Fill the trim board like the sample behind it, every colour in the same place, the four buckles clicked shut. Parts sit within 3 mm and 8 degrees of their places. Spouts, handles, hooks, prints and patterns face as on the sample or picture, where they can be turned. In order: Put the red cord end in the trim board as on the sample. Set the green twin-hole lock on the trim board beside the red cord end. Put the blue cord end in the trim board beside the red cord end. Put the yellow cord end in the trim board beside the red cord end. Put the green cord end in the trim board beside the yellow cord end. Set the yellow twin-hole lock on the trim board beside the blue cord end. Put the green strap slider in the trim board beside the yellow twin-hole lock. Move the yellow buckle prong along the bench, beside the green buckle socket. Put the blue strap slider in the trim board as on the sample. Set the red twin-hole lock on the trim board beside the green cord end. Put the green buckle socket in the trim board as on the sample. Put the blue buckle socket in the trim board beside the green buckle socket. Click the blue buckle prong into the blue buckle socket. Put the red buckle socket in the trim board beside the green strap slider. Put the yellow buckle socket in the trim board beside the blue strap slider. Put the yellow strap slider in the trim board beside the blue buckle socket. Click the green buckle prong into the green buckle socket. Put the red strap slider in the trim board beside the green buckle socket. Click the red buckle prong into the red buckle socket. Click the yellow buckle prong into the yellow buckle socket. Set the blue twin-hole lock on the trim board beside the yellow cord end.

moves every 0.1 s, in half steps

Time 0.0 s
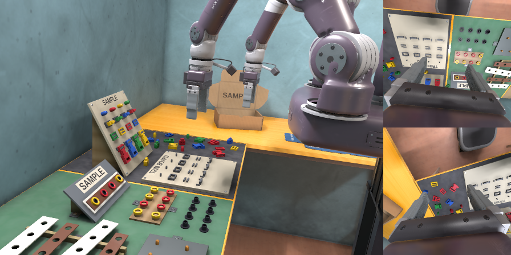C516 R560565584500600500468500405094e583453549 L508559501500600500468500405094e539450465

R502498498 L502498498
R499494490 L501498488
R492488477 L500496470
R483480457 L500492444
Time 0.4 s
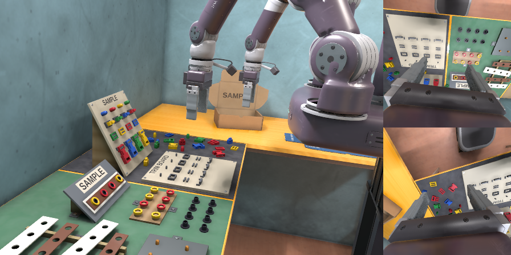C516 R559564581500600500468500405094e583452547 L508559497500600500468500405094e539450464

R476472436 L502490418
R471468422 L501490402
R466464415500500500500 L501490394
R466464417e497470452 L501490394e504486468
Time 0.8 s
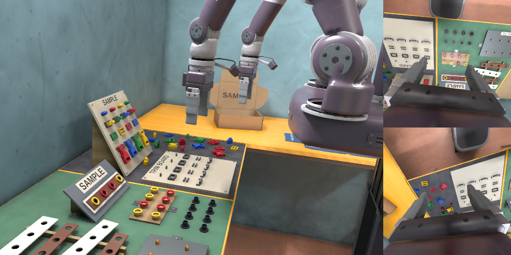C516 R552558565500600501468501405094e583447537 L508557477500600501468501405094e540444454

R467468422e497470460 L499490394e506478442
R474474436e494474472 L499488394e506482440
R483482455 L501490392e508484440
R492488473 L501488394e506484444
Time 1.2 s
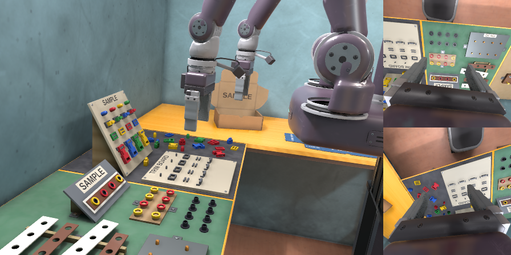C516 R547553554500600501468501405094e583441530 L507555455500600501468501405094e541439441

L501490394e506488446
L501490398498500500500e508490448
L501490400e507492450
L500492418e505494460
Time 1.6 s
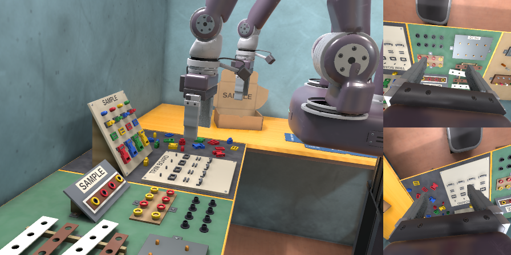C516 R547553553500600500468500405094e583441529 L507554437500600501468501405094e543437430

L500494442e502498474
L500498466e501500486
L501498486e500500494
Le498500500
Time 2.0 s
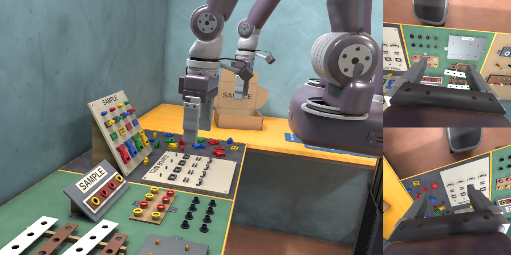C516 R547553553500600500468500405094e583441530 L507553429500600500468500405094e543437426

hold
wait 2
L502498498
R502498498
hold
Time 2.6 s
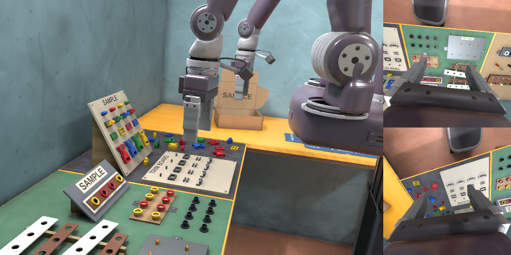C516 R547553553500600500468500405094e583441530 L507553429500600500468500405094e543436426

hold
hold
B504498501
B513494504
B525488508
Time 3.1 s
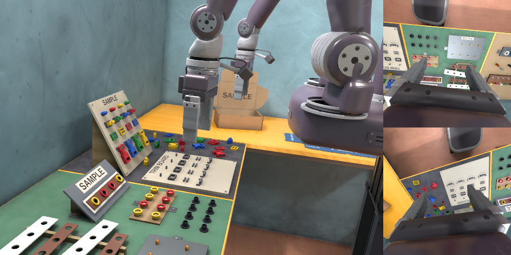C516 R546552554499600500468500405094e581441531 L506553429499600500468500405094e541436428

R496502506 L496500506 B538482511
B548477514
B554474516
B557472517
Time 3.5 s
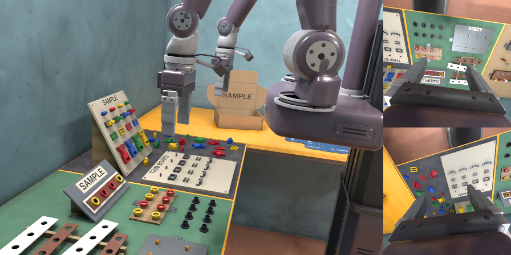C516 R530553564499600500471500404094e564441544 L494553438500600500471500404094e528436439

B557473517
B553475516
B546478514
B536483511
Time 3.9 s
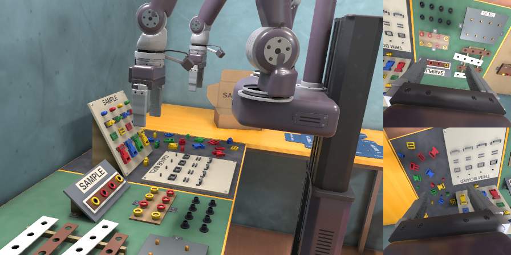C516 R504553579500600500476500403094e543441559 L475553452500600500476500403094e512436452

B524489507
B511495503
hold
hold
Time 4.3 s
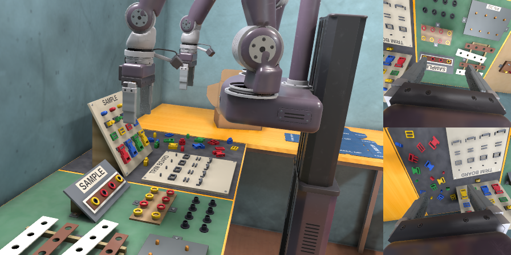C516 R498553583500600500478500403094e537441562 L471553455500600500478500403094e507436456

hold
hold
hold
hold
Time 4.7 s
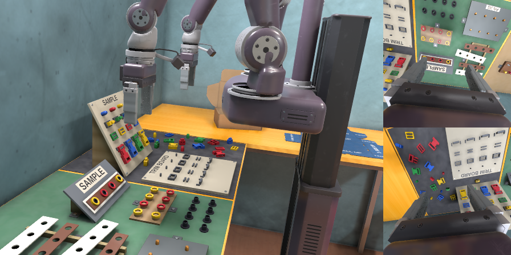C516 R498553582500600500478500403094e536441563 L471553455500600500478500403094e507436456

hold
hold
hold
R502504500 L502504500
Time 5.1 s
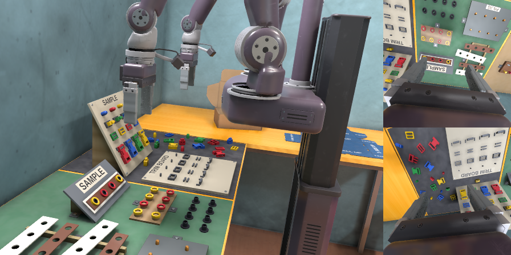C516 R498553582500600500478500403094e536441563 L471553455500600500478500403094e507436456

R500514500e500514500 L500514500e500514500
R500526500e502528500 L500526500e502528500
R502536500e502540498 L502536500e504538500
R502544500e498544500 L502544500e498544500
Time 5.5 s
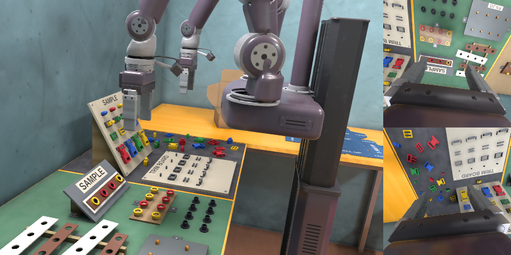C516 R498558582500600500478500403094e536446563 L471558455500600500478500403094e507441456

R502554498e494550504 L502554500e490550499
R502552498e494548504 L502552500e492548499
R502542500e500542500 L502542500e500544500
R502538500e502542500 L502538498e504542500
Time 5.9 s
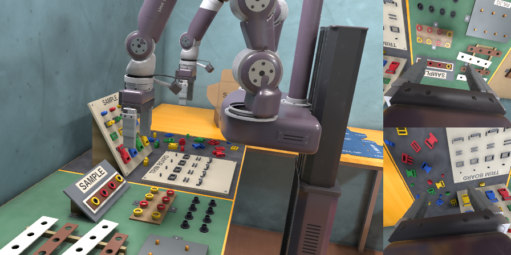C516 R498568582500600500478500403094e535456563 L471568455500600500478500403094e505451456

R502540500e502544500 L502540498e502542500
R502544500e500544500 L504542500e500544500
R502544500e500544500 L502544500e498544500
R502540500e500542500 L502542500e500542500
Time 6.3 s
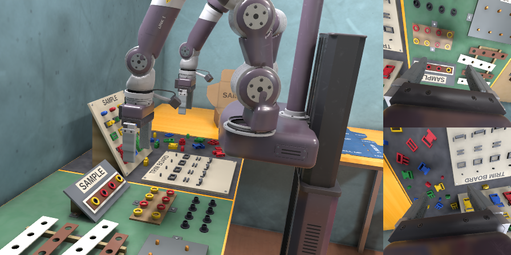C516 R498578582500600500478500403094e535465563 L471578455500600500478500403094e505460456

R502540500e500542500 L500540500e500542500
R502542498e500542500 L502540500e500542500
R502540498e500542500 L502540498e502542500
R502540500e500542500 L502540498e502542500
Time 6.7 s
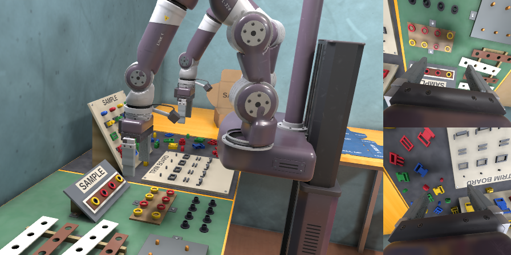C516 R498587582500600500478500403094e535474563 L471587455500600500478500403094e505469456

R502540500e502542500 L502540500e502542500
R502542500e500544500 L502542500e500544500
R502542500e500544500 L502542500e500544500
R502540500e500544500 L502540500e500542500
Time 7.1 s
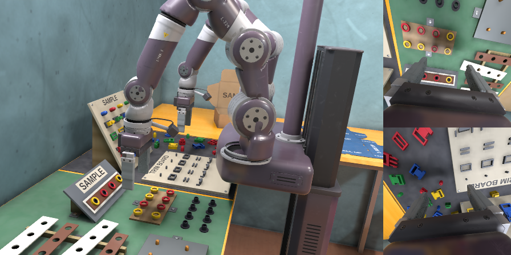C516 R498596582500600500478500403094e535483563 L471596455500600500478500403094e505478456

R500536500e502540498 L502536500e502540500
R502528498e506536496 L502528500e508536501
R502518498e506526496 L502518498e510526501
hold
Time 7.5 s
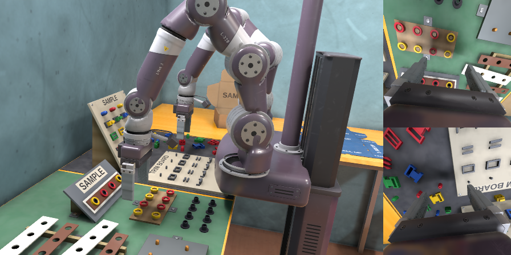C516 R498602582500600500478500403094e536490563 L471602455500600500478500403094e507485456

hold
L500500500
hold
hold
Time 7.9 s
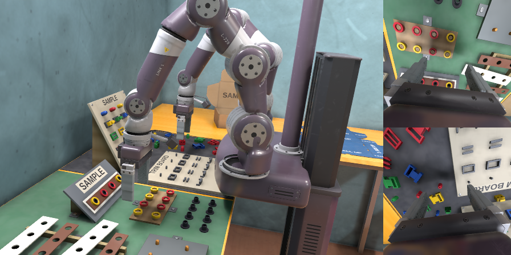C516 R498602582500600500478500403094e536490563 L471602455500600500478500403094e507486456

R501506508
R501516518500500500460
R500528528500500500460
R500536532500500500460
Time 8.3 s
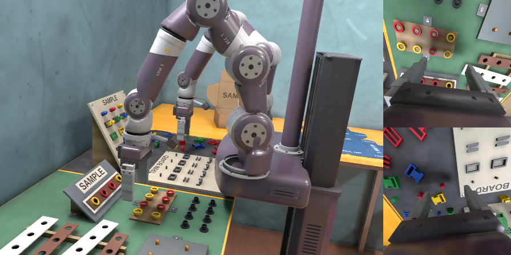C516 R498605586500600500478500402064e534492565 L471602455500600500478500403094e507486456

R500534522500500500461
R501528510
R502514502
hold
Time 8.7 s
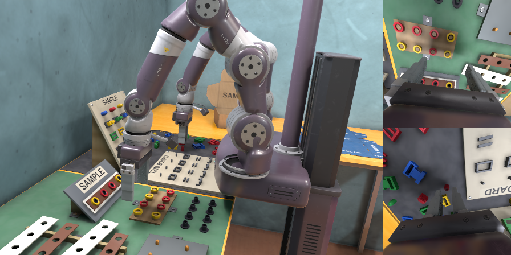C516 R498611589500600500478500402025e530496569 L471602455500600500478500403094e507486456

hold
R502516500502500500500
R504536500
R504542498
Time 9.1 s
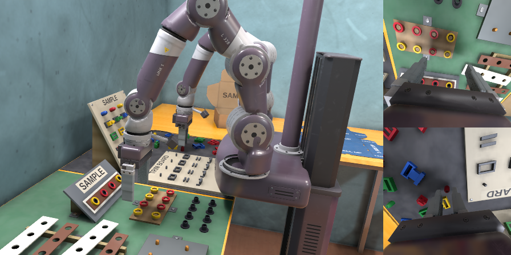C516 R498615589500600500478500403025e528498570 L471602455500600500478500403094e507486456

R504534498
R504520498
R502506500
hold
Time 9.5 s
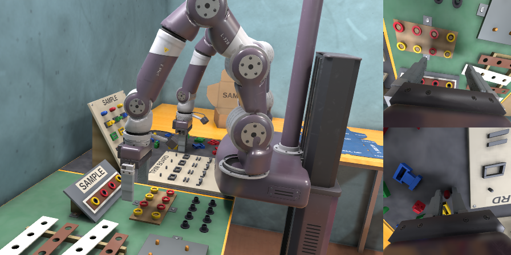C516 R499620589500600500478501403025e525501572 L471602455500600500478500403094e507486456

R502498500500500502475
hold
hold
hold
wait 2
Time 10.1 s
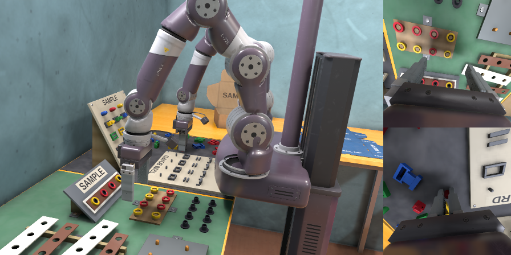C516 R499620589499600500478500403013e525501572 L471602455500600500478500403094e507486456

R500478500
R500458494
R494442470
R488440439
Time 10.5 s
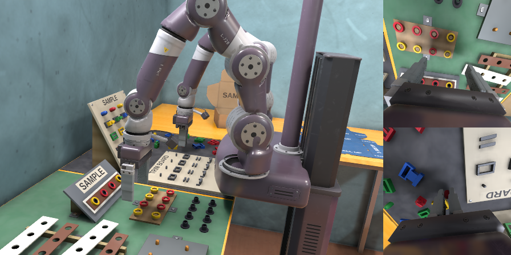C516 R498613587499600501478501403013e529496568 L471602455500600500478500403094e507486456

R482458411500500498500
R479482392
R476496384
R476500384
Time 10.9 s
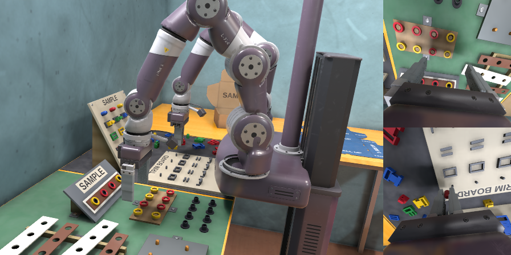C516 R493607566500600502478502403013e531492557 L471602455500600500478500403094e507486456

R476500384
R476500386
R478506388
R479514396
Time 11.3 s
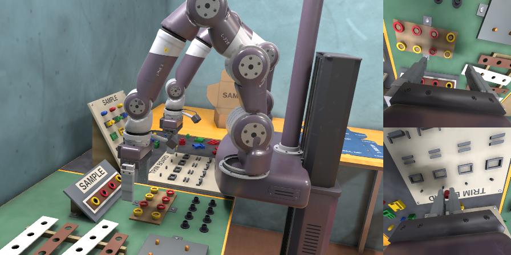C516 R489607546500600502478502403013e527493546 L471602455500600500478500403094e507486456

R487524427
R495530460
R499522484
R500508496
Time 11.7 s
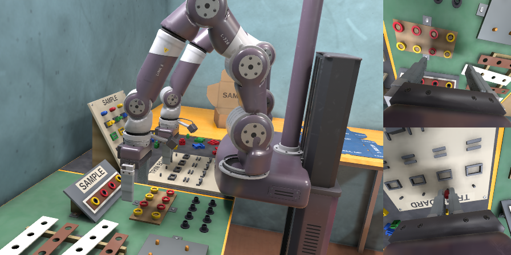C516 R486612532501600501478501403013e522497541 L471602454500600500478500403094e507486456

hold
hold
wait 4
R500500502
R500504502498500502500
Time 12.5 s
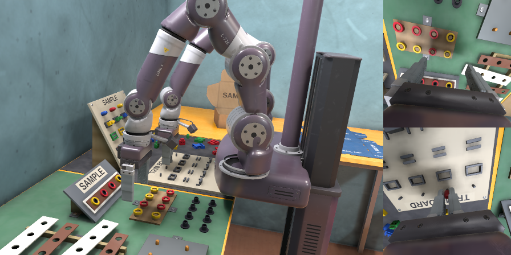C516 R486613532500600500478500403013e522497541 L471602454500600500478500403094e507486456

R500508500
R502510500
R502514500
R502518500
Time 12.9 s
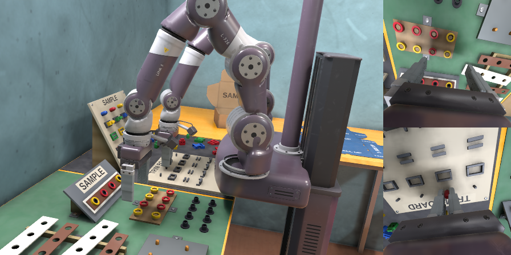C516 R486615532500600499478499403013e521499541 L471602454500600500478500403094e507486456

R504514500
hold
hold
hold
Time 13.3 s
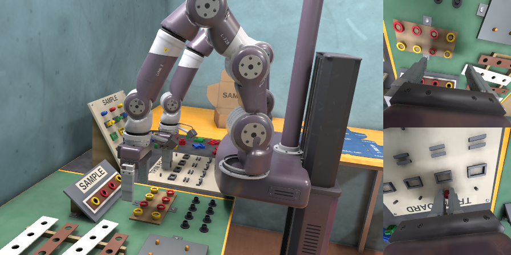C516 R486617532499600500478499403013e520500540 L471602454500600500478500403094e507486456

R502500502500500500510
R502500502500500500509
hold
hold
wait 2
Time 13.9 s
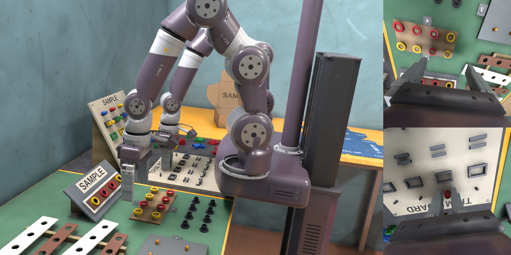C516 R486617533500600500478500403022e520500540 L471602454500600500478500403094e507486456

R500482500
R500464504
R496452526
R488454553
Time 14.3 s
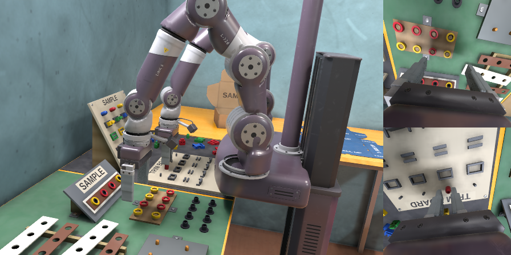C516 R485613533499600500478499403022e523496542 L471602454500600500478500403094e507486456

R481470579
R478486595502502500515
R477496601502502498500
R475500603
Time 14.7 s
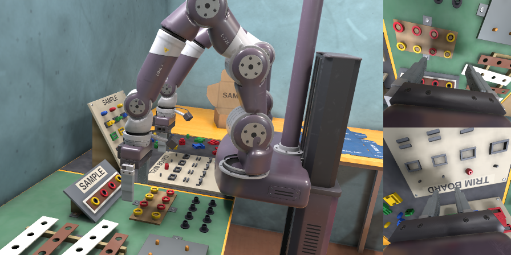C516 R481607552500600499477499403037e523495551 L471602455500600500478500403094e507486456

R475500603502502500500
R475500603
R477500605502502500500
R477500603502502500500
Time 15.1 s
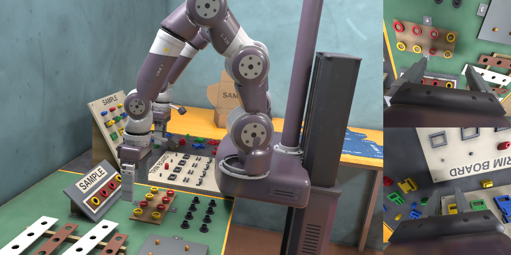C516 R475607573500600499476499403037e519498561 L471602455500600500478500403094e507486456

R477504599
R478508591504502500500
R486516565
R493518538
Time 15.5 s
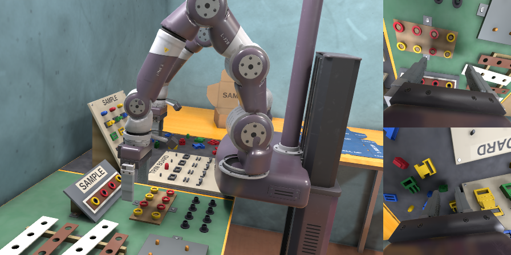C516 R471609591500600500475500403037e515502571 L471602455500600500478500403094e507486456

R499514516
R500504504
hold
R500498498500500500500
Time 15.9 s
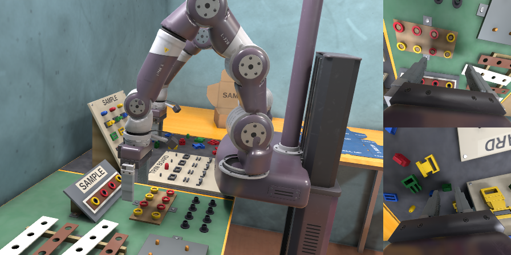C516 R471611593500600500474500403037e514504572 L471602455500600500478500403094e507486456

hold
hold
R506514500500506500500
R510528501500512502500
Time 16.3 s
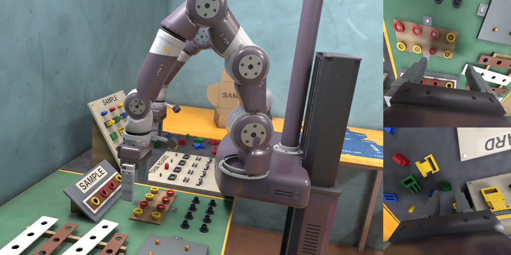C516 R471612593500600500473500404037e513504572 L471602455500600500478500403094e507486456

R508534501500510502500
R504530498
R502518498
hold
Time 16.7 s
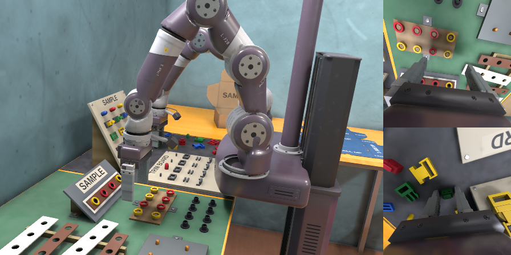C516 R471618593500600500469500405037e512508573 L471602455500600500478500403094e507486456

hold
R502498500500500500463
hold
hold
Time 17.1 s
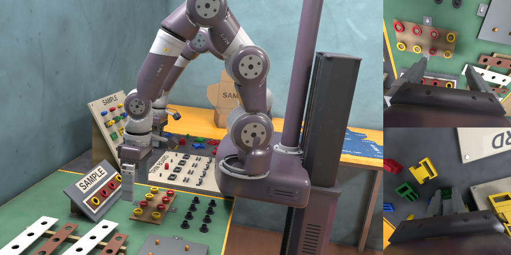C516 R471618593500600500469500405024e511508574 L471602455500600500478500403094e507486456

hold
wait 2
R502478500
R502458494
R510440473
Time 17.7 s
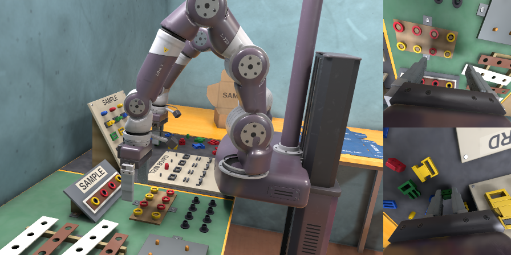C516 R471614593499600500469500405024e513505573 L471602455500600500478500403094e507486456

R522438445500498500500
R534456418500496500500
R541480401498496498500
R543494393498494498500
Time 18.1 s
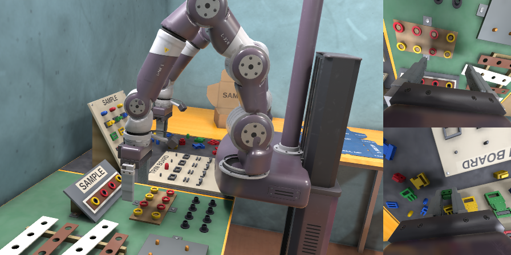C516 R476606580499600501470501405024e521496563 L471602455500600500478500403094e507486456

R543498393498494498500
R544498391498494500500
R546498391498494500500
R546500391498494500500
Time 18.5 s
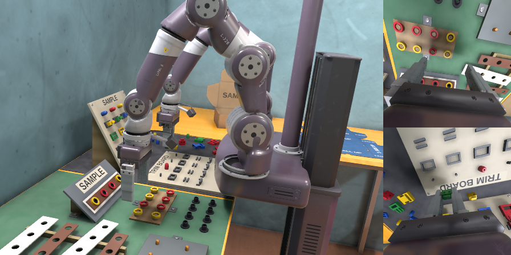C516 R484605558499600501474501403024e527492552 L471602455500600500478500403094e507486456

R546500391e527494456
R543508397496496498500e521500457
R541516405496496498500e509506461
R526526436e496514470 Le500500500
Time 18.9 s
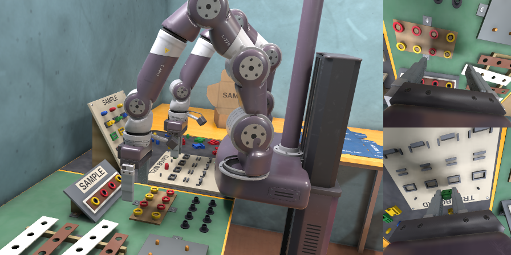C516 R494607534500600501477501403024e531492543 L471602454500600500478500403094e507486456

R514532467498498500500
R507524490
hold
R502500500
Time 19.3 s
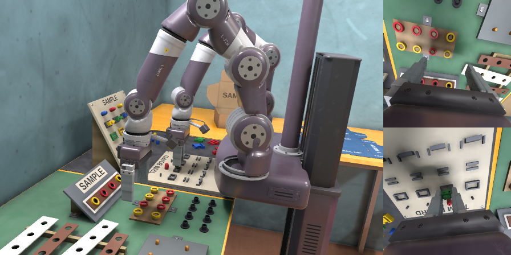C516 R496611530500600500478500402024e529495540 L471602454500600500478500403094e507486456

hold
hold
R502504500
R502508502
R502510502
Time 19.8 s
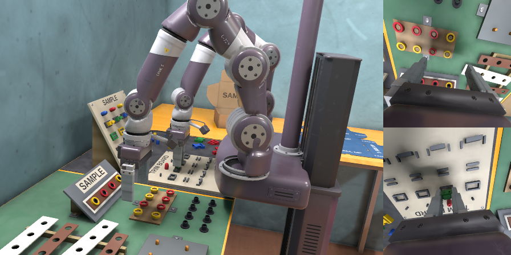C516 R496612530500600500478500402024e529495540 L471602454500600500478500403094e507486456

R502510500
R502512500
R502514500
hold
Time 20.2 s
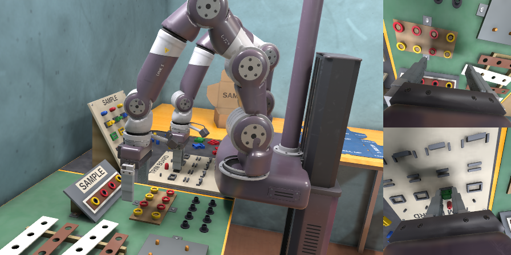C516 R496615530500600500478500402024e527497539 L471602454500600500478500403094e507486456

hold
hold
R502500500498500502510
R502500500498500500508
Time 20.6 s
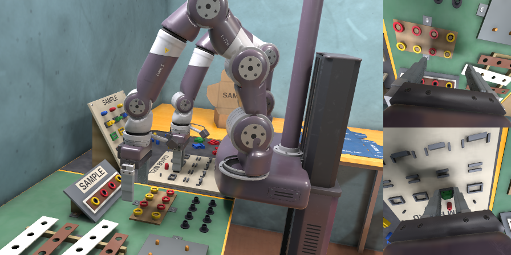C516 R496616530499600499478499402034e527497539 L471602454500600500478500403094e507486456

R502498502500500500500
hold
hold
hold
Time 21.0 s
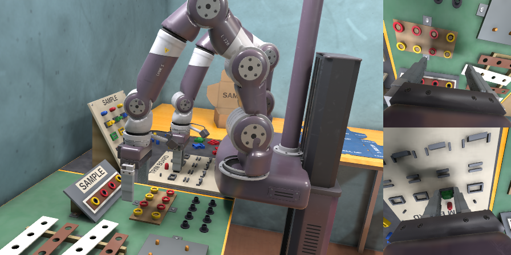C516 R496616530500600500478500402032e527497539 L471602454500600500478500403094e507486456

R502480500
R500464506
R490458533
R478464565
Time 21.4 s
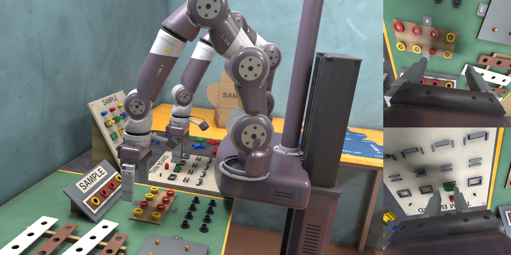C516 R494609534499600499478499402032e530494542 L471602454500600500478500403094e507486456

R472480588
R467492600502500500493
R467498606
R467500606
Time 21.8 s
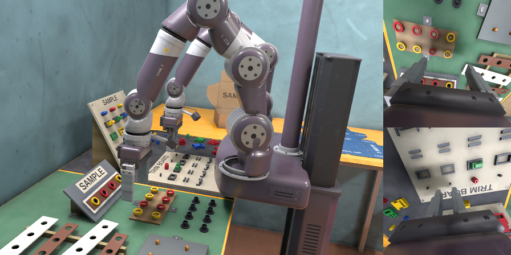C516 R487607555500600499478499402025e528493551 L471602455500600500478500403094e507486456

R465500606
R465500608502500500500
R465500608
R467500606
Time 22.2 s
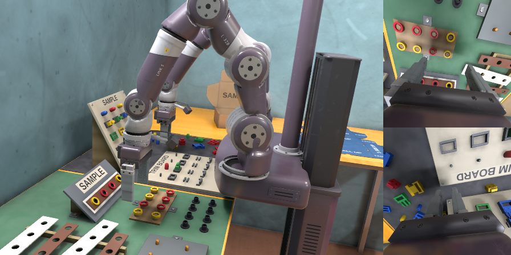C516 R480607577500600499478499402025e523496561 L471602455500600500478500403094e507486456

R467500606
R467500606
R467504602
R470508594
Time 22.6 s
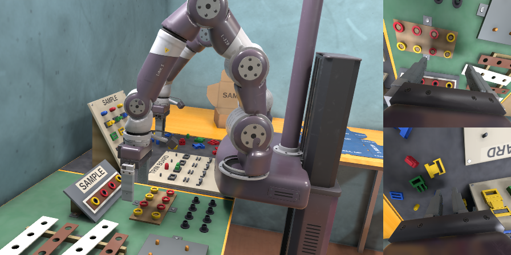C516 R473608598500600499478499402025e517502573 L471602455500600500478500403094e507486456

R479516569
R489520541
R497514518
R500504504502500500500
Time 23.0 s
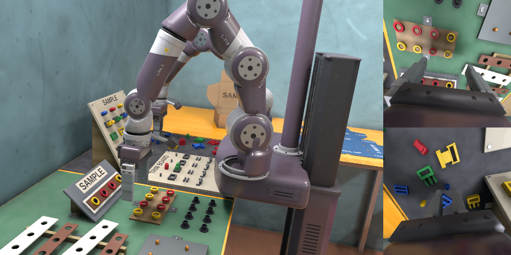C516 R471611606500600500478500402025e514507579 L471602455500600500478500403094e507486456

hold
hold
hold
hold
R504518498500502500500
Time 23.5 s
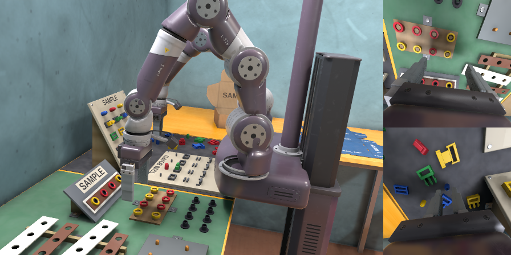C516 R470611605500600500478500402025e514507578 L471602455500600500478500403094e507486456

R506536498
R506542498
R502536500
R502520498
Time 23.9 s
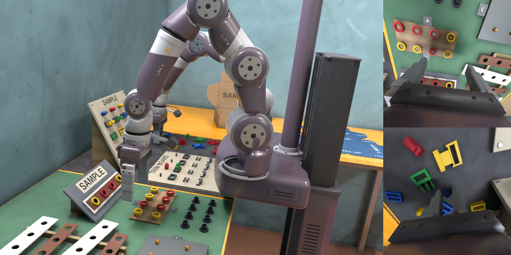C516 R471619605500600500478500403025e511511580 L471602455500600500478500403094e507486456

R502506498
hold
R502498500500500500475
hold
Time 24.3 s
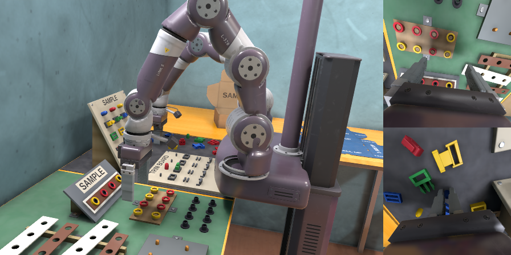C516 R471620605500600500478500403013e511512580 L471602455500600500478500403094e507486456

hold
hold
hold
hold
R502480498
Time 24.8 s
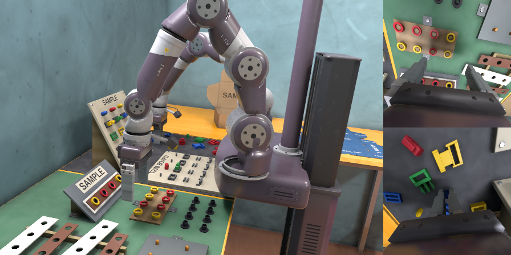C516 R471620605500600500478500403013e511512580 L471602455500600500478500403094e507486456

R502460494
R504440472
R508436444
R512454415
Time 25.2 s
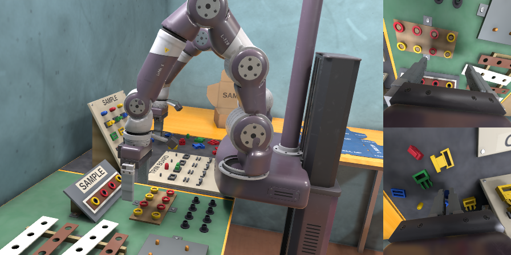C516 R472610600500600500477500403013e515504575 L471602455500600500478500403094e507486456

R513478397
R514492389
R516496387
R516498387
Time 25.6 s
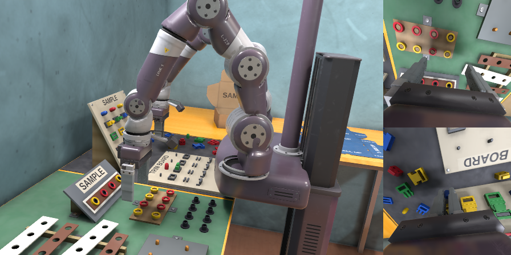C516 R474607578500600501477501403013e519498563 L471602455500600500478500403094e507486456

R516500385
R516500385
R516500387
R516498387
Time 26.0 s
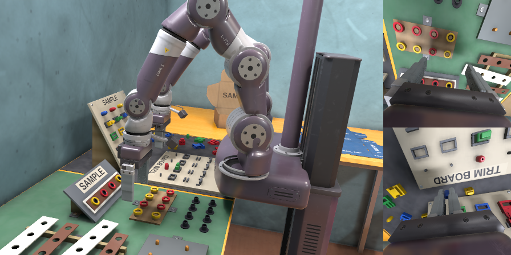C516 R477607555500600501477501403013e521496552 L471602455500600500478500403094e507486456

R516498387
R516500385
R516500387498498500500
R515506391
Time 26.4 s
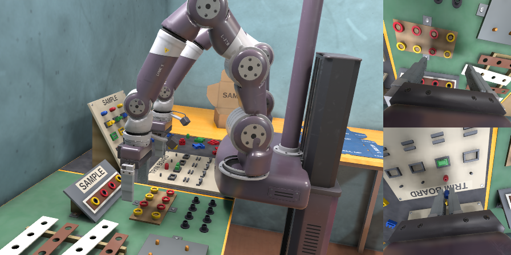C516 R480607531500600501478501402013e522496541 L471602454500600500478500403094e507486456

R515514399
R511522429
R509528462
R503520486
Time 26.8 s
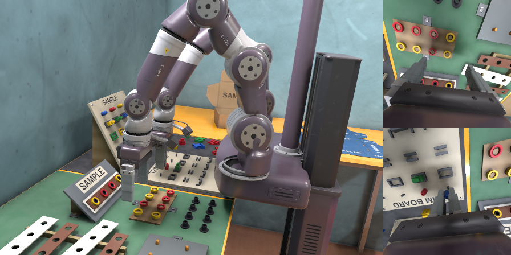C516 R482611516501600501478501402013e521499532 L471602454500600500478500403094e507486456

hold
hold
R504498500
hold
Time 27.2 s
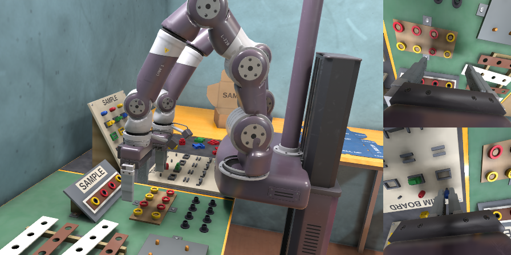C516 R482612515500600500478500402013e520500532 L471602454500600500478500403094e507486456

hold
R504502502500500502500
R504506502
R504508502
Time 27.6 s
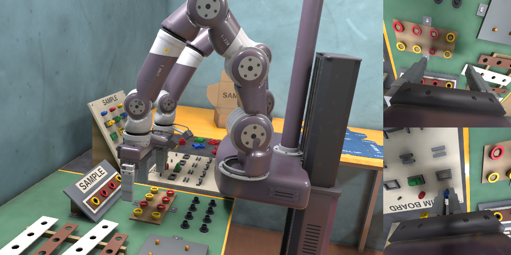C516 R482613516500600500478500402013e520500532 L471602454500600500478500403094e507486456

R502510500
R502516500
R502520500
hold
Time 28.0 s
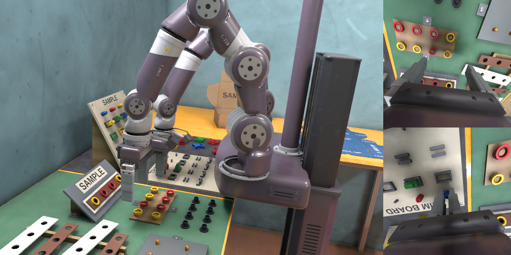C516 R482617516500600500478500402013e518502531 L471602454500600500478500403094e507486456

R502504500
hold
hold
R504498500500502500510
R504498500500502500509
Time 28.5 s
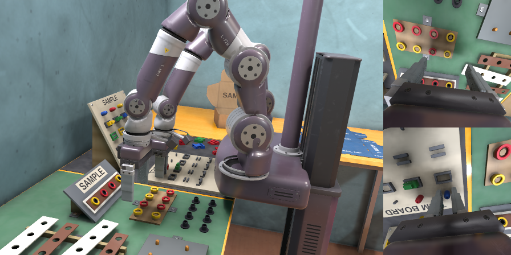C516 R482617515500600500477500403023e518502531 L471602454500600500478500403094e507486456

hold
R502498502
hold
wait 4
R502480500
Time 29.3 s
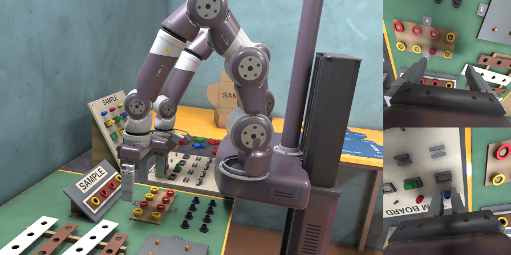C516 R482617516500600500477500403022e518502531 L471602454500600500478500403094e507486456

R500462506
R496452534
R492456566
R488470591
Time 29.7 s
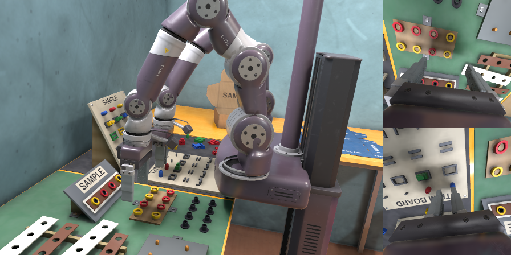C516 R482610520499600500477500403022e522497536 L471602454500600500478500403094e507486456

R485486605500500500504 L502498502
R485498609
R484500611
R484500611
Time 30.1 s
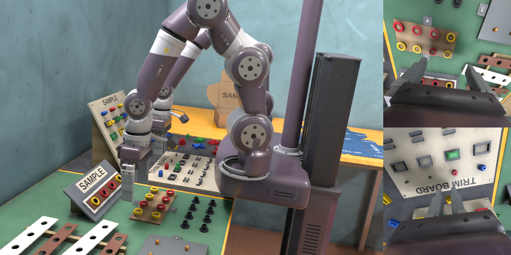C516 R478607544499600499477499403022e521496547 L471602455500600500478500403094e507486456

R486500611
R486500611
R484500611
R484500611
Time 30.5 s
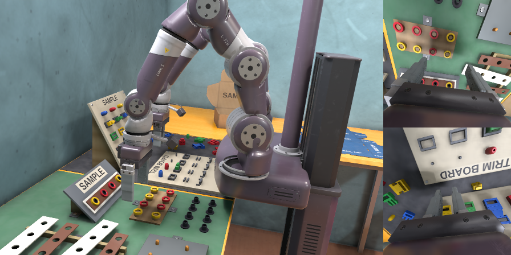C516 R474607567499600499477499403026e519497558 L471602455500600500478500403094e507486456

R484500613
R486500613502500498500
R486500613
R484500611
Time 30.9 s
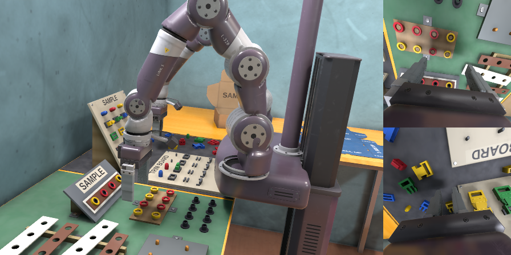C516 R472607587500600499477499403026e516501570 L471602455500600500478500403094e507486456

R484500611
R484500611
R485500609
R485502607
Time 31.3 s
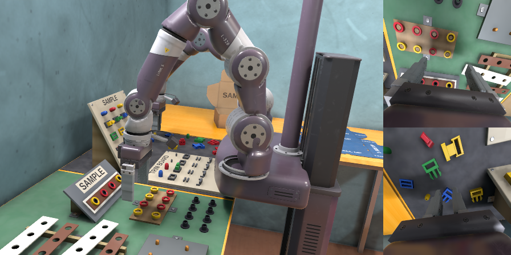C516 R468607612500600499478499403026e513508582 L471602455500600500478500403094e507486456

R485508599
R491516574
R495520542
R499514518
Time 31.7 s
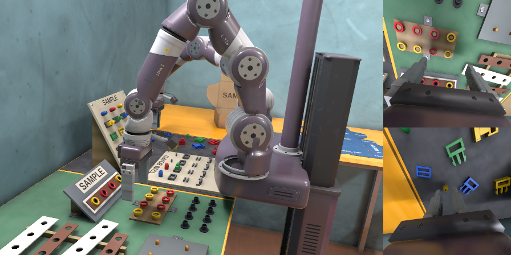C516 R466610628500600499478499403026e510516591 L471602455500600500478500403094e507486456

hold
hold
hold
hold
hold
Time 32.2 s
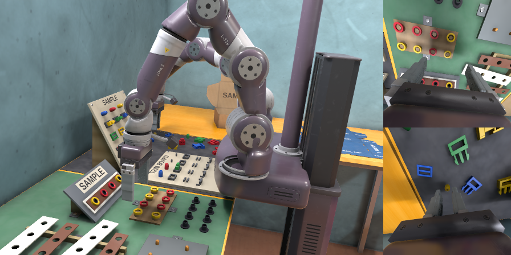C516 R465611629500600500478500403026e510517591 L471602455500600500478500403094e507486456

R500498498
hold
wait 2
R502516498
R504534498
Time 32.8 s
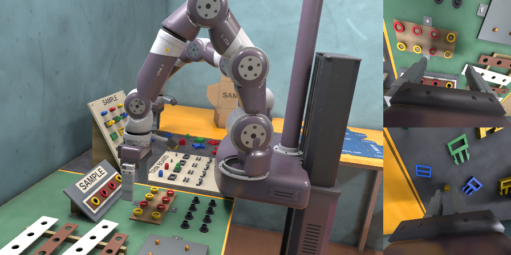C516 R466613628500600500478500403026e510517591 L471602455500600500478500403094e507486456

R504542498
R502534498
R502520498
R502506498
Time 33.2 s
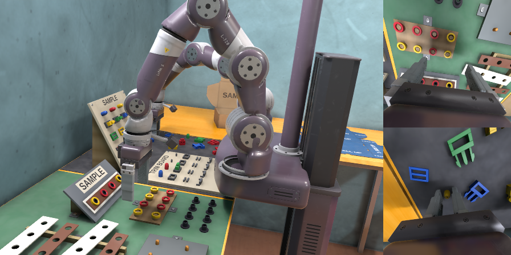C516 R466619629500600500477500403026e508521593 L471602455500600500478500403094e507486456

hold
R502498498502498500474
hold
R500498498500500500500
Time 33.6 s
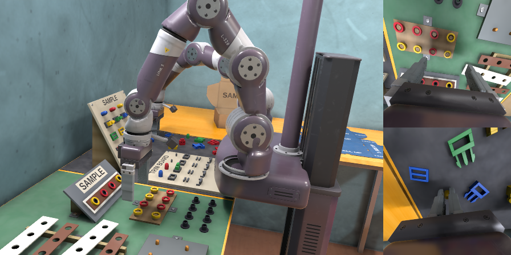C516 R466619628500600501478501402013e508521592 L471602455500600500478500403094e507486456

hold
hold
hold
R502480500
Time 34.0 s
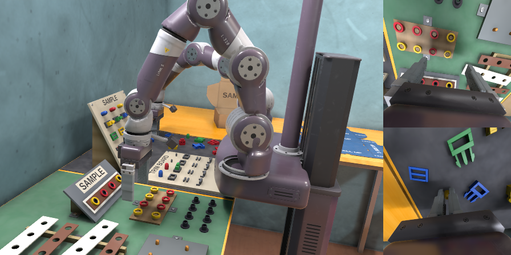C516 R466619628500600500478500402013e508521593 L471602455500600500478500403094e507486456

R502462496
R507442478
R515438453
R523452427
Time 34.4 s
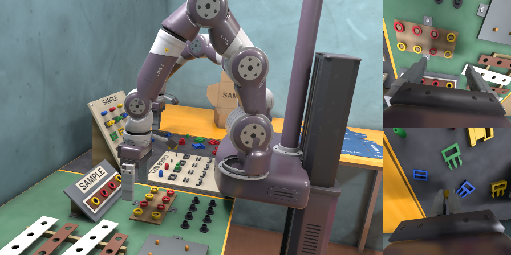C516 R467608622500600501478501402013e512513588 L471602455500600500478500403094e507486456

R528474408
R533490398
R533496396
R533498396
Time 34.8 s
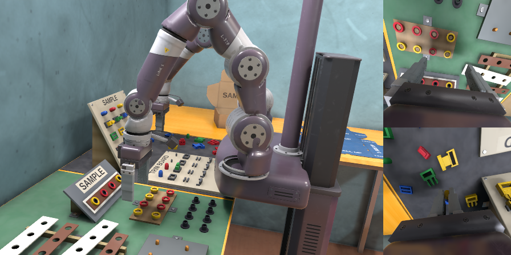C516 R473607605500600501478501402013e516503577 L471602455500600500478500403094e507486456

R533500396
R533498396
R533498396
R533498396
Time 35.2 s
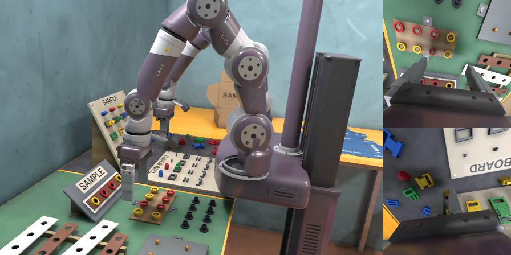C516 R479607583500600501478501403013e521497566 L471602455500600500478500403094e507486456

R533500396
R533500398e527488450 Le498500500
R533500398
R531506402
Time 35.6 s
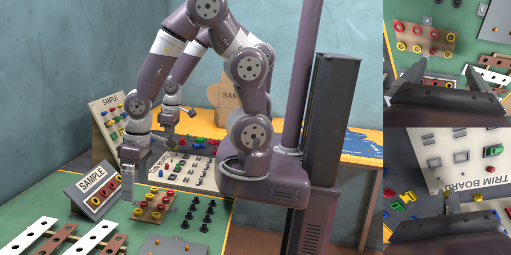C516 R485607562500600501478501402013e526494555 L471602455500600500478500403094e507486456

R528514410
R520522437
R512526467
R507520488
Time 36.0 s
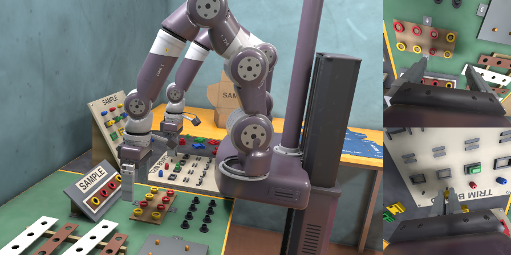C516 R489612549501600500478500403013e526495549 L471602455500600500478500403094e507486456

hold
hold
hold
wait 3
R502500502
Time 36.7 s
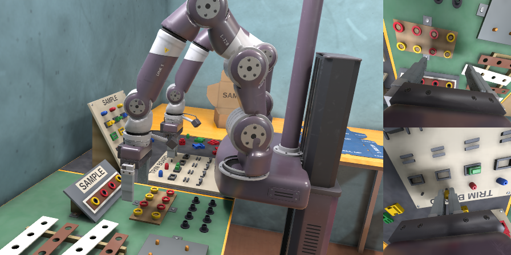C516 R489612549500600500478500402013e525496549 L471602455500600500478500403094e507486456

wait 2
R502498500
hold
R504502500500500502500
R504506500
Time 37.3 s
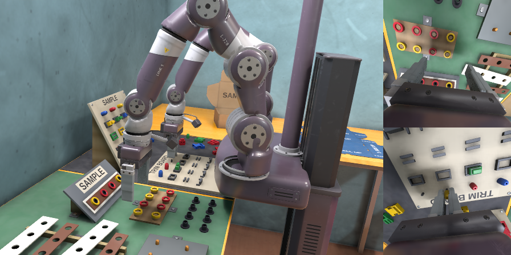C516 R489613549500600500478500402013e525496549 L471602455500600500478500403094e507486456

R504510500
R502512500
R502516500
R502518500
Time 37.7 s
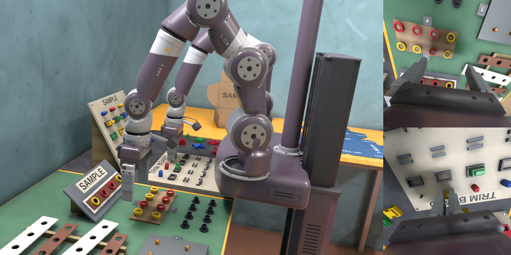C516 R489616549499600500478500403013e524497549 L471602455500600500478500403094e507486456

R504514500
hold
hold
hold
R504498500500500500510
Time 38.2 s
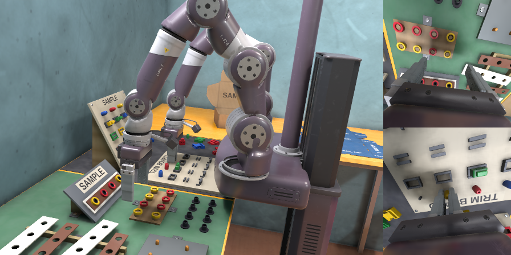C516 R489617549499600500478500403013e522499549 L471602455500600500478500403094e507486456

R504498500500500500509
hold
hold
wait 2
R502482500
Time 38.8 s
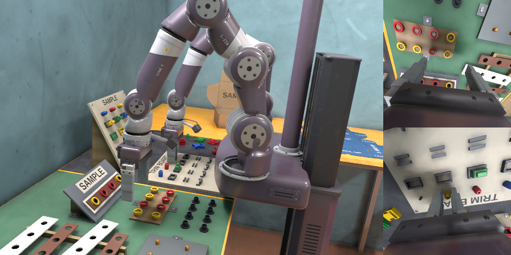C516 R490617549499600500478500403022e523498549 L471602455500600500478500403094e507486456

R502464504
R506454528
R510454557
R514468583
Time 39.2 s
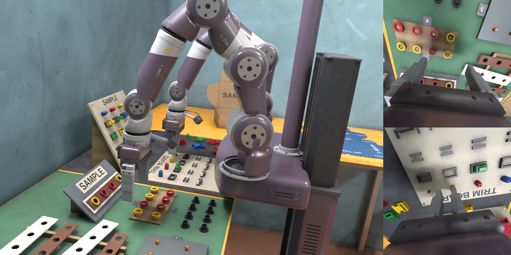C516 R491609555499600500478500402022e529494552 L471602454500600500478500403094e507486456

R517486599500500498504
R519498606
R519500606
R519500606
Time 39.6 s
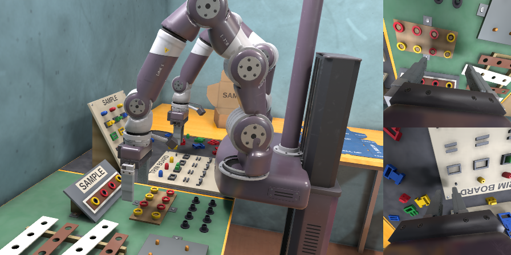C516 R494607575500600499478499403026e531493561 L471602455500600500478500403094e507486456

R519498606
R519500608
R519500606
R519500608
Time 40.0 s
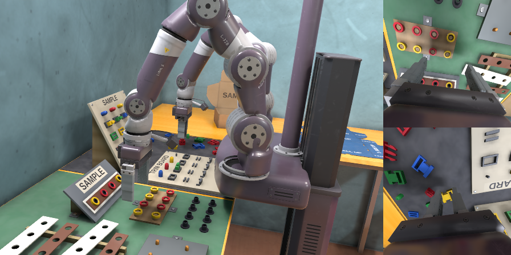C516 R497607597499600499478499403026e531495572 L471602455500600500478500403094e507486456

R519500608
R519500608
R519500606
R519504602
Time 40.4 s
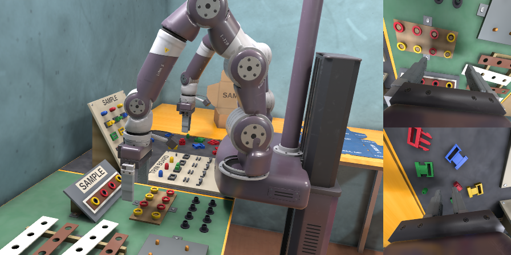C516 R501607616500600499478499402026e532499584 L471602455500600500478500403094e507486456

R518508593
R513514567
R508518537
R505512514
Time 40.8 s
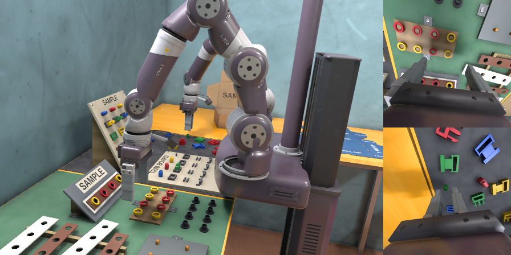C516 R504610633500600499478499402026e531504593 L471602455500600500478500403094e507486456

R502504504
hold
hold
hold
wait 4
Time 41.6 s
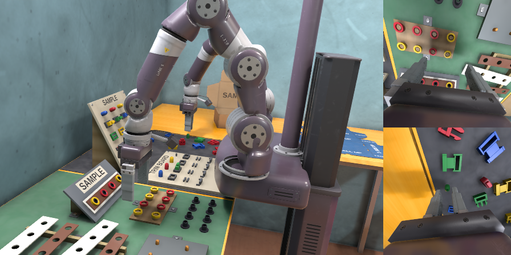C516 R504611634500600500478500402026e531505593 L471602455500600500478500403094e507486456

R502516496
R502534496
R502542496500502498500
R500536498
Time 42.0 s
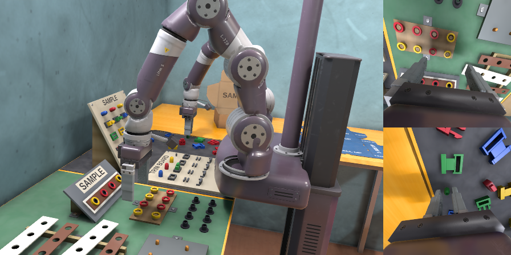C516 R504617634500600500477500403026e530508595 L471602455500600500478500403094e507486456

R500520498500500500500
R502506498
hold
R502498498500500500474
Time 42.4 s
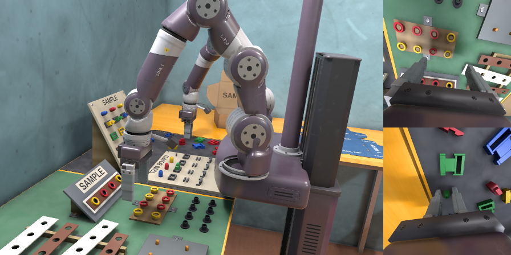C516 R504620634501600500477500403026e529510596 L471602455500600500478500403094e507486456

hold
hold
hold
hold
hold
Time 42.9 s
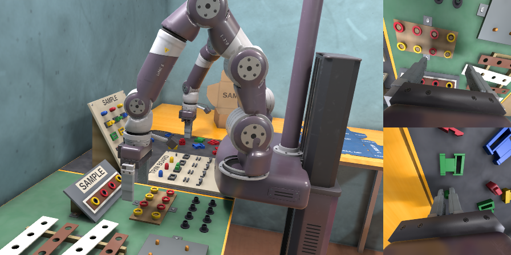C516 R504620634501600500477500403013e529510596 L471602455500600500478500403094e507486456

R502478500
R500456494
R496438470
R492438439
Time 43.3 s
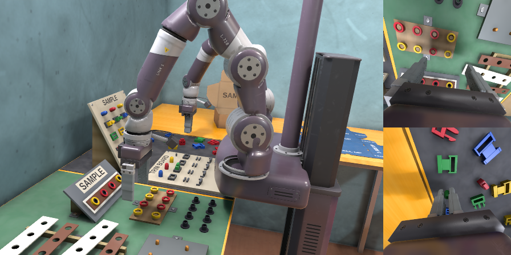C516 R503611630500600500477501403013e530505592 L471602455500600500478500403094e507486456

R488456411500500500500
R485478393
R484494387
R484498385
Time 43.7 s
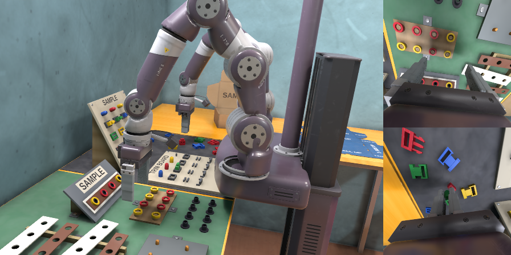C516 R500607609501600501477501403013e531497579 L471602455500600500478500403094e507486456

R484500383
R484500381498500502500
R484498383
R484500385
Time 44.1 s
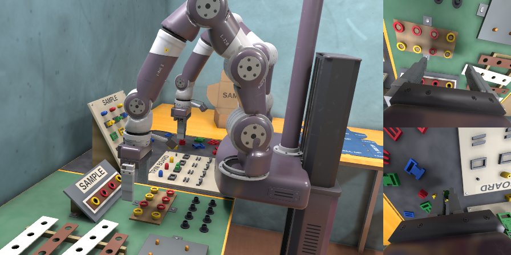C516 R496607588500600502477502403013e531493566 L471602455500600500478500403094e507486456

R486506387
R487512395
R491522425
R495528460
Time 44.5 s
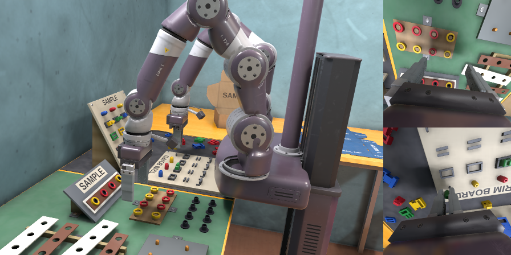C516 R493609567500600501477501403013e529493558 L471602455500600500478500403094e507486456

R499522484
hold
R502500498
hold
hold
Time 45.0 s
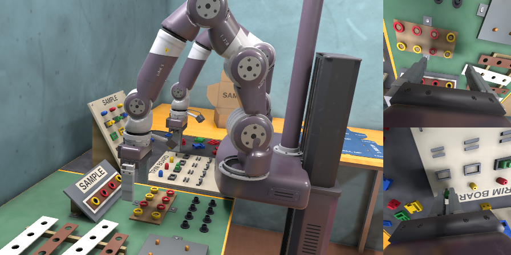C516 R493612565500600500477500403013e527495557 L471602455500600500478500403094e507486456

R502504502500498500500
R502508502
R502510502
R502510500
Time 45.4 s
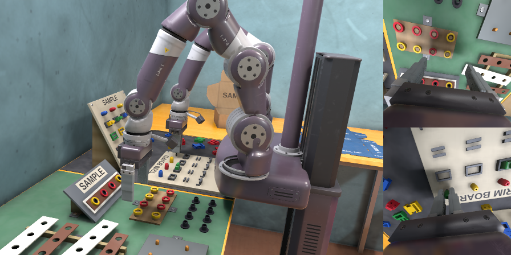C516 R493613566500600500478500402013e526496558 L471602455500600500478500403094e507486456

R502514500
R502518500
R502514500
hold
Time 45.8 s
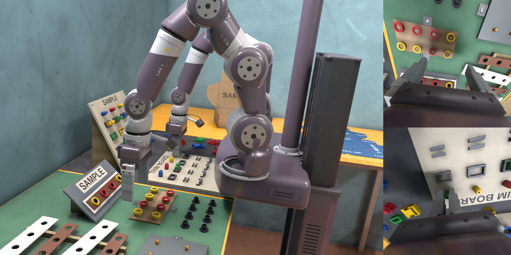C516 R493617566500600500478500402013e523498558 L471602455500600500478500403094e507486456

hold
hold
R502498500500500500510
R502498500500500500509
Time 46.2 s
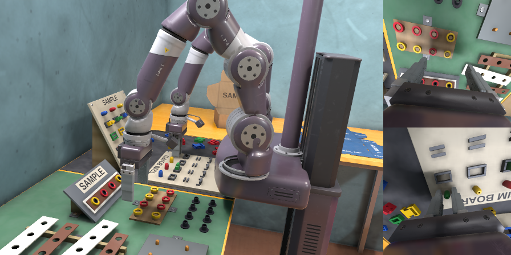C516 R493617566500600500478500402023e523498558 L471602455500600500478500403094e507486456

hold
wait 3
R500480500 L501500518
R504460504 L501500542500500500460
R516446529 L501502572500498500460
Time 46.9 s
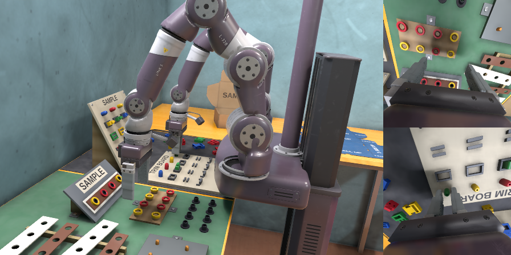C516 R493614566500600500478500402022e526495558 L470603457500600500478500403094e507486458

R528446558 L500504594500496500460
R541456581 L499504608500494500478
R546470593 L496504612502494500500
R549480598 L496506614502494500500
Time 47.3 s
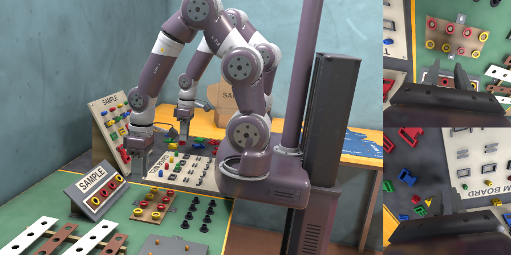C516 R500604581499600499478499402022e536490563 L470604479500600499481499402036e505488469

R546482591 L498506614502494500500
R537486573 L498506614502492500500
R527492548 L498506614502492500500
R514496523 L496506614504492500500
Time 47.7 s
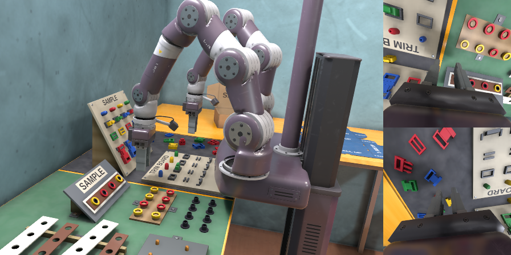C516 R508601596500600500478499402022e540490568 L469605503500600498486498401036e503492481

R505498508 L496506614504494500500
L496506614502494500500
L498506612502494500500
L499508610502494500500
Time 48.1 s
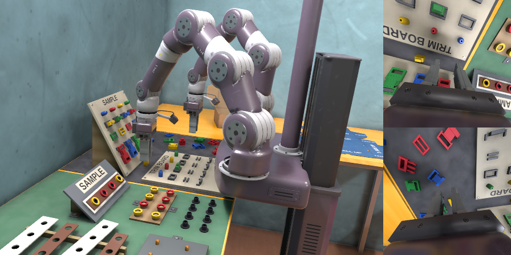C516 R508601597500600500478500402022e540490568 L469607527500600499491499400036e502498494

L497512602
L497518574502498500500
L499522542
L501514516
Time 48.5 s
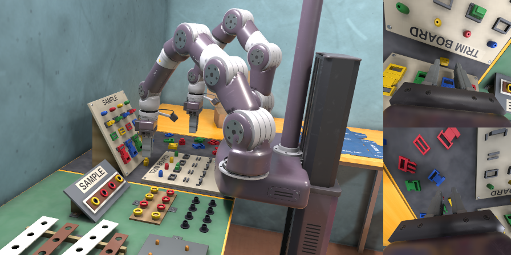C516 R508602597500600500478500402022e540490568 L468611543501600499493499400036e501506504

hold
hold
hold
L500514502504504500500
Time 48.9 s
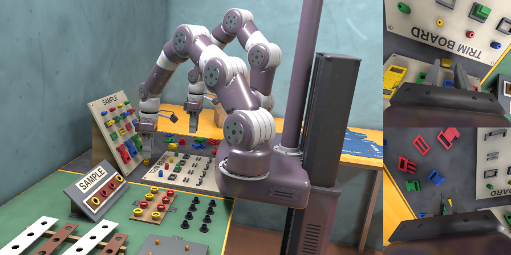C516 R508601597500600500478500402022e540490568 L468611544500600500493500400036e500507505

L500528504504508500500
L500534500502508500500
L500528498
hold
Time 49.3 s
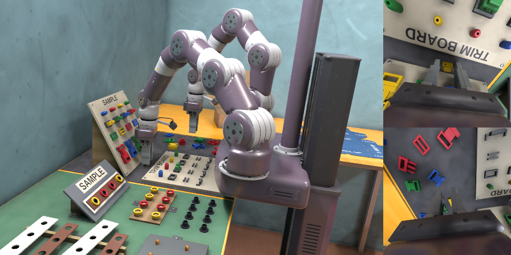C516 R508601597500600500478500402022e540490568 L468618544501600501489501401036e499511506

L502504498
hold
L502498498500500502464
hold
hold
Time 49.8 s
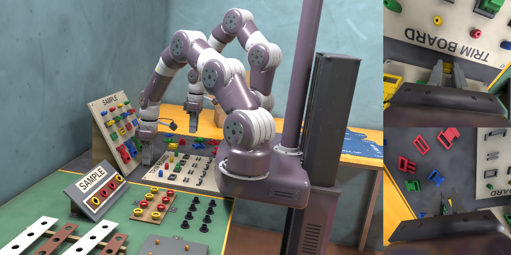C516 R508601597500600500478500402022e540490568 L468618544500600501489501401024e499511507

hold
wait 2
L500482498
L502462494
L517444479
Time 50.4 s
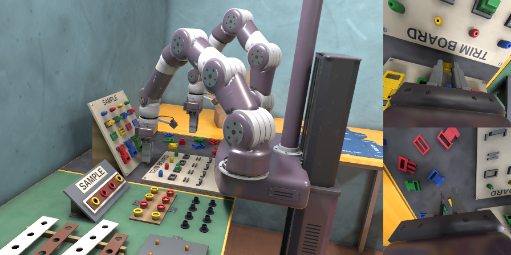C516 R508602597500600500478500402022e540490568 L468615544500600501489501401024e500508505

L535438460500504498500
L552454439500506498500
L565476424498508498500
L570492417498510500500
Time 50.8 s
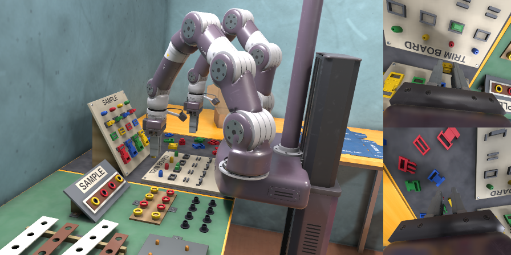C516 R508601597500600500478500402022e540490568 L477606533500600501485501401024e507497497

L572498415498510500500
L570508419498508498500
L563516426498508498500
L541526451
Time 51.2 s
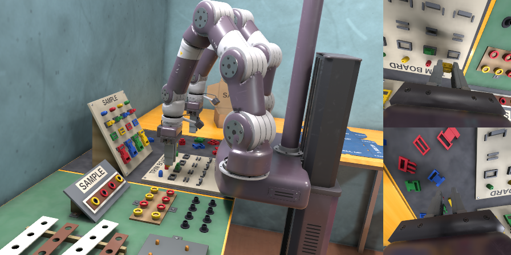C516 R508601597500600500478500402022e540490568 L491607517500600501479501402024e514491489

L520530475
L507520492
hold
L502500498
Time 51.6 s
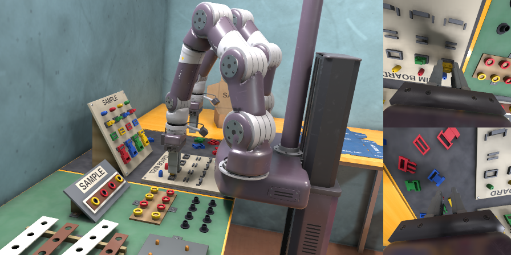C516 R508601597500600500478500402022e540490568 L493612514501600500478500402024e513492490

hold
hold
L500502498
L500506498
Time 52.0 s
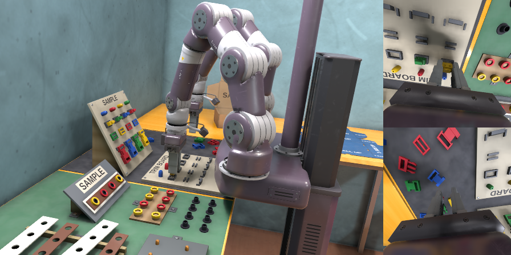C516 R508601597500600500478500402022e540490568 L494612514501600500478500402024e513492490

L500510498
L500510498
L502512498
L502514498
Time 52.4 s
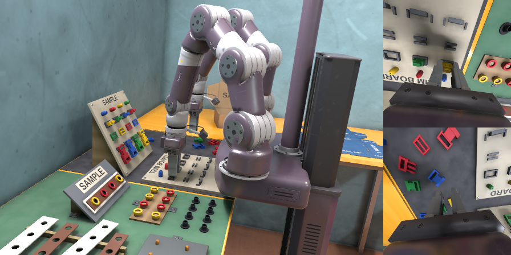C516 R508601597500600500478500402022e540490568 L493614514501600500478500402024e512494492

hold
hold
hold
L502500498500500502510
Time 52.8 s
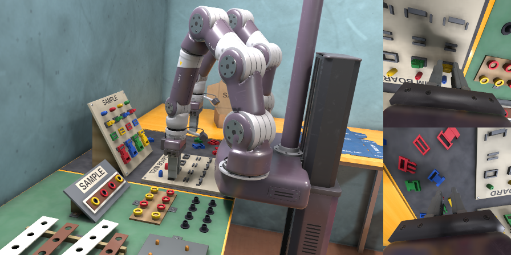C516 R508601597500600500478500402022e540490568 L494616514501600500478500402024e511495492

L500500498500500502508
L500500498500502500500
L500498498
hold
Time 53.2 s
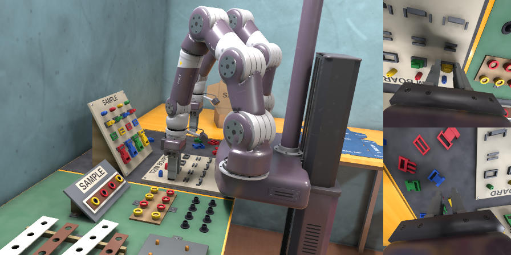C516 R508601597500600500478500402022e540490568 L493616514500600500477500403032e511495492

L502498498
hold
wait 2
R500494498e498492502 L500494498e496492504
R502480498e498480502 L500480498e496480504
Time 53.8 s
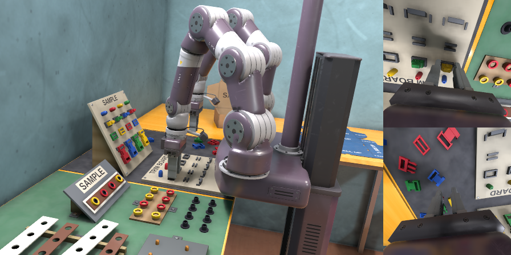C516 R508601597500600500478500402022e540489568 L493615514500600500477500403032e511494493

R502462498e500464500 L500464498e498464502
R502450498e502454498 L502452498e502454498
R500446498e502452498 L502448498e502450498
R500452498e500454500 L502452498e500454500
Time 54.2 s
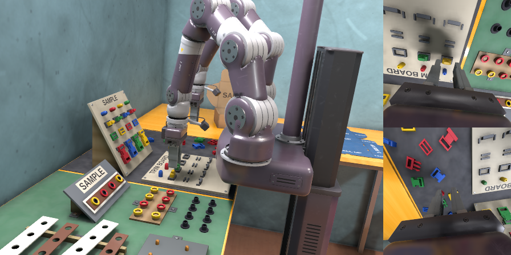C516 R508592597500600500478500402022e540480568 L494606514500600500477500403032e511485492

R500464498e496460504 L500464498e496462506
R502482498e496478504 L500482500
hold
hold
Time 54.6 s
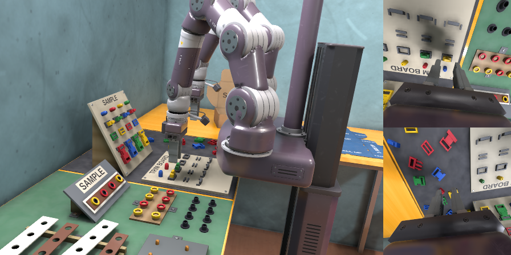C516 R508588597500600500478500402022e539475569 L493602514500600500477500403032e510481493

hold
hold
L496482494
L485466489500504500516
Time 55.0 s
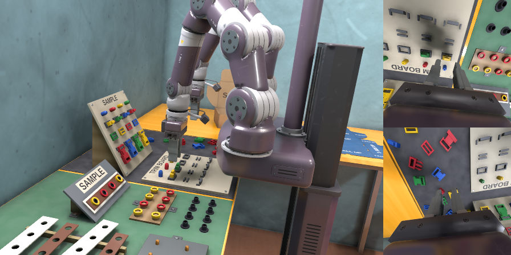C516 R508588597500600500478500402022e540475569 L493600514500600500477500403032e511480492

L456462475502520502500
L428470461502538504500
L409484454504562506500
L401494455503580508500
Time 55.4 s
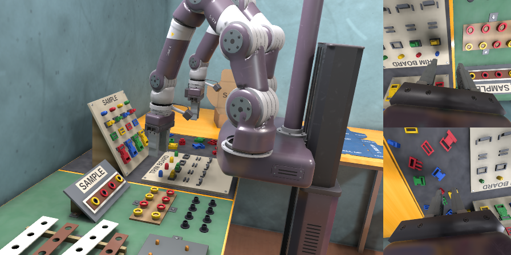C516 R508588597500600500478500402022e540475569 L478595506498600503446501416048e507477484

R500498498 L396498463505588508500
L394500473505590508500
L393500487508590507500
L392500499510592507500
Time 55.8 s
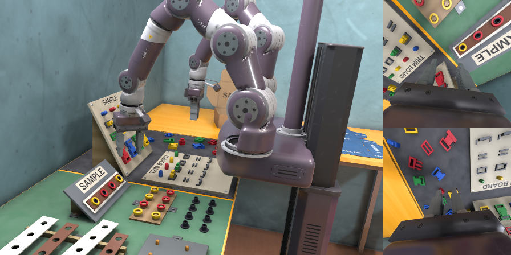C516 R508587597500600500478500402022e540475569 L455595502498599510406502465048e496481479

L393498511510590505500
L395500517510590503500
L396508521510590501500
L402520521510588501500
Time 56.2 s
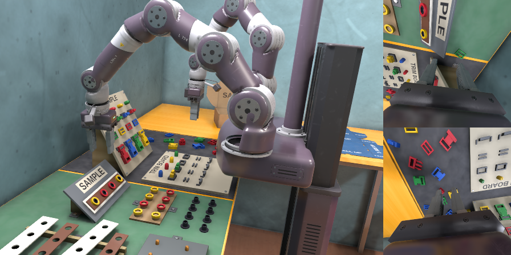C516 R508587597500600500478500402022e540475569 L434596506506599516404502528048e482493478

L423546519508574501500
L447568512506556500500
L472568506504534500500
L490550501504514502500
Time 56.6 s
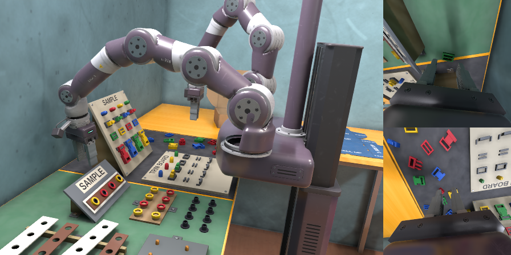C516 R508588597500600500478500402022e540475568 L424607508513598515419502559048e471511480

L500526500
hold
hold
hold
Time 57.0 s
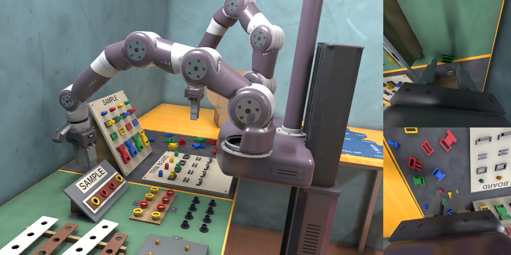C516 R508587597500600500478500402022e540475568 L424610508512598516420500560048e470514480

L500510498
L500522498500502500500
L500532500
L500536500500502502500
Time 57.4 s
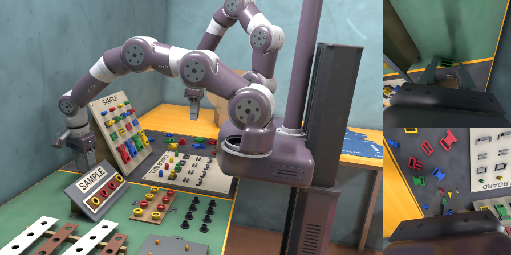C516 R508587597500600500478500402022e540475568 L424615508513598516420500560048e469517481

L502532500
L502522498
L502510498
hold
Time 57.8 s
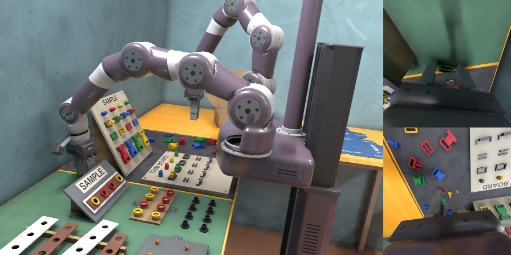C516 R508587597500600500478500402022e540475568 L424620508512598516421500561048e468520481

hold
L502498498500500500460
L502498498500500500460
L502498500500500500460
L500498500500500502490
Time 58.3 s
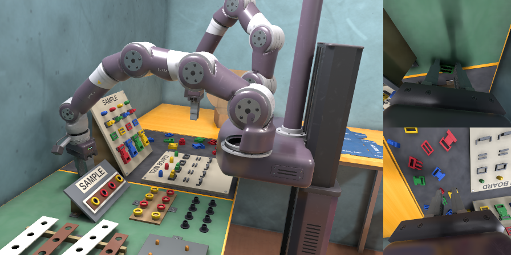C516 R508587597500600500478500402022e540475568 L424620508512598516420500561036e468520481

L500498498500500502490
L502498498500500500490
hold
hold
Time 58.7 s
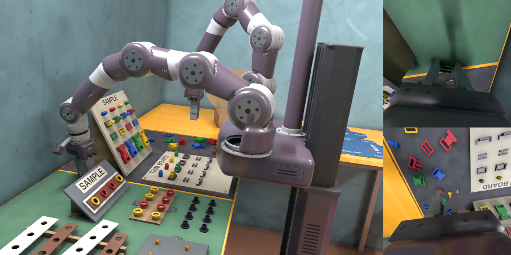C516 R508587597500600500478500402022e540475568 L424620508512598516420500561036e468520481

hold
hold
L502480498
L502460498
L504432496498504502500
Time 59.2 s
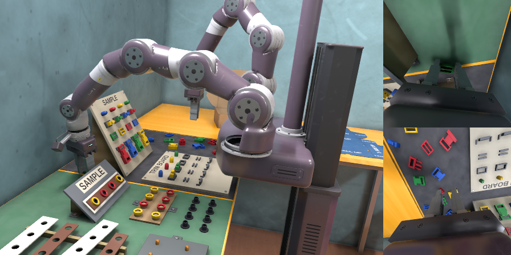C516 R508587597500600500478500402022e540475568 L424616508511598516420499561036e469517481

L511412493496508502500
L527406482494516504500
L548416471491524507500
L571442457487532509500
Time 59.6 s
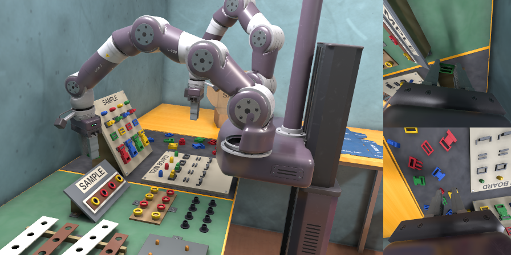C516 R508588597500600500478500402022e540475569 L428598505509599511427499569036e477501480

L586470448487536511500
L594490446489540511500
L598496451491540509500
L603498463492540505500
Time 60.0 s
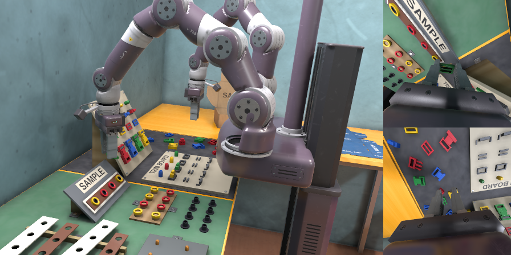C516 R508587597500600500478500402022e540475569 L446595495502600502448499585036e489486477

L606498477496540504500
L609500495498540502500
L607500511500540498500
L606500531501540492500
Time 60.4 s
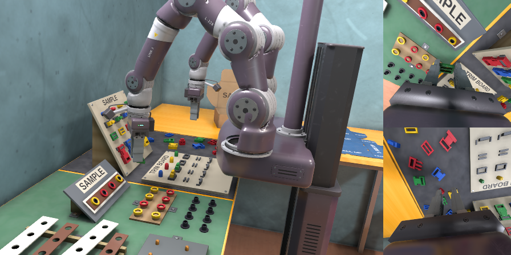C516 R508587597500600500478500402022e540475569 L465595493499600500470500595036e502479477

L603498545501540488500
L599498553501540484500
L597502555503540482500
L593520552501538480500
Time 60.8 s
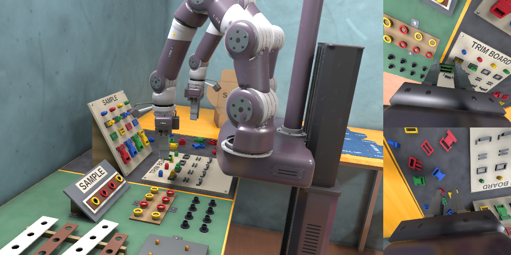C516 R508587597500600500478500402022e540475569 L488595504508600499502501600036e509477483

L585538548501534480500
L562564534499526484500
L539578521501516490500
L518570507500508494500
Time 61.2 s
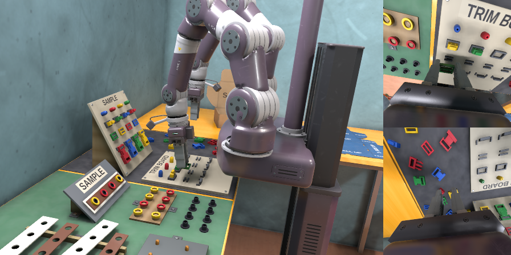C516 R508587597500600500478500402022e540475569 L501607512518598495521501598036e507486495

Re500502500 L508548501e476536530
L502524498
L502508498
hold
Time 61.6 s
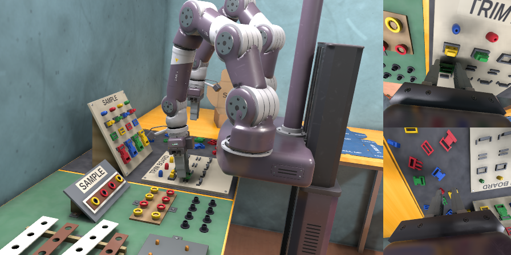C516 R508588597500600500478500402022e540476568 L502613512520598495522500598036e504491499

hold
L500504500502500502500
L498508502
L500512500502500502500
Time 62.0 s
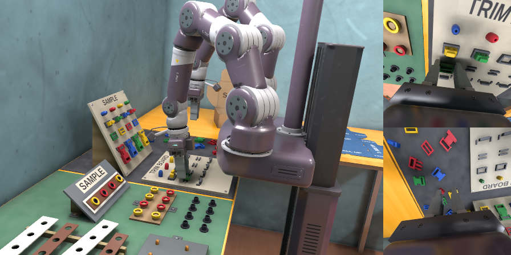C516 R508588597500600500478500402022e540476568 L502614512519598496522500598036e504492499

L500510498
L500510498
L500510498
hold
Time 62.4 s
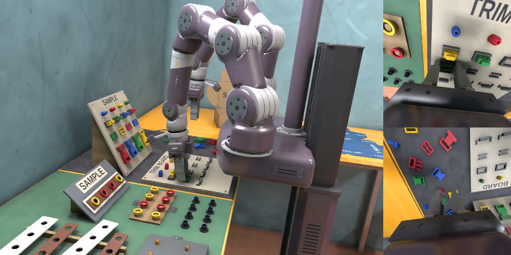C516 R508587597500600500478500402022e540476568 L501617512518598496522500598036e503494500

hold
hold
L502500498500500500510
L502500498500500500508
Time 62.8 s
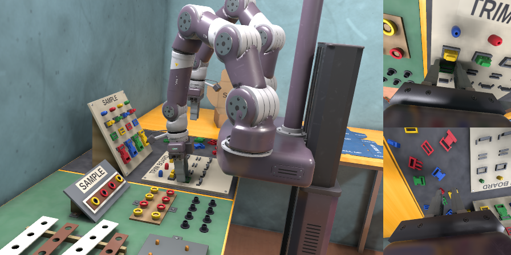C516 R508588597500600500478500402022e540476568 L501617512518598496522500598046e503494500

hold
hold
hold
hold
R486502497500496500500 L500480498
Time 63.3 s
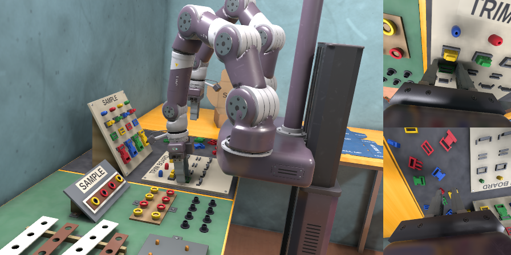C516 R508588597500600500478500402022e540476568 L502617512518598496522500598044e503494500

R466510496500490502535 L496462494500496502500
R442518494502470506500 L477448478502478506500
R424524495501446510500 L457446461501456510500
R414526492499428514500 L440456444499436516500
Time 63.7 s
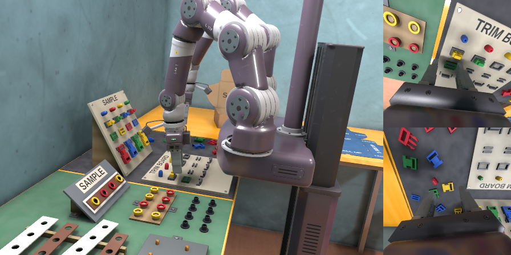C516 R497591597497600500499500400057e533479571 L497608508515599500507499600044e505486492

R414526490497420516500 L430470433497426518500
R416526490495418516500 L431478431495424518500
R418524490493416516500 L434482433493430518500
R418526490491416515500 L450486446493452512500
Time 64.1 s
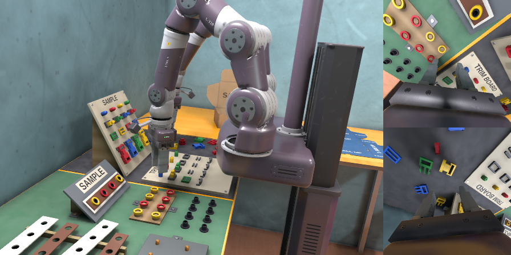C516 R478597595489599491560499420057e522487575 L481602494501600501452499588044e502480481

R420526491489416513500 L466492464496476506500
R421526489487416511500 L481496481
R423524489485418511500 L495498492498498502500
R422528491485426509500
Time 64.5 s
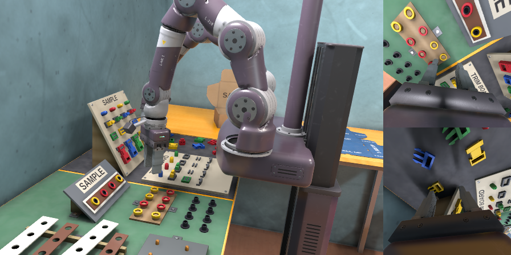C516 R461603593492597475595500467057e511499580 L478602490499600500447500585044e501480478

R426530491488438505500
R444530494492462503500e447560514 Le502500500
R468526496496484504500
R486514497
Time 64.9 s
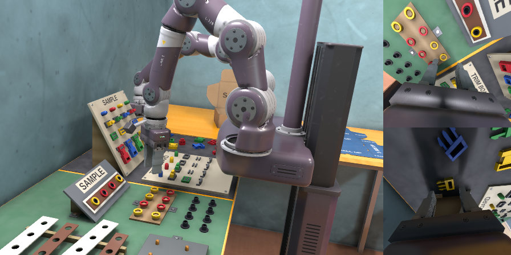C516 R451609592497595469600500491057e500511583 L478602490499600500447500585044e501480478

hold
R500498500502500500500
R502498498
hold
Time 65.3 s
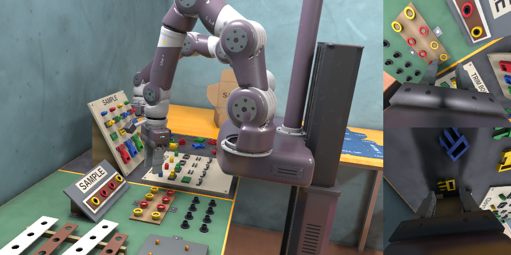C516 R450610592497595470600500491057e500512583 L478602490499600500447500585044e501480478

R502502498
R502518500500500502500
R502534502
R502540502
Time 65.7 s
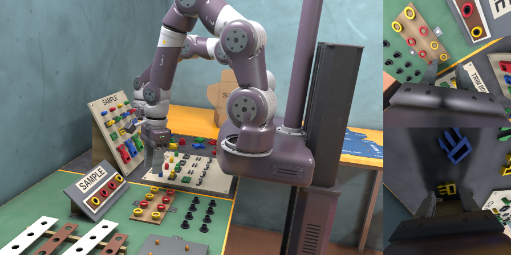C516 R450614592497595470600501491057e499515584 L478602490499600500447500585044e501480478

R502536502
R502522498
hold
hold
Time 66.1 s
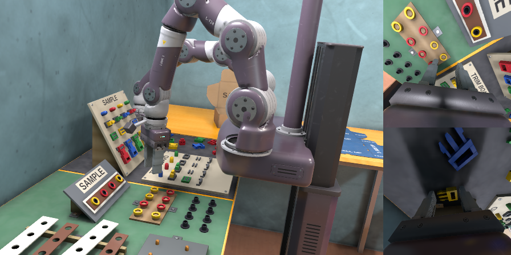C516 R450619592497595470600501491057e498519584 L478602490499600500447500585044e501480478

R502498500500500500460
R502498500500500500460
R502498500500500500460
R500498498500500500490
R500498498500500500490
R502498498500500500490
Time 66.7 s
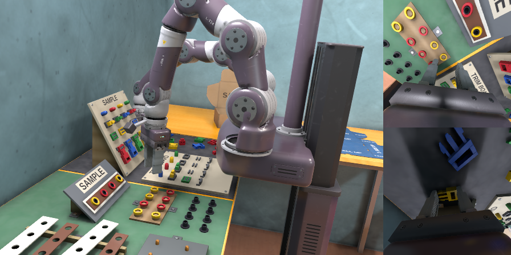C516 R450619593497595469600500491045e498519585 L478602490499600500447500585044e501480478

R502498498
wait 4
R500478500
R506458502
R527444516500508500500
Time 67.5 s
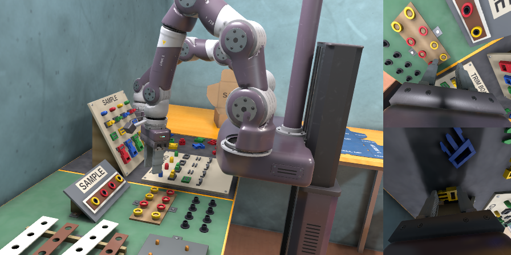C516 R450615593497595470600501491045e499516584 L478602490499600500447500585044e501480478

R552444530500518500500
R575460547500536500500
R586480556500552500500
R592494560500562498500
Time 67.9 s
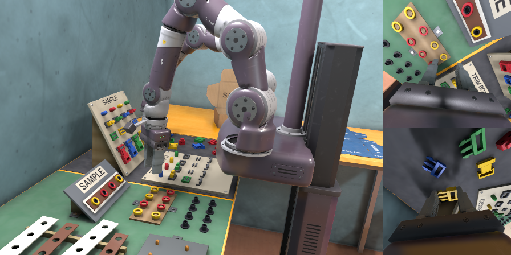C516 R464607602488595471595502467045e510504588 L478602490499600500447500585044e501480478

R592498562500564498500
R594498563500564498500
R594498563500564498500
R594502563500564498500
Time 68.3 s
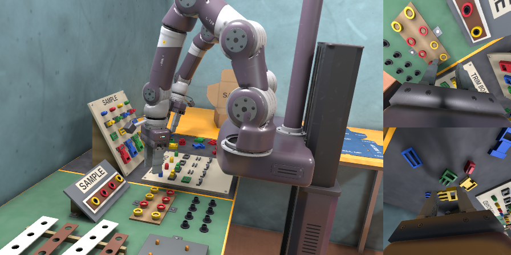C516 R480607613478595477574501433045e524498594 L478602490499600500447500585044e501480478

R592510560500562498500
R579532551500550498500
R560552538502536498500
R533554520502520498500
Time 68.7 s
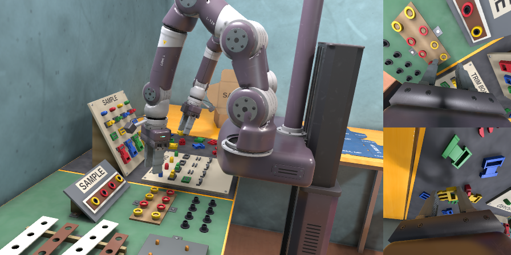C516 R499613626471595487541500409045e533500600 L478602490499600500447500585044e501480478

R514540507
R504520500
hold
hold
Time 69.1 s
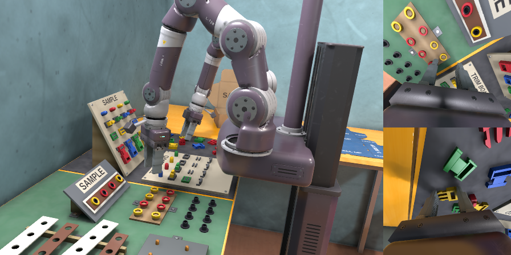C516 R500619627472595489538500407045e533504602 L478602490499600500447500585044e501480478

hold
R502498498500500500510
R500498498500500500508
hold
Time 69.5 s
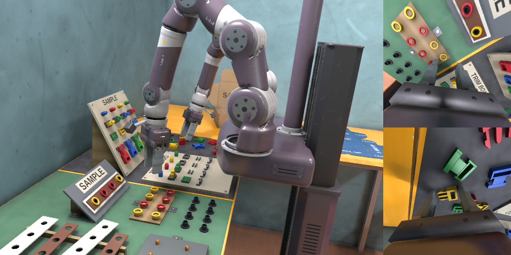C516 R500619627472595489538500407054e533504602 L478602490499600500447500585044e501480478

hold
hold
hold
R502482498
R500462500500498500500
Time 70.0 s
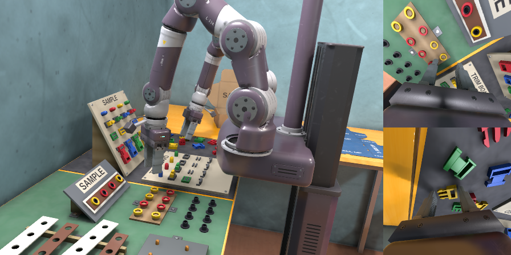C516 R500616627472595489538500407053e533504602 L478602490499600500447500585044e501480478

R488448505505482492500
R471446514509464485500
R454462523513450479500
R444482528518442477484
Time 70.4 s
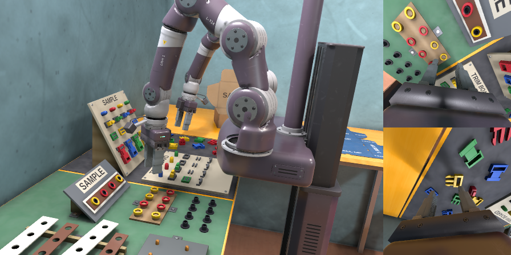C516 R493608631486598490562501421053e528498599 L478602490499600500447500585044e501480478

R440496532520440477500
R442504532521444481500
R456512523517460489500
R473518512508480497500
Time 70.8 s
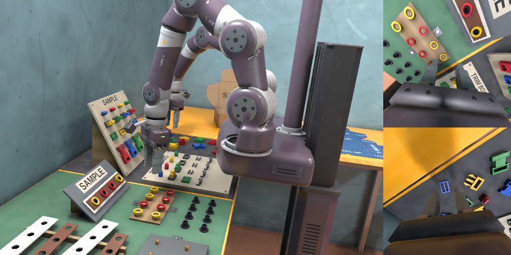C516 R483609637499600499583500445037e517505599 L478602490499600500447500585044e501480478

R490512505504492500500
hold
R500498498
hold
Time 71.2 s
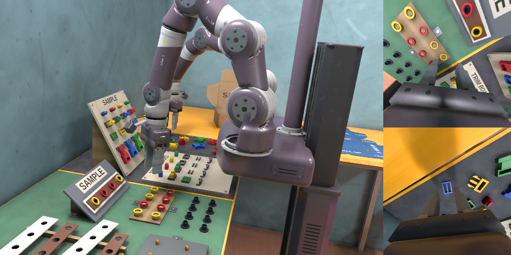C516 R482611637499600501585501448037e516507599 L478602490499600500447500585044e501480478

hold
hold
R502516498
R500534496
R500542496
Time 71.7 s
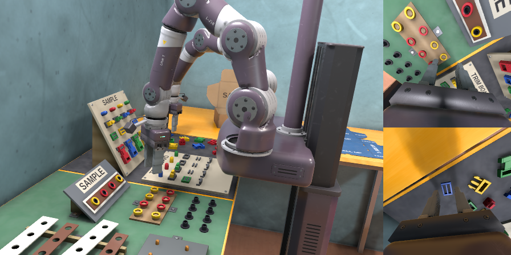C516 R482614637500600500585501448037e515509600 L478602490499600500447500585044e501480478

R500538496
R502522496
R502506498500500500500
hold
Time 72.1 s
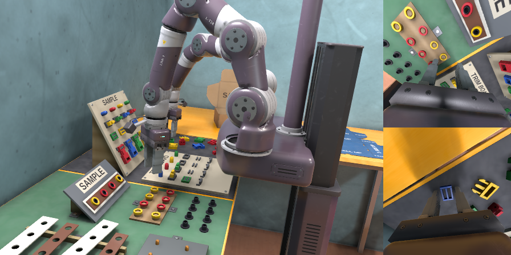C516 R481620637500600500585501448037e514513601 L478602490499600500447500585044e501480478

R500496498500500500463
R500496498
hold
hold
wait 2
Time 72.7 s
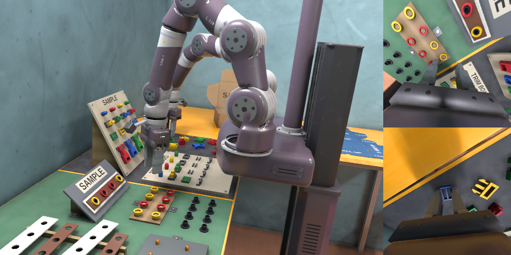C516 R481620637500600500585500448026e514513601 L478602490499600500447500585044e501480478

R502480498 L499494480500496500500
R502460494 L497486458500492500500
R503436478 L495478427500478500500
R507426456 L494474405500462500500
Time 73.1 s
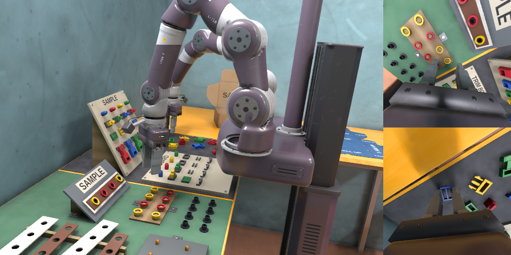C516 R482613636499600500585501448026e515507599 L477599483500600500441500581044e502478472

R511432429 L491470391500450500500
R514450409 L492470389498444500500
R515462397 L494470389498442500500
R515466395 L492470389498444500500
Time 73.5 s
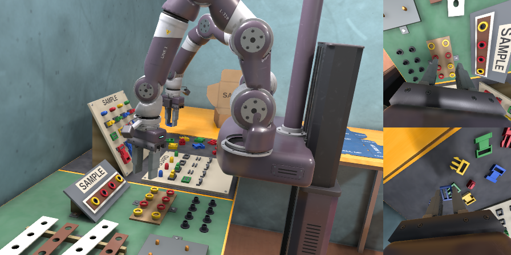C516 R484602619499600501585501448026e519493587 L475593460500600500415499553044e506473459

R517468395 L491470391498448500500
R517470395 L493470395496454500500
R517470395 L496478418496470500500
R517468395 L498486444498486500500
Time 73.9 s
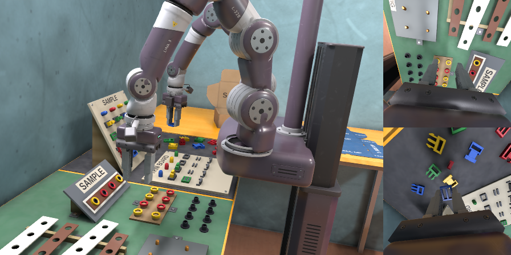C516 R487597600500600501585501448026e523484574 L473588442500600500403500526044e509471449

R517468397 L500492472498494500500
R517470397498500500500
R517472399 L500498500
R514472407
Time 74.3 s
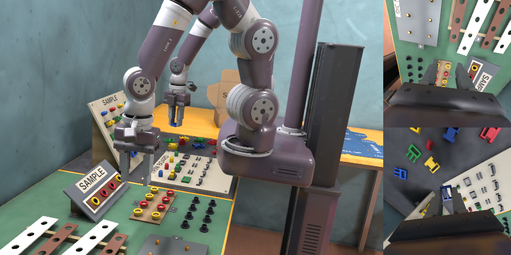C516 R490590579499600501585501448026e529477561 L473587436500600499402500522044e509471448

R511478429
R509486453
R506494476
R503498492
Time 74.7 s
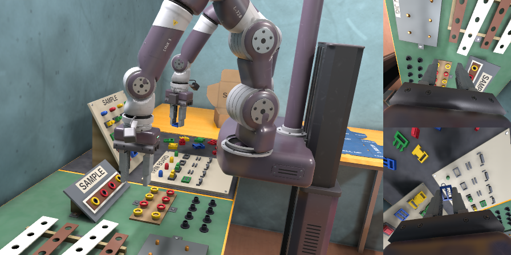C516 R492587565500600501585501448026e533475556 L473587436500600499402500522044e509471448

hold
hold
hold
hold
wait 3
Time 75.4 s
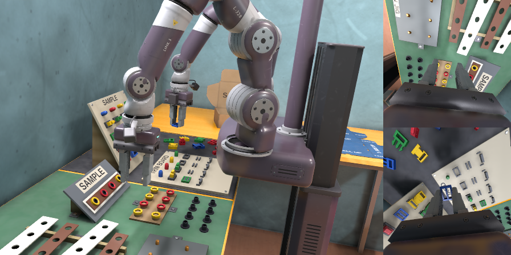C516 R492587565500600500585500448026e533475556 L473587437500600499402500522044e509471448

B498497500
B491488500
B481475500
B472463500
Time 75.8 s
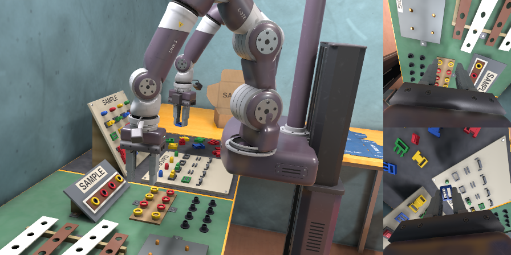C516 R497587570500600501585500448026e538475560 L478588441500600500402500522044e514471452

B467456500
B467455501
B469459501
B475467500
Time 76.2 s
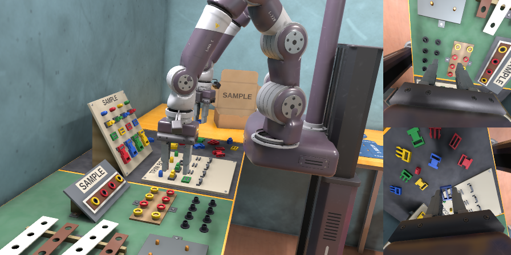C516 R515587585499600500585501448026e554475574 L497587457500600499402500522044e531471466

R496500496 B484480500
hold
hold
hold
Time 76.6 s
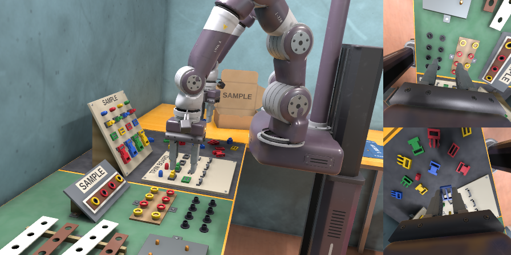C516 R518587587500600500585501448026e559475578 L500587459500600499402500522044e536472470

hold
hold
hold
hold
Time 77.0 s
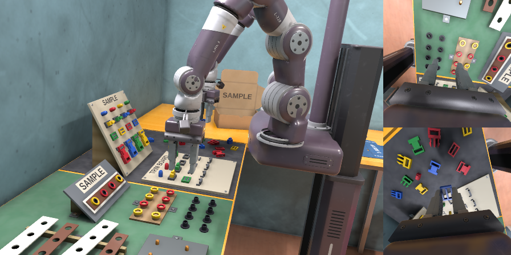C516 R518587588500600500585500448026e559475578 L500587459500600499402500522044e536471470

hold
hold
R502506500e500506500 L502506500e500506500
R502520500e500522500 L502520500e500522500
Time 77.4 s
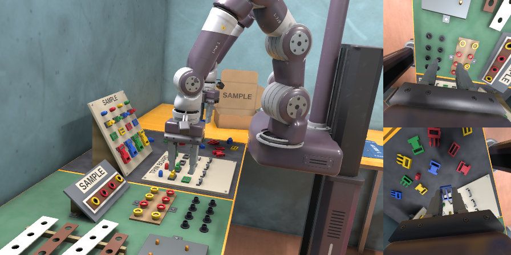C516 R518587587500600500585500448026e559475578 L500588459500600499402500522044e536472470

R502536500e500538500 L502536500e500538500
R502548500e498546500 L502546500e498546500
R502552500e496548502 L502550500e494548498
R500546500e496546502 L502546500e496546500
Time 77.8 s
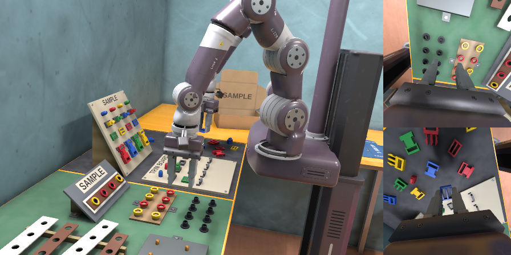C516 R518597587500600500585500448026e558484579 L500597459500600499402500522044e535481470

R500534500e504540498 L502536500e506540502
R502516500e508524499 Le510524503
L502502500
hold
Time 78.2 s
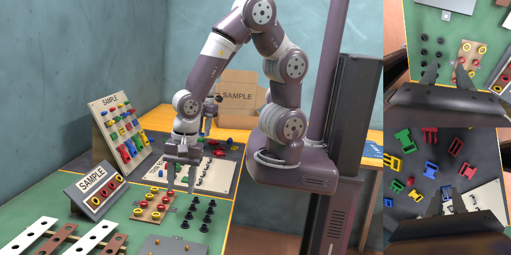C516 R518601587499600500585501448026e559489578 L500602459500600499402500522044e536486470

hold
hold
R499504482500496500500
R497508460500490500500
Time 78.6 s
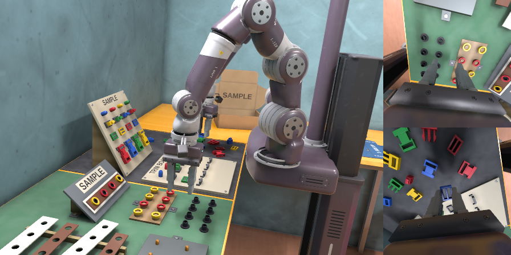C516 R518602585500600500586500449026e559489578 L500602459500600499402500522044e536486470

R493514431500478500500
R488522409498466500500
R487532401498460500500
R490540407498462502500
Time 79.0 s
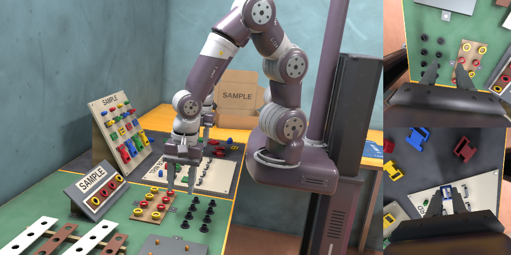C516 R515607567500600501596500471026e554492571 L500602459500600499402500522044e536486470

R494542437498476502500
R500538472
R501524492 L502498502
R502510500498498500500
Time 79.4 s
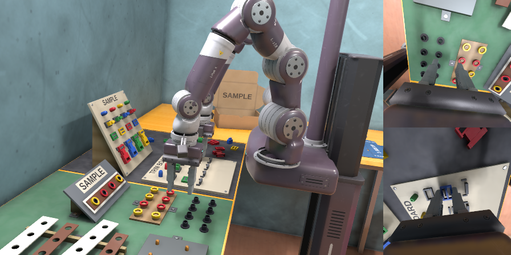C516 R514614561500600500597500478026e548497566 L500602459500600499402500522044e536486470

hold
hold
R502500498500500502500
R500504496
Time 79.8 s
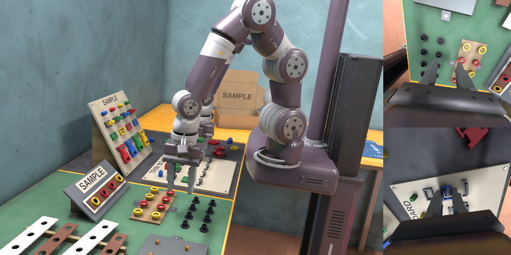C516 R514615561499600500598501478026e548497566 L500602459500600499402500522044e536486470

R502508498500500502500
R502510500
R502510500
R502510500
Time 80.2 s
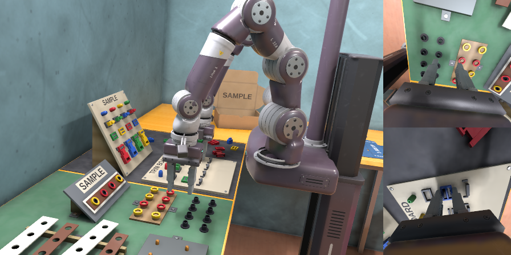C516 R514616561499600500598501478026e547498566 L500602459500600499402500522044e536486470

hold
hold
hold
R502498502500500500510
R502498502500500500509
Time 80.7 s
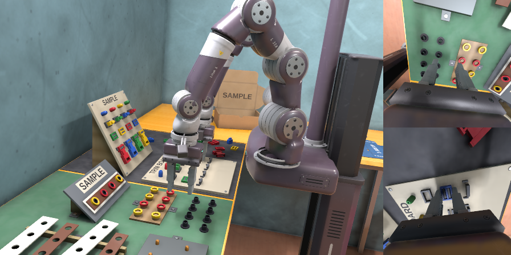C516 R514617561499600500598501478034e547499566 L500602459500600499402500522044e536486470

hold
hold
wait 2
R500484500
R500466506500502500500
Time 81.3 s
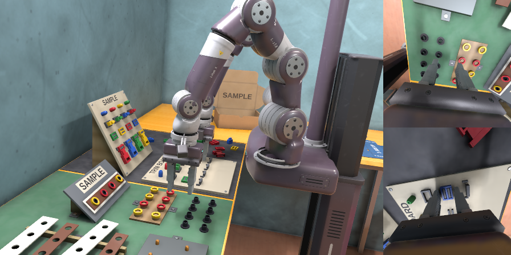C516 R514617561499600500598501478035e547498566 L500602459500600499402500522044e536486470

R492456530500512500500
R482456557500526500500
R473468578500542500500
R468484590500556500489
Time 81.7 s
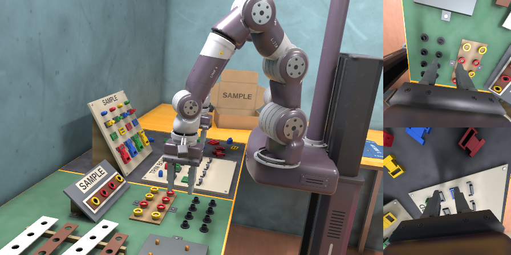C516 R511608570499600500593501462035e551494571 L500602459500600499402500522044e536486470

R467496596500564498500
R467500598502564500500
R467500598502564500500
R467500596502562500500
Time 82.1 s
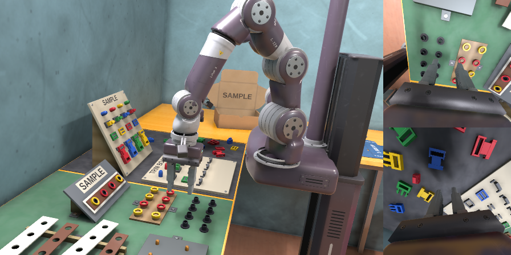C516 R505608588499600499571500430024e546496581 L500602459500600499402500522044e536486470

R468504594502556500500
R470510586502546500500
R480516561502528500500
R490518533502512500500
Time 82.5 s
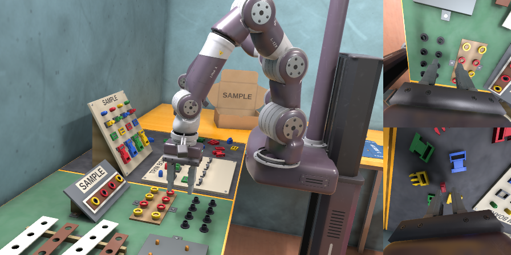C516 R498609606500600499542499409024e541501590 L500602459500600499402500522044e536486470

R497512514
hold
hold
hold
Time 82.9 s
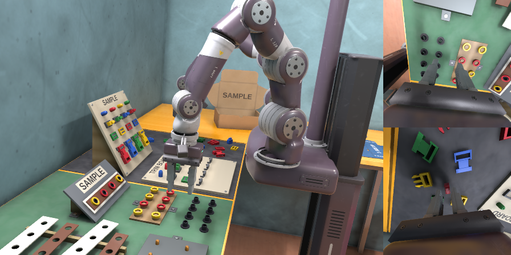C516 R497611609500600500539500408024e540502591 L500602459500600499402500522044e536486470

R502514500502502502500
R504530500
R504534498500502500500
R502528498
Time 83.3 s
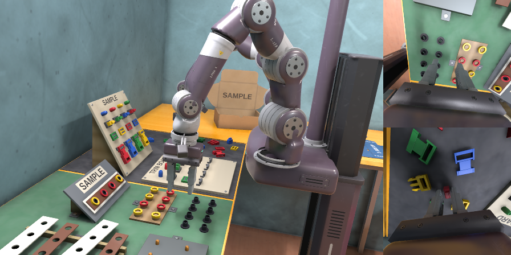C516 R497617609500600500538500407024e538505592 L500602459500600499402500522044e536486470

R502514500
R502504500
hold
R502498500500500500476
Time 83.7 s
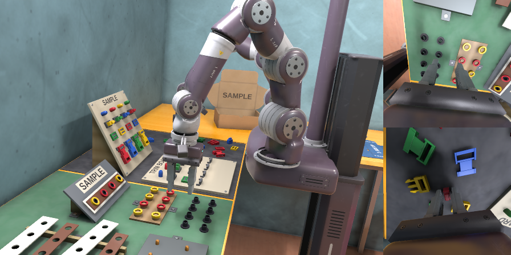C516 R497618609500600500538501407023e537506592 L500602459500600499402500522044e536486470

R502498500
hold
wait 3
R500478500
R502456496500498500500
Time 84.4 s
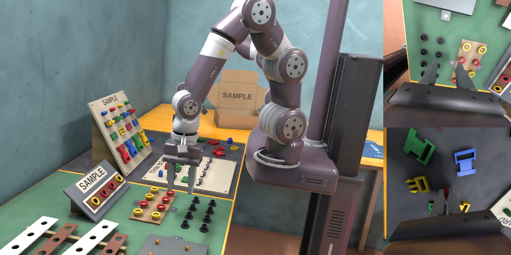C516 R497617609500600500538501407011e538506592 L500602459500600499402500522044e536486470

R504440468500484500500
R510442437500466500500
R512460409500446500500
R515480393498430500500
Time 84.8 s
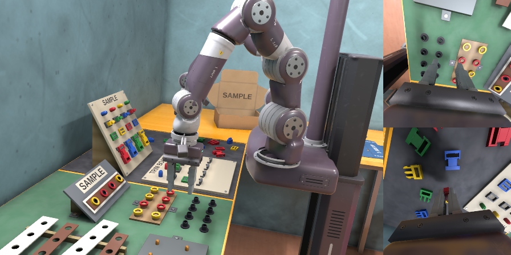C516 R499606597499600501557502418011e544498584 L500602459500600499402500522044e536486470

R516494385498420498500
R516500385498420498500
R516508387498426500500
R515516395496436500500
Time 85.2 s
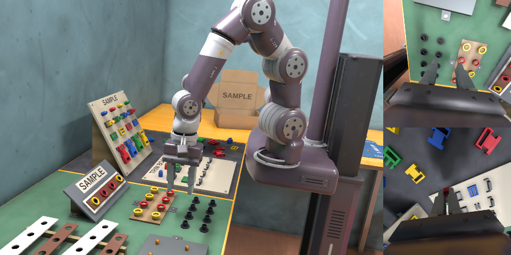C516 R501606574499600501592501460011e546495573 L500602459500600499402500522044e536486470

R511526429496458500500
R506534464498480500500
R505524488
R502508498
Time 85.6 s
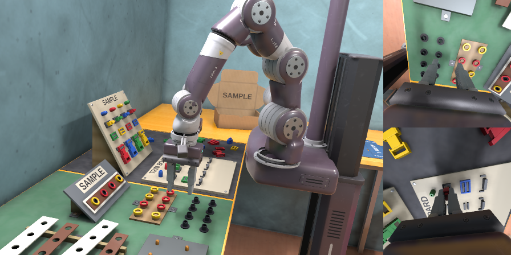C516 R503612564499600500598501478011e543498568 L500602459500600499402500522044e536486470

hold
hold
R502502500
R504504498
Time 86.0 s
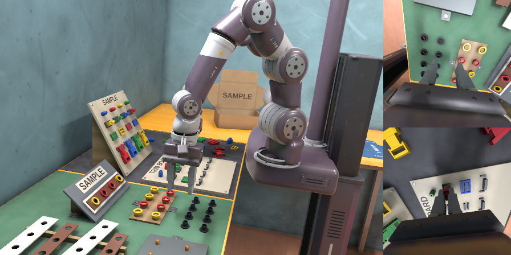C516 R503612564499600500598501478011e543498568 L500602459500600499402500522044e536486470

R504508498
R502510500
R502512502
R502512502
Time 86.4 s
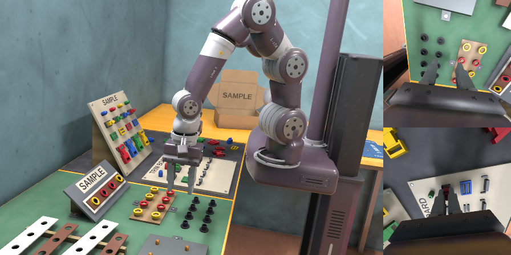C516 R503614564499600500598501478011e542500567 L500602459500600499402500522044e536486470

R502508500
hold
hold
hold
R502498502500502500510
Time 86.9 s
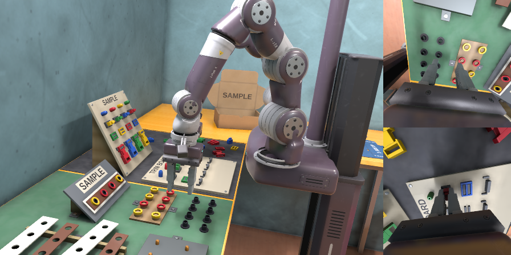C516 R503616564499600500598501478011e541500567 L500602459500600499402500522044e536486470

R502498502500502500509
hold
hold
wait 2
R502480500
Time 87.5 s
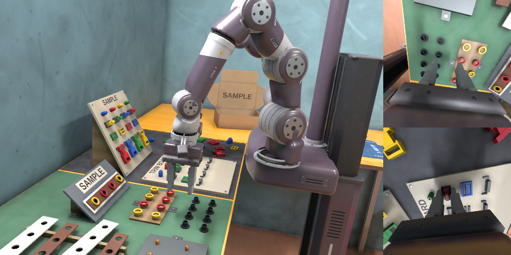C516 R503615564499600500597501478020e541500567 L500602459500600499402500522044e536486470

R504462506500502500500
R510458537500512500500
R519468571500528500500
R522482592500556500500
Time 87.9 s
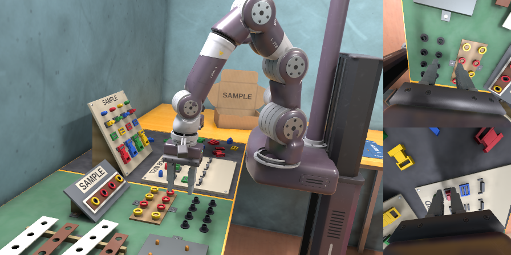C516 R505608571499600500595501469020e546496572 L500602459500600499402500522044e536486470

R524492596500580500534
R524498596500592500500
R524500596500596498500
R524500594502596498500
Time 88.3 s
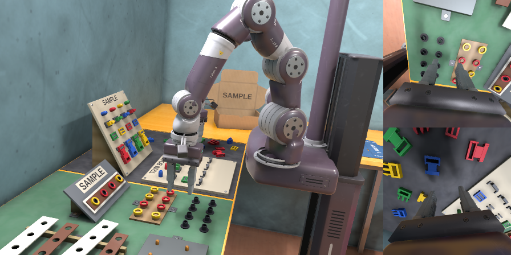C516 R509607590499600499560500420054e549495581 L500602459500600499402500522044e536486470

R524500594502596498500
R524500596502594500500
R524500596502594500500
R524502596502586498500
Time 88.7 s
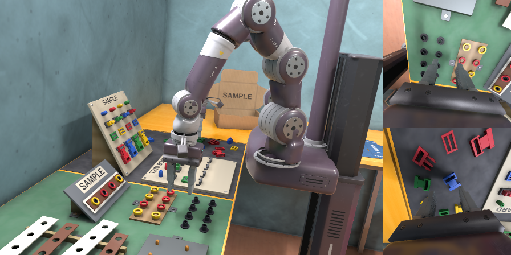C516 R513608607499600499505499400054e551495591 L500602459500600499402500522044e536486470

R524506592502576498500
R517514571502548500500
R511520545502522500500
R507516519
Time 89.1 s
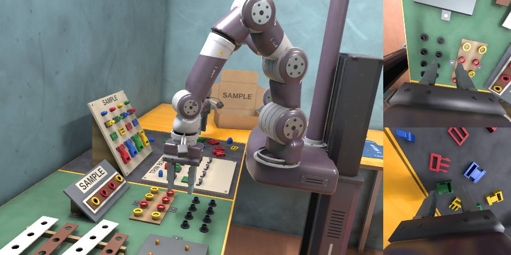C516 R517610625500600499461499408054e551498599 L500602459500600499402500522044e536486470

R504506506502502500500
hold
hold
R502516498502500500500
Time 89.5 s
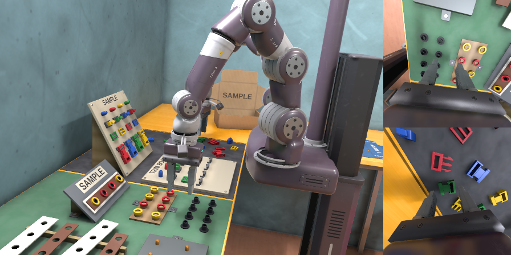C516 R517611625500600500460500408054e551499600 L500602459500600499402500522044e536486470

R502534496
R502540496
R502532498
R502520500
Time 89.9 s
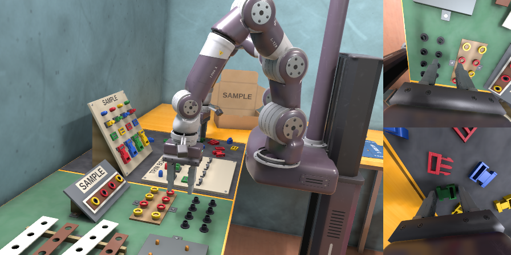C516 R517618625500600500460500408054e547503602 L500602459500600499402500522044e536486470

R502506500
hold
R502496500500500500460
R502498500500500500460
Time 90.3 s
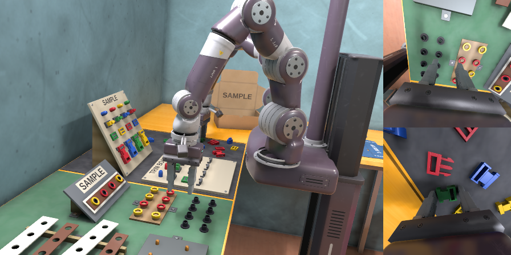C516 R517619625500600501460500408042e547504602 L500602459500600499402500522044e536486470

R502498500500500500460
R502498498500500500490
R502500500500500500490
R502500500500500500490
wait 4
R502482500
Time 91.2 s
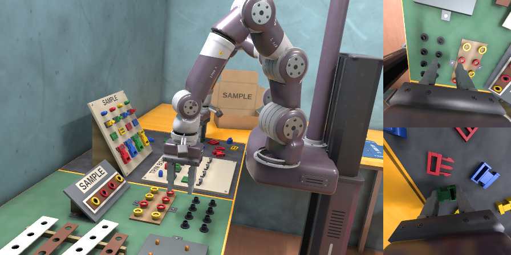C516 R517619625500600500460500408042e547504602 L500602459500600499402500522044e536486470

R502462496500502500500
R504442476500506500500
R505438450500512500500
R507454422500526500500
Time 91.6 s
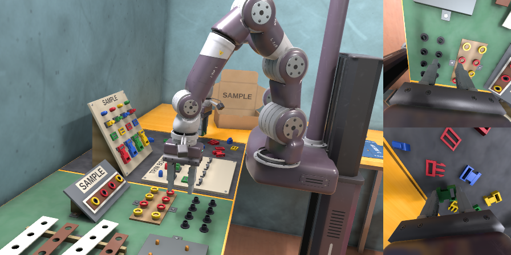C516 R518610620500600501456501410042e552497596 L500602459500600499402500522044e536486470

R511476402500540500500
R513492395498550500500
R513498393498556500500
R513500391498560500500
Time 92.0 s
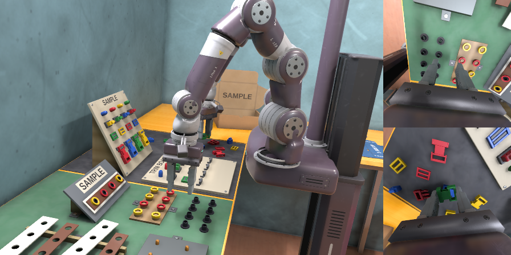C516 R520607600500600502429501430042e555492585 L500602459500600499402500522044e536486470

R511498391498560500500
R511498391496558502500
R513500393496558502500
R513500393496560502500
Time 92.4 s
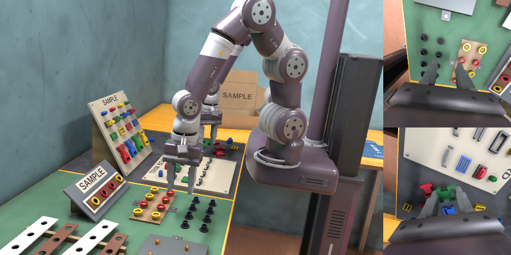C516 R522607575500600501405501470042e558490574 L500602459500600499402500522044e536486470

R513500391498560500500
R513500391498558500500
R513500393496556500500
R513506397496546502500
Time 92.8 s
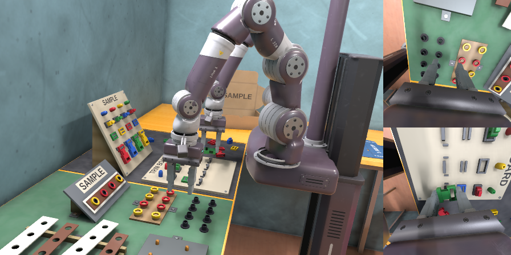C516 R524607555500600501400500505042e559490564 L500602459500600499402500522044e536486470

R513514405496534500500
R508524434498520500500
R504528466
R503518488
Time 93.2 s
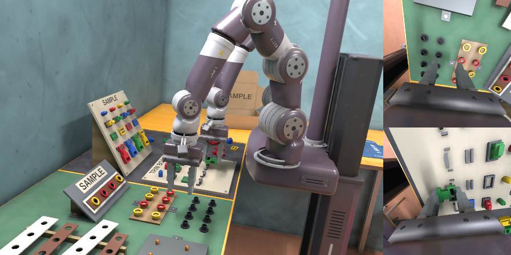C516 R526611541501600500402500522042e556494556 L500602459500600499402500522044e536486470

hold
R502500500
hold
hold
R500504502498500500500
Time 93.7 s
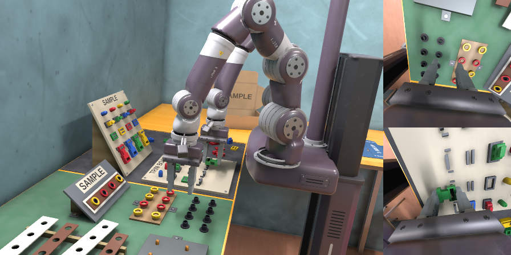C516 R526612540500600500402500522042e555494556 L500602459500600499402500522044e536486470

R500508504
R500510504
R502512502500500502500
R502516500
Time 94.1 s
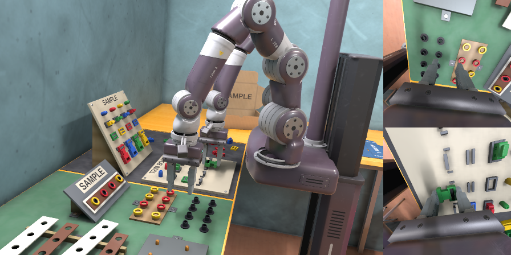C516 R525614541500600499402500522042e554495555 L500602459500600499402500522044e536486470

R502518500
R502512500
hold
hold
hold
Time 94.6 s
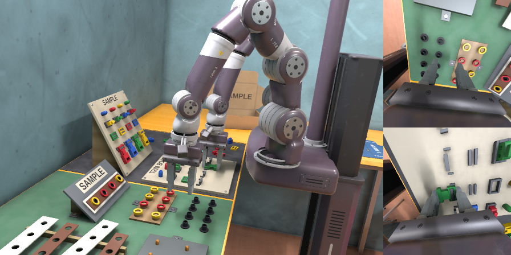C516 R526617541500600499402500522042e552497554 L500602459500600499402500522044e536486470

hold
R502500502500500500510
R502500502500500500508
hold
hold
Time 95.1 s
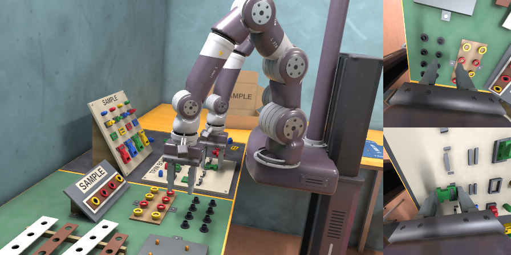C516 R526617541500600499402500522050e552497554 L500602459500600499402500522044e536486470

hold
hold
R500482500
R500464506
R496454532500496500500
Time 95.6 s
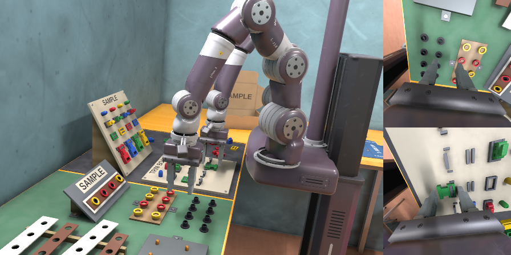C516 R525614541500600499402500522050e554495556 L500602459500600499402500522044e536486470

R492456562500490500500
R488470585500480500500e519482551
R483486597500470500504e507492551
R485496603500466500500e497500548
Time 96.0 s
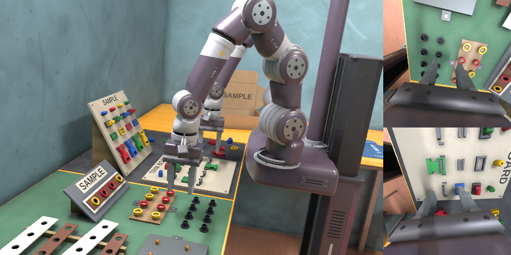C516 R522607559500600498400500505054e558491566 L500602459500600499402500522044e536486470

R485500605502464500500e491502545
R485500607502464500500e489504545
R483500605502466500500e487506545
R485500605504466500500e487508545
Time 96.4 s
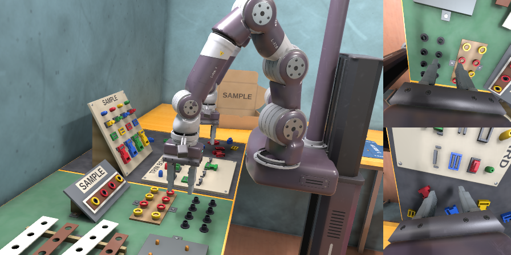C516 R519607581500600498402500481054e556492576 L500602459500600499402500522044e536486471

R485500605504466500500e485510545
R485504601502470500500e483512545
R486508591502476500500e483518545 Le498500500
R490516565502486500500
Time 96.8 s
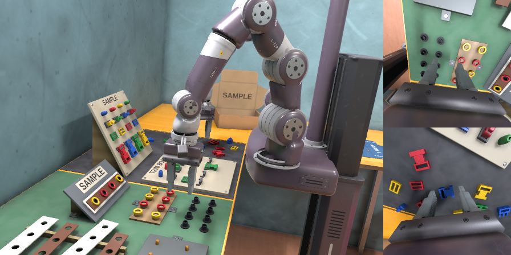C516 R516608598500600498407500463054e553494585 L500602459500600499402500522044e536486471

R495518538504494500500
R499514516
R502504506
hold
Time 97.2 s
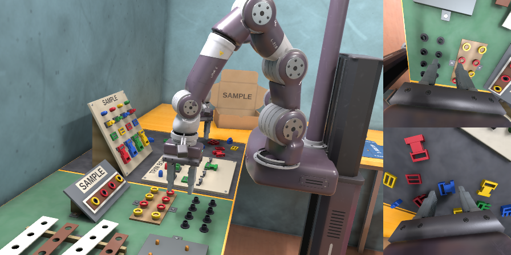C516 R515611603501600499408500460054e551496588 L500602459500600499402500522044e536486470

hold
R502518500
R502536500500500502500
R502542500
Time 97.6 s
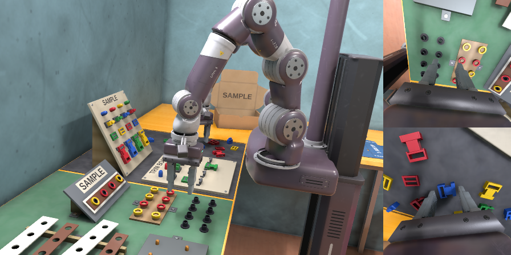C516 R515616603500600500408500461054e549499589 L500602459500600499402500522044e536486470

R502536500
R502520500
hold
hold
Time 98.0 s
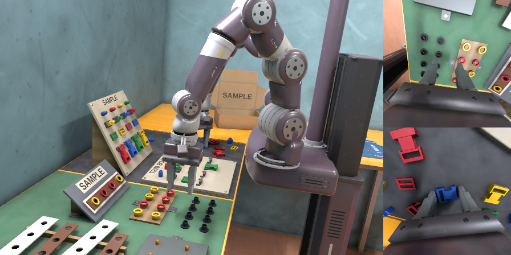C516 R515620604500600500408500461054e546502590 L500602459500600499402500522044e536486471

R502498498500500500460
R502498498500500500460
R502498500500500500460
R502498500500500500490
R502498500500500500490
R502498500500500500490
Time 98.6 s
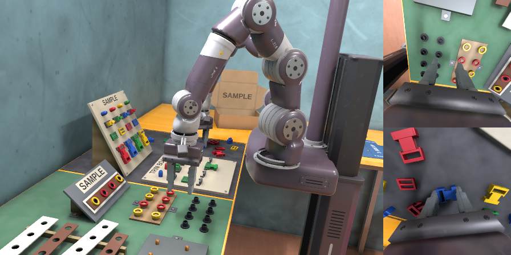C516 R516620603500600500408500461042e546502590 L500602459500600499402500522044e536486470

hold
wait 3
R500482500
R500462496500498502500
R504444476500490502500
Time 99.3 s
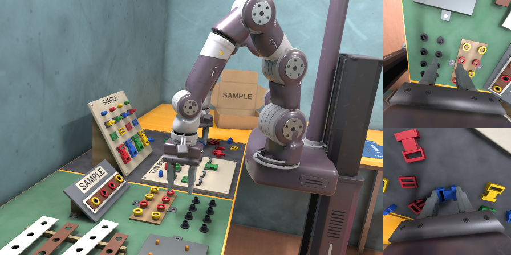C516 R515616603499600500408499460042e548499589 L500602459500600499402500522044e536486470

R507440452500478500500
R507454430500452498500
R508476416498430498500
R510492412498416498500
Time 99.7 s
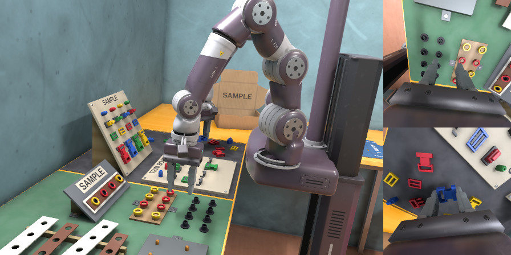C516 R516607590500600500425500434042e554493580 L500602459500600499402500522044e536486471

R510498414498412500500
R510500416498410500500
R510500416498410500500
R510500416498410498500
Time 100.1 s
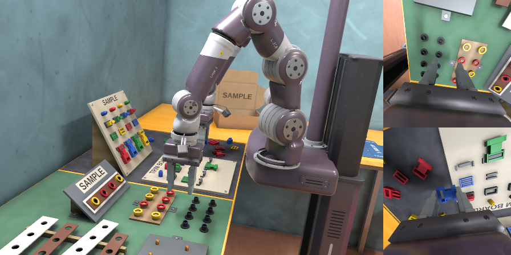C516 R518607573500600501478501402042e556492572 L500602459500600499402500522044e536486471

R510500416498410498500
R510500416498410500500
R510500416498410500500
R510500416498410500500
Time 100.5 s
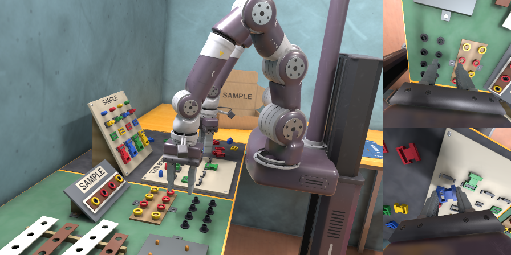C516 R519607557500600501533501406042e557492564 L500602459500600499402500522044e536486471

R508500416498412498500
R508500416498412498500
R508502414498412500500
R508508412498422500500
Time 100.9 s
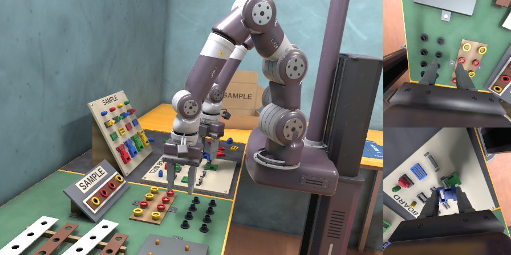C516 R521607538500600501587501450042e556493556 L500602459500600499402500522044e536486471

R510516414498440500500
R508524438498464500500
R504528468498484500500
R503518488
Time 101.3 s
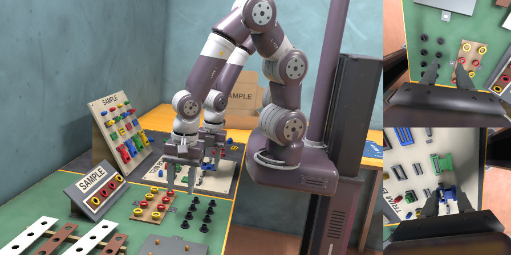C516 R522611525499600501597501477042e554497547 L500602459500600499402500522044e536486471

R502506498
hold
hold
R502502502
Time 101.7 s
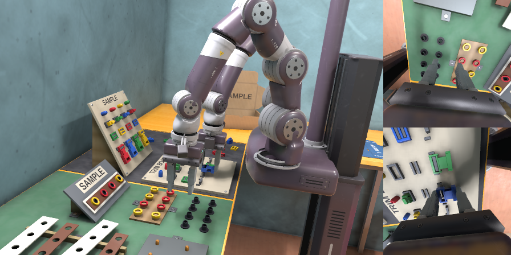C516 R522612524499600501597501478042e554498547 L500602459500600499402500522044e536486470

R502506502498498500500
R502510502
R502512502
R502516500
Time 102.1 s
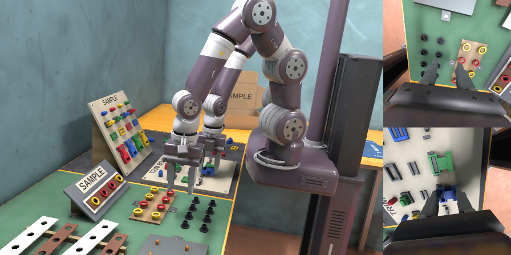C516 R522614524500600500598500479042e552499547 L500602459500600499402500522044e536486470

R502518500
R502512502
hold
hold
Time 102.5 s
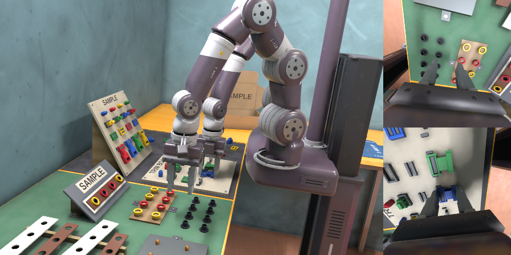C516 R522617524500600500598500479042e551500546 L500602459500600499402500522044e536486470

hold
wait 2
R502498500500500500510
R502498500500500500508
hold
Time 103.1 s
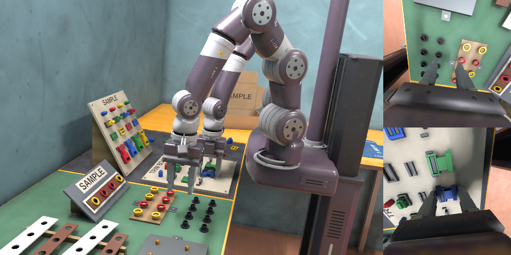C516 R522617524500600500598500479051e551500546 L500602459500600499402500522044e536486470

R502500502
hold
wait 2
R500480502
R495460508
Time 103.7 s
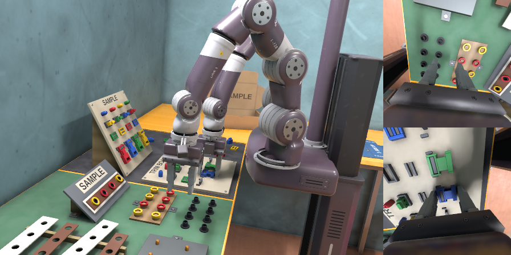C516 R522616524500600500598500479050e552500546 L500602459500600499402500522044e536486470

R480452531500498500500
R460458557500494500500
R444472580500488500500
R438488590500482500497
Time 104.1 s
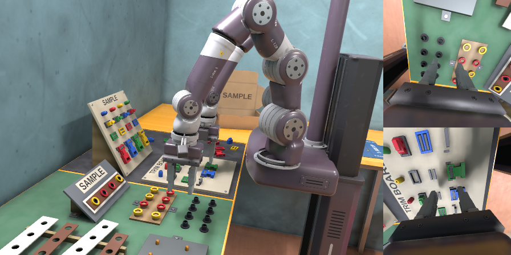C516 R515608535500600499599500483050e552495554 L500602459500600499402500522044e536486470

R435498594502476500500
R438500592502474502500
R436498592502474502500
R435500594502474502500
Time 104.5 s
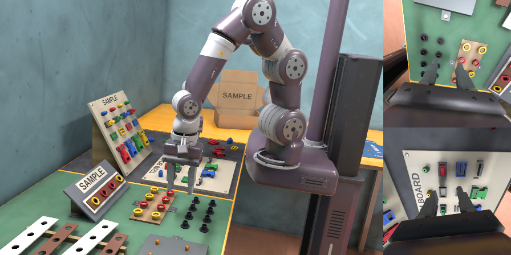C516 R502607553500600499600500500047e545497563 L500602459500600499402500522044e536486470

R435500594502474502500
R435500594504474502500
R435500594504474502500
R435500594502474502500
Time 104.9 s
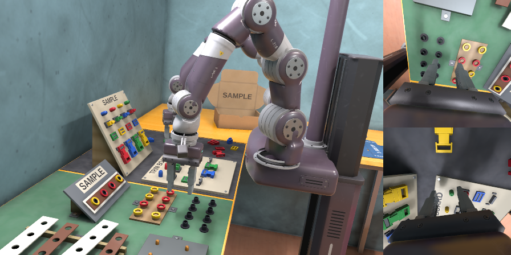C516 R488607573500600500598500519047e537501572 L500602459500600499402500522044e536486470

R438500592502474500500
R436500592502474502500
R436500592502474502500
R435500594502476502500
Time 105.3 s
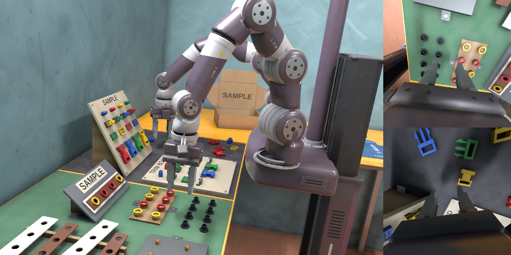C516 R475607591500600500593500537047e529508582 L500602459500600499402500522044e536486470

R438502590502480502500
R442508582502486502500
R458516559
R475520536
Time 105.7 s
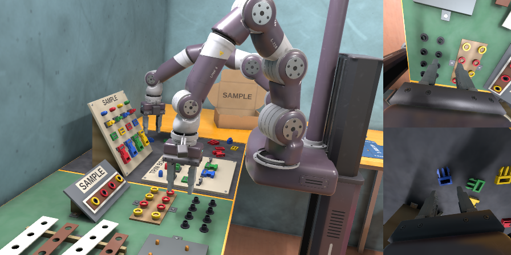C516 R464608607500600500589500546047e522519591 L500602459500600499402500522044e536486471

R489514517502498502500
hold
hold
hold
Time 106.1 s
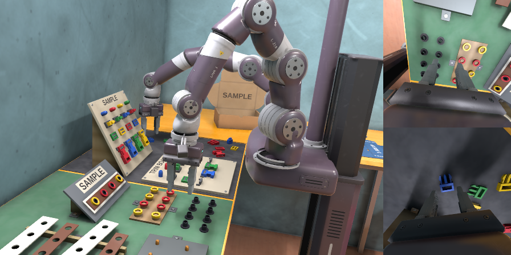C516 R462611610499600501588501547047e521521592 L500602459500600499402500522044e537486471

R504518496498500500500
R506536494
R506542494
R502534496500498500500
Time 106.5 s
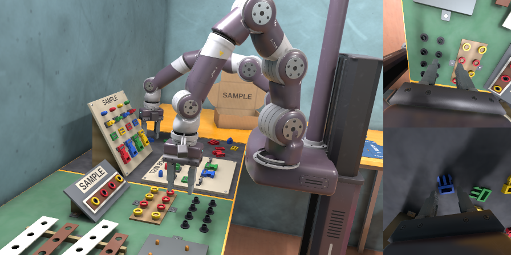C516 R462617609499600500588501547047e520524592 L500602459500600499402500522044e536486471

R502522498
hold
hold
R502496500500500502460
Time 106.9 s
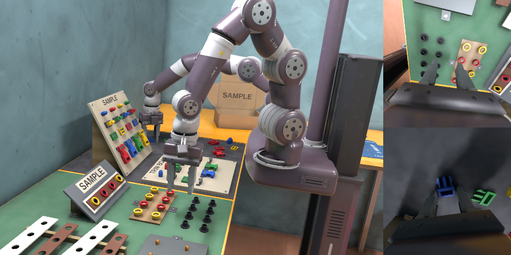C516 R462620609499600500588501548047e519526592 L500602459500600499402500522044e536486471

R502498500500500500460
R502498500500500500490
R502498500500500500490
R502498500500500500490
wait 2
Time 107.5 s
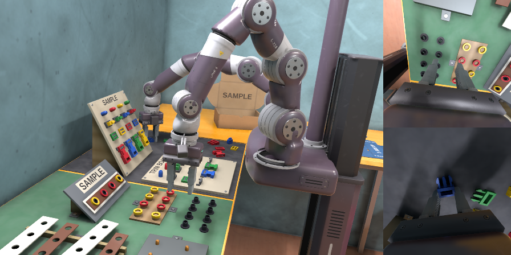C516 R462620609499600500588501548036e519526592 L500602459500600499402500522044e536486471

R502482500 L509498489500498500500
R502464498 L520498473500494500500
R511444485 L535498450500480500500
R524434468 L545498433500464500500
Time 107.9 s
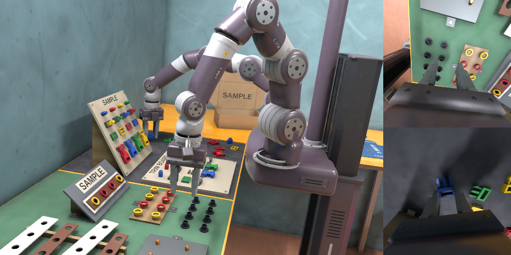C516 R463614608499600500588501548036e521522591 L503602454500600499401500516044e538486468

R538444444 L551500421500454500500
R549464427 L554500417498452500500
R556478418500500500500 L554500419498454500500
R558484416 L549498427498460500500
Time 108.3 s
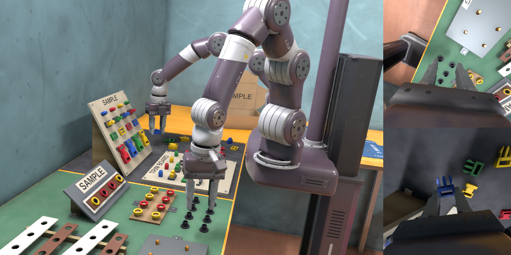C516 R470606596499600500588501548036e528509583 L512602439499600500401499487044e543486461

R558486416 L538498444498474498500
R558486418 L525498464498486498500
R556488420 L513500483
R551488427
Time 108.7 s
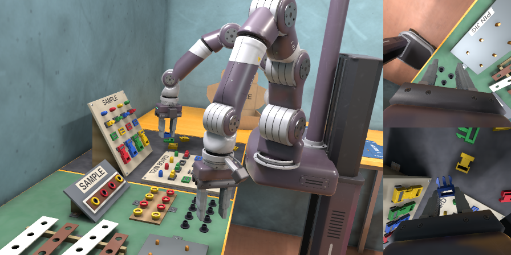C516 R483603577498600501588501548036e537501574 L519602428500600500405500470044e545486456

R540492445 L502498500
R527494464
R515498483
hold
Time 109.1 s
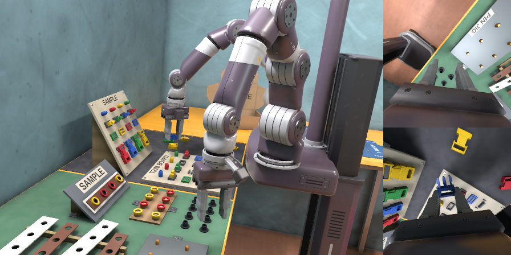C516 R489602568499600500588501548036e541498570 L519602428500600499404500470044e545487456

R502498500
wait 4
L502498502
hold
hold
B499500500
B490498500
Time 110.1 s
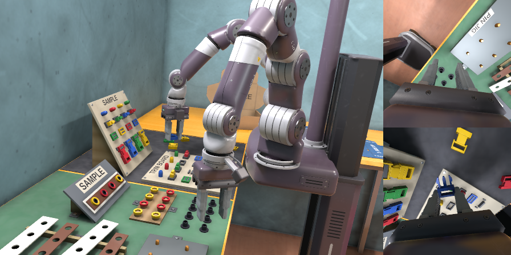C516 R489602568499600500588501548036e541498570 L519602428500600499404500470044e545486457

B476495500
B461493499
B453492499
B455492499
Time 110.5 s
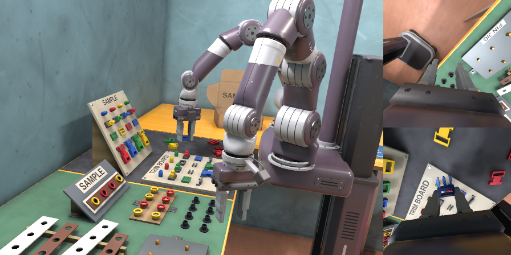C516 R503601568499600500588501548036e555497570 L533602428500600499404500471044e560486456

B467493500
B484497500
hold
hold
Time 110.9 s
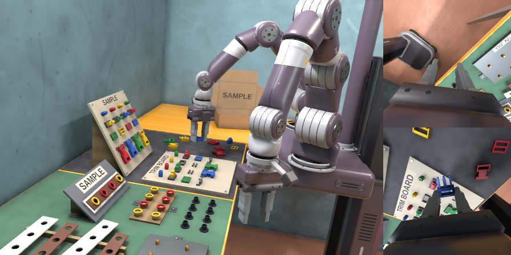C516 R513601567499600500588501548036e564498569 L542602428500600499404500471044e568487456

hold
hold
hold
L504496502
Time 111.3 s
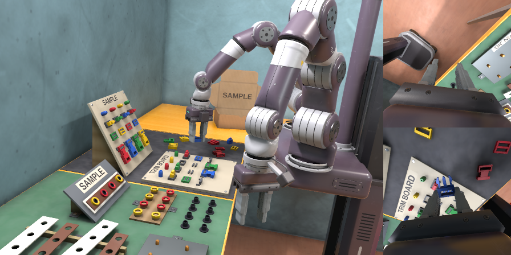C516 R512601567499600500588501548036e564498569 L542602428500600499404500471044e568486456

R500500502
hold
hold
hold
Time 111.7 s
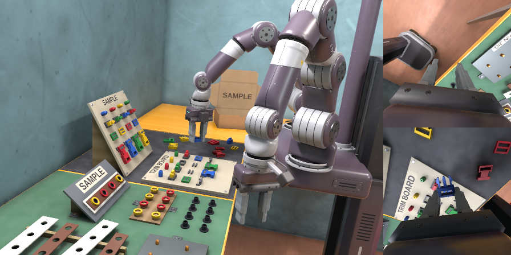C516 R512602567499600500588501548036e564498569 L542602428500600499404500471044e568486456

R511500487500498500500
R520502469500494500500
R534504446500480500500
R547506427498464500500
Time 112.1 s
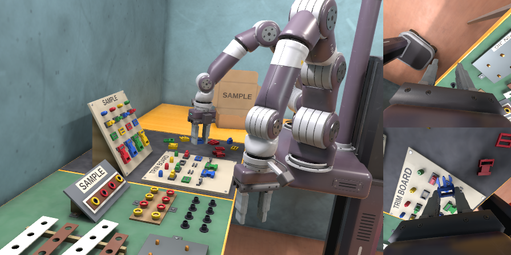C516 R514602563499600500586501550036e565497566 L542602428500600499404500471044e568486456

R554508415498454500500
R556508412498448500500
R554508411498444500500
R556510412498442498500
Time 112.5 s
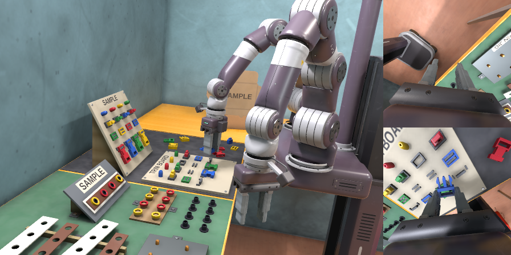C516 R526604543498600500561501579036e571496558 L542602428500600499404500471044e568486456

R556510412498444498500
R556514412498446498500
R549528421498456500500
R540542439498470500500
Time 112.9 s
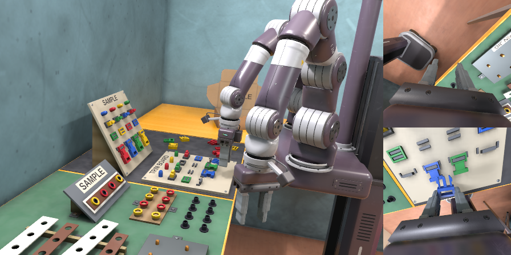C516 R537608525499600500528500596036e574497548 L542602428500600499404500471044e568486456

R522546465
R509538489498496500500
R502522500
hold
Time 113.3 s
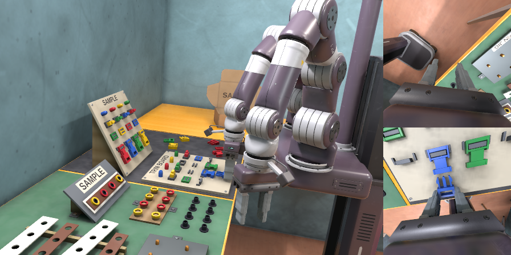C516 R540616520499600500522501597036e572502544 L542602428500600499404500471044e568486456

hold
hold
R500504502500498498500
R496508504
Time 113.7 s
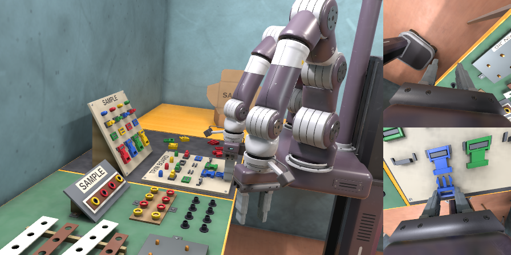C516 R539616520500600499522501598036e571502543 L542602428500600499404500471044e568486456

R488506505
R481500507
R479498509
R478498506
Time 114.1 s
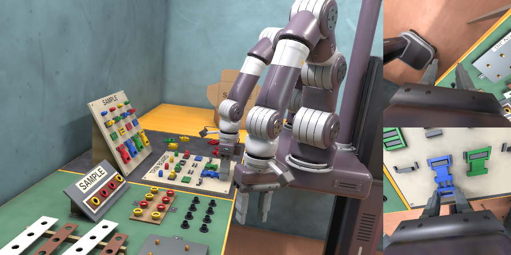C516 R536617521500600499521501598036e569503544 L542602428500600499404500471044e568486456

R478498506
R480498507
R484500505
R484498503
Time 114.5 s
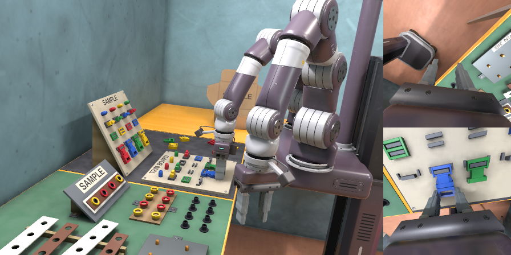C516 R532617522501600499521500598036e567504544 L542602428500600499404500471044e568486456

R484498503
hold
hold
R494498502
R500498500
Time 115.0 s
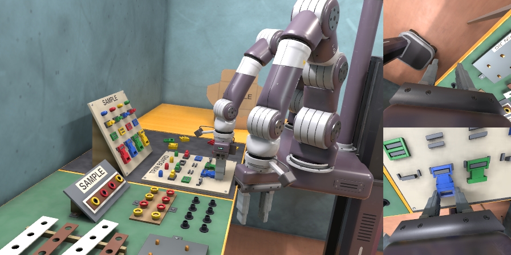C516 R532617522502600499521500598036e566505544 L542602428500600499404500471044e568486456

R504498500
R506498500
hold
hold
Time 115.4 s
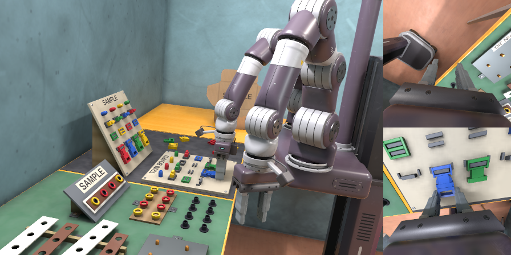C516 R532617522500600499521501598036e567504544 L542602428500600499404500471044e568486456

hold
R504500500500500500510
R504500500500500500509
R502498500
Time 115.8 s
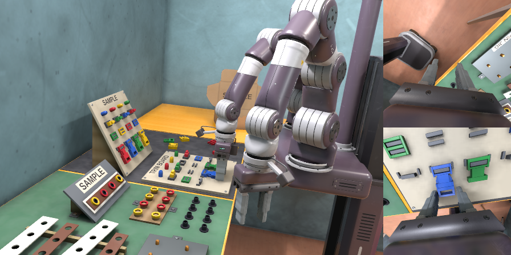C516 R533617522500600500521500598045e567504544 L542602428500600499404500471044e568486456

hold
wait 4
R502498504
hold
hold
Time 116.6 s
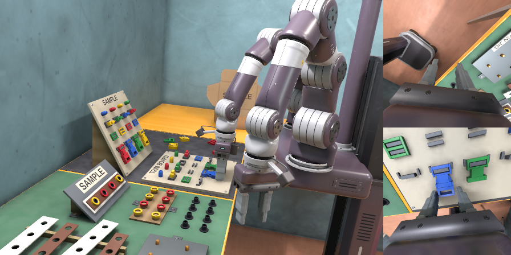C516 R533617522500600499521501598045e567504544 L542602428500600499404500471044e568486456

hold
R502480502
R501460508498502500500
R503450540498512500500
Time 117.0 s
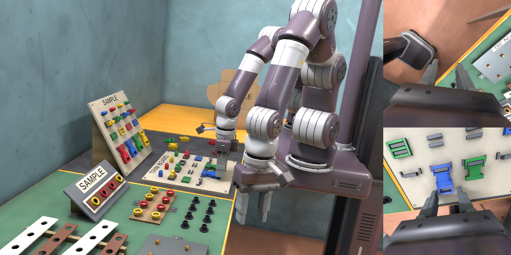C516 R533615523500600499521501598045e569501546 L542602428500600499404500471044e568486456

R507456577500526500500
R507472603502542500500
R506488615502554500503
R506498617502560500500
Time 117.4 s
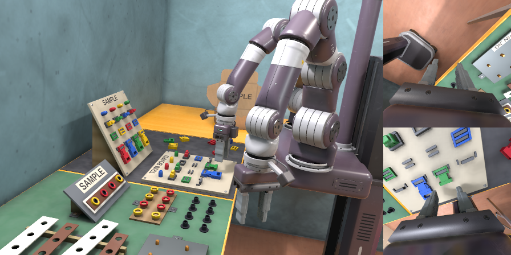C516 R534607541499600498547502588048e573495557 L542602428500600499404500471044e568486456

R508500619502564500500
R508500619502564500500
R508500619502562500500
R508502617502556500500
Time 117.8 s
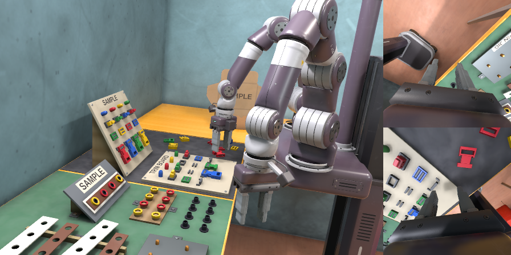C516 R535607565499600498581502559048e575493569 L542602428500600499404500471044e568486456

R509506609502548498500
R507514581504530498500
R505520548504514500500
R502516522
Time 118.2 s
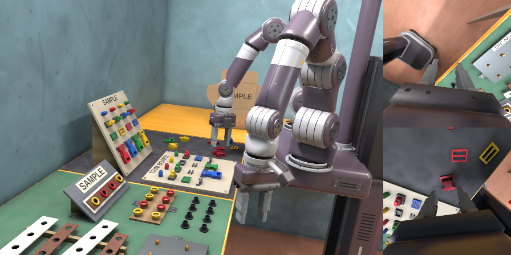C516 R536610582499600499592501539048e574494577 L542602428500600499404500471044e568486456

hold
hold
hold
R502518500
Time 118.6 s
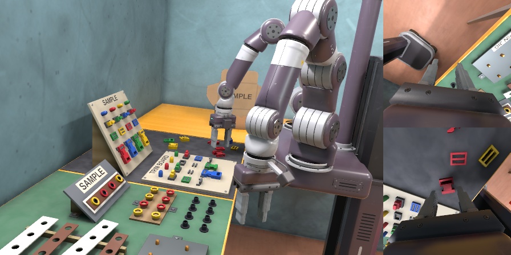C516 R536611583499600500592501539048e573495577 L542602428500600499404500471044e568486456

R504536500
R504542500
R502536502
R502522502500500500500
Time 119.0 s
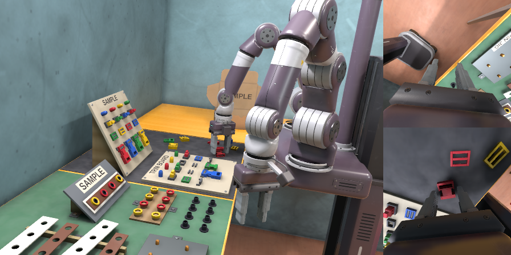C516 R536619583499600500592501539048e568500578 L542602428500600499404500471044e568486456

hold
hold
R502498500500500500460
R500498500500500500460
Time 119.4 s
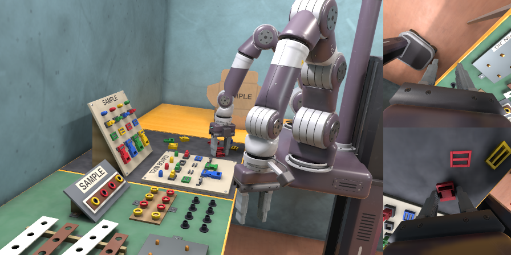C516 R537620583499600500592500539046e567500578 L542602428500600499404500471044e568486456

R500498500500500500464
hold
hold
hold
R502480502
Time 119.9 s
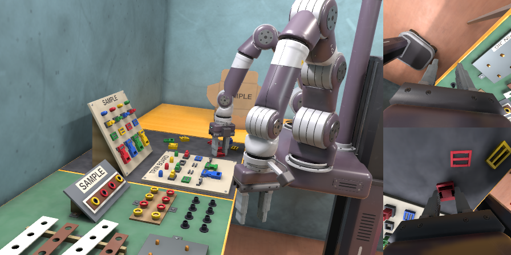C516 R536619583500600500592500539036e567500578 L542602428500600499404500471044e568486456

R500460498
R496444476500494500500
R490440447500488500500
R483456419498476500500
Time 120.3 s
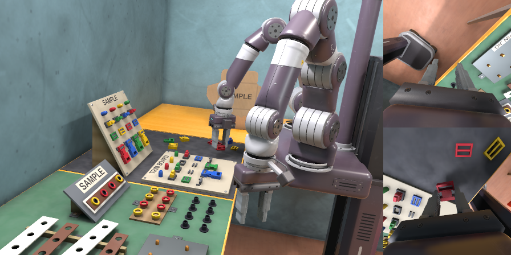C516 R535610578499600501591501542036e573494574 L542602428500600499404500471044e568486456

R481478400498466500500
R477494394498458500500
R477498390498454500500
R477500390498452500500
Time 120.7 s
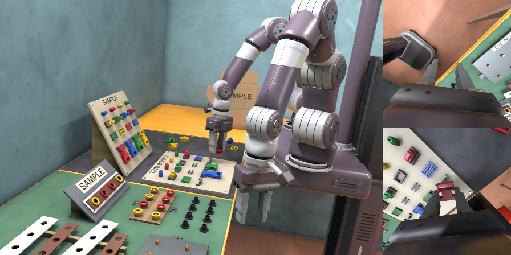C516 R531607557499600501576500565036e572494564 L542602428500600499404500471044e568486456

R477500390498452500500
R477500390496454500500
R478500388496454500500
R477500390498454500500
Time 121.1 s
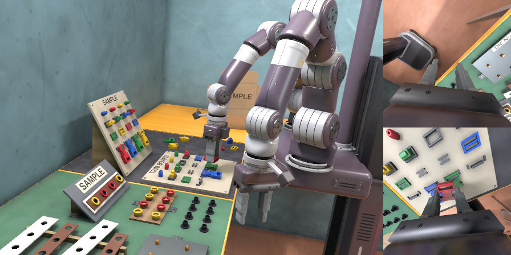C516 R525607531500600500547500588036e568498553 L542602428500600499404500471044e568486456

R477502392498456502500
R479508394496462502500
R481514402496470500500
R487522433498482500500
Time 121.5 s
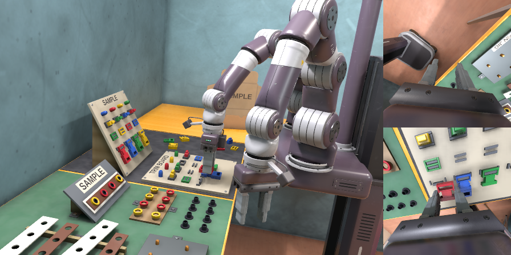C516 R521608511500600500524500597036e564505541 L542602428500600499404500471044e568486456

R494528464
R499520488498498502500
hold
hold
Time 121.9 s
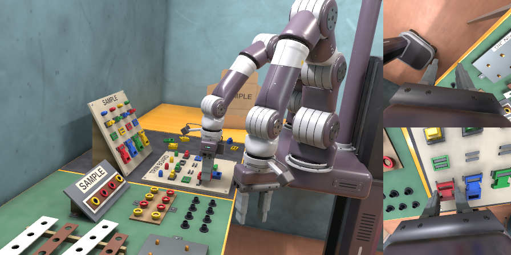C516 R520612508499600499522501598036e563509538 L542602428500600499404500471044e568486456

R502498500
hold
hold
R502502500
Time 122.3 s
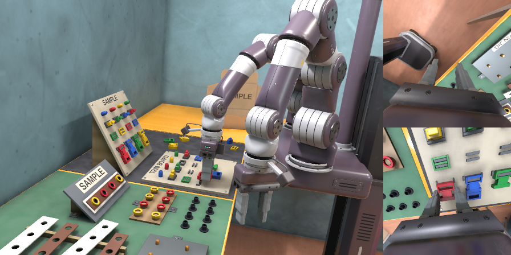C516 R520612508499600499522501598036e563509538 L542602428500600499404500471044e568486456

R502506498
R502510498
R500512500
R502516502
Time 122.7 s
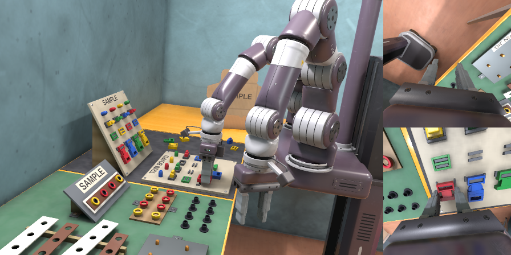C516 R520614507499600499522501598036e562510537 L542602428500600499404500471044e568486456

R502518502
R502514502
hold
hold
R502498502500500500510
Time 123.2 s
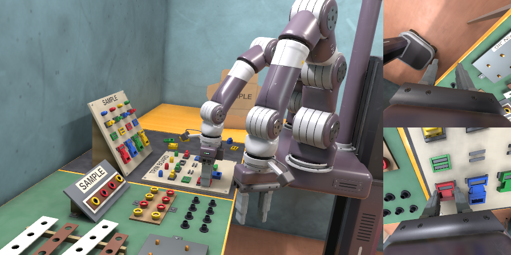C516 R520617507500600499522501598036e561512536 L542602428500600499404500471044e568486456

R502498502500500500509
hold
hold
R502498500
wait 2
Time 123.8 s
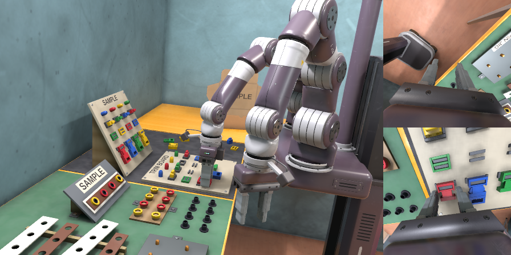C516 R520617507500600499522501598045e561512536 L542602428500600499404500471044e568486456

hold
R502480502
R499460510
R487452541500506500500
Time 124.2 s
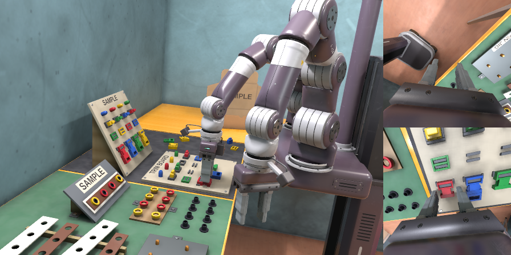C516 R520613508499600499522501598045e562509538 L542602428500600499404500471044e568486456

R475458574500516500500
R467472598500532500500
R465488608500546500503
R464498612502552500500
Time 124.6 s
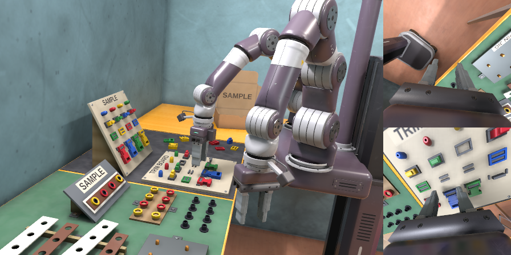C516 R513607528499600498546502589048e561504548 L542602428500600499404500471044e568486456

R462500612502556500500
R462500612502558500500
R464500612502558500500
R464500612502556500500
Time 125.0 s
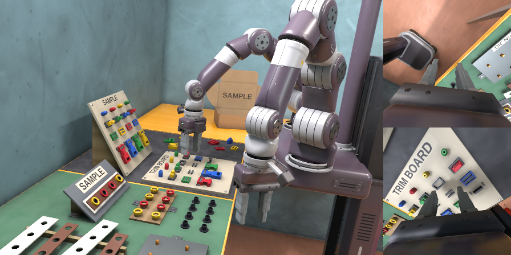C516 R505607551499600499577501564048e557504560 L542602428500600499404500471044e568486456

R462500614502558500500
R462500612502558500500
R462498612502558500500
R464500612502556502500
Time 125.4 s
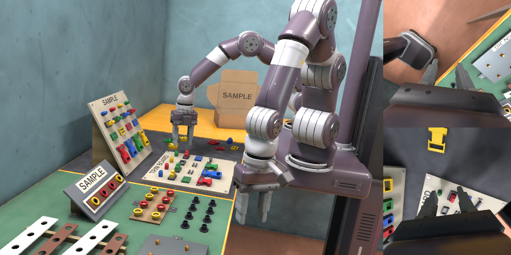C516 R497607574500600499596500528048e552507571 L542602428500600499404500471044e568486456

R464500614502554502500
R464502610502546500500
R467506602502534500500
R475516574502520500500
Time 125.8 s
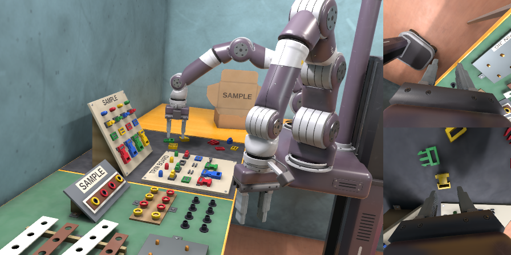C516 R490608595500600500600500499048e548513583 L542602428500600499404500471044e568486456

R485520545
R495514520500502502500
R499504508
hold
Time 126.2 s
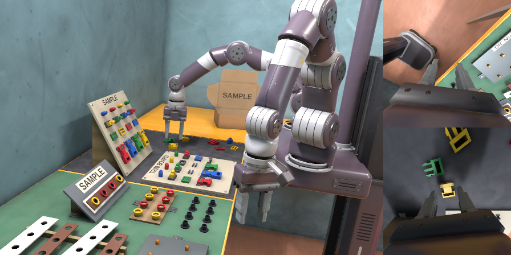C516 R488611599499600499600501497048e546517586 L542602428500600499404500471044e568486456

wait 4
R502500498
hold
hold
hold
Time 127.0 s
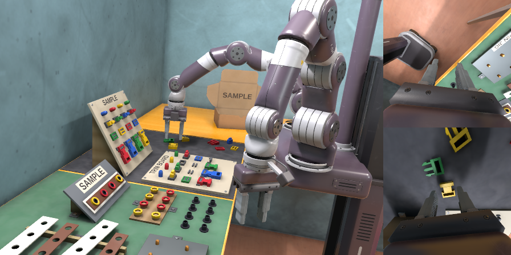C516 R488611599499600500600501497048e546517586 L542602428500600499404500471044e568486456

R502516502
R504534502502500500500
R504542500
R502534500
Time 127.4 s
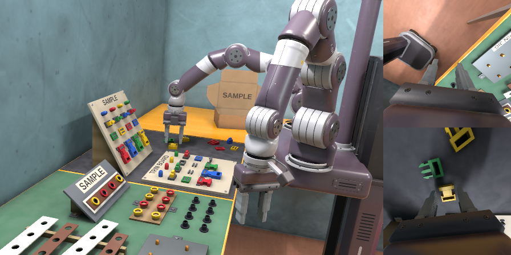C516 R488617599499600501600501497048e544520586 L542602428500600499404500471044e568486456

R502520500
R502506502
hold
R502498500500500500460
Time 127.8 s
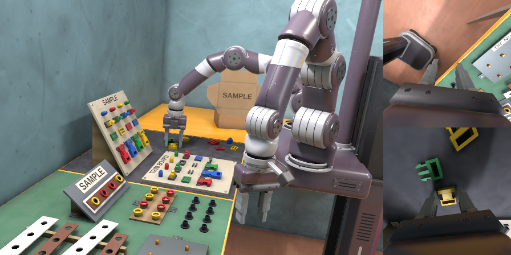C516 R488619599499600501600501497048e543522586 L542602428500600499404500471044e568486456

R502498500500500500460
R502498500500500500460
R502498502500500500490
R502498500500500500490
R502498500500500500490
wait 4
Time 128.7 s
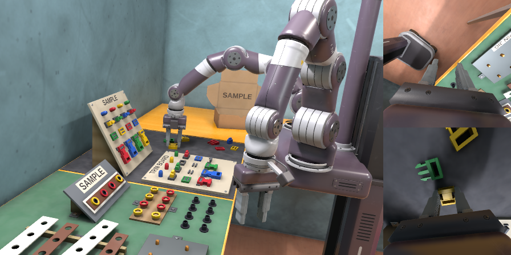C516 R488619599500600501600500497036e543522586 L542602428500600499404500471044e568486456

R502480502
R504458498500504500500
R521440481500516500500
R543440461500532500500
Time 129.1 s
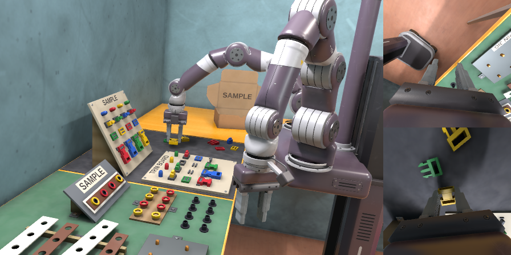C516 R489614599499600501600501495036e546516585 L542602428500600499404500471044e568486456

R560456444500558500500
R569478435498580500500
R573494433498590500500
R573498433498594498500
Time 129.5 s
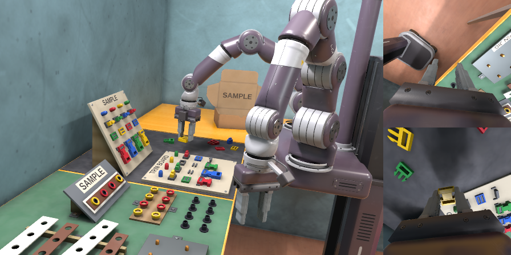C516 R501607587498600501587502452036e556505578 L542602428500600499404500471044e568486456

R571500433498594498500
R571500433498594500500
R573498431498594500500
R575500431498594500500
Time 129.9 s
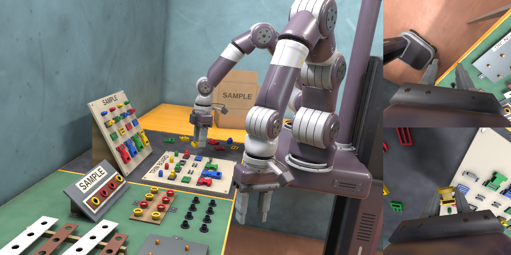C516 R517607571499600501531501405036e564499571 L542602428500600499404500471044e568486456

R575506431498586500500
R570514437498574498500
R549522453498548498500
R528528476498522500500
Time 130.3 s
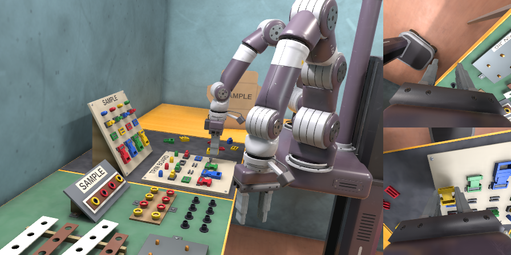C516 R530610558500600501481501402036e569496565 L542602428500600499404500471044e568486456

R513520491498506500500
hold
hold
hold
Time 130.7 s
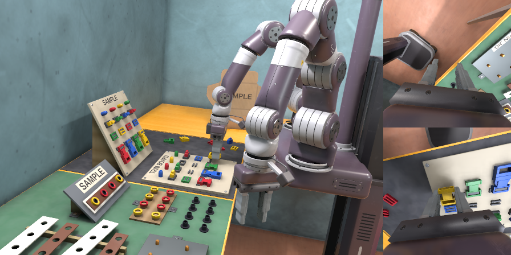C516 R531612557500600500478500402036e569497564 L542602428500600499404500471044e568486456

R502502502
R502506504
R502510504
R502512502
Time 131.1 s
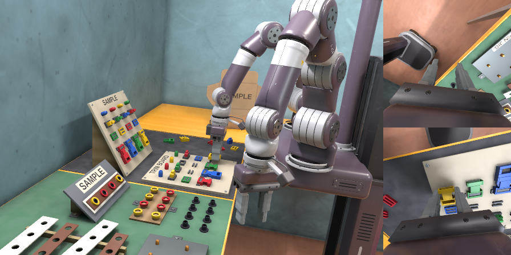C516 R531614557500600500478500402036e568498564 L542602428500600499404500471044e568486456

R502516502
R502518502
R502512502
hold
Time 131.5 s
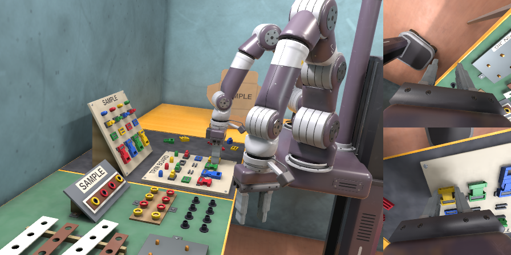C516 R531617557500600500478500402036e566500563 L542602428500600499404500471044e568486456

hold
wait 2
R502498500500500500510
R502500500500500500509
hold
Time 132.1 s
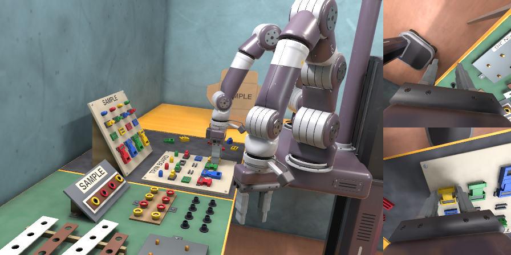C516 R531617557500600500478500402045e566500563 L542602428500600499404500471044e568486456

hold
R500498502
hold
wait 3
R502480502
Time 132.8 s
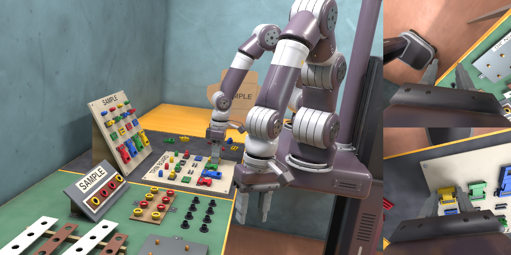C516 R531617557500600500478500402045e566500563 L542602428500600499404500471044e568486456

R506462506
R516454531500502500500
R532458562500506500500
R540470585500508500500
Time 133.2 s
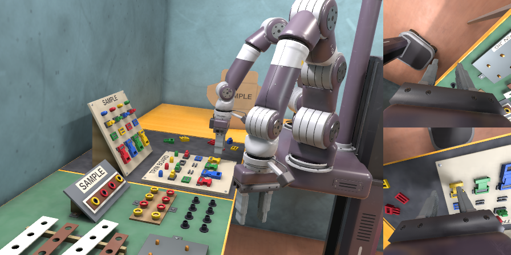C516 R534609563500600500477500403045e573494568 L542602428500600499404500471044e568486456

R548486595500510500503
R549496598500512500500
R549500600500514498500
R549500600502512498500
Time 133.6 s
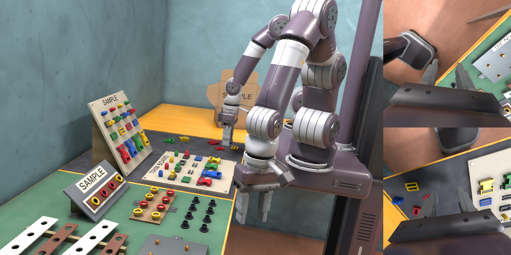C516 R543607583499600499469499405048e580491577 L542602428500600499404500471044e568486456

R551502600502512498500
R549504598502512500500
R544508589502510498500
R532514564
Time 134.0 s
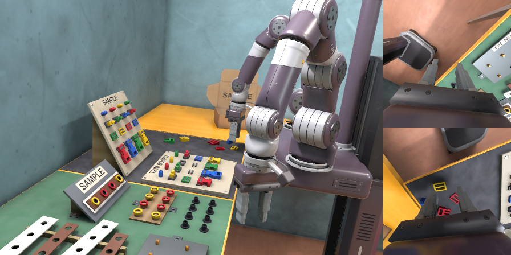C516 R554608604499600499461499408048e584491586 L542602428500600499404500471044e568486456

R519520539
R509514517
R504506506
hold
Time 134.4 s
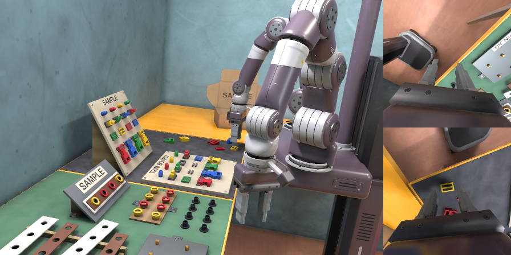C516 R555611608500600500461500408048e583493590 L542602428500600499404500471044e568486456

R502500500
R502502500
R502518498
R502536498502502502500
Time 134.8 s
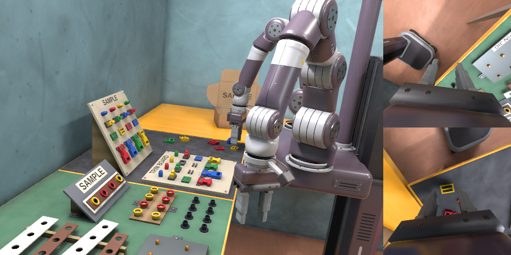C516 R555612607500600500461500408048e582494590 L542602428500600499404500471044e568486456

R500544500
R500538500
R502522500
hold
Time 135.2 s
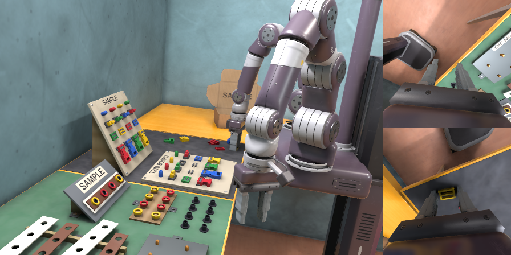C516 R555620607500600501460500408048e577498593 L542602428500600499404500471044e568486456

hold
R500498500500500500460
R500498500500500500460
R502500500500500500460
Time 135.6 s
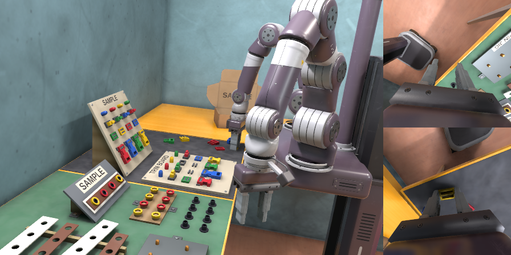C516 R555620607500600501460501408036e577498593 L542602428500600499404500471044e568486456

R502500500
hold
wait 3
R500478500
R498458496
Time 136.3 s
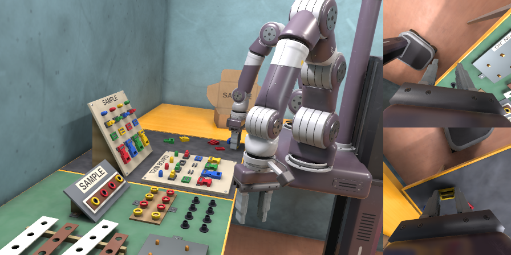C516 R555617607499600501460501408036e578497592 L542602428500600499404500471044e568486456

R486442475
R469440448500498500500
R453458423498496500500
R444482408498494500500
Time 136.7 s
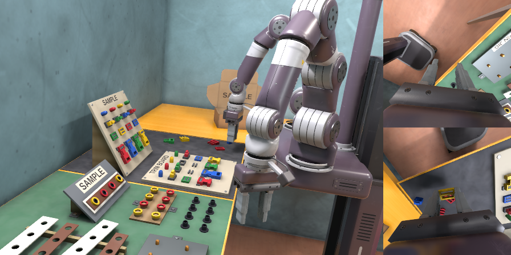C516 R548608595500600502462501408036e582491583 L542602428500600499404500471044e568486456

R441496402498492500500
R441498398496492500500
R441500398496492502500
R439500398496492502500
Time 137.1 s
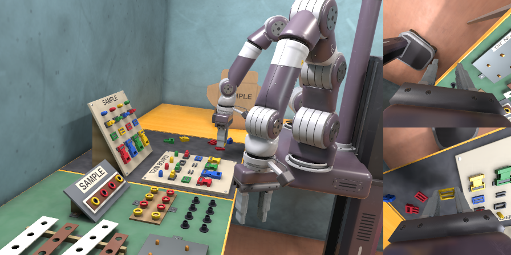C516 R537607577500600501466501406036e575492574 L542602428500600499404500471044e568486456

R441500398498492502500
R441500400498492502500
R441500400498492502500
R441500400496492500500
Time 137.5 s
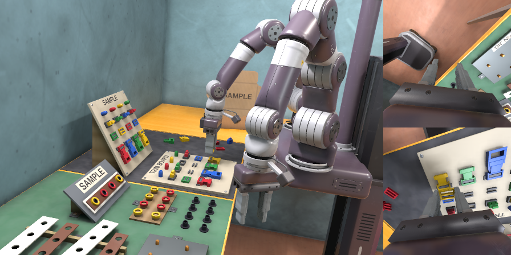C516 R525607556500600501472501404036e568496564 L542602428500600499404500471044e568486456

R441500398496492500500
R441502400498492502500
R442510404498494502500
R448520412498496502500
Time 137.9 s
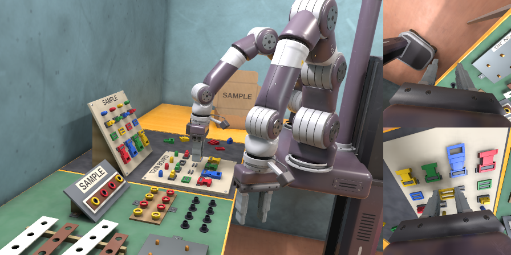C516 R511608533500600501477501403036e560504553 L542602428500600499404500471044e568486456

R466530442
R484536473
R496524494
R502510500
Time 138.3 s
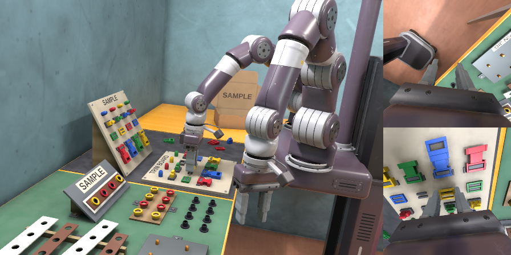C516 R507614528500600500478500402036e555510548 L542602428500600499404500471044e568486456

hold
hold
R502500500
R502504500
R502508500
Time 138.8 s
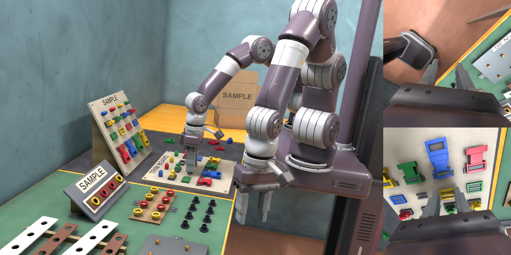C516 R508615528500600500478500402036e555511548 L542602428500600499404500471044e568486456

R502510500
R502510502
R502508502
R502504502
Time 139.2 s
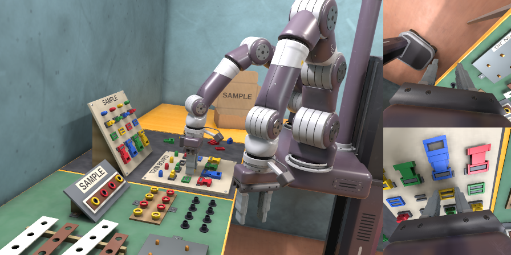C516 R507617528500600500478500402036e554512547 L542602428500600499404500471044e568486456

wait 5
R502498502
hold
hold
hold
R502498502498498500510
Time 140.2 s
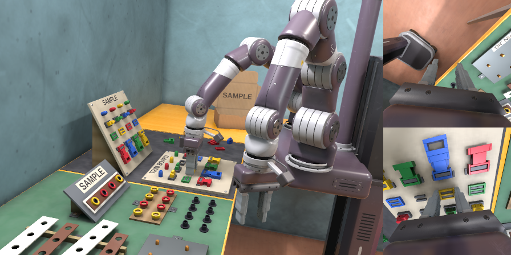C516 R507617528500600500478500402036e554512547 L542602428500600499404500471044e568486456

R502498502498498500508
R502498500500500500500
hold
hold
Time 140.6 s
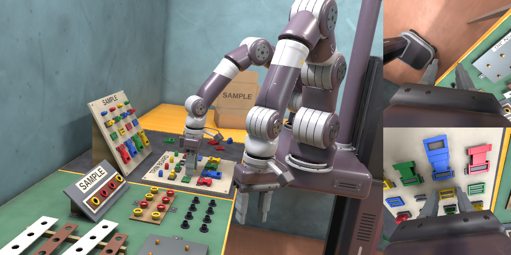C516 R507617528500600500479500402044e554512547 L542602428500600499404500471044e568486456

hold
R502482504
R501464510
R494452536
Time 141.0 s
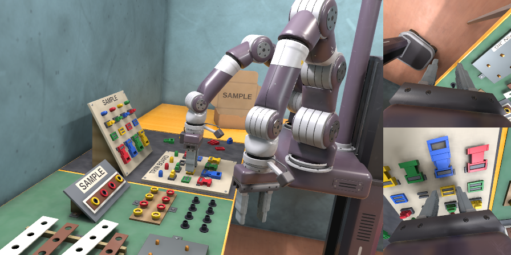C516 R507613529500600499479499402044e555510548 L542602428500600499404500471044e568486456

R486452563500498500500
R482468589500494498500
R479486601500492500504
R477496607500490500500
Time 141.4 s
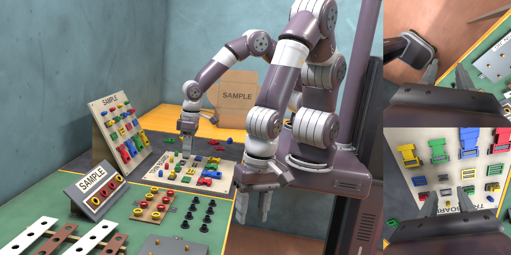C516 R503607547500600499483499402048e555506558 L542602428500600499404500471044e568486456

R477498607502490500500
R477500609502490500500
R477500607502490500500
R477500607502490500500
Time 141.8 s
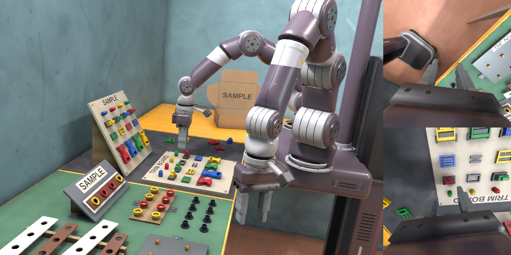C516 R498607566500600499489499401048e553507569 L542602428500600499404500471044e568486456

R477500607502490500500
R477498609502490502500
R477500607502490502500
R477500607502490500500
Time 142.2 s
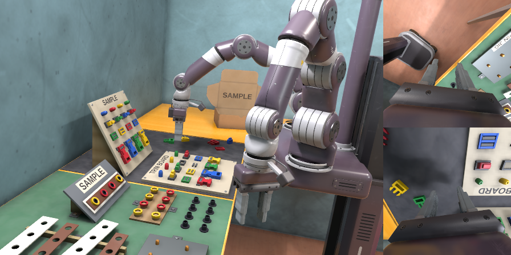C516 R493607591500600499497499400048e550510580 L542602428500600499404500471044e568486456

R477500607502490500500
R477502605502492500500
R480508595502494502500
R485516567
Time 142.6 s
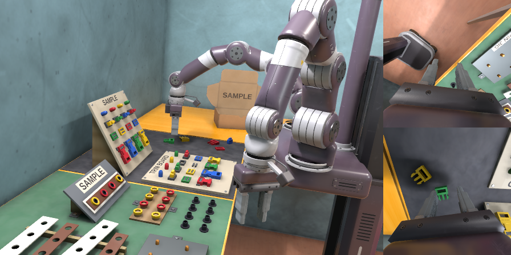C516 R488608611500600500502500400048e546517591 L542602428500600499404500471044e568486456

R491520539
R497514516
hold
R502500500500500500500
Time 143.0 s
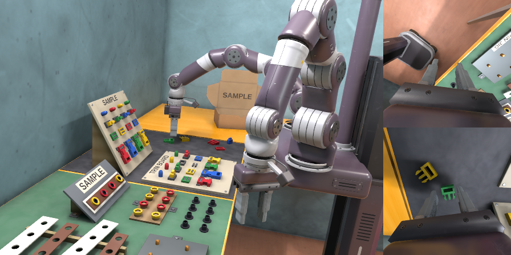C516 R487610614499600500503500400048e545521594 L542602428500600499404500471044e568486456

hold
hold
R502518500
R502536500
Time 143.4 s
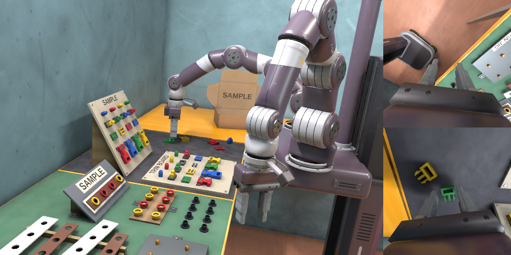C516 R487612614500600500503500400048e545521594 L542602428500600499404500471044e568486456

R502542500500502500500
R500536500
R502522500
hold
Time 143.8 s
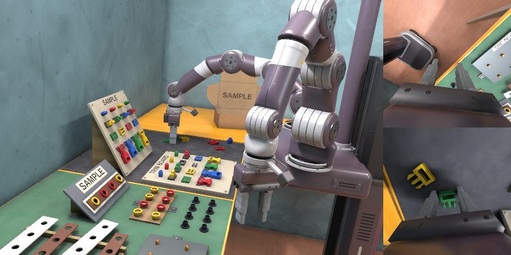C516 R487620614500600500502500400048e543526595 L542602428500600499404500471044e568486456

hold
R502496500500500500460
R500498500500500500460
R500498500500500500460
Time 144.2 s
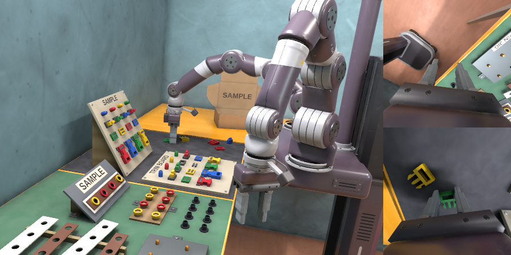C516 R487619614500600500502500400036e543526595 L542602428500600499404500471044e568486456

R502500500500500500490
R502500500500500500490
R502500500500500500490
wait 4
R502480500
R504462496
R517442481
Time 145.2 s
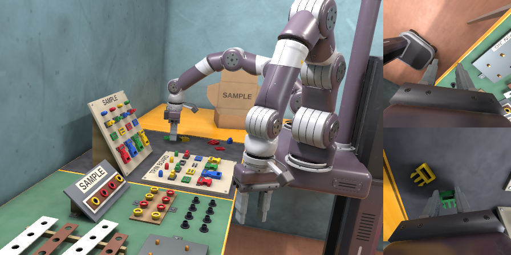C516 R488615613500600500502500400036e544524594 L542602428500600499404500471044e568486456

R533436460
R549452435500504500500
R560476420500506500500
R566492412500508500500
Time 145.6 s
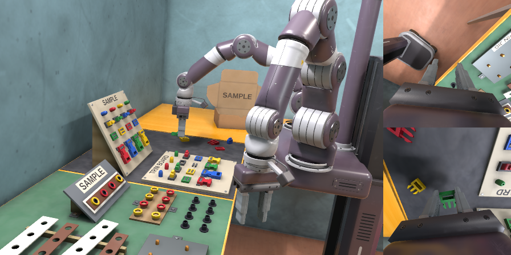C516 R498607600499600501499501400036e551510587 L542602428500600499404500471044e568486456

R566496410498510498500
R568498410498510498500
R568498412498508498500
R568498412498508500500
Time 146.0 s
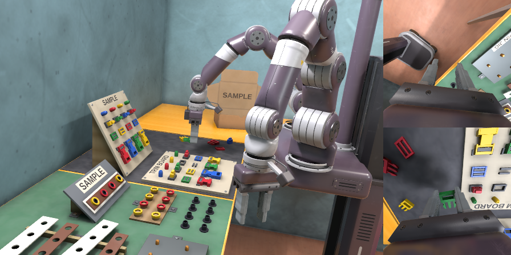C516 R509607584499600501493501400036e559502577 L542602428500600499404500471044e568486456

R566498410498510500500
R568498410498510500500
R568500412498510498500
R566500412498510498500
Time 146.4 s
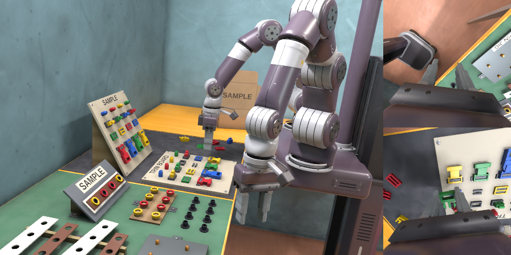C516 R524607563499600501485501401036e567496568 L542602428500600499404500471044e568486456

R566500410498510498500
R566498410498508500500
R566502414496508500500
R561516422
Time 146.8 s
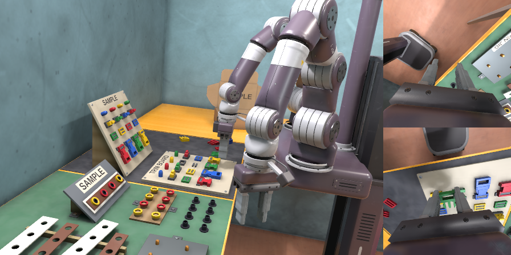C516 R536607547499600501480501402036e575494559 L542602428500600499404500471044e568486456

R553532433498504498500
R531540460
R511538485498500500500
R502524498
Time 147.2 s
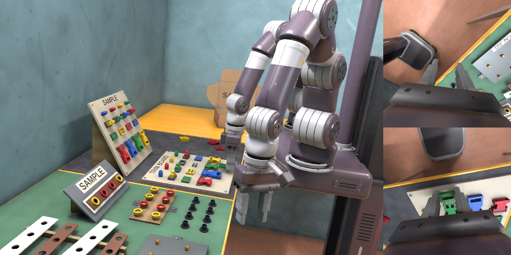C516 R543615537500600500478500402036e574497553 L542602428500600499404500471044e568486456

R502508502
hold
hold
R498504500
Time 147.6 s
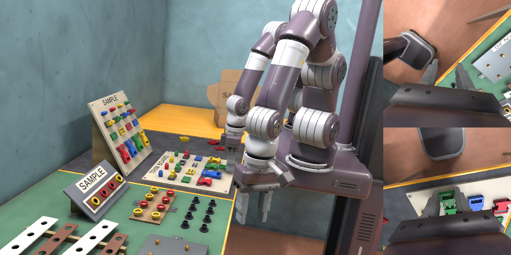C516 R543616537500600500478500402036e573498553 L542602428500600499404500471044e568486456

R494508502
R488506503
R482502505
R480500507
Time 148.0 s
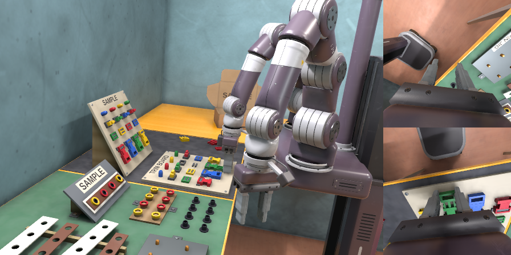C516 R540617538500600500478500402036e571499552 L542602428500600499404500471044e568486456

R478498506
R478498506
R480498507
R482498505
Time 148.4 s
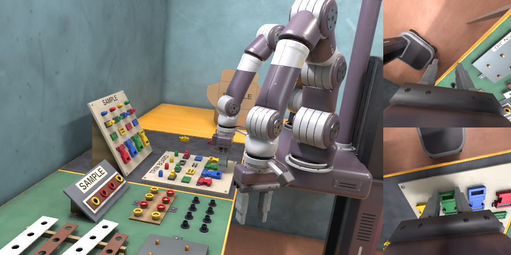C516 R536617539500600500478500402036e568500553 L542602428500600499404500471044e568486456

R484498505
hold
R484498503
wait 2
R492498501
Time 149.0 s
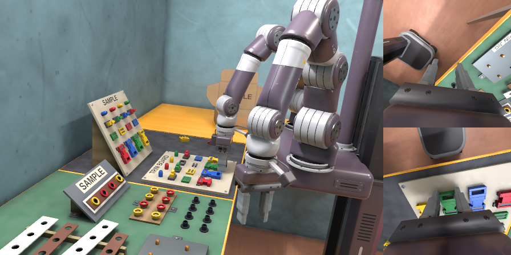C516 R535617539502600500478500402036e567501553 L542602428500600499404500471044e568486456

R500498500
R504498498
hold
R504500500
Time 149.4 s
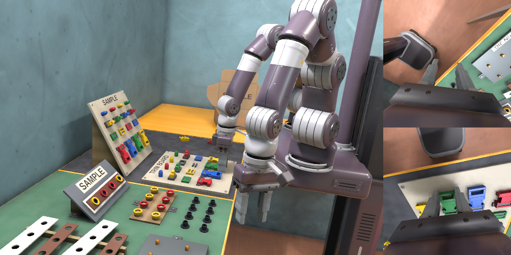C516 R536617539500600500478500402036e568500553 L542602428500600499404500471044e568486456

hold
hold
hold
R502498500498500500510
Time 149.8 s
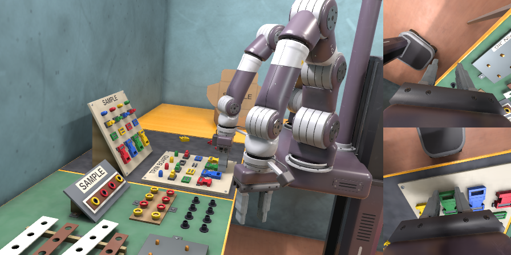C516 R536617539500600500478500402036e568500553 L542602428500600499404500471044e568486456

R502498500498500500509
hold
hold
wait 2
R502482502
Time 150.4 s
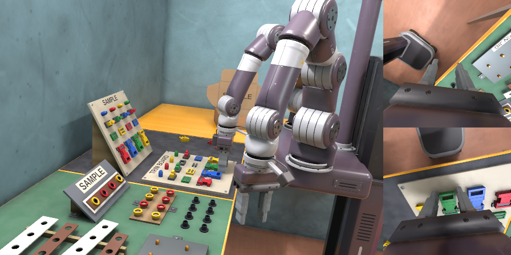C516 R536617539500600499478499402045e568500553 L542602428500600499404500471044e568486456

R501464508
R502454532500496500500
R506454563500492500500
R506468589502486500500
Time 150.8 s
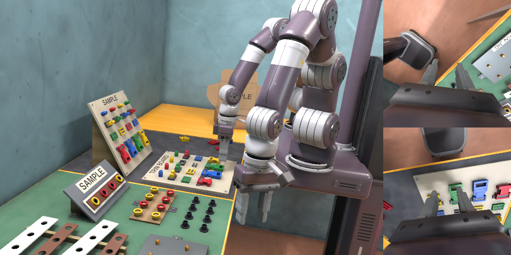C516 R536608547500600499482499402045e574495559 L542602428500600499404500471044e568486456

R505486601502478500492
R505498607502474500500
R507500609502474500500
R507500609502474500500
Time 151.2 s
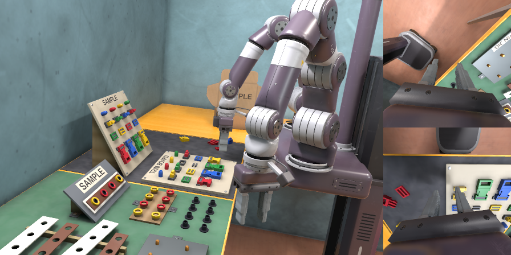C516 R537607569499600499500499400037e576492569 L542602428500600499404500471044e568486456

R509500609502474498500
R507500609502474500500
R505502607502474500500
R507504603502478500500
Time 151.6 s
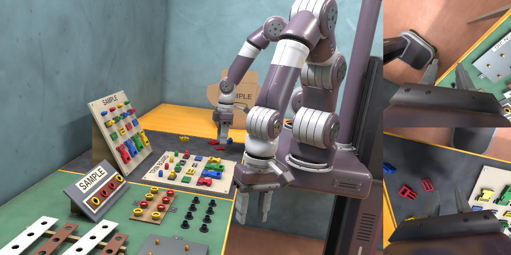C516 R538607588499600499516499401037e576493580 L542602428500600499404500471044e568486456

R508508595504482500500
R505514569504490500500
R503520538
R501514518
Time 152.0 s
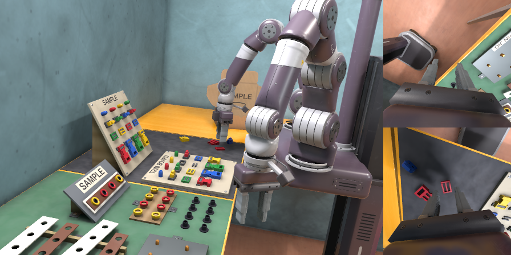C516 R539611603500600500524500403037e574495587 L542602428500600499404500471044e568486456

R502506506
hold
hold
hold
hold
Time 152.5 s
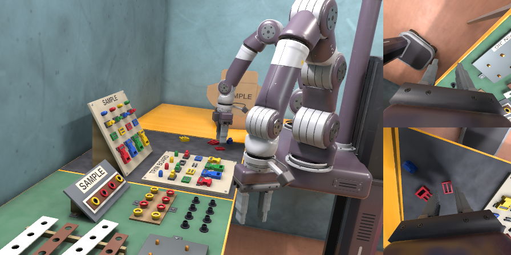C516 R539611603499600500524500403037e574496587 L542602428500600499404500471044e568486456

hold
R500500500
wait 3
R502518500500498500500
R502536500
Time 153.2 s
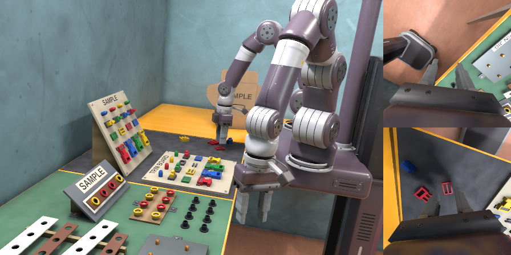C516 R539612603499600500524501403037e573496588 L542602428500600499404500471044e568486456

R502544500
R500538500
R502522500
hold
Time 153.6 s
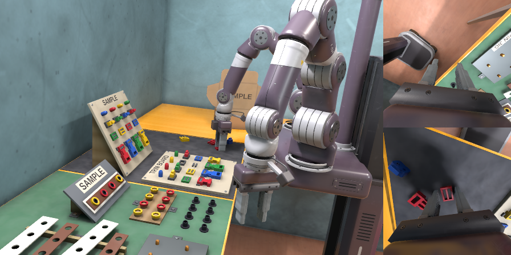C516 R539620603500600500525500403037e568501590 L542602428500600499404500471044e568486456

R502498500
R502498500498500500463
hold
R500498500500500500500
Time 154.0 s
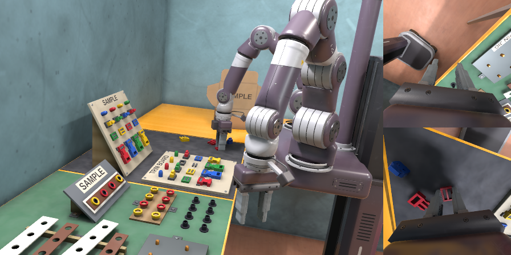C516 R539620603500600500525500403026e568501590 L542602428500600499404500471044e568486456

hold
hold
hold
R502480502
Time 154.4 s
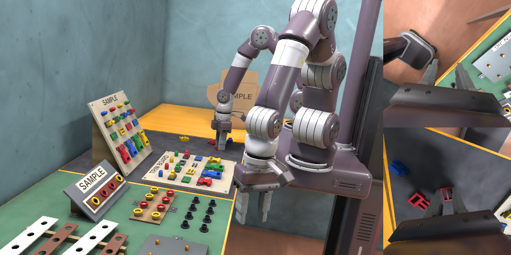C516 R539620603500600500525500403026e568501590 L542602428500600499404500471044e568486456

R500460498
R490444475500492500500
R477440450500482500500
R465456425500464500500
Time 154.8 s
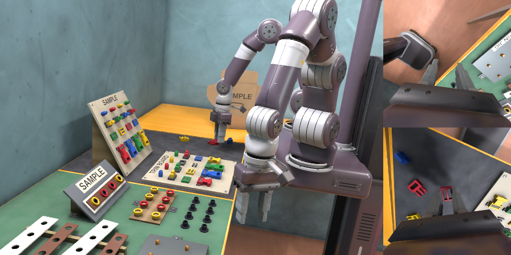C516 R535608596499600501533501406026e573495584 L542602428500600499404500471044e568486456

R458480409498450500500
R453494401498440500500
R451500398498436500500
R453502399498436500500
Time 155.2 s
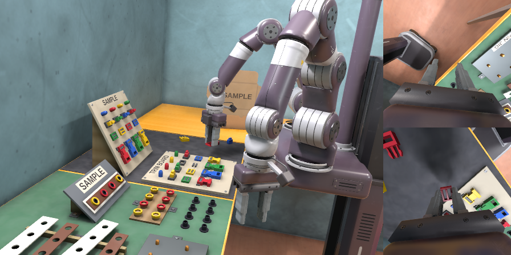C516 R527607578500600501565501424026e569495574 L542602428500600499404500471044e568486456

R453500399498436500500
R453500399498436502500
R453502401496438502500
R454510405496448500500
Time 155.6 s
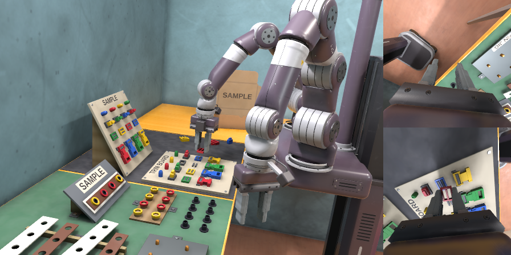C516 R517607557500600501592501460026e563499564 L542602428500600499404500471044e568486456

R460520415498460500500
R474530442498476502500
R490534473
R498522494
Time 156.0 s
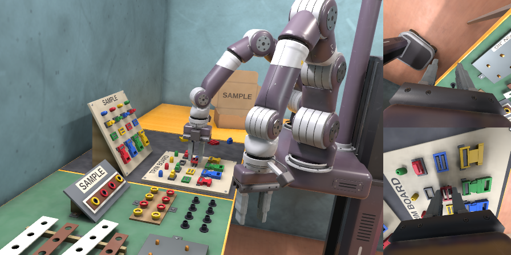C516 R511613544500600500598500478026e557506557 L542602428500600499404500471044e568486456

hold
R502500502
hold
hold
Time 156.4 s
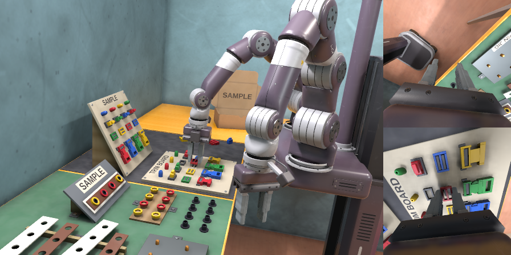C516 R511614544499600499597500478026e557506557 L542602428500600499404500471044e568486456

R504504502500498500500
R506506504
R504510502
R502510502
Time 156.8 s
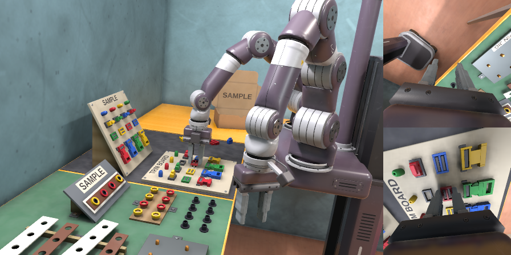C516 R511616545500600500598500479026e556507557 L542602428500600499404500471044e568486456

R502510500
R502508502
R502504502
hold
hold
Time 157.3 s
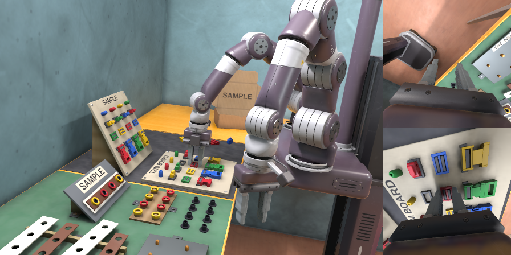C516 R511617545500600500598500479026e555508557 L542602428500600499404500471044e568486456

R502500500502500500510
R502500500502500500509
R502500502500500500500
R502500502
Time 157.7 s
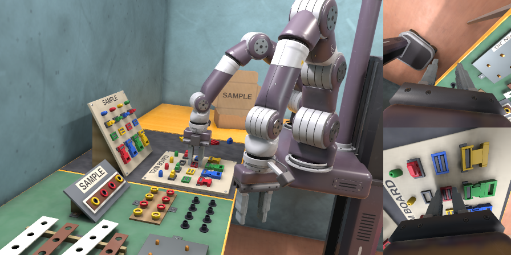C516 R511617545500600500598500479026e555508556 L542602428500600499404500471044e568486456

hold
hold
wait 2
R502480502
R503462508
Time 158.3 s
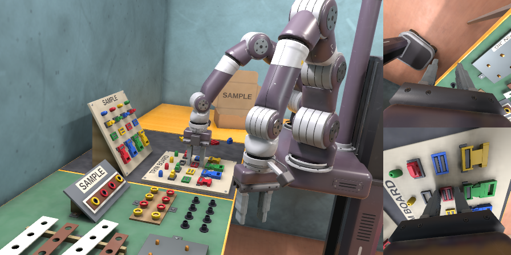C516 R511616545500600500598500479035e556507557 L542602428500600499404500471044e568486456

R512450537500504500500
R523454570500510500500
R532468592500518500500
R535486603500524500514
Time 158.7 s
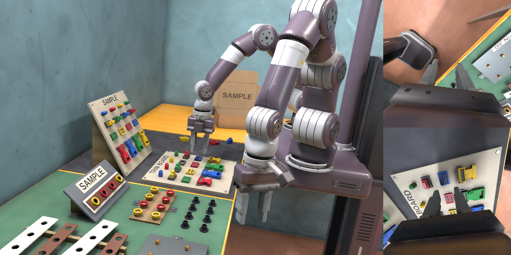C516 R514608554499600500597501474035e562500564 L542602428500600499404500471044e568486456

R535496609500526500500
R535500609500528500500
R535500609502528498500
R535500609502528498500
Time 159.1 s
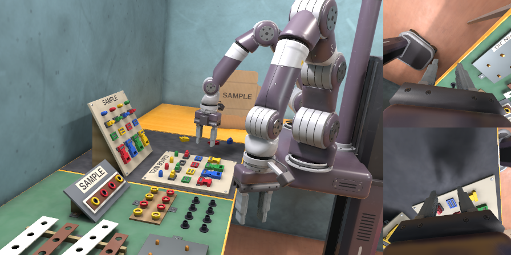C516 R521607579499600499589500454049e566497575 L542602428500600499404500471044e568486456

R537500609502528498500
R537500609502528500500
R537500609502528500500
R535500609502528500500
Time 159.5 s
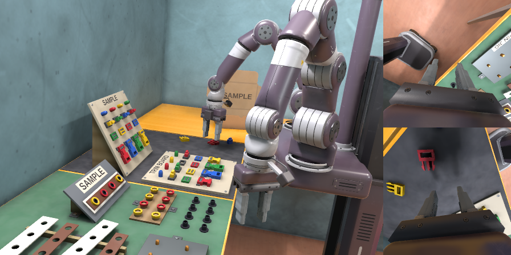C516 R529607601499600499578500437049e570496586 L542602428500600499404500471044e568486456

R535502607502524498500
R533508598502518498500
R523516572502510500500
R515520543
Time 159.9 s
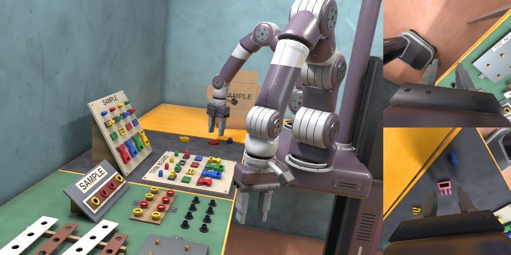C516 R535609620499600499569500428049e572498596 L542602428500600499404500471044e568486456

R507514519
hold
hold
hold
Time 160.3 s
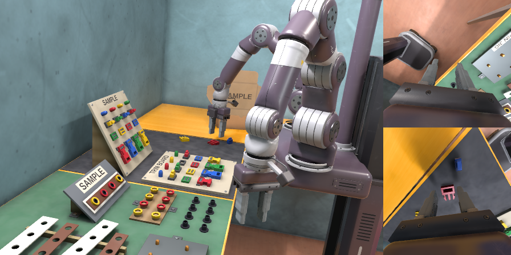C516 R535611622499600500569500428049e571499598 L542602428500600499404500471044e568486456

R502518500
R502536500500502500500
R502544498
R502536500
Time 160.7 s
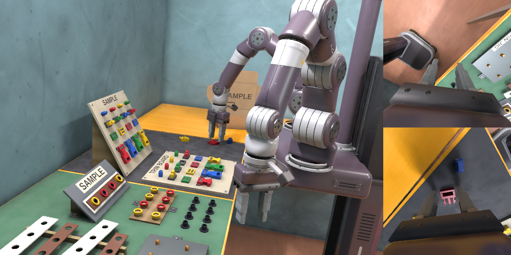C516 R535616622500600500568500427049e568503600 L542602428500600499404500471044e568486456

R502520500502500500500
R502506500
hold
R502498500500500500460
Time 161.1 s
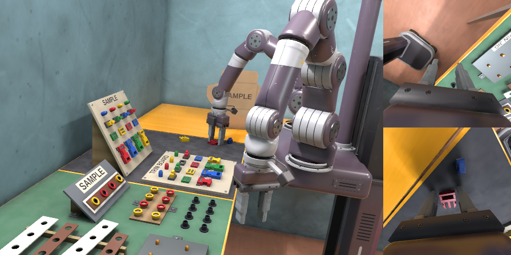C516 R535620622500600501568501427049e567505600 L542602428500600499404500471044e568486456

R502498500500500500460
R500498500500500500464
hold
hold
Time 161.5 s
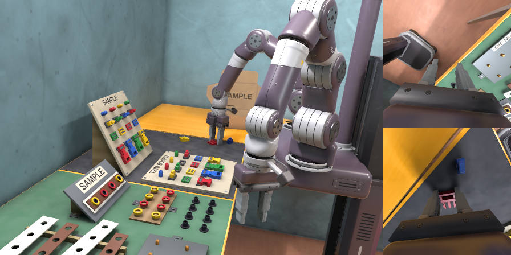C516 R535620622500600501568501427036e567505600 L542602428500600499404500471044e568486456

hold
R502480500
R502460496
R502444474500502500500
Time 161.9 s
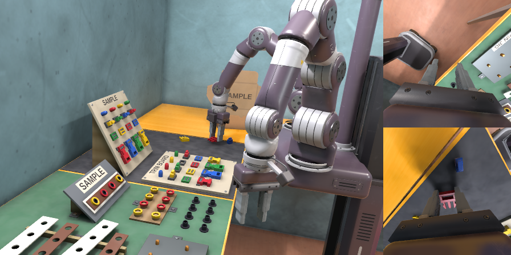C516 R535615621500600501568501427036e569502599 L542602428500600499404500471044e568486456

R504440448500504500500
R501456420498510500500
R501476400498518500500
R501492390498524500500
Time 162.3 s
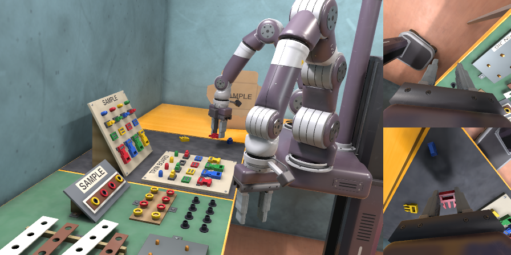C516 R535607604500600502561501421036e573495589 L542602428500600499404500471044e568486456

R501498390498528500500
R504500388496530500500
R504500388496532500500
R502500388498532500500
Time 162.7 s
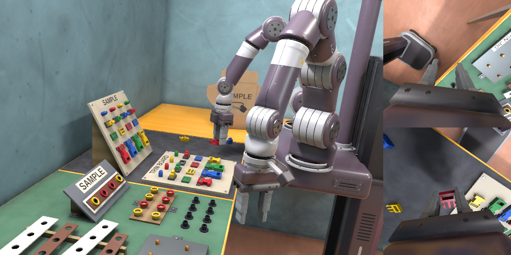C516 R535607581500600501542501409036e574493577 L542602428500600499404500471044e568486456

R501500390498532500500
R501500390498530502500
R501500390496530502500
R502500388496532500500
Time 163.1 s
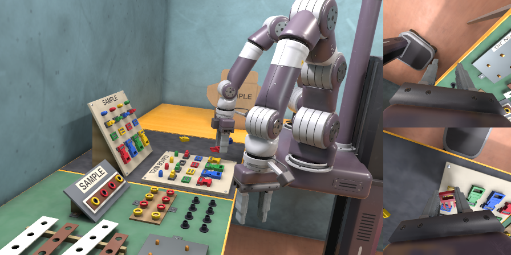C516 R535607561500600502524502403036e574493566 L542602428500600499404500471044e568486456

R502500388496532500500
R502500388498530500500
R504500388498530500500
R504498388496532502500
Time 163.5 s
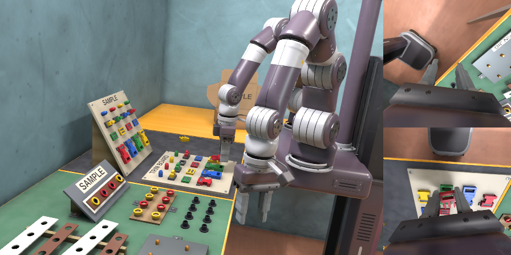C516 R536607535500600501500501400036e573495555 L542602428500600499404500471044e568486456

R501498390496532502500
R501500390496528500500
R501504392498524500500
R503518402498516500500
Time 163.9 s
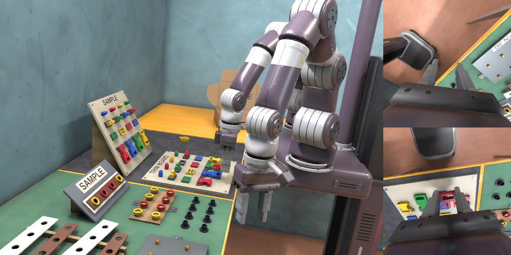C516 R536607513500600501481501402036e573499543 L542602428500600499404500471044e568486456

R502534416498510500500
R501542450
R501540482
R502524500
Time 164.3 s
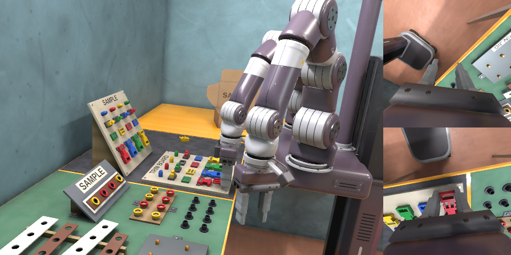C516 R536616504501600500478500402036e570506535 L542602428500600499404500471044e568486456

R502508502
hold
hold
R498504500
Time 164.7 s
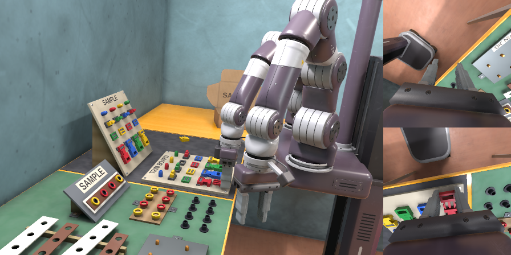C516 R536616504500600500478500402036e569506534 L542602428500600499404500471044e568486456

R494506500500500502500
R488504503
R484500505
R480498507
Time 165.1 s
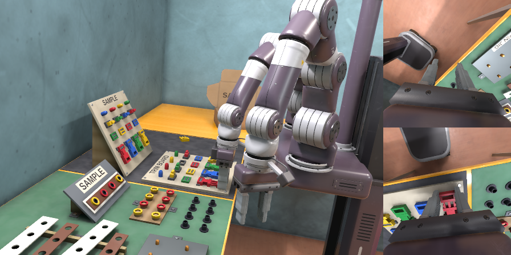C516 R533617504500600500478500402036e568508534 L542602428500600499404500471044e568486456

R478498506
R478500506
R480500507
R484498505
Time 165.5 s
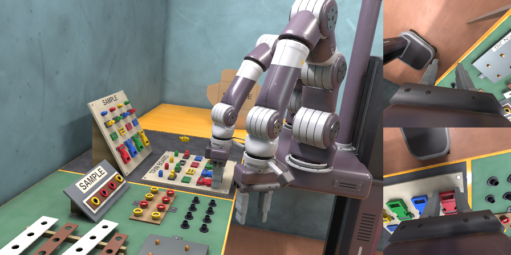C516 R528617505500600500478500402036e565509535 L542602428500600499404500471044e568486456

R486498505
hold
R486498503
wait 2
R494498502
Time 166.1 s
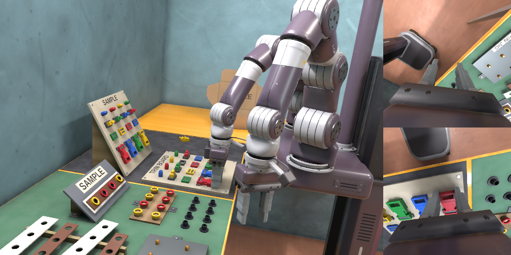C516 R528617505501600500478500402036e564510535 L542602428500600499404500471044e568486456

R500498500
R504498500
R506498498
hold
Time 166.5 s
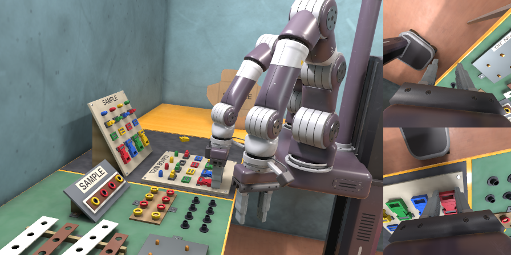C516 R528617505500600500478500402036e565509535 L542602428500600499404500471044e568486456

hold
hold
R504498500498500500510
R504498500498500500509
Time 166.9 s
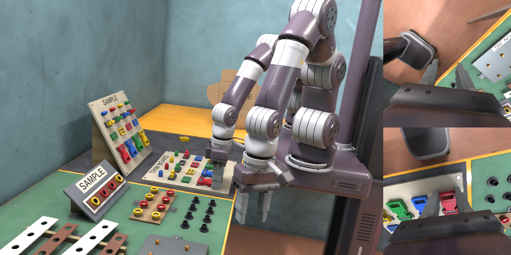C516 R529617505499600500478500402039e566509535 L542602428500600499404500471044e568486456

R502498502
hold
hold
hold
R502480502
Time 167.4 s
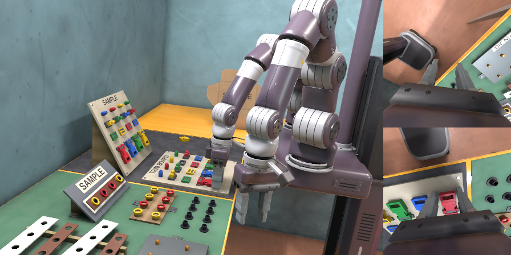C516 R529617505499600499478499402045e566509535 L542602428500600499404500471044e568486456

R499460508
R491450539500502500500
R483456573500508500500
R477472601500516500500
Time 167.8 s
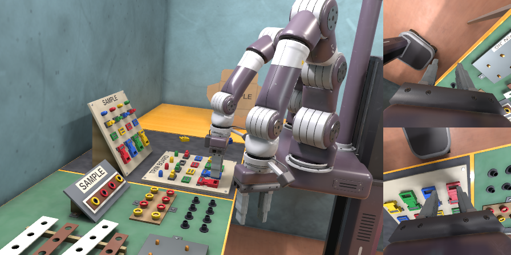C516 R527608513499600499476499403045e568502541 L542602428500600499404500471044e568486456

R476488611502522498503
R474498613502526498500
R474500615502530500500
R474500615502532500500
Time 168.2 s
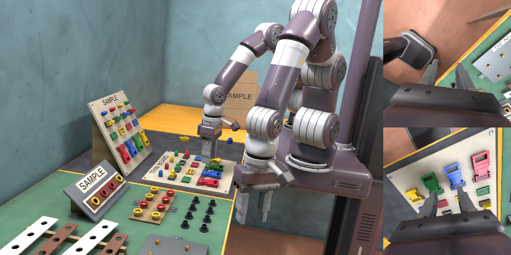C516 R521607535500600499459499409048e565499553 L542602428500600499404500471044e568486456

R476500617502532500500
R474500615502532500500
R474500615502532500500
R474500615502532500500
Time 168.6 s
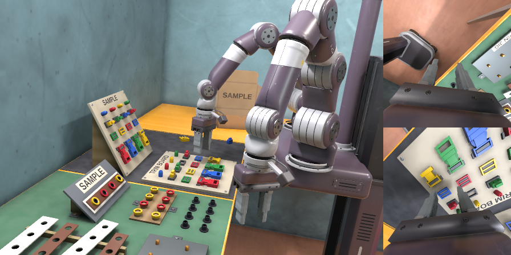C516 R516607558500600499439499421048e562499565 L542602428500600499404500471044e568486456

R474500617502534500500
R474500617502534500500
R474500615502532500500
R474500615502532500500
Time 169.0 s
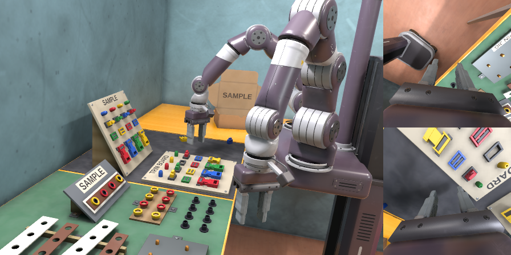C516 R510607582500600499422499437048e559502577 L542602428500600499404500471044e568486456

R474500615504532500500
R474500615504530500500
R474500615502528502500
R474502611502522502500
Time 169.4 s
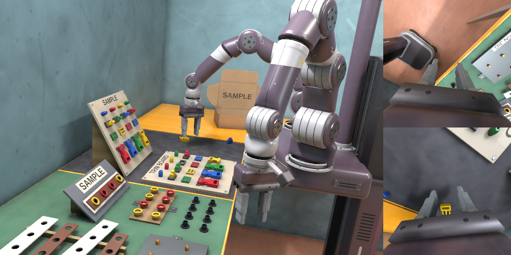C516 R505607605500600499411500455048e556506589 L542602428500600499404500471044e568486456

R477506605502516500500
R483516577502510500500
R491522545
R497514520
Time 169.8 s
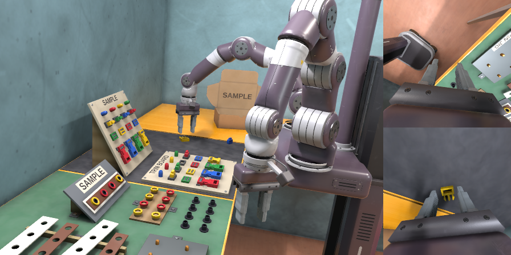C516 R501609621500600499407500462048e552513598 L542602428500600499404500471044e568486456

hold
hold
R502500500
R502504500
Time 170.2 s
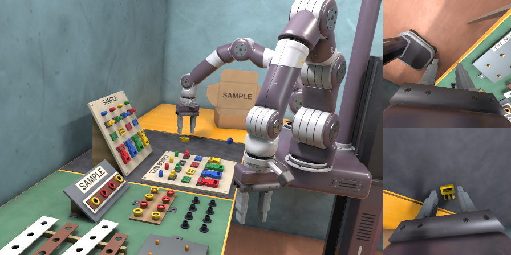C516 R501611622500600500407500462048e552514598 L542602428500600499404500471044e568486456

R502518500
R504534498
R502540500500502500500
R502536500
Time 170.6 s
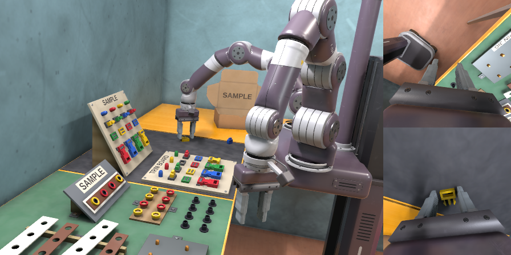C516 R501618622500600500407500463048e550517599 L542602428500600499404500471044e568486456

R502522500
hold
hold
R502498500500500500460
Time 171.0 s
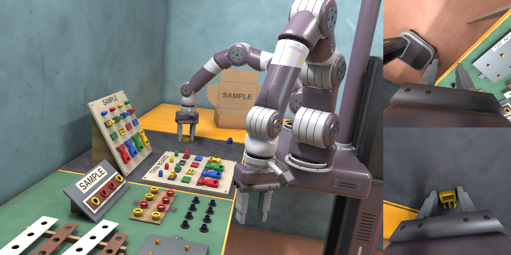C516 R501620622500600500407500463044e550519599 L542602428500600499404500471044e568486456

R502498500500500500460
R500498500500500500464
hold
R502498500
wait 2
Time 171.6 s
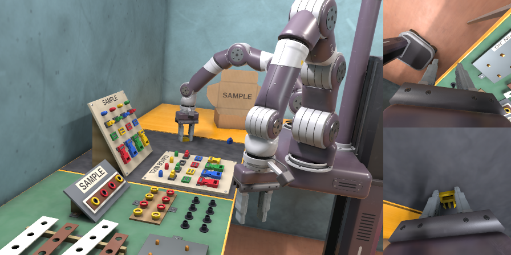C516 R501620622500600500407500463036e549519599 L542602428500600499404500471044e568486456

hold
R502480500
R504462498
R515442481500496500500
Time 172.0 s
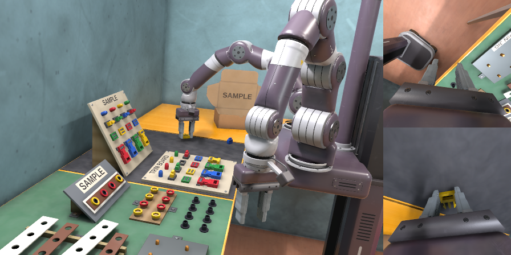C516 R501615622500600500407500463036e551517599 L542602428500600499404500471044e568486456

R529438458500490500500
R545452435500480500500
R556476418500468500500
R562492412498462498500
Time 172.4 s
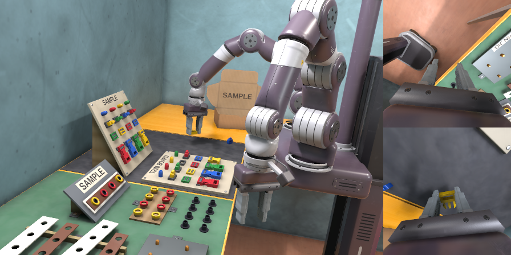C516 R510607607499600501415500448036e558505591 L542602428500600499404500471044e568486456

R564498410498458498500
R562500410498456498500
R564498408498456500500
R564498410498456500500
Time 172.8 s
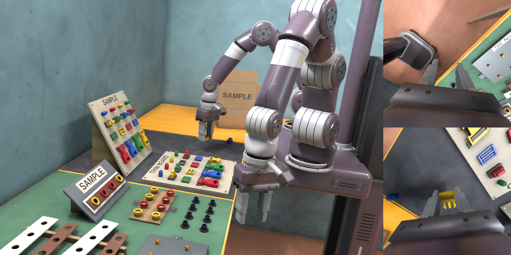C516 R523607589499600501434500425036e566497581 L542602428500600499404500471044e568486456

R564498410498456498500
R564500410498456498500
R564500410498458498500
R564500410498458500500
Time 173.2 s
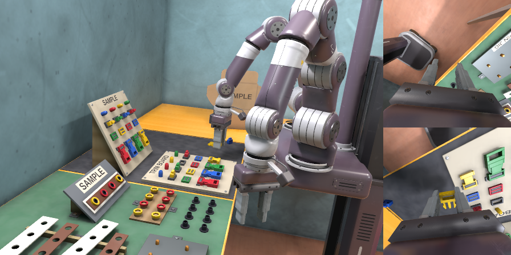C516 R534607572500600501457501410036e574493572 L542602428500600499404500471044e568486456

R562504412498462500500
R558520420498472498500
R547534433498482498500
R529542460496490498500
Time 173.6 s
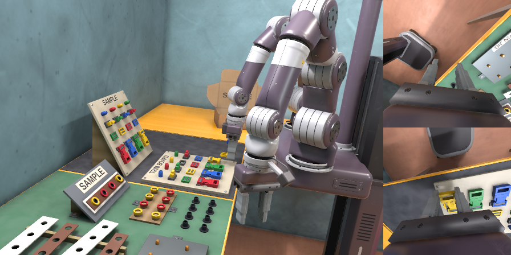C516 R546612555500600501477501403036e577493563 L542602428500600499404500471044e568486456

R511538487496496500500
R502524500
hold
R502500500
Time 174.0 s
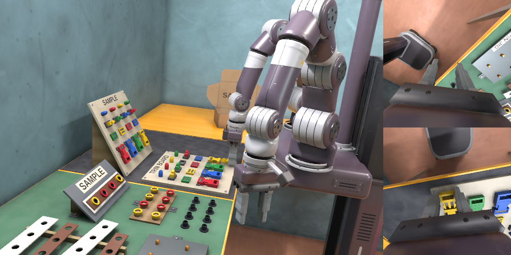C516 R546616554500600500478500402036e574496562 L542602428500600499404500471044e568486456

hold
hold
R498504502
R496506502
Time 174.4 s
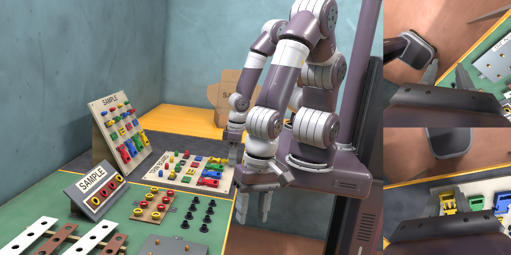C516 R546617554500600500478500402036e574496562 L542602428500600499404500471044e568486456

R490506503502500500500
R484502505
R478498506
R477498508
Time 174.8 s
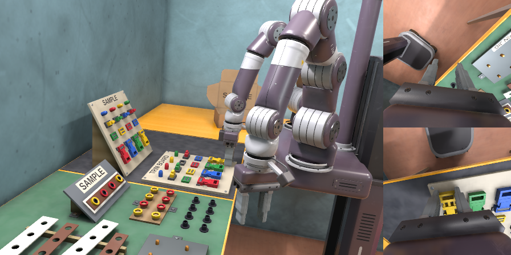C516 R542617555500600500478500402036e571497561 L542602428500600499404500471044e568486456

R478500506
R480500505
R484498505
R488498505
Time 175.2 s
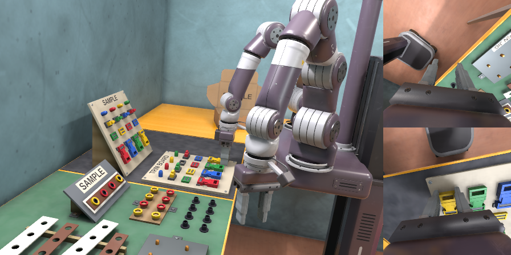C516 R539617556501600500478501402036e569498562 L542602428500600499404500471044e568486456

R486498505
R486498503500500504500
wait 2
R494500502
R500500500
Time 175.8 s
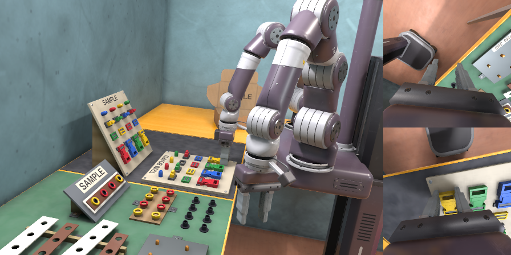C516 R539617556501600500478501402036e569498562 L542602428500600499404500471044e568486456

R504500498
R506498498
hold
hold
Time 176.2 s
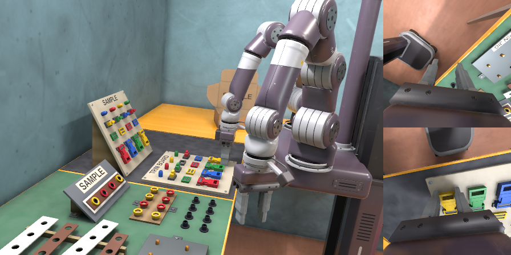C516 R539617555499600500478500402036e570498562 L542602428500600499404500471044e568486456

hold
R504500502500500500510
R504500502500500500509
hold
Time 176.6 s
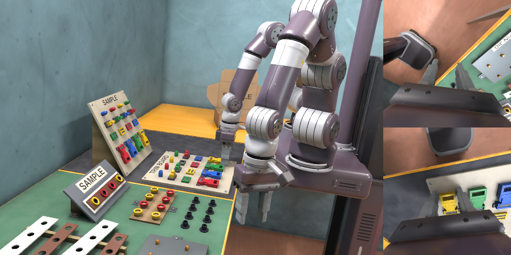C516 R540617555499600501478500402045e570498562 L542602428500600499404500471044e568486456

hold
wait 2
R502480502
R501460508
R507450539500504500500
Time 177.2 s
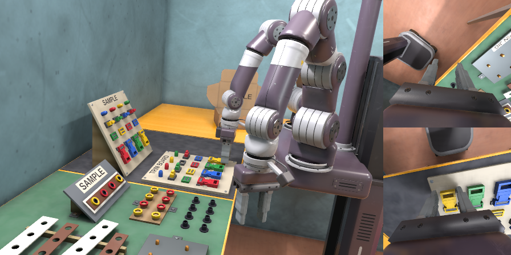C516 R540615556499600500478500402045e572496563 L542602428500600499404500471044e568486456

R513454571500512500500
R517472597500522500500
R519488610500530498491
R520498614500532498500
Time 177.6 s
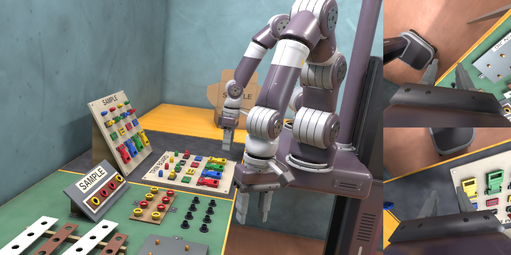C516 R543607574499600499465499406044e579491573 L542602428500600499404500471044e568486456

R520500614502534500500
R520500616502534500500
R520500616502534498500
R520500614502534498500
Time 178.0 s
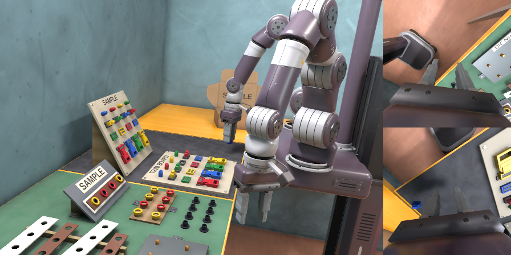C516 R546607594499600499446499416036e580491584 L542602428500600499404500471044e568486456

R520502614504534500500
R520504612504530500500
R519508604502524498500
R515514577502514498500
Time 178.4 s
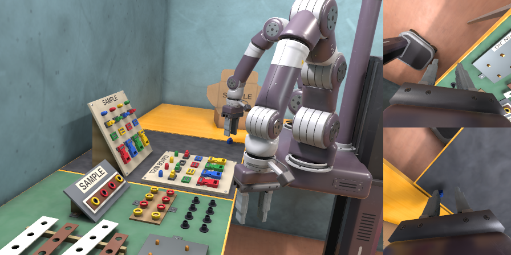C516 R550608619499600499428499431036e581494595 L542602428500600499404500471044e568486456

R509520547
R505516520
hold
hold
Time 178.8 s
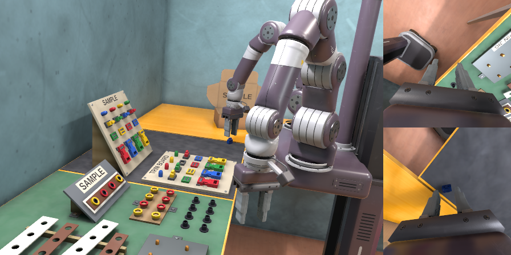C516 R552611626500600500426500433036e580496600 L542602428500600499404500471044e568486456

hold
R502514500
R504530500500498500500
R502534500
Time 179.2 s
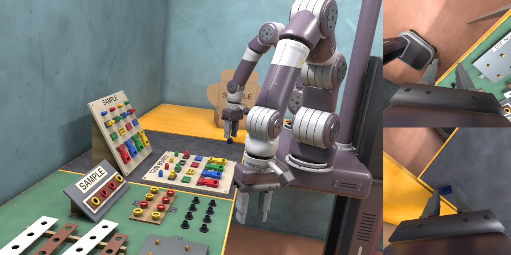C516 R552614625500600500426500432036e578498601 L542602428500600499404500471044e568486456

R502528500
R502516500
hold
R500500500
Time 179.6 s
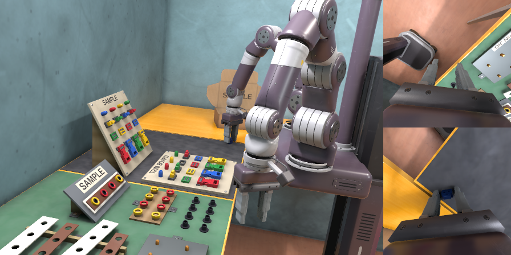C516 R552618626500600500427500432036e576500603 L542602428500600499404500471044e568486456

R500500500502500500464
hold
R502498500
hold
hold
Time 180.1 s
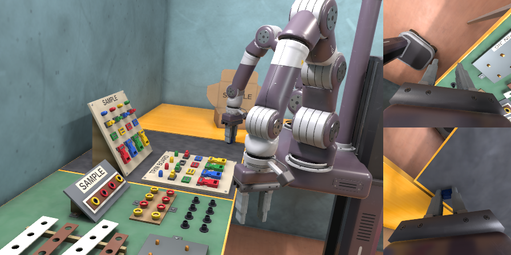C516 R552618626500600501427501432024e576500602 L542602428500600499404500471044e568486456

hold
R500482500
R498462498
R487444481500498502500
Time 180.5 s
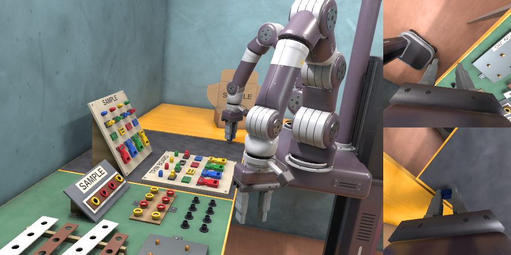C516 R551613625500600501427501432024e578498601 L542602428500600499404500471044e568486456

R477440460498496500500
R460454437498490500500
R447478420498484500500
R440492412498480500500
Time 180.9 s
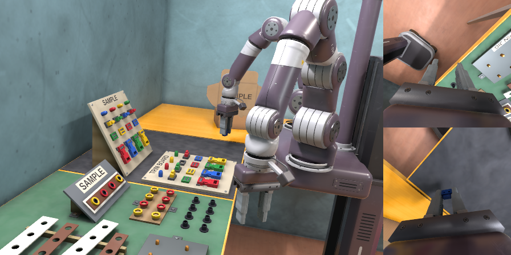C516 R542605611500600501433501426024e579493591 L542602428500600499404500471044e568486456

R440498410498478500500
R442500410498478502500
R442500410498478502500
R440500410498478502500
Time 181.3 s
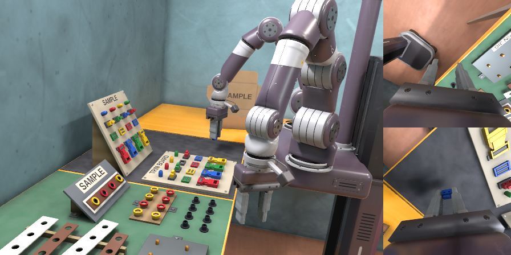C516 R530605593500600501445501417024e572494583 L542602428500600499404500471044e568486456

R440500410498476500500
R442500410498476500500
R442500410498476502500
R442500410498478502500
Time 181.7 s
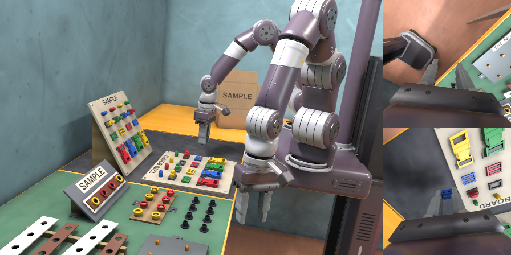C516 R519605577500600501458501409024e565497574 L542602428500600499404500471044e568486456

R440500410498478502500
R440500410498476502500
R442502412498478502500
R446510416498484500500
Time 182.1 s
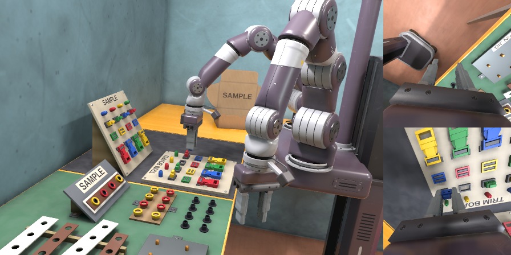C516 R505605556500600501474501403024e558502564 L542602428500600499404500471044e568486456

R451518424498488500500
R467528450
R486532477
R496522494
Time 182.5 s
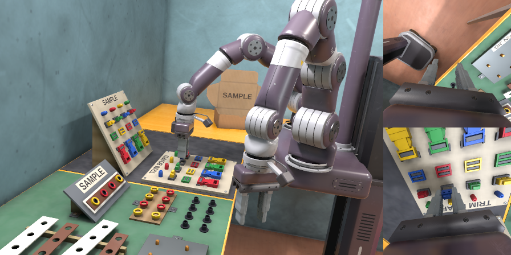C516 R499611547501600500478500403024e551509558 L542602428500600499404500471044e568486456

hold
hold
hold
R504502500500498502500
R504504500
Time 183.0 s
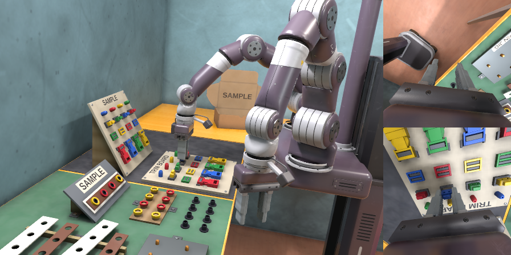C516 R499612547500600500478500402024e551510558 L542602428500600499404500471044e568486456

R504506500
R502510502
R502512502
R502514502
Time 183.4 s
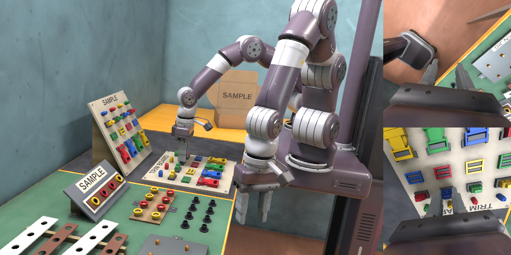C516 R499614547499600500479500402024e551511558 L542602428500600499404500471044e568486456

hold
hold
hold
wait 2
R502498500498500500510
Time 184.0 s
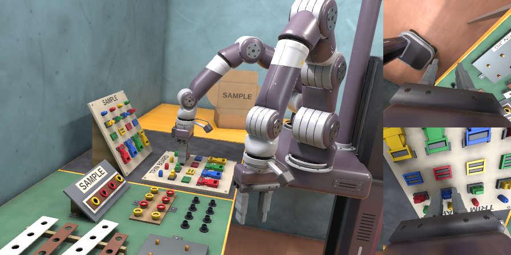C516 R499615547499600500479500402024e550512558 L542602428500600499404500471044e568486456

R502498500498500500508
hold
hold
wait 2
R502480502 L502498502500500500526
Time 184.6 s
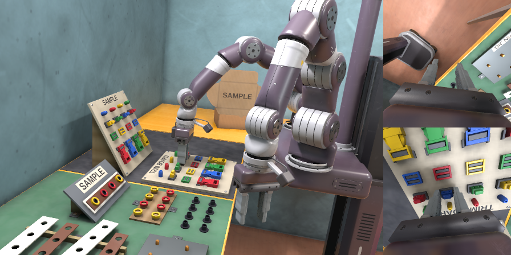C516 R499615547500600499479499402032e550512558 L542602428500600499404500471044e568486456

R504456500
R514426497
R529408492502500500540
R549412481502500500540
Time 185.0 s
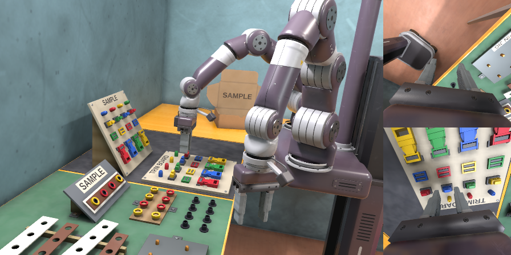C516 R502602546499600500479499402049e557504559 L542602428500600499404500471067e568486456

R566426474500500498540
R562450478
R545468485
R524484494
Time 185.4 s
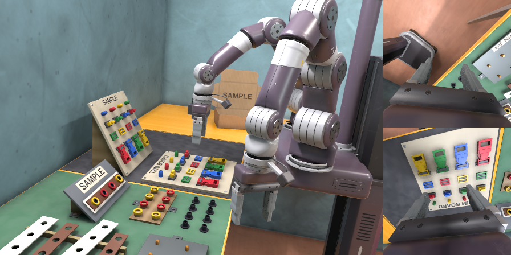C516 R513591541499600500479500402089e568494558 L542602428500600499404500471070e568486456

hold
hold
R502500500500500500500
hold
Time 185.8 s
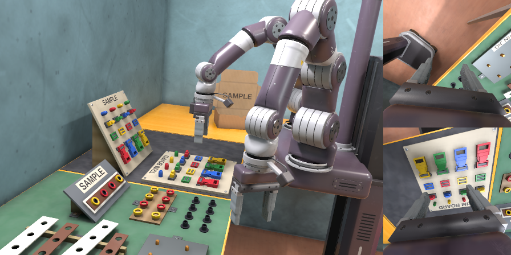C516 R514590541500600500479500402089e568494558 L542602428500600499404500471070e568486456

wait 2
R502498502
hold
R502496504
hold
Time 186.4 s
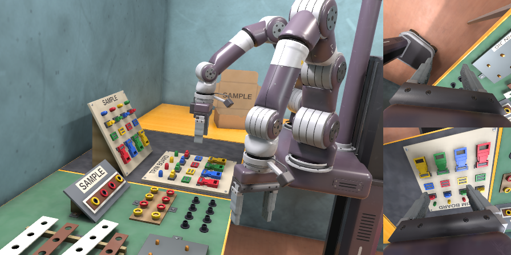C516 R514590541500600500479500402089e568494558 L542602428500600499404500471070e568486456

R504498502
hold
hold
hold
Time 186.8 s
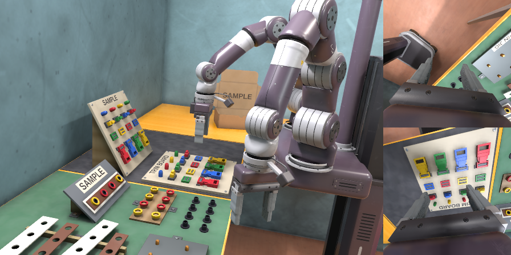C516 R515590541500600500479500402089e569494558 L542602428500600499404500471070e568486456

hold
hold
hold
hold
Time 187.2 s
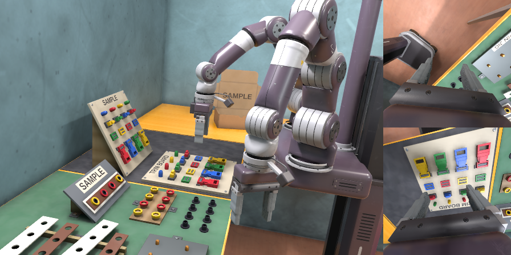C516 R515590541500600500479500402089e569494558 L542602428500600499404500471070e568486456

hold
hold
hold
hold
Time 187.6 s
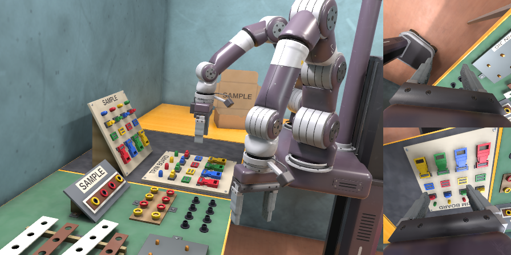C516 R515590541500600500479500402089e569494558 L542602428500600499404500471070e568486456

done
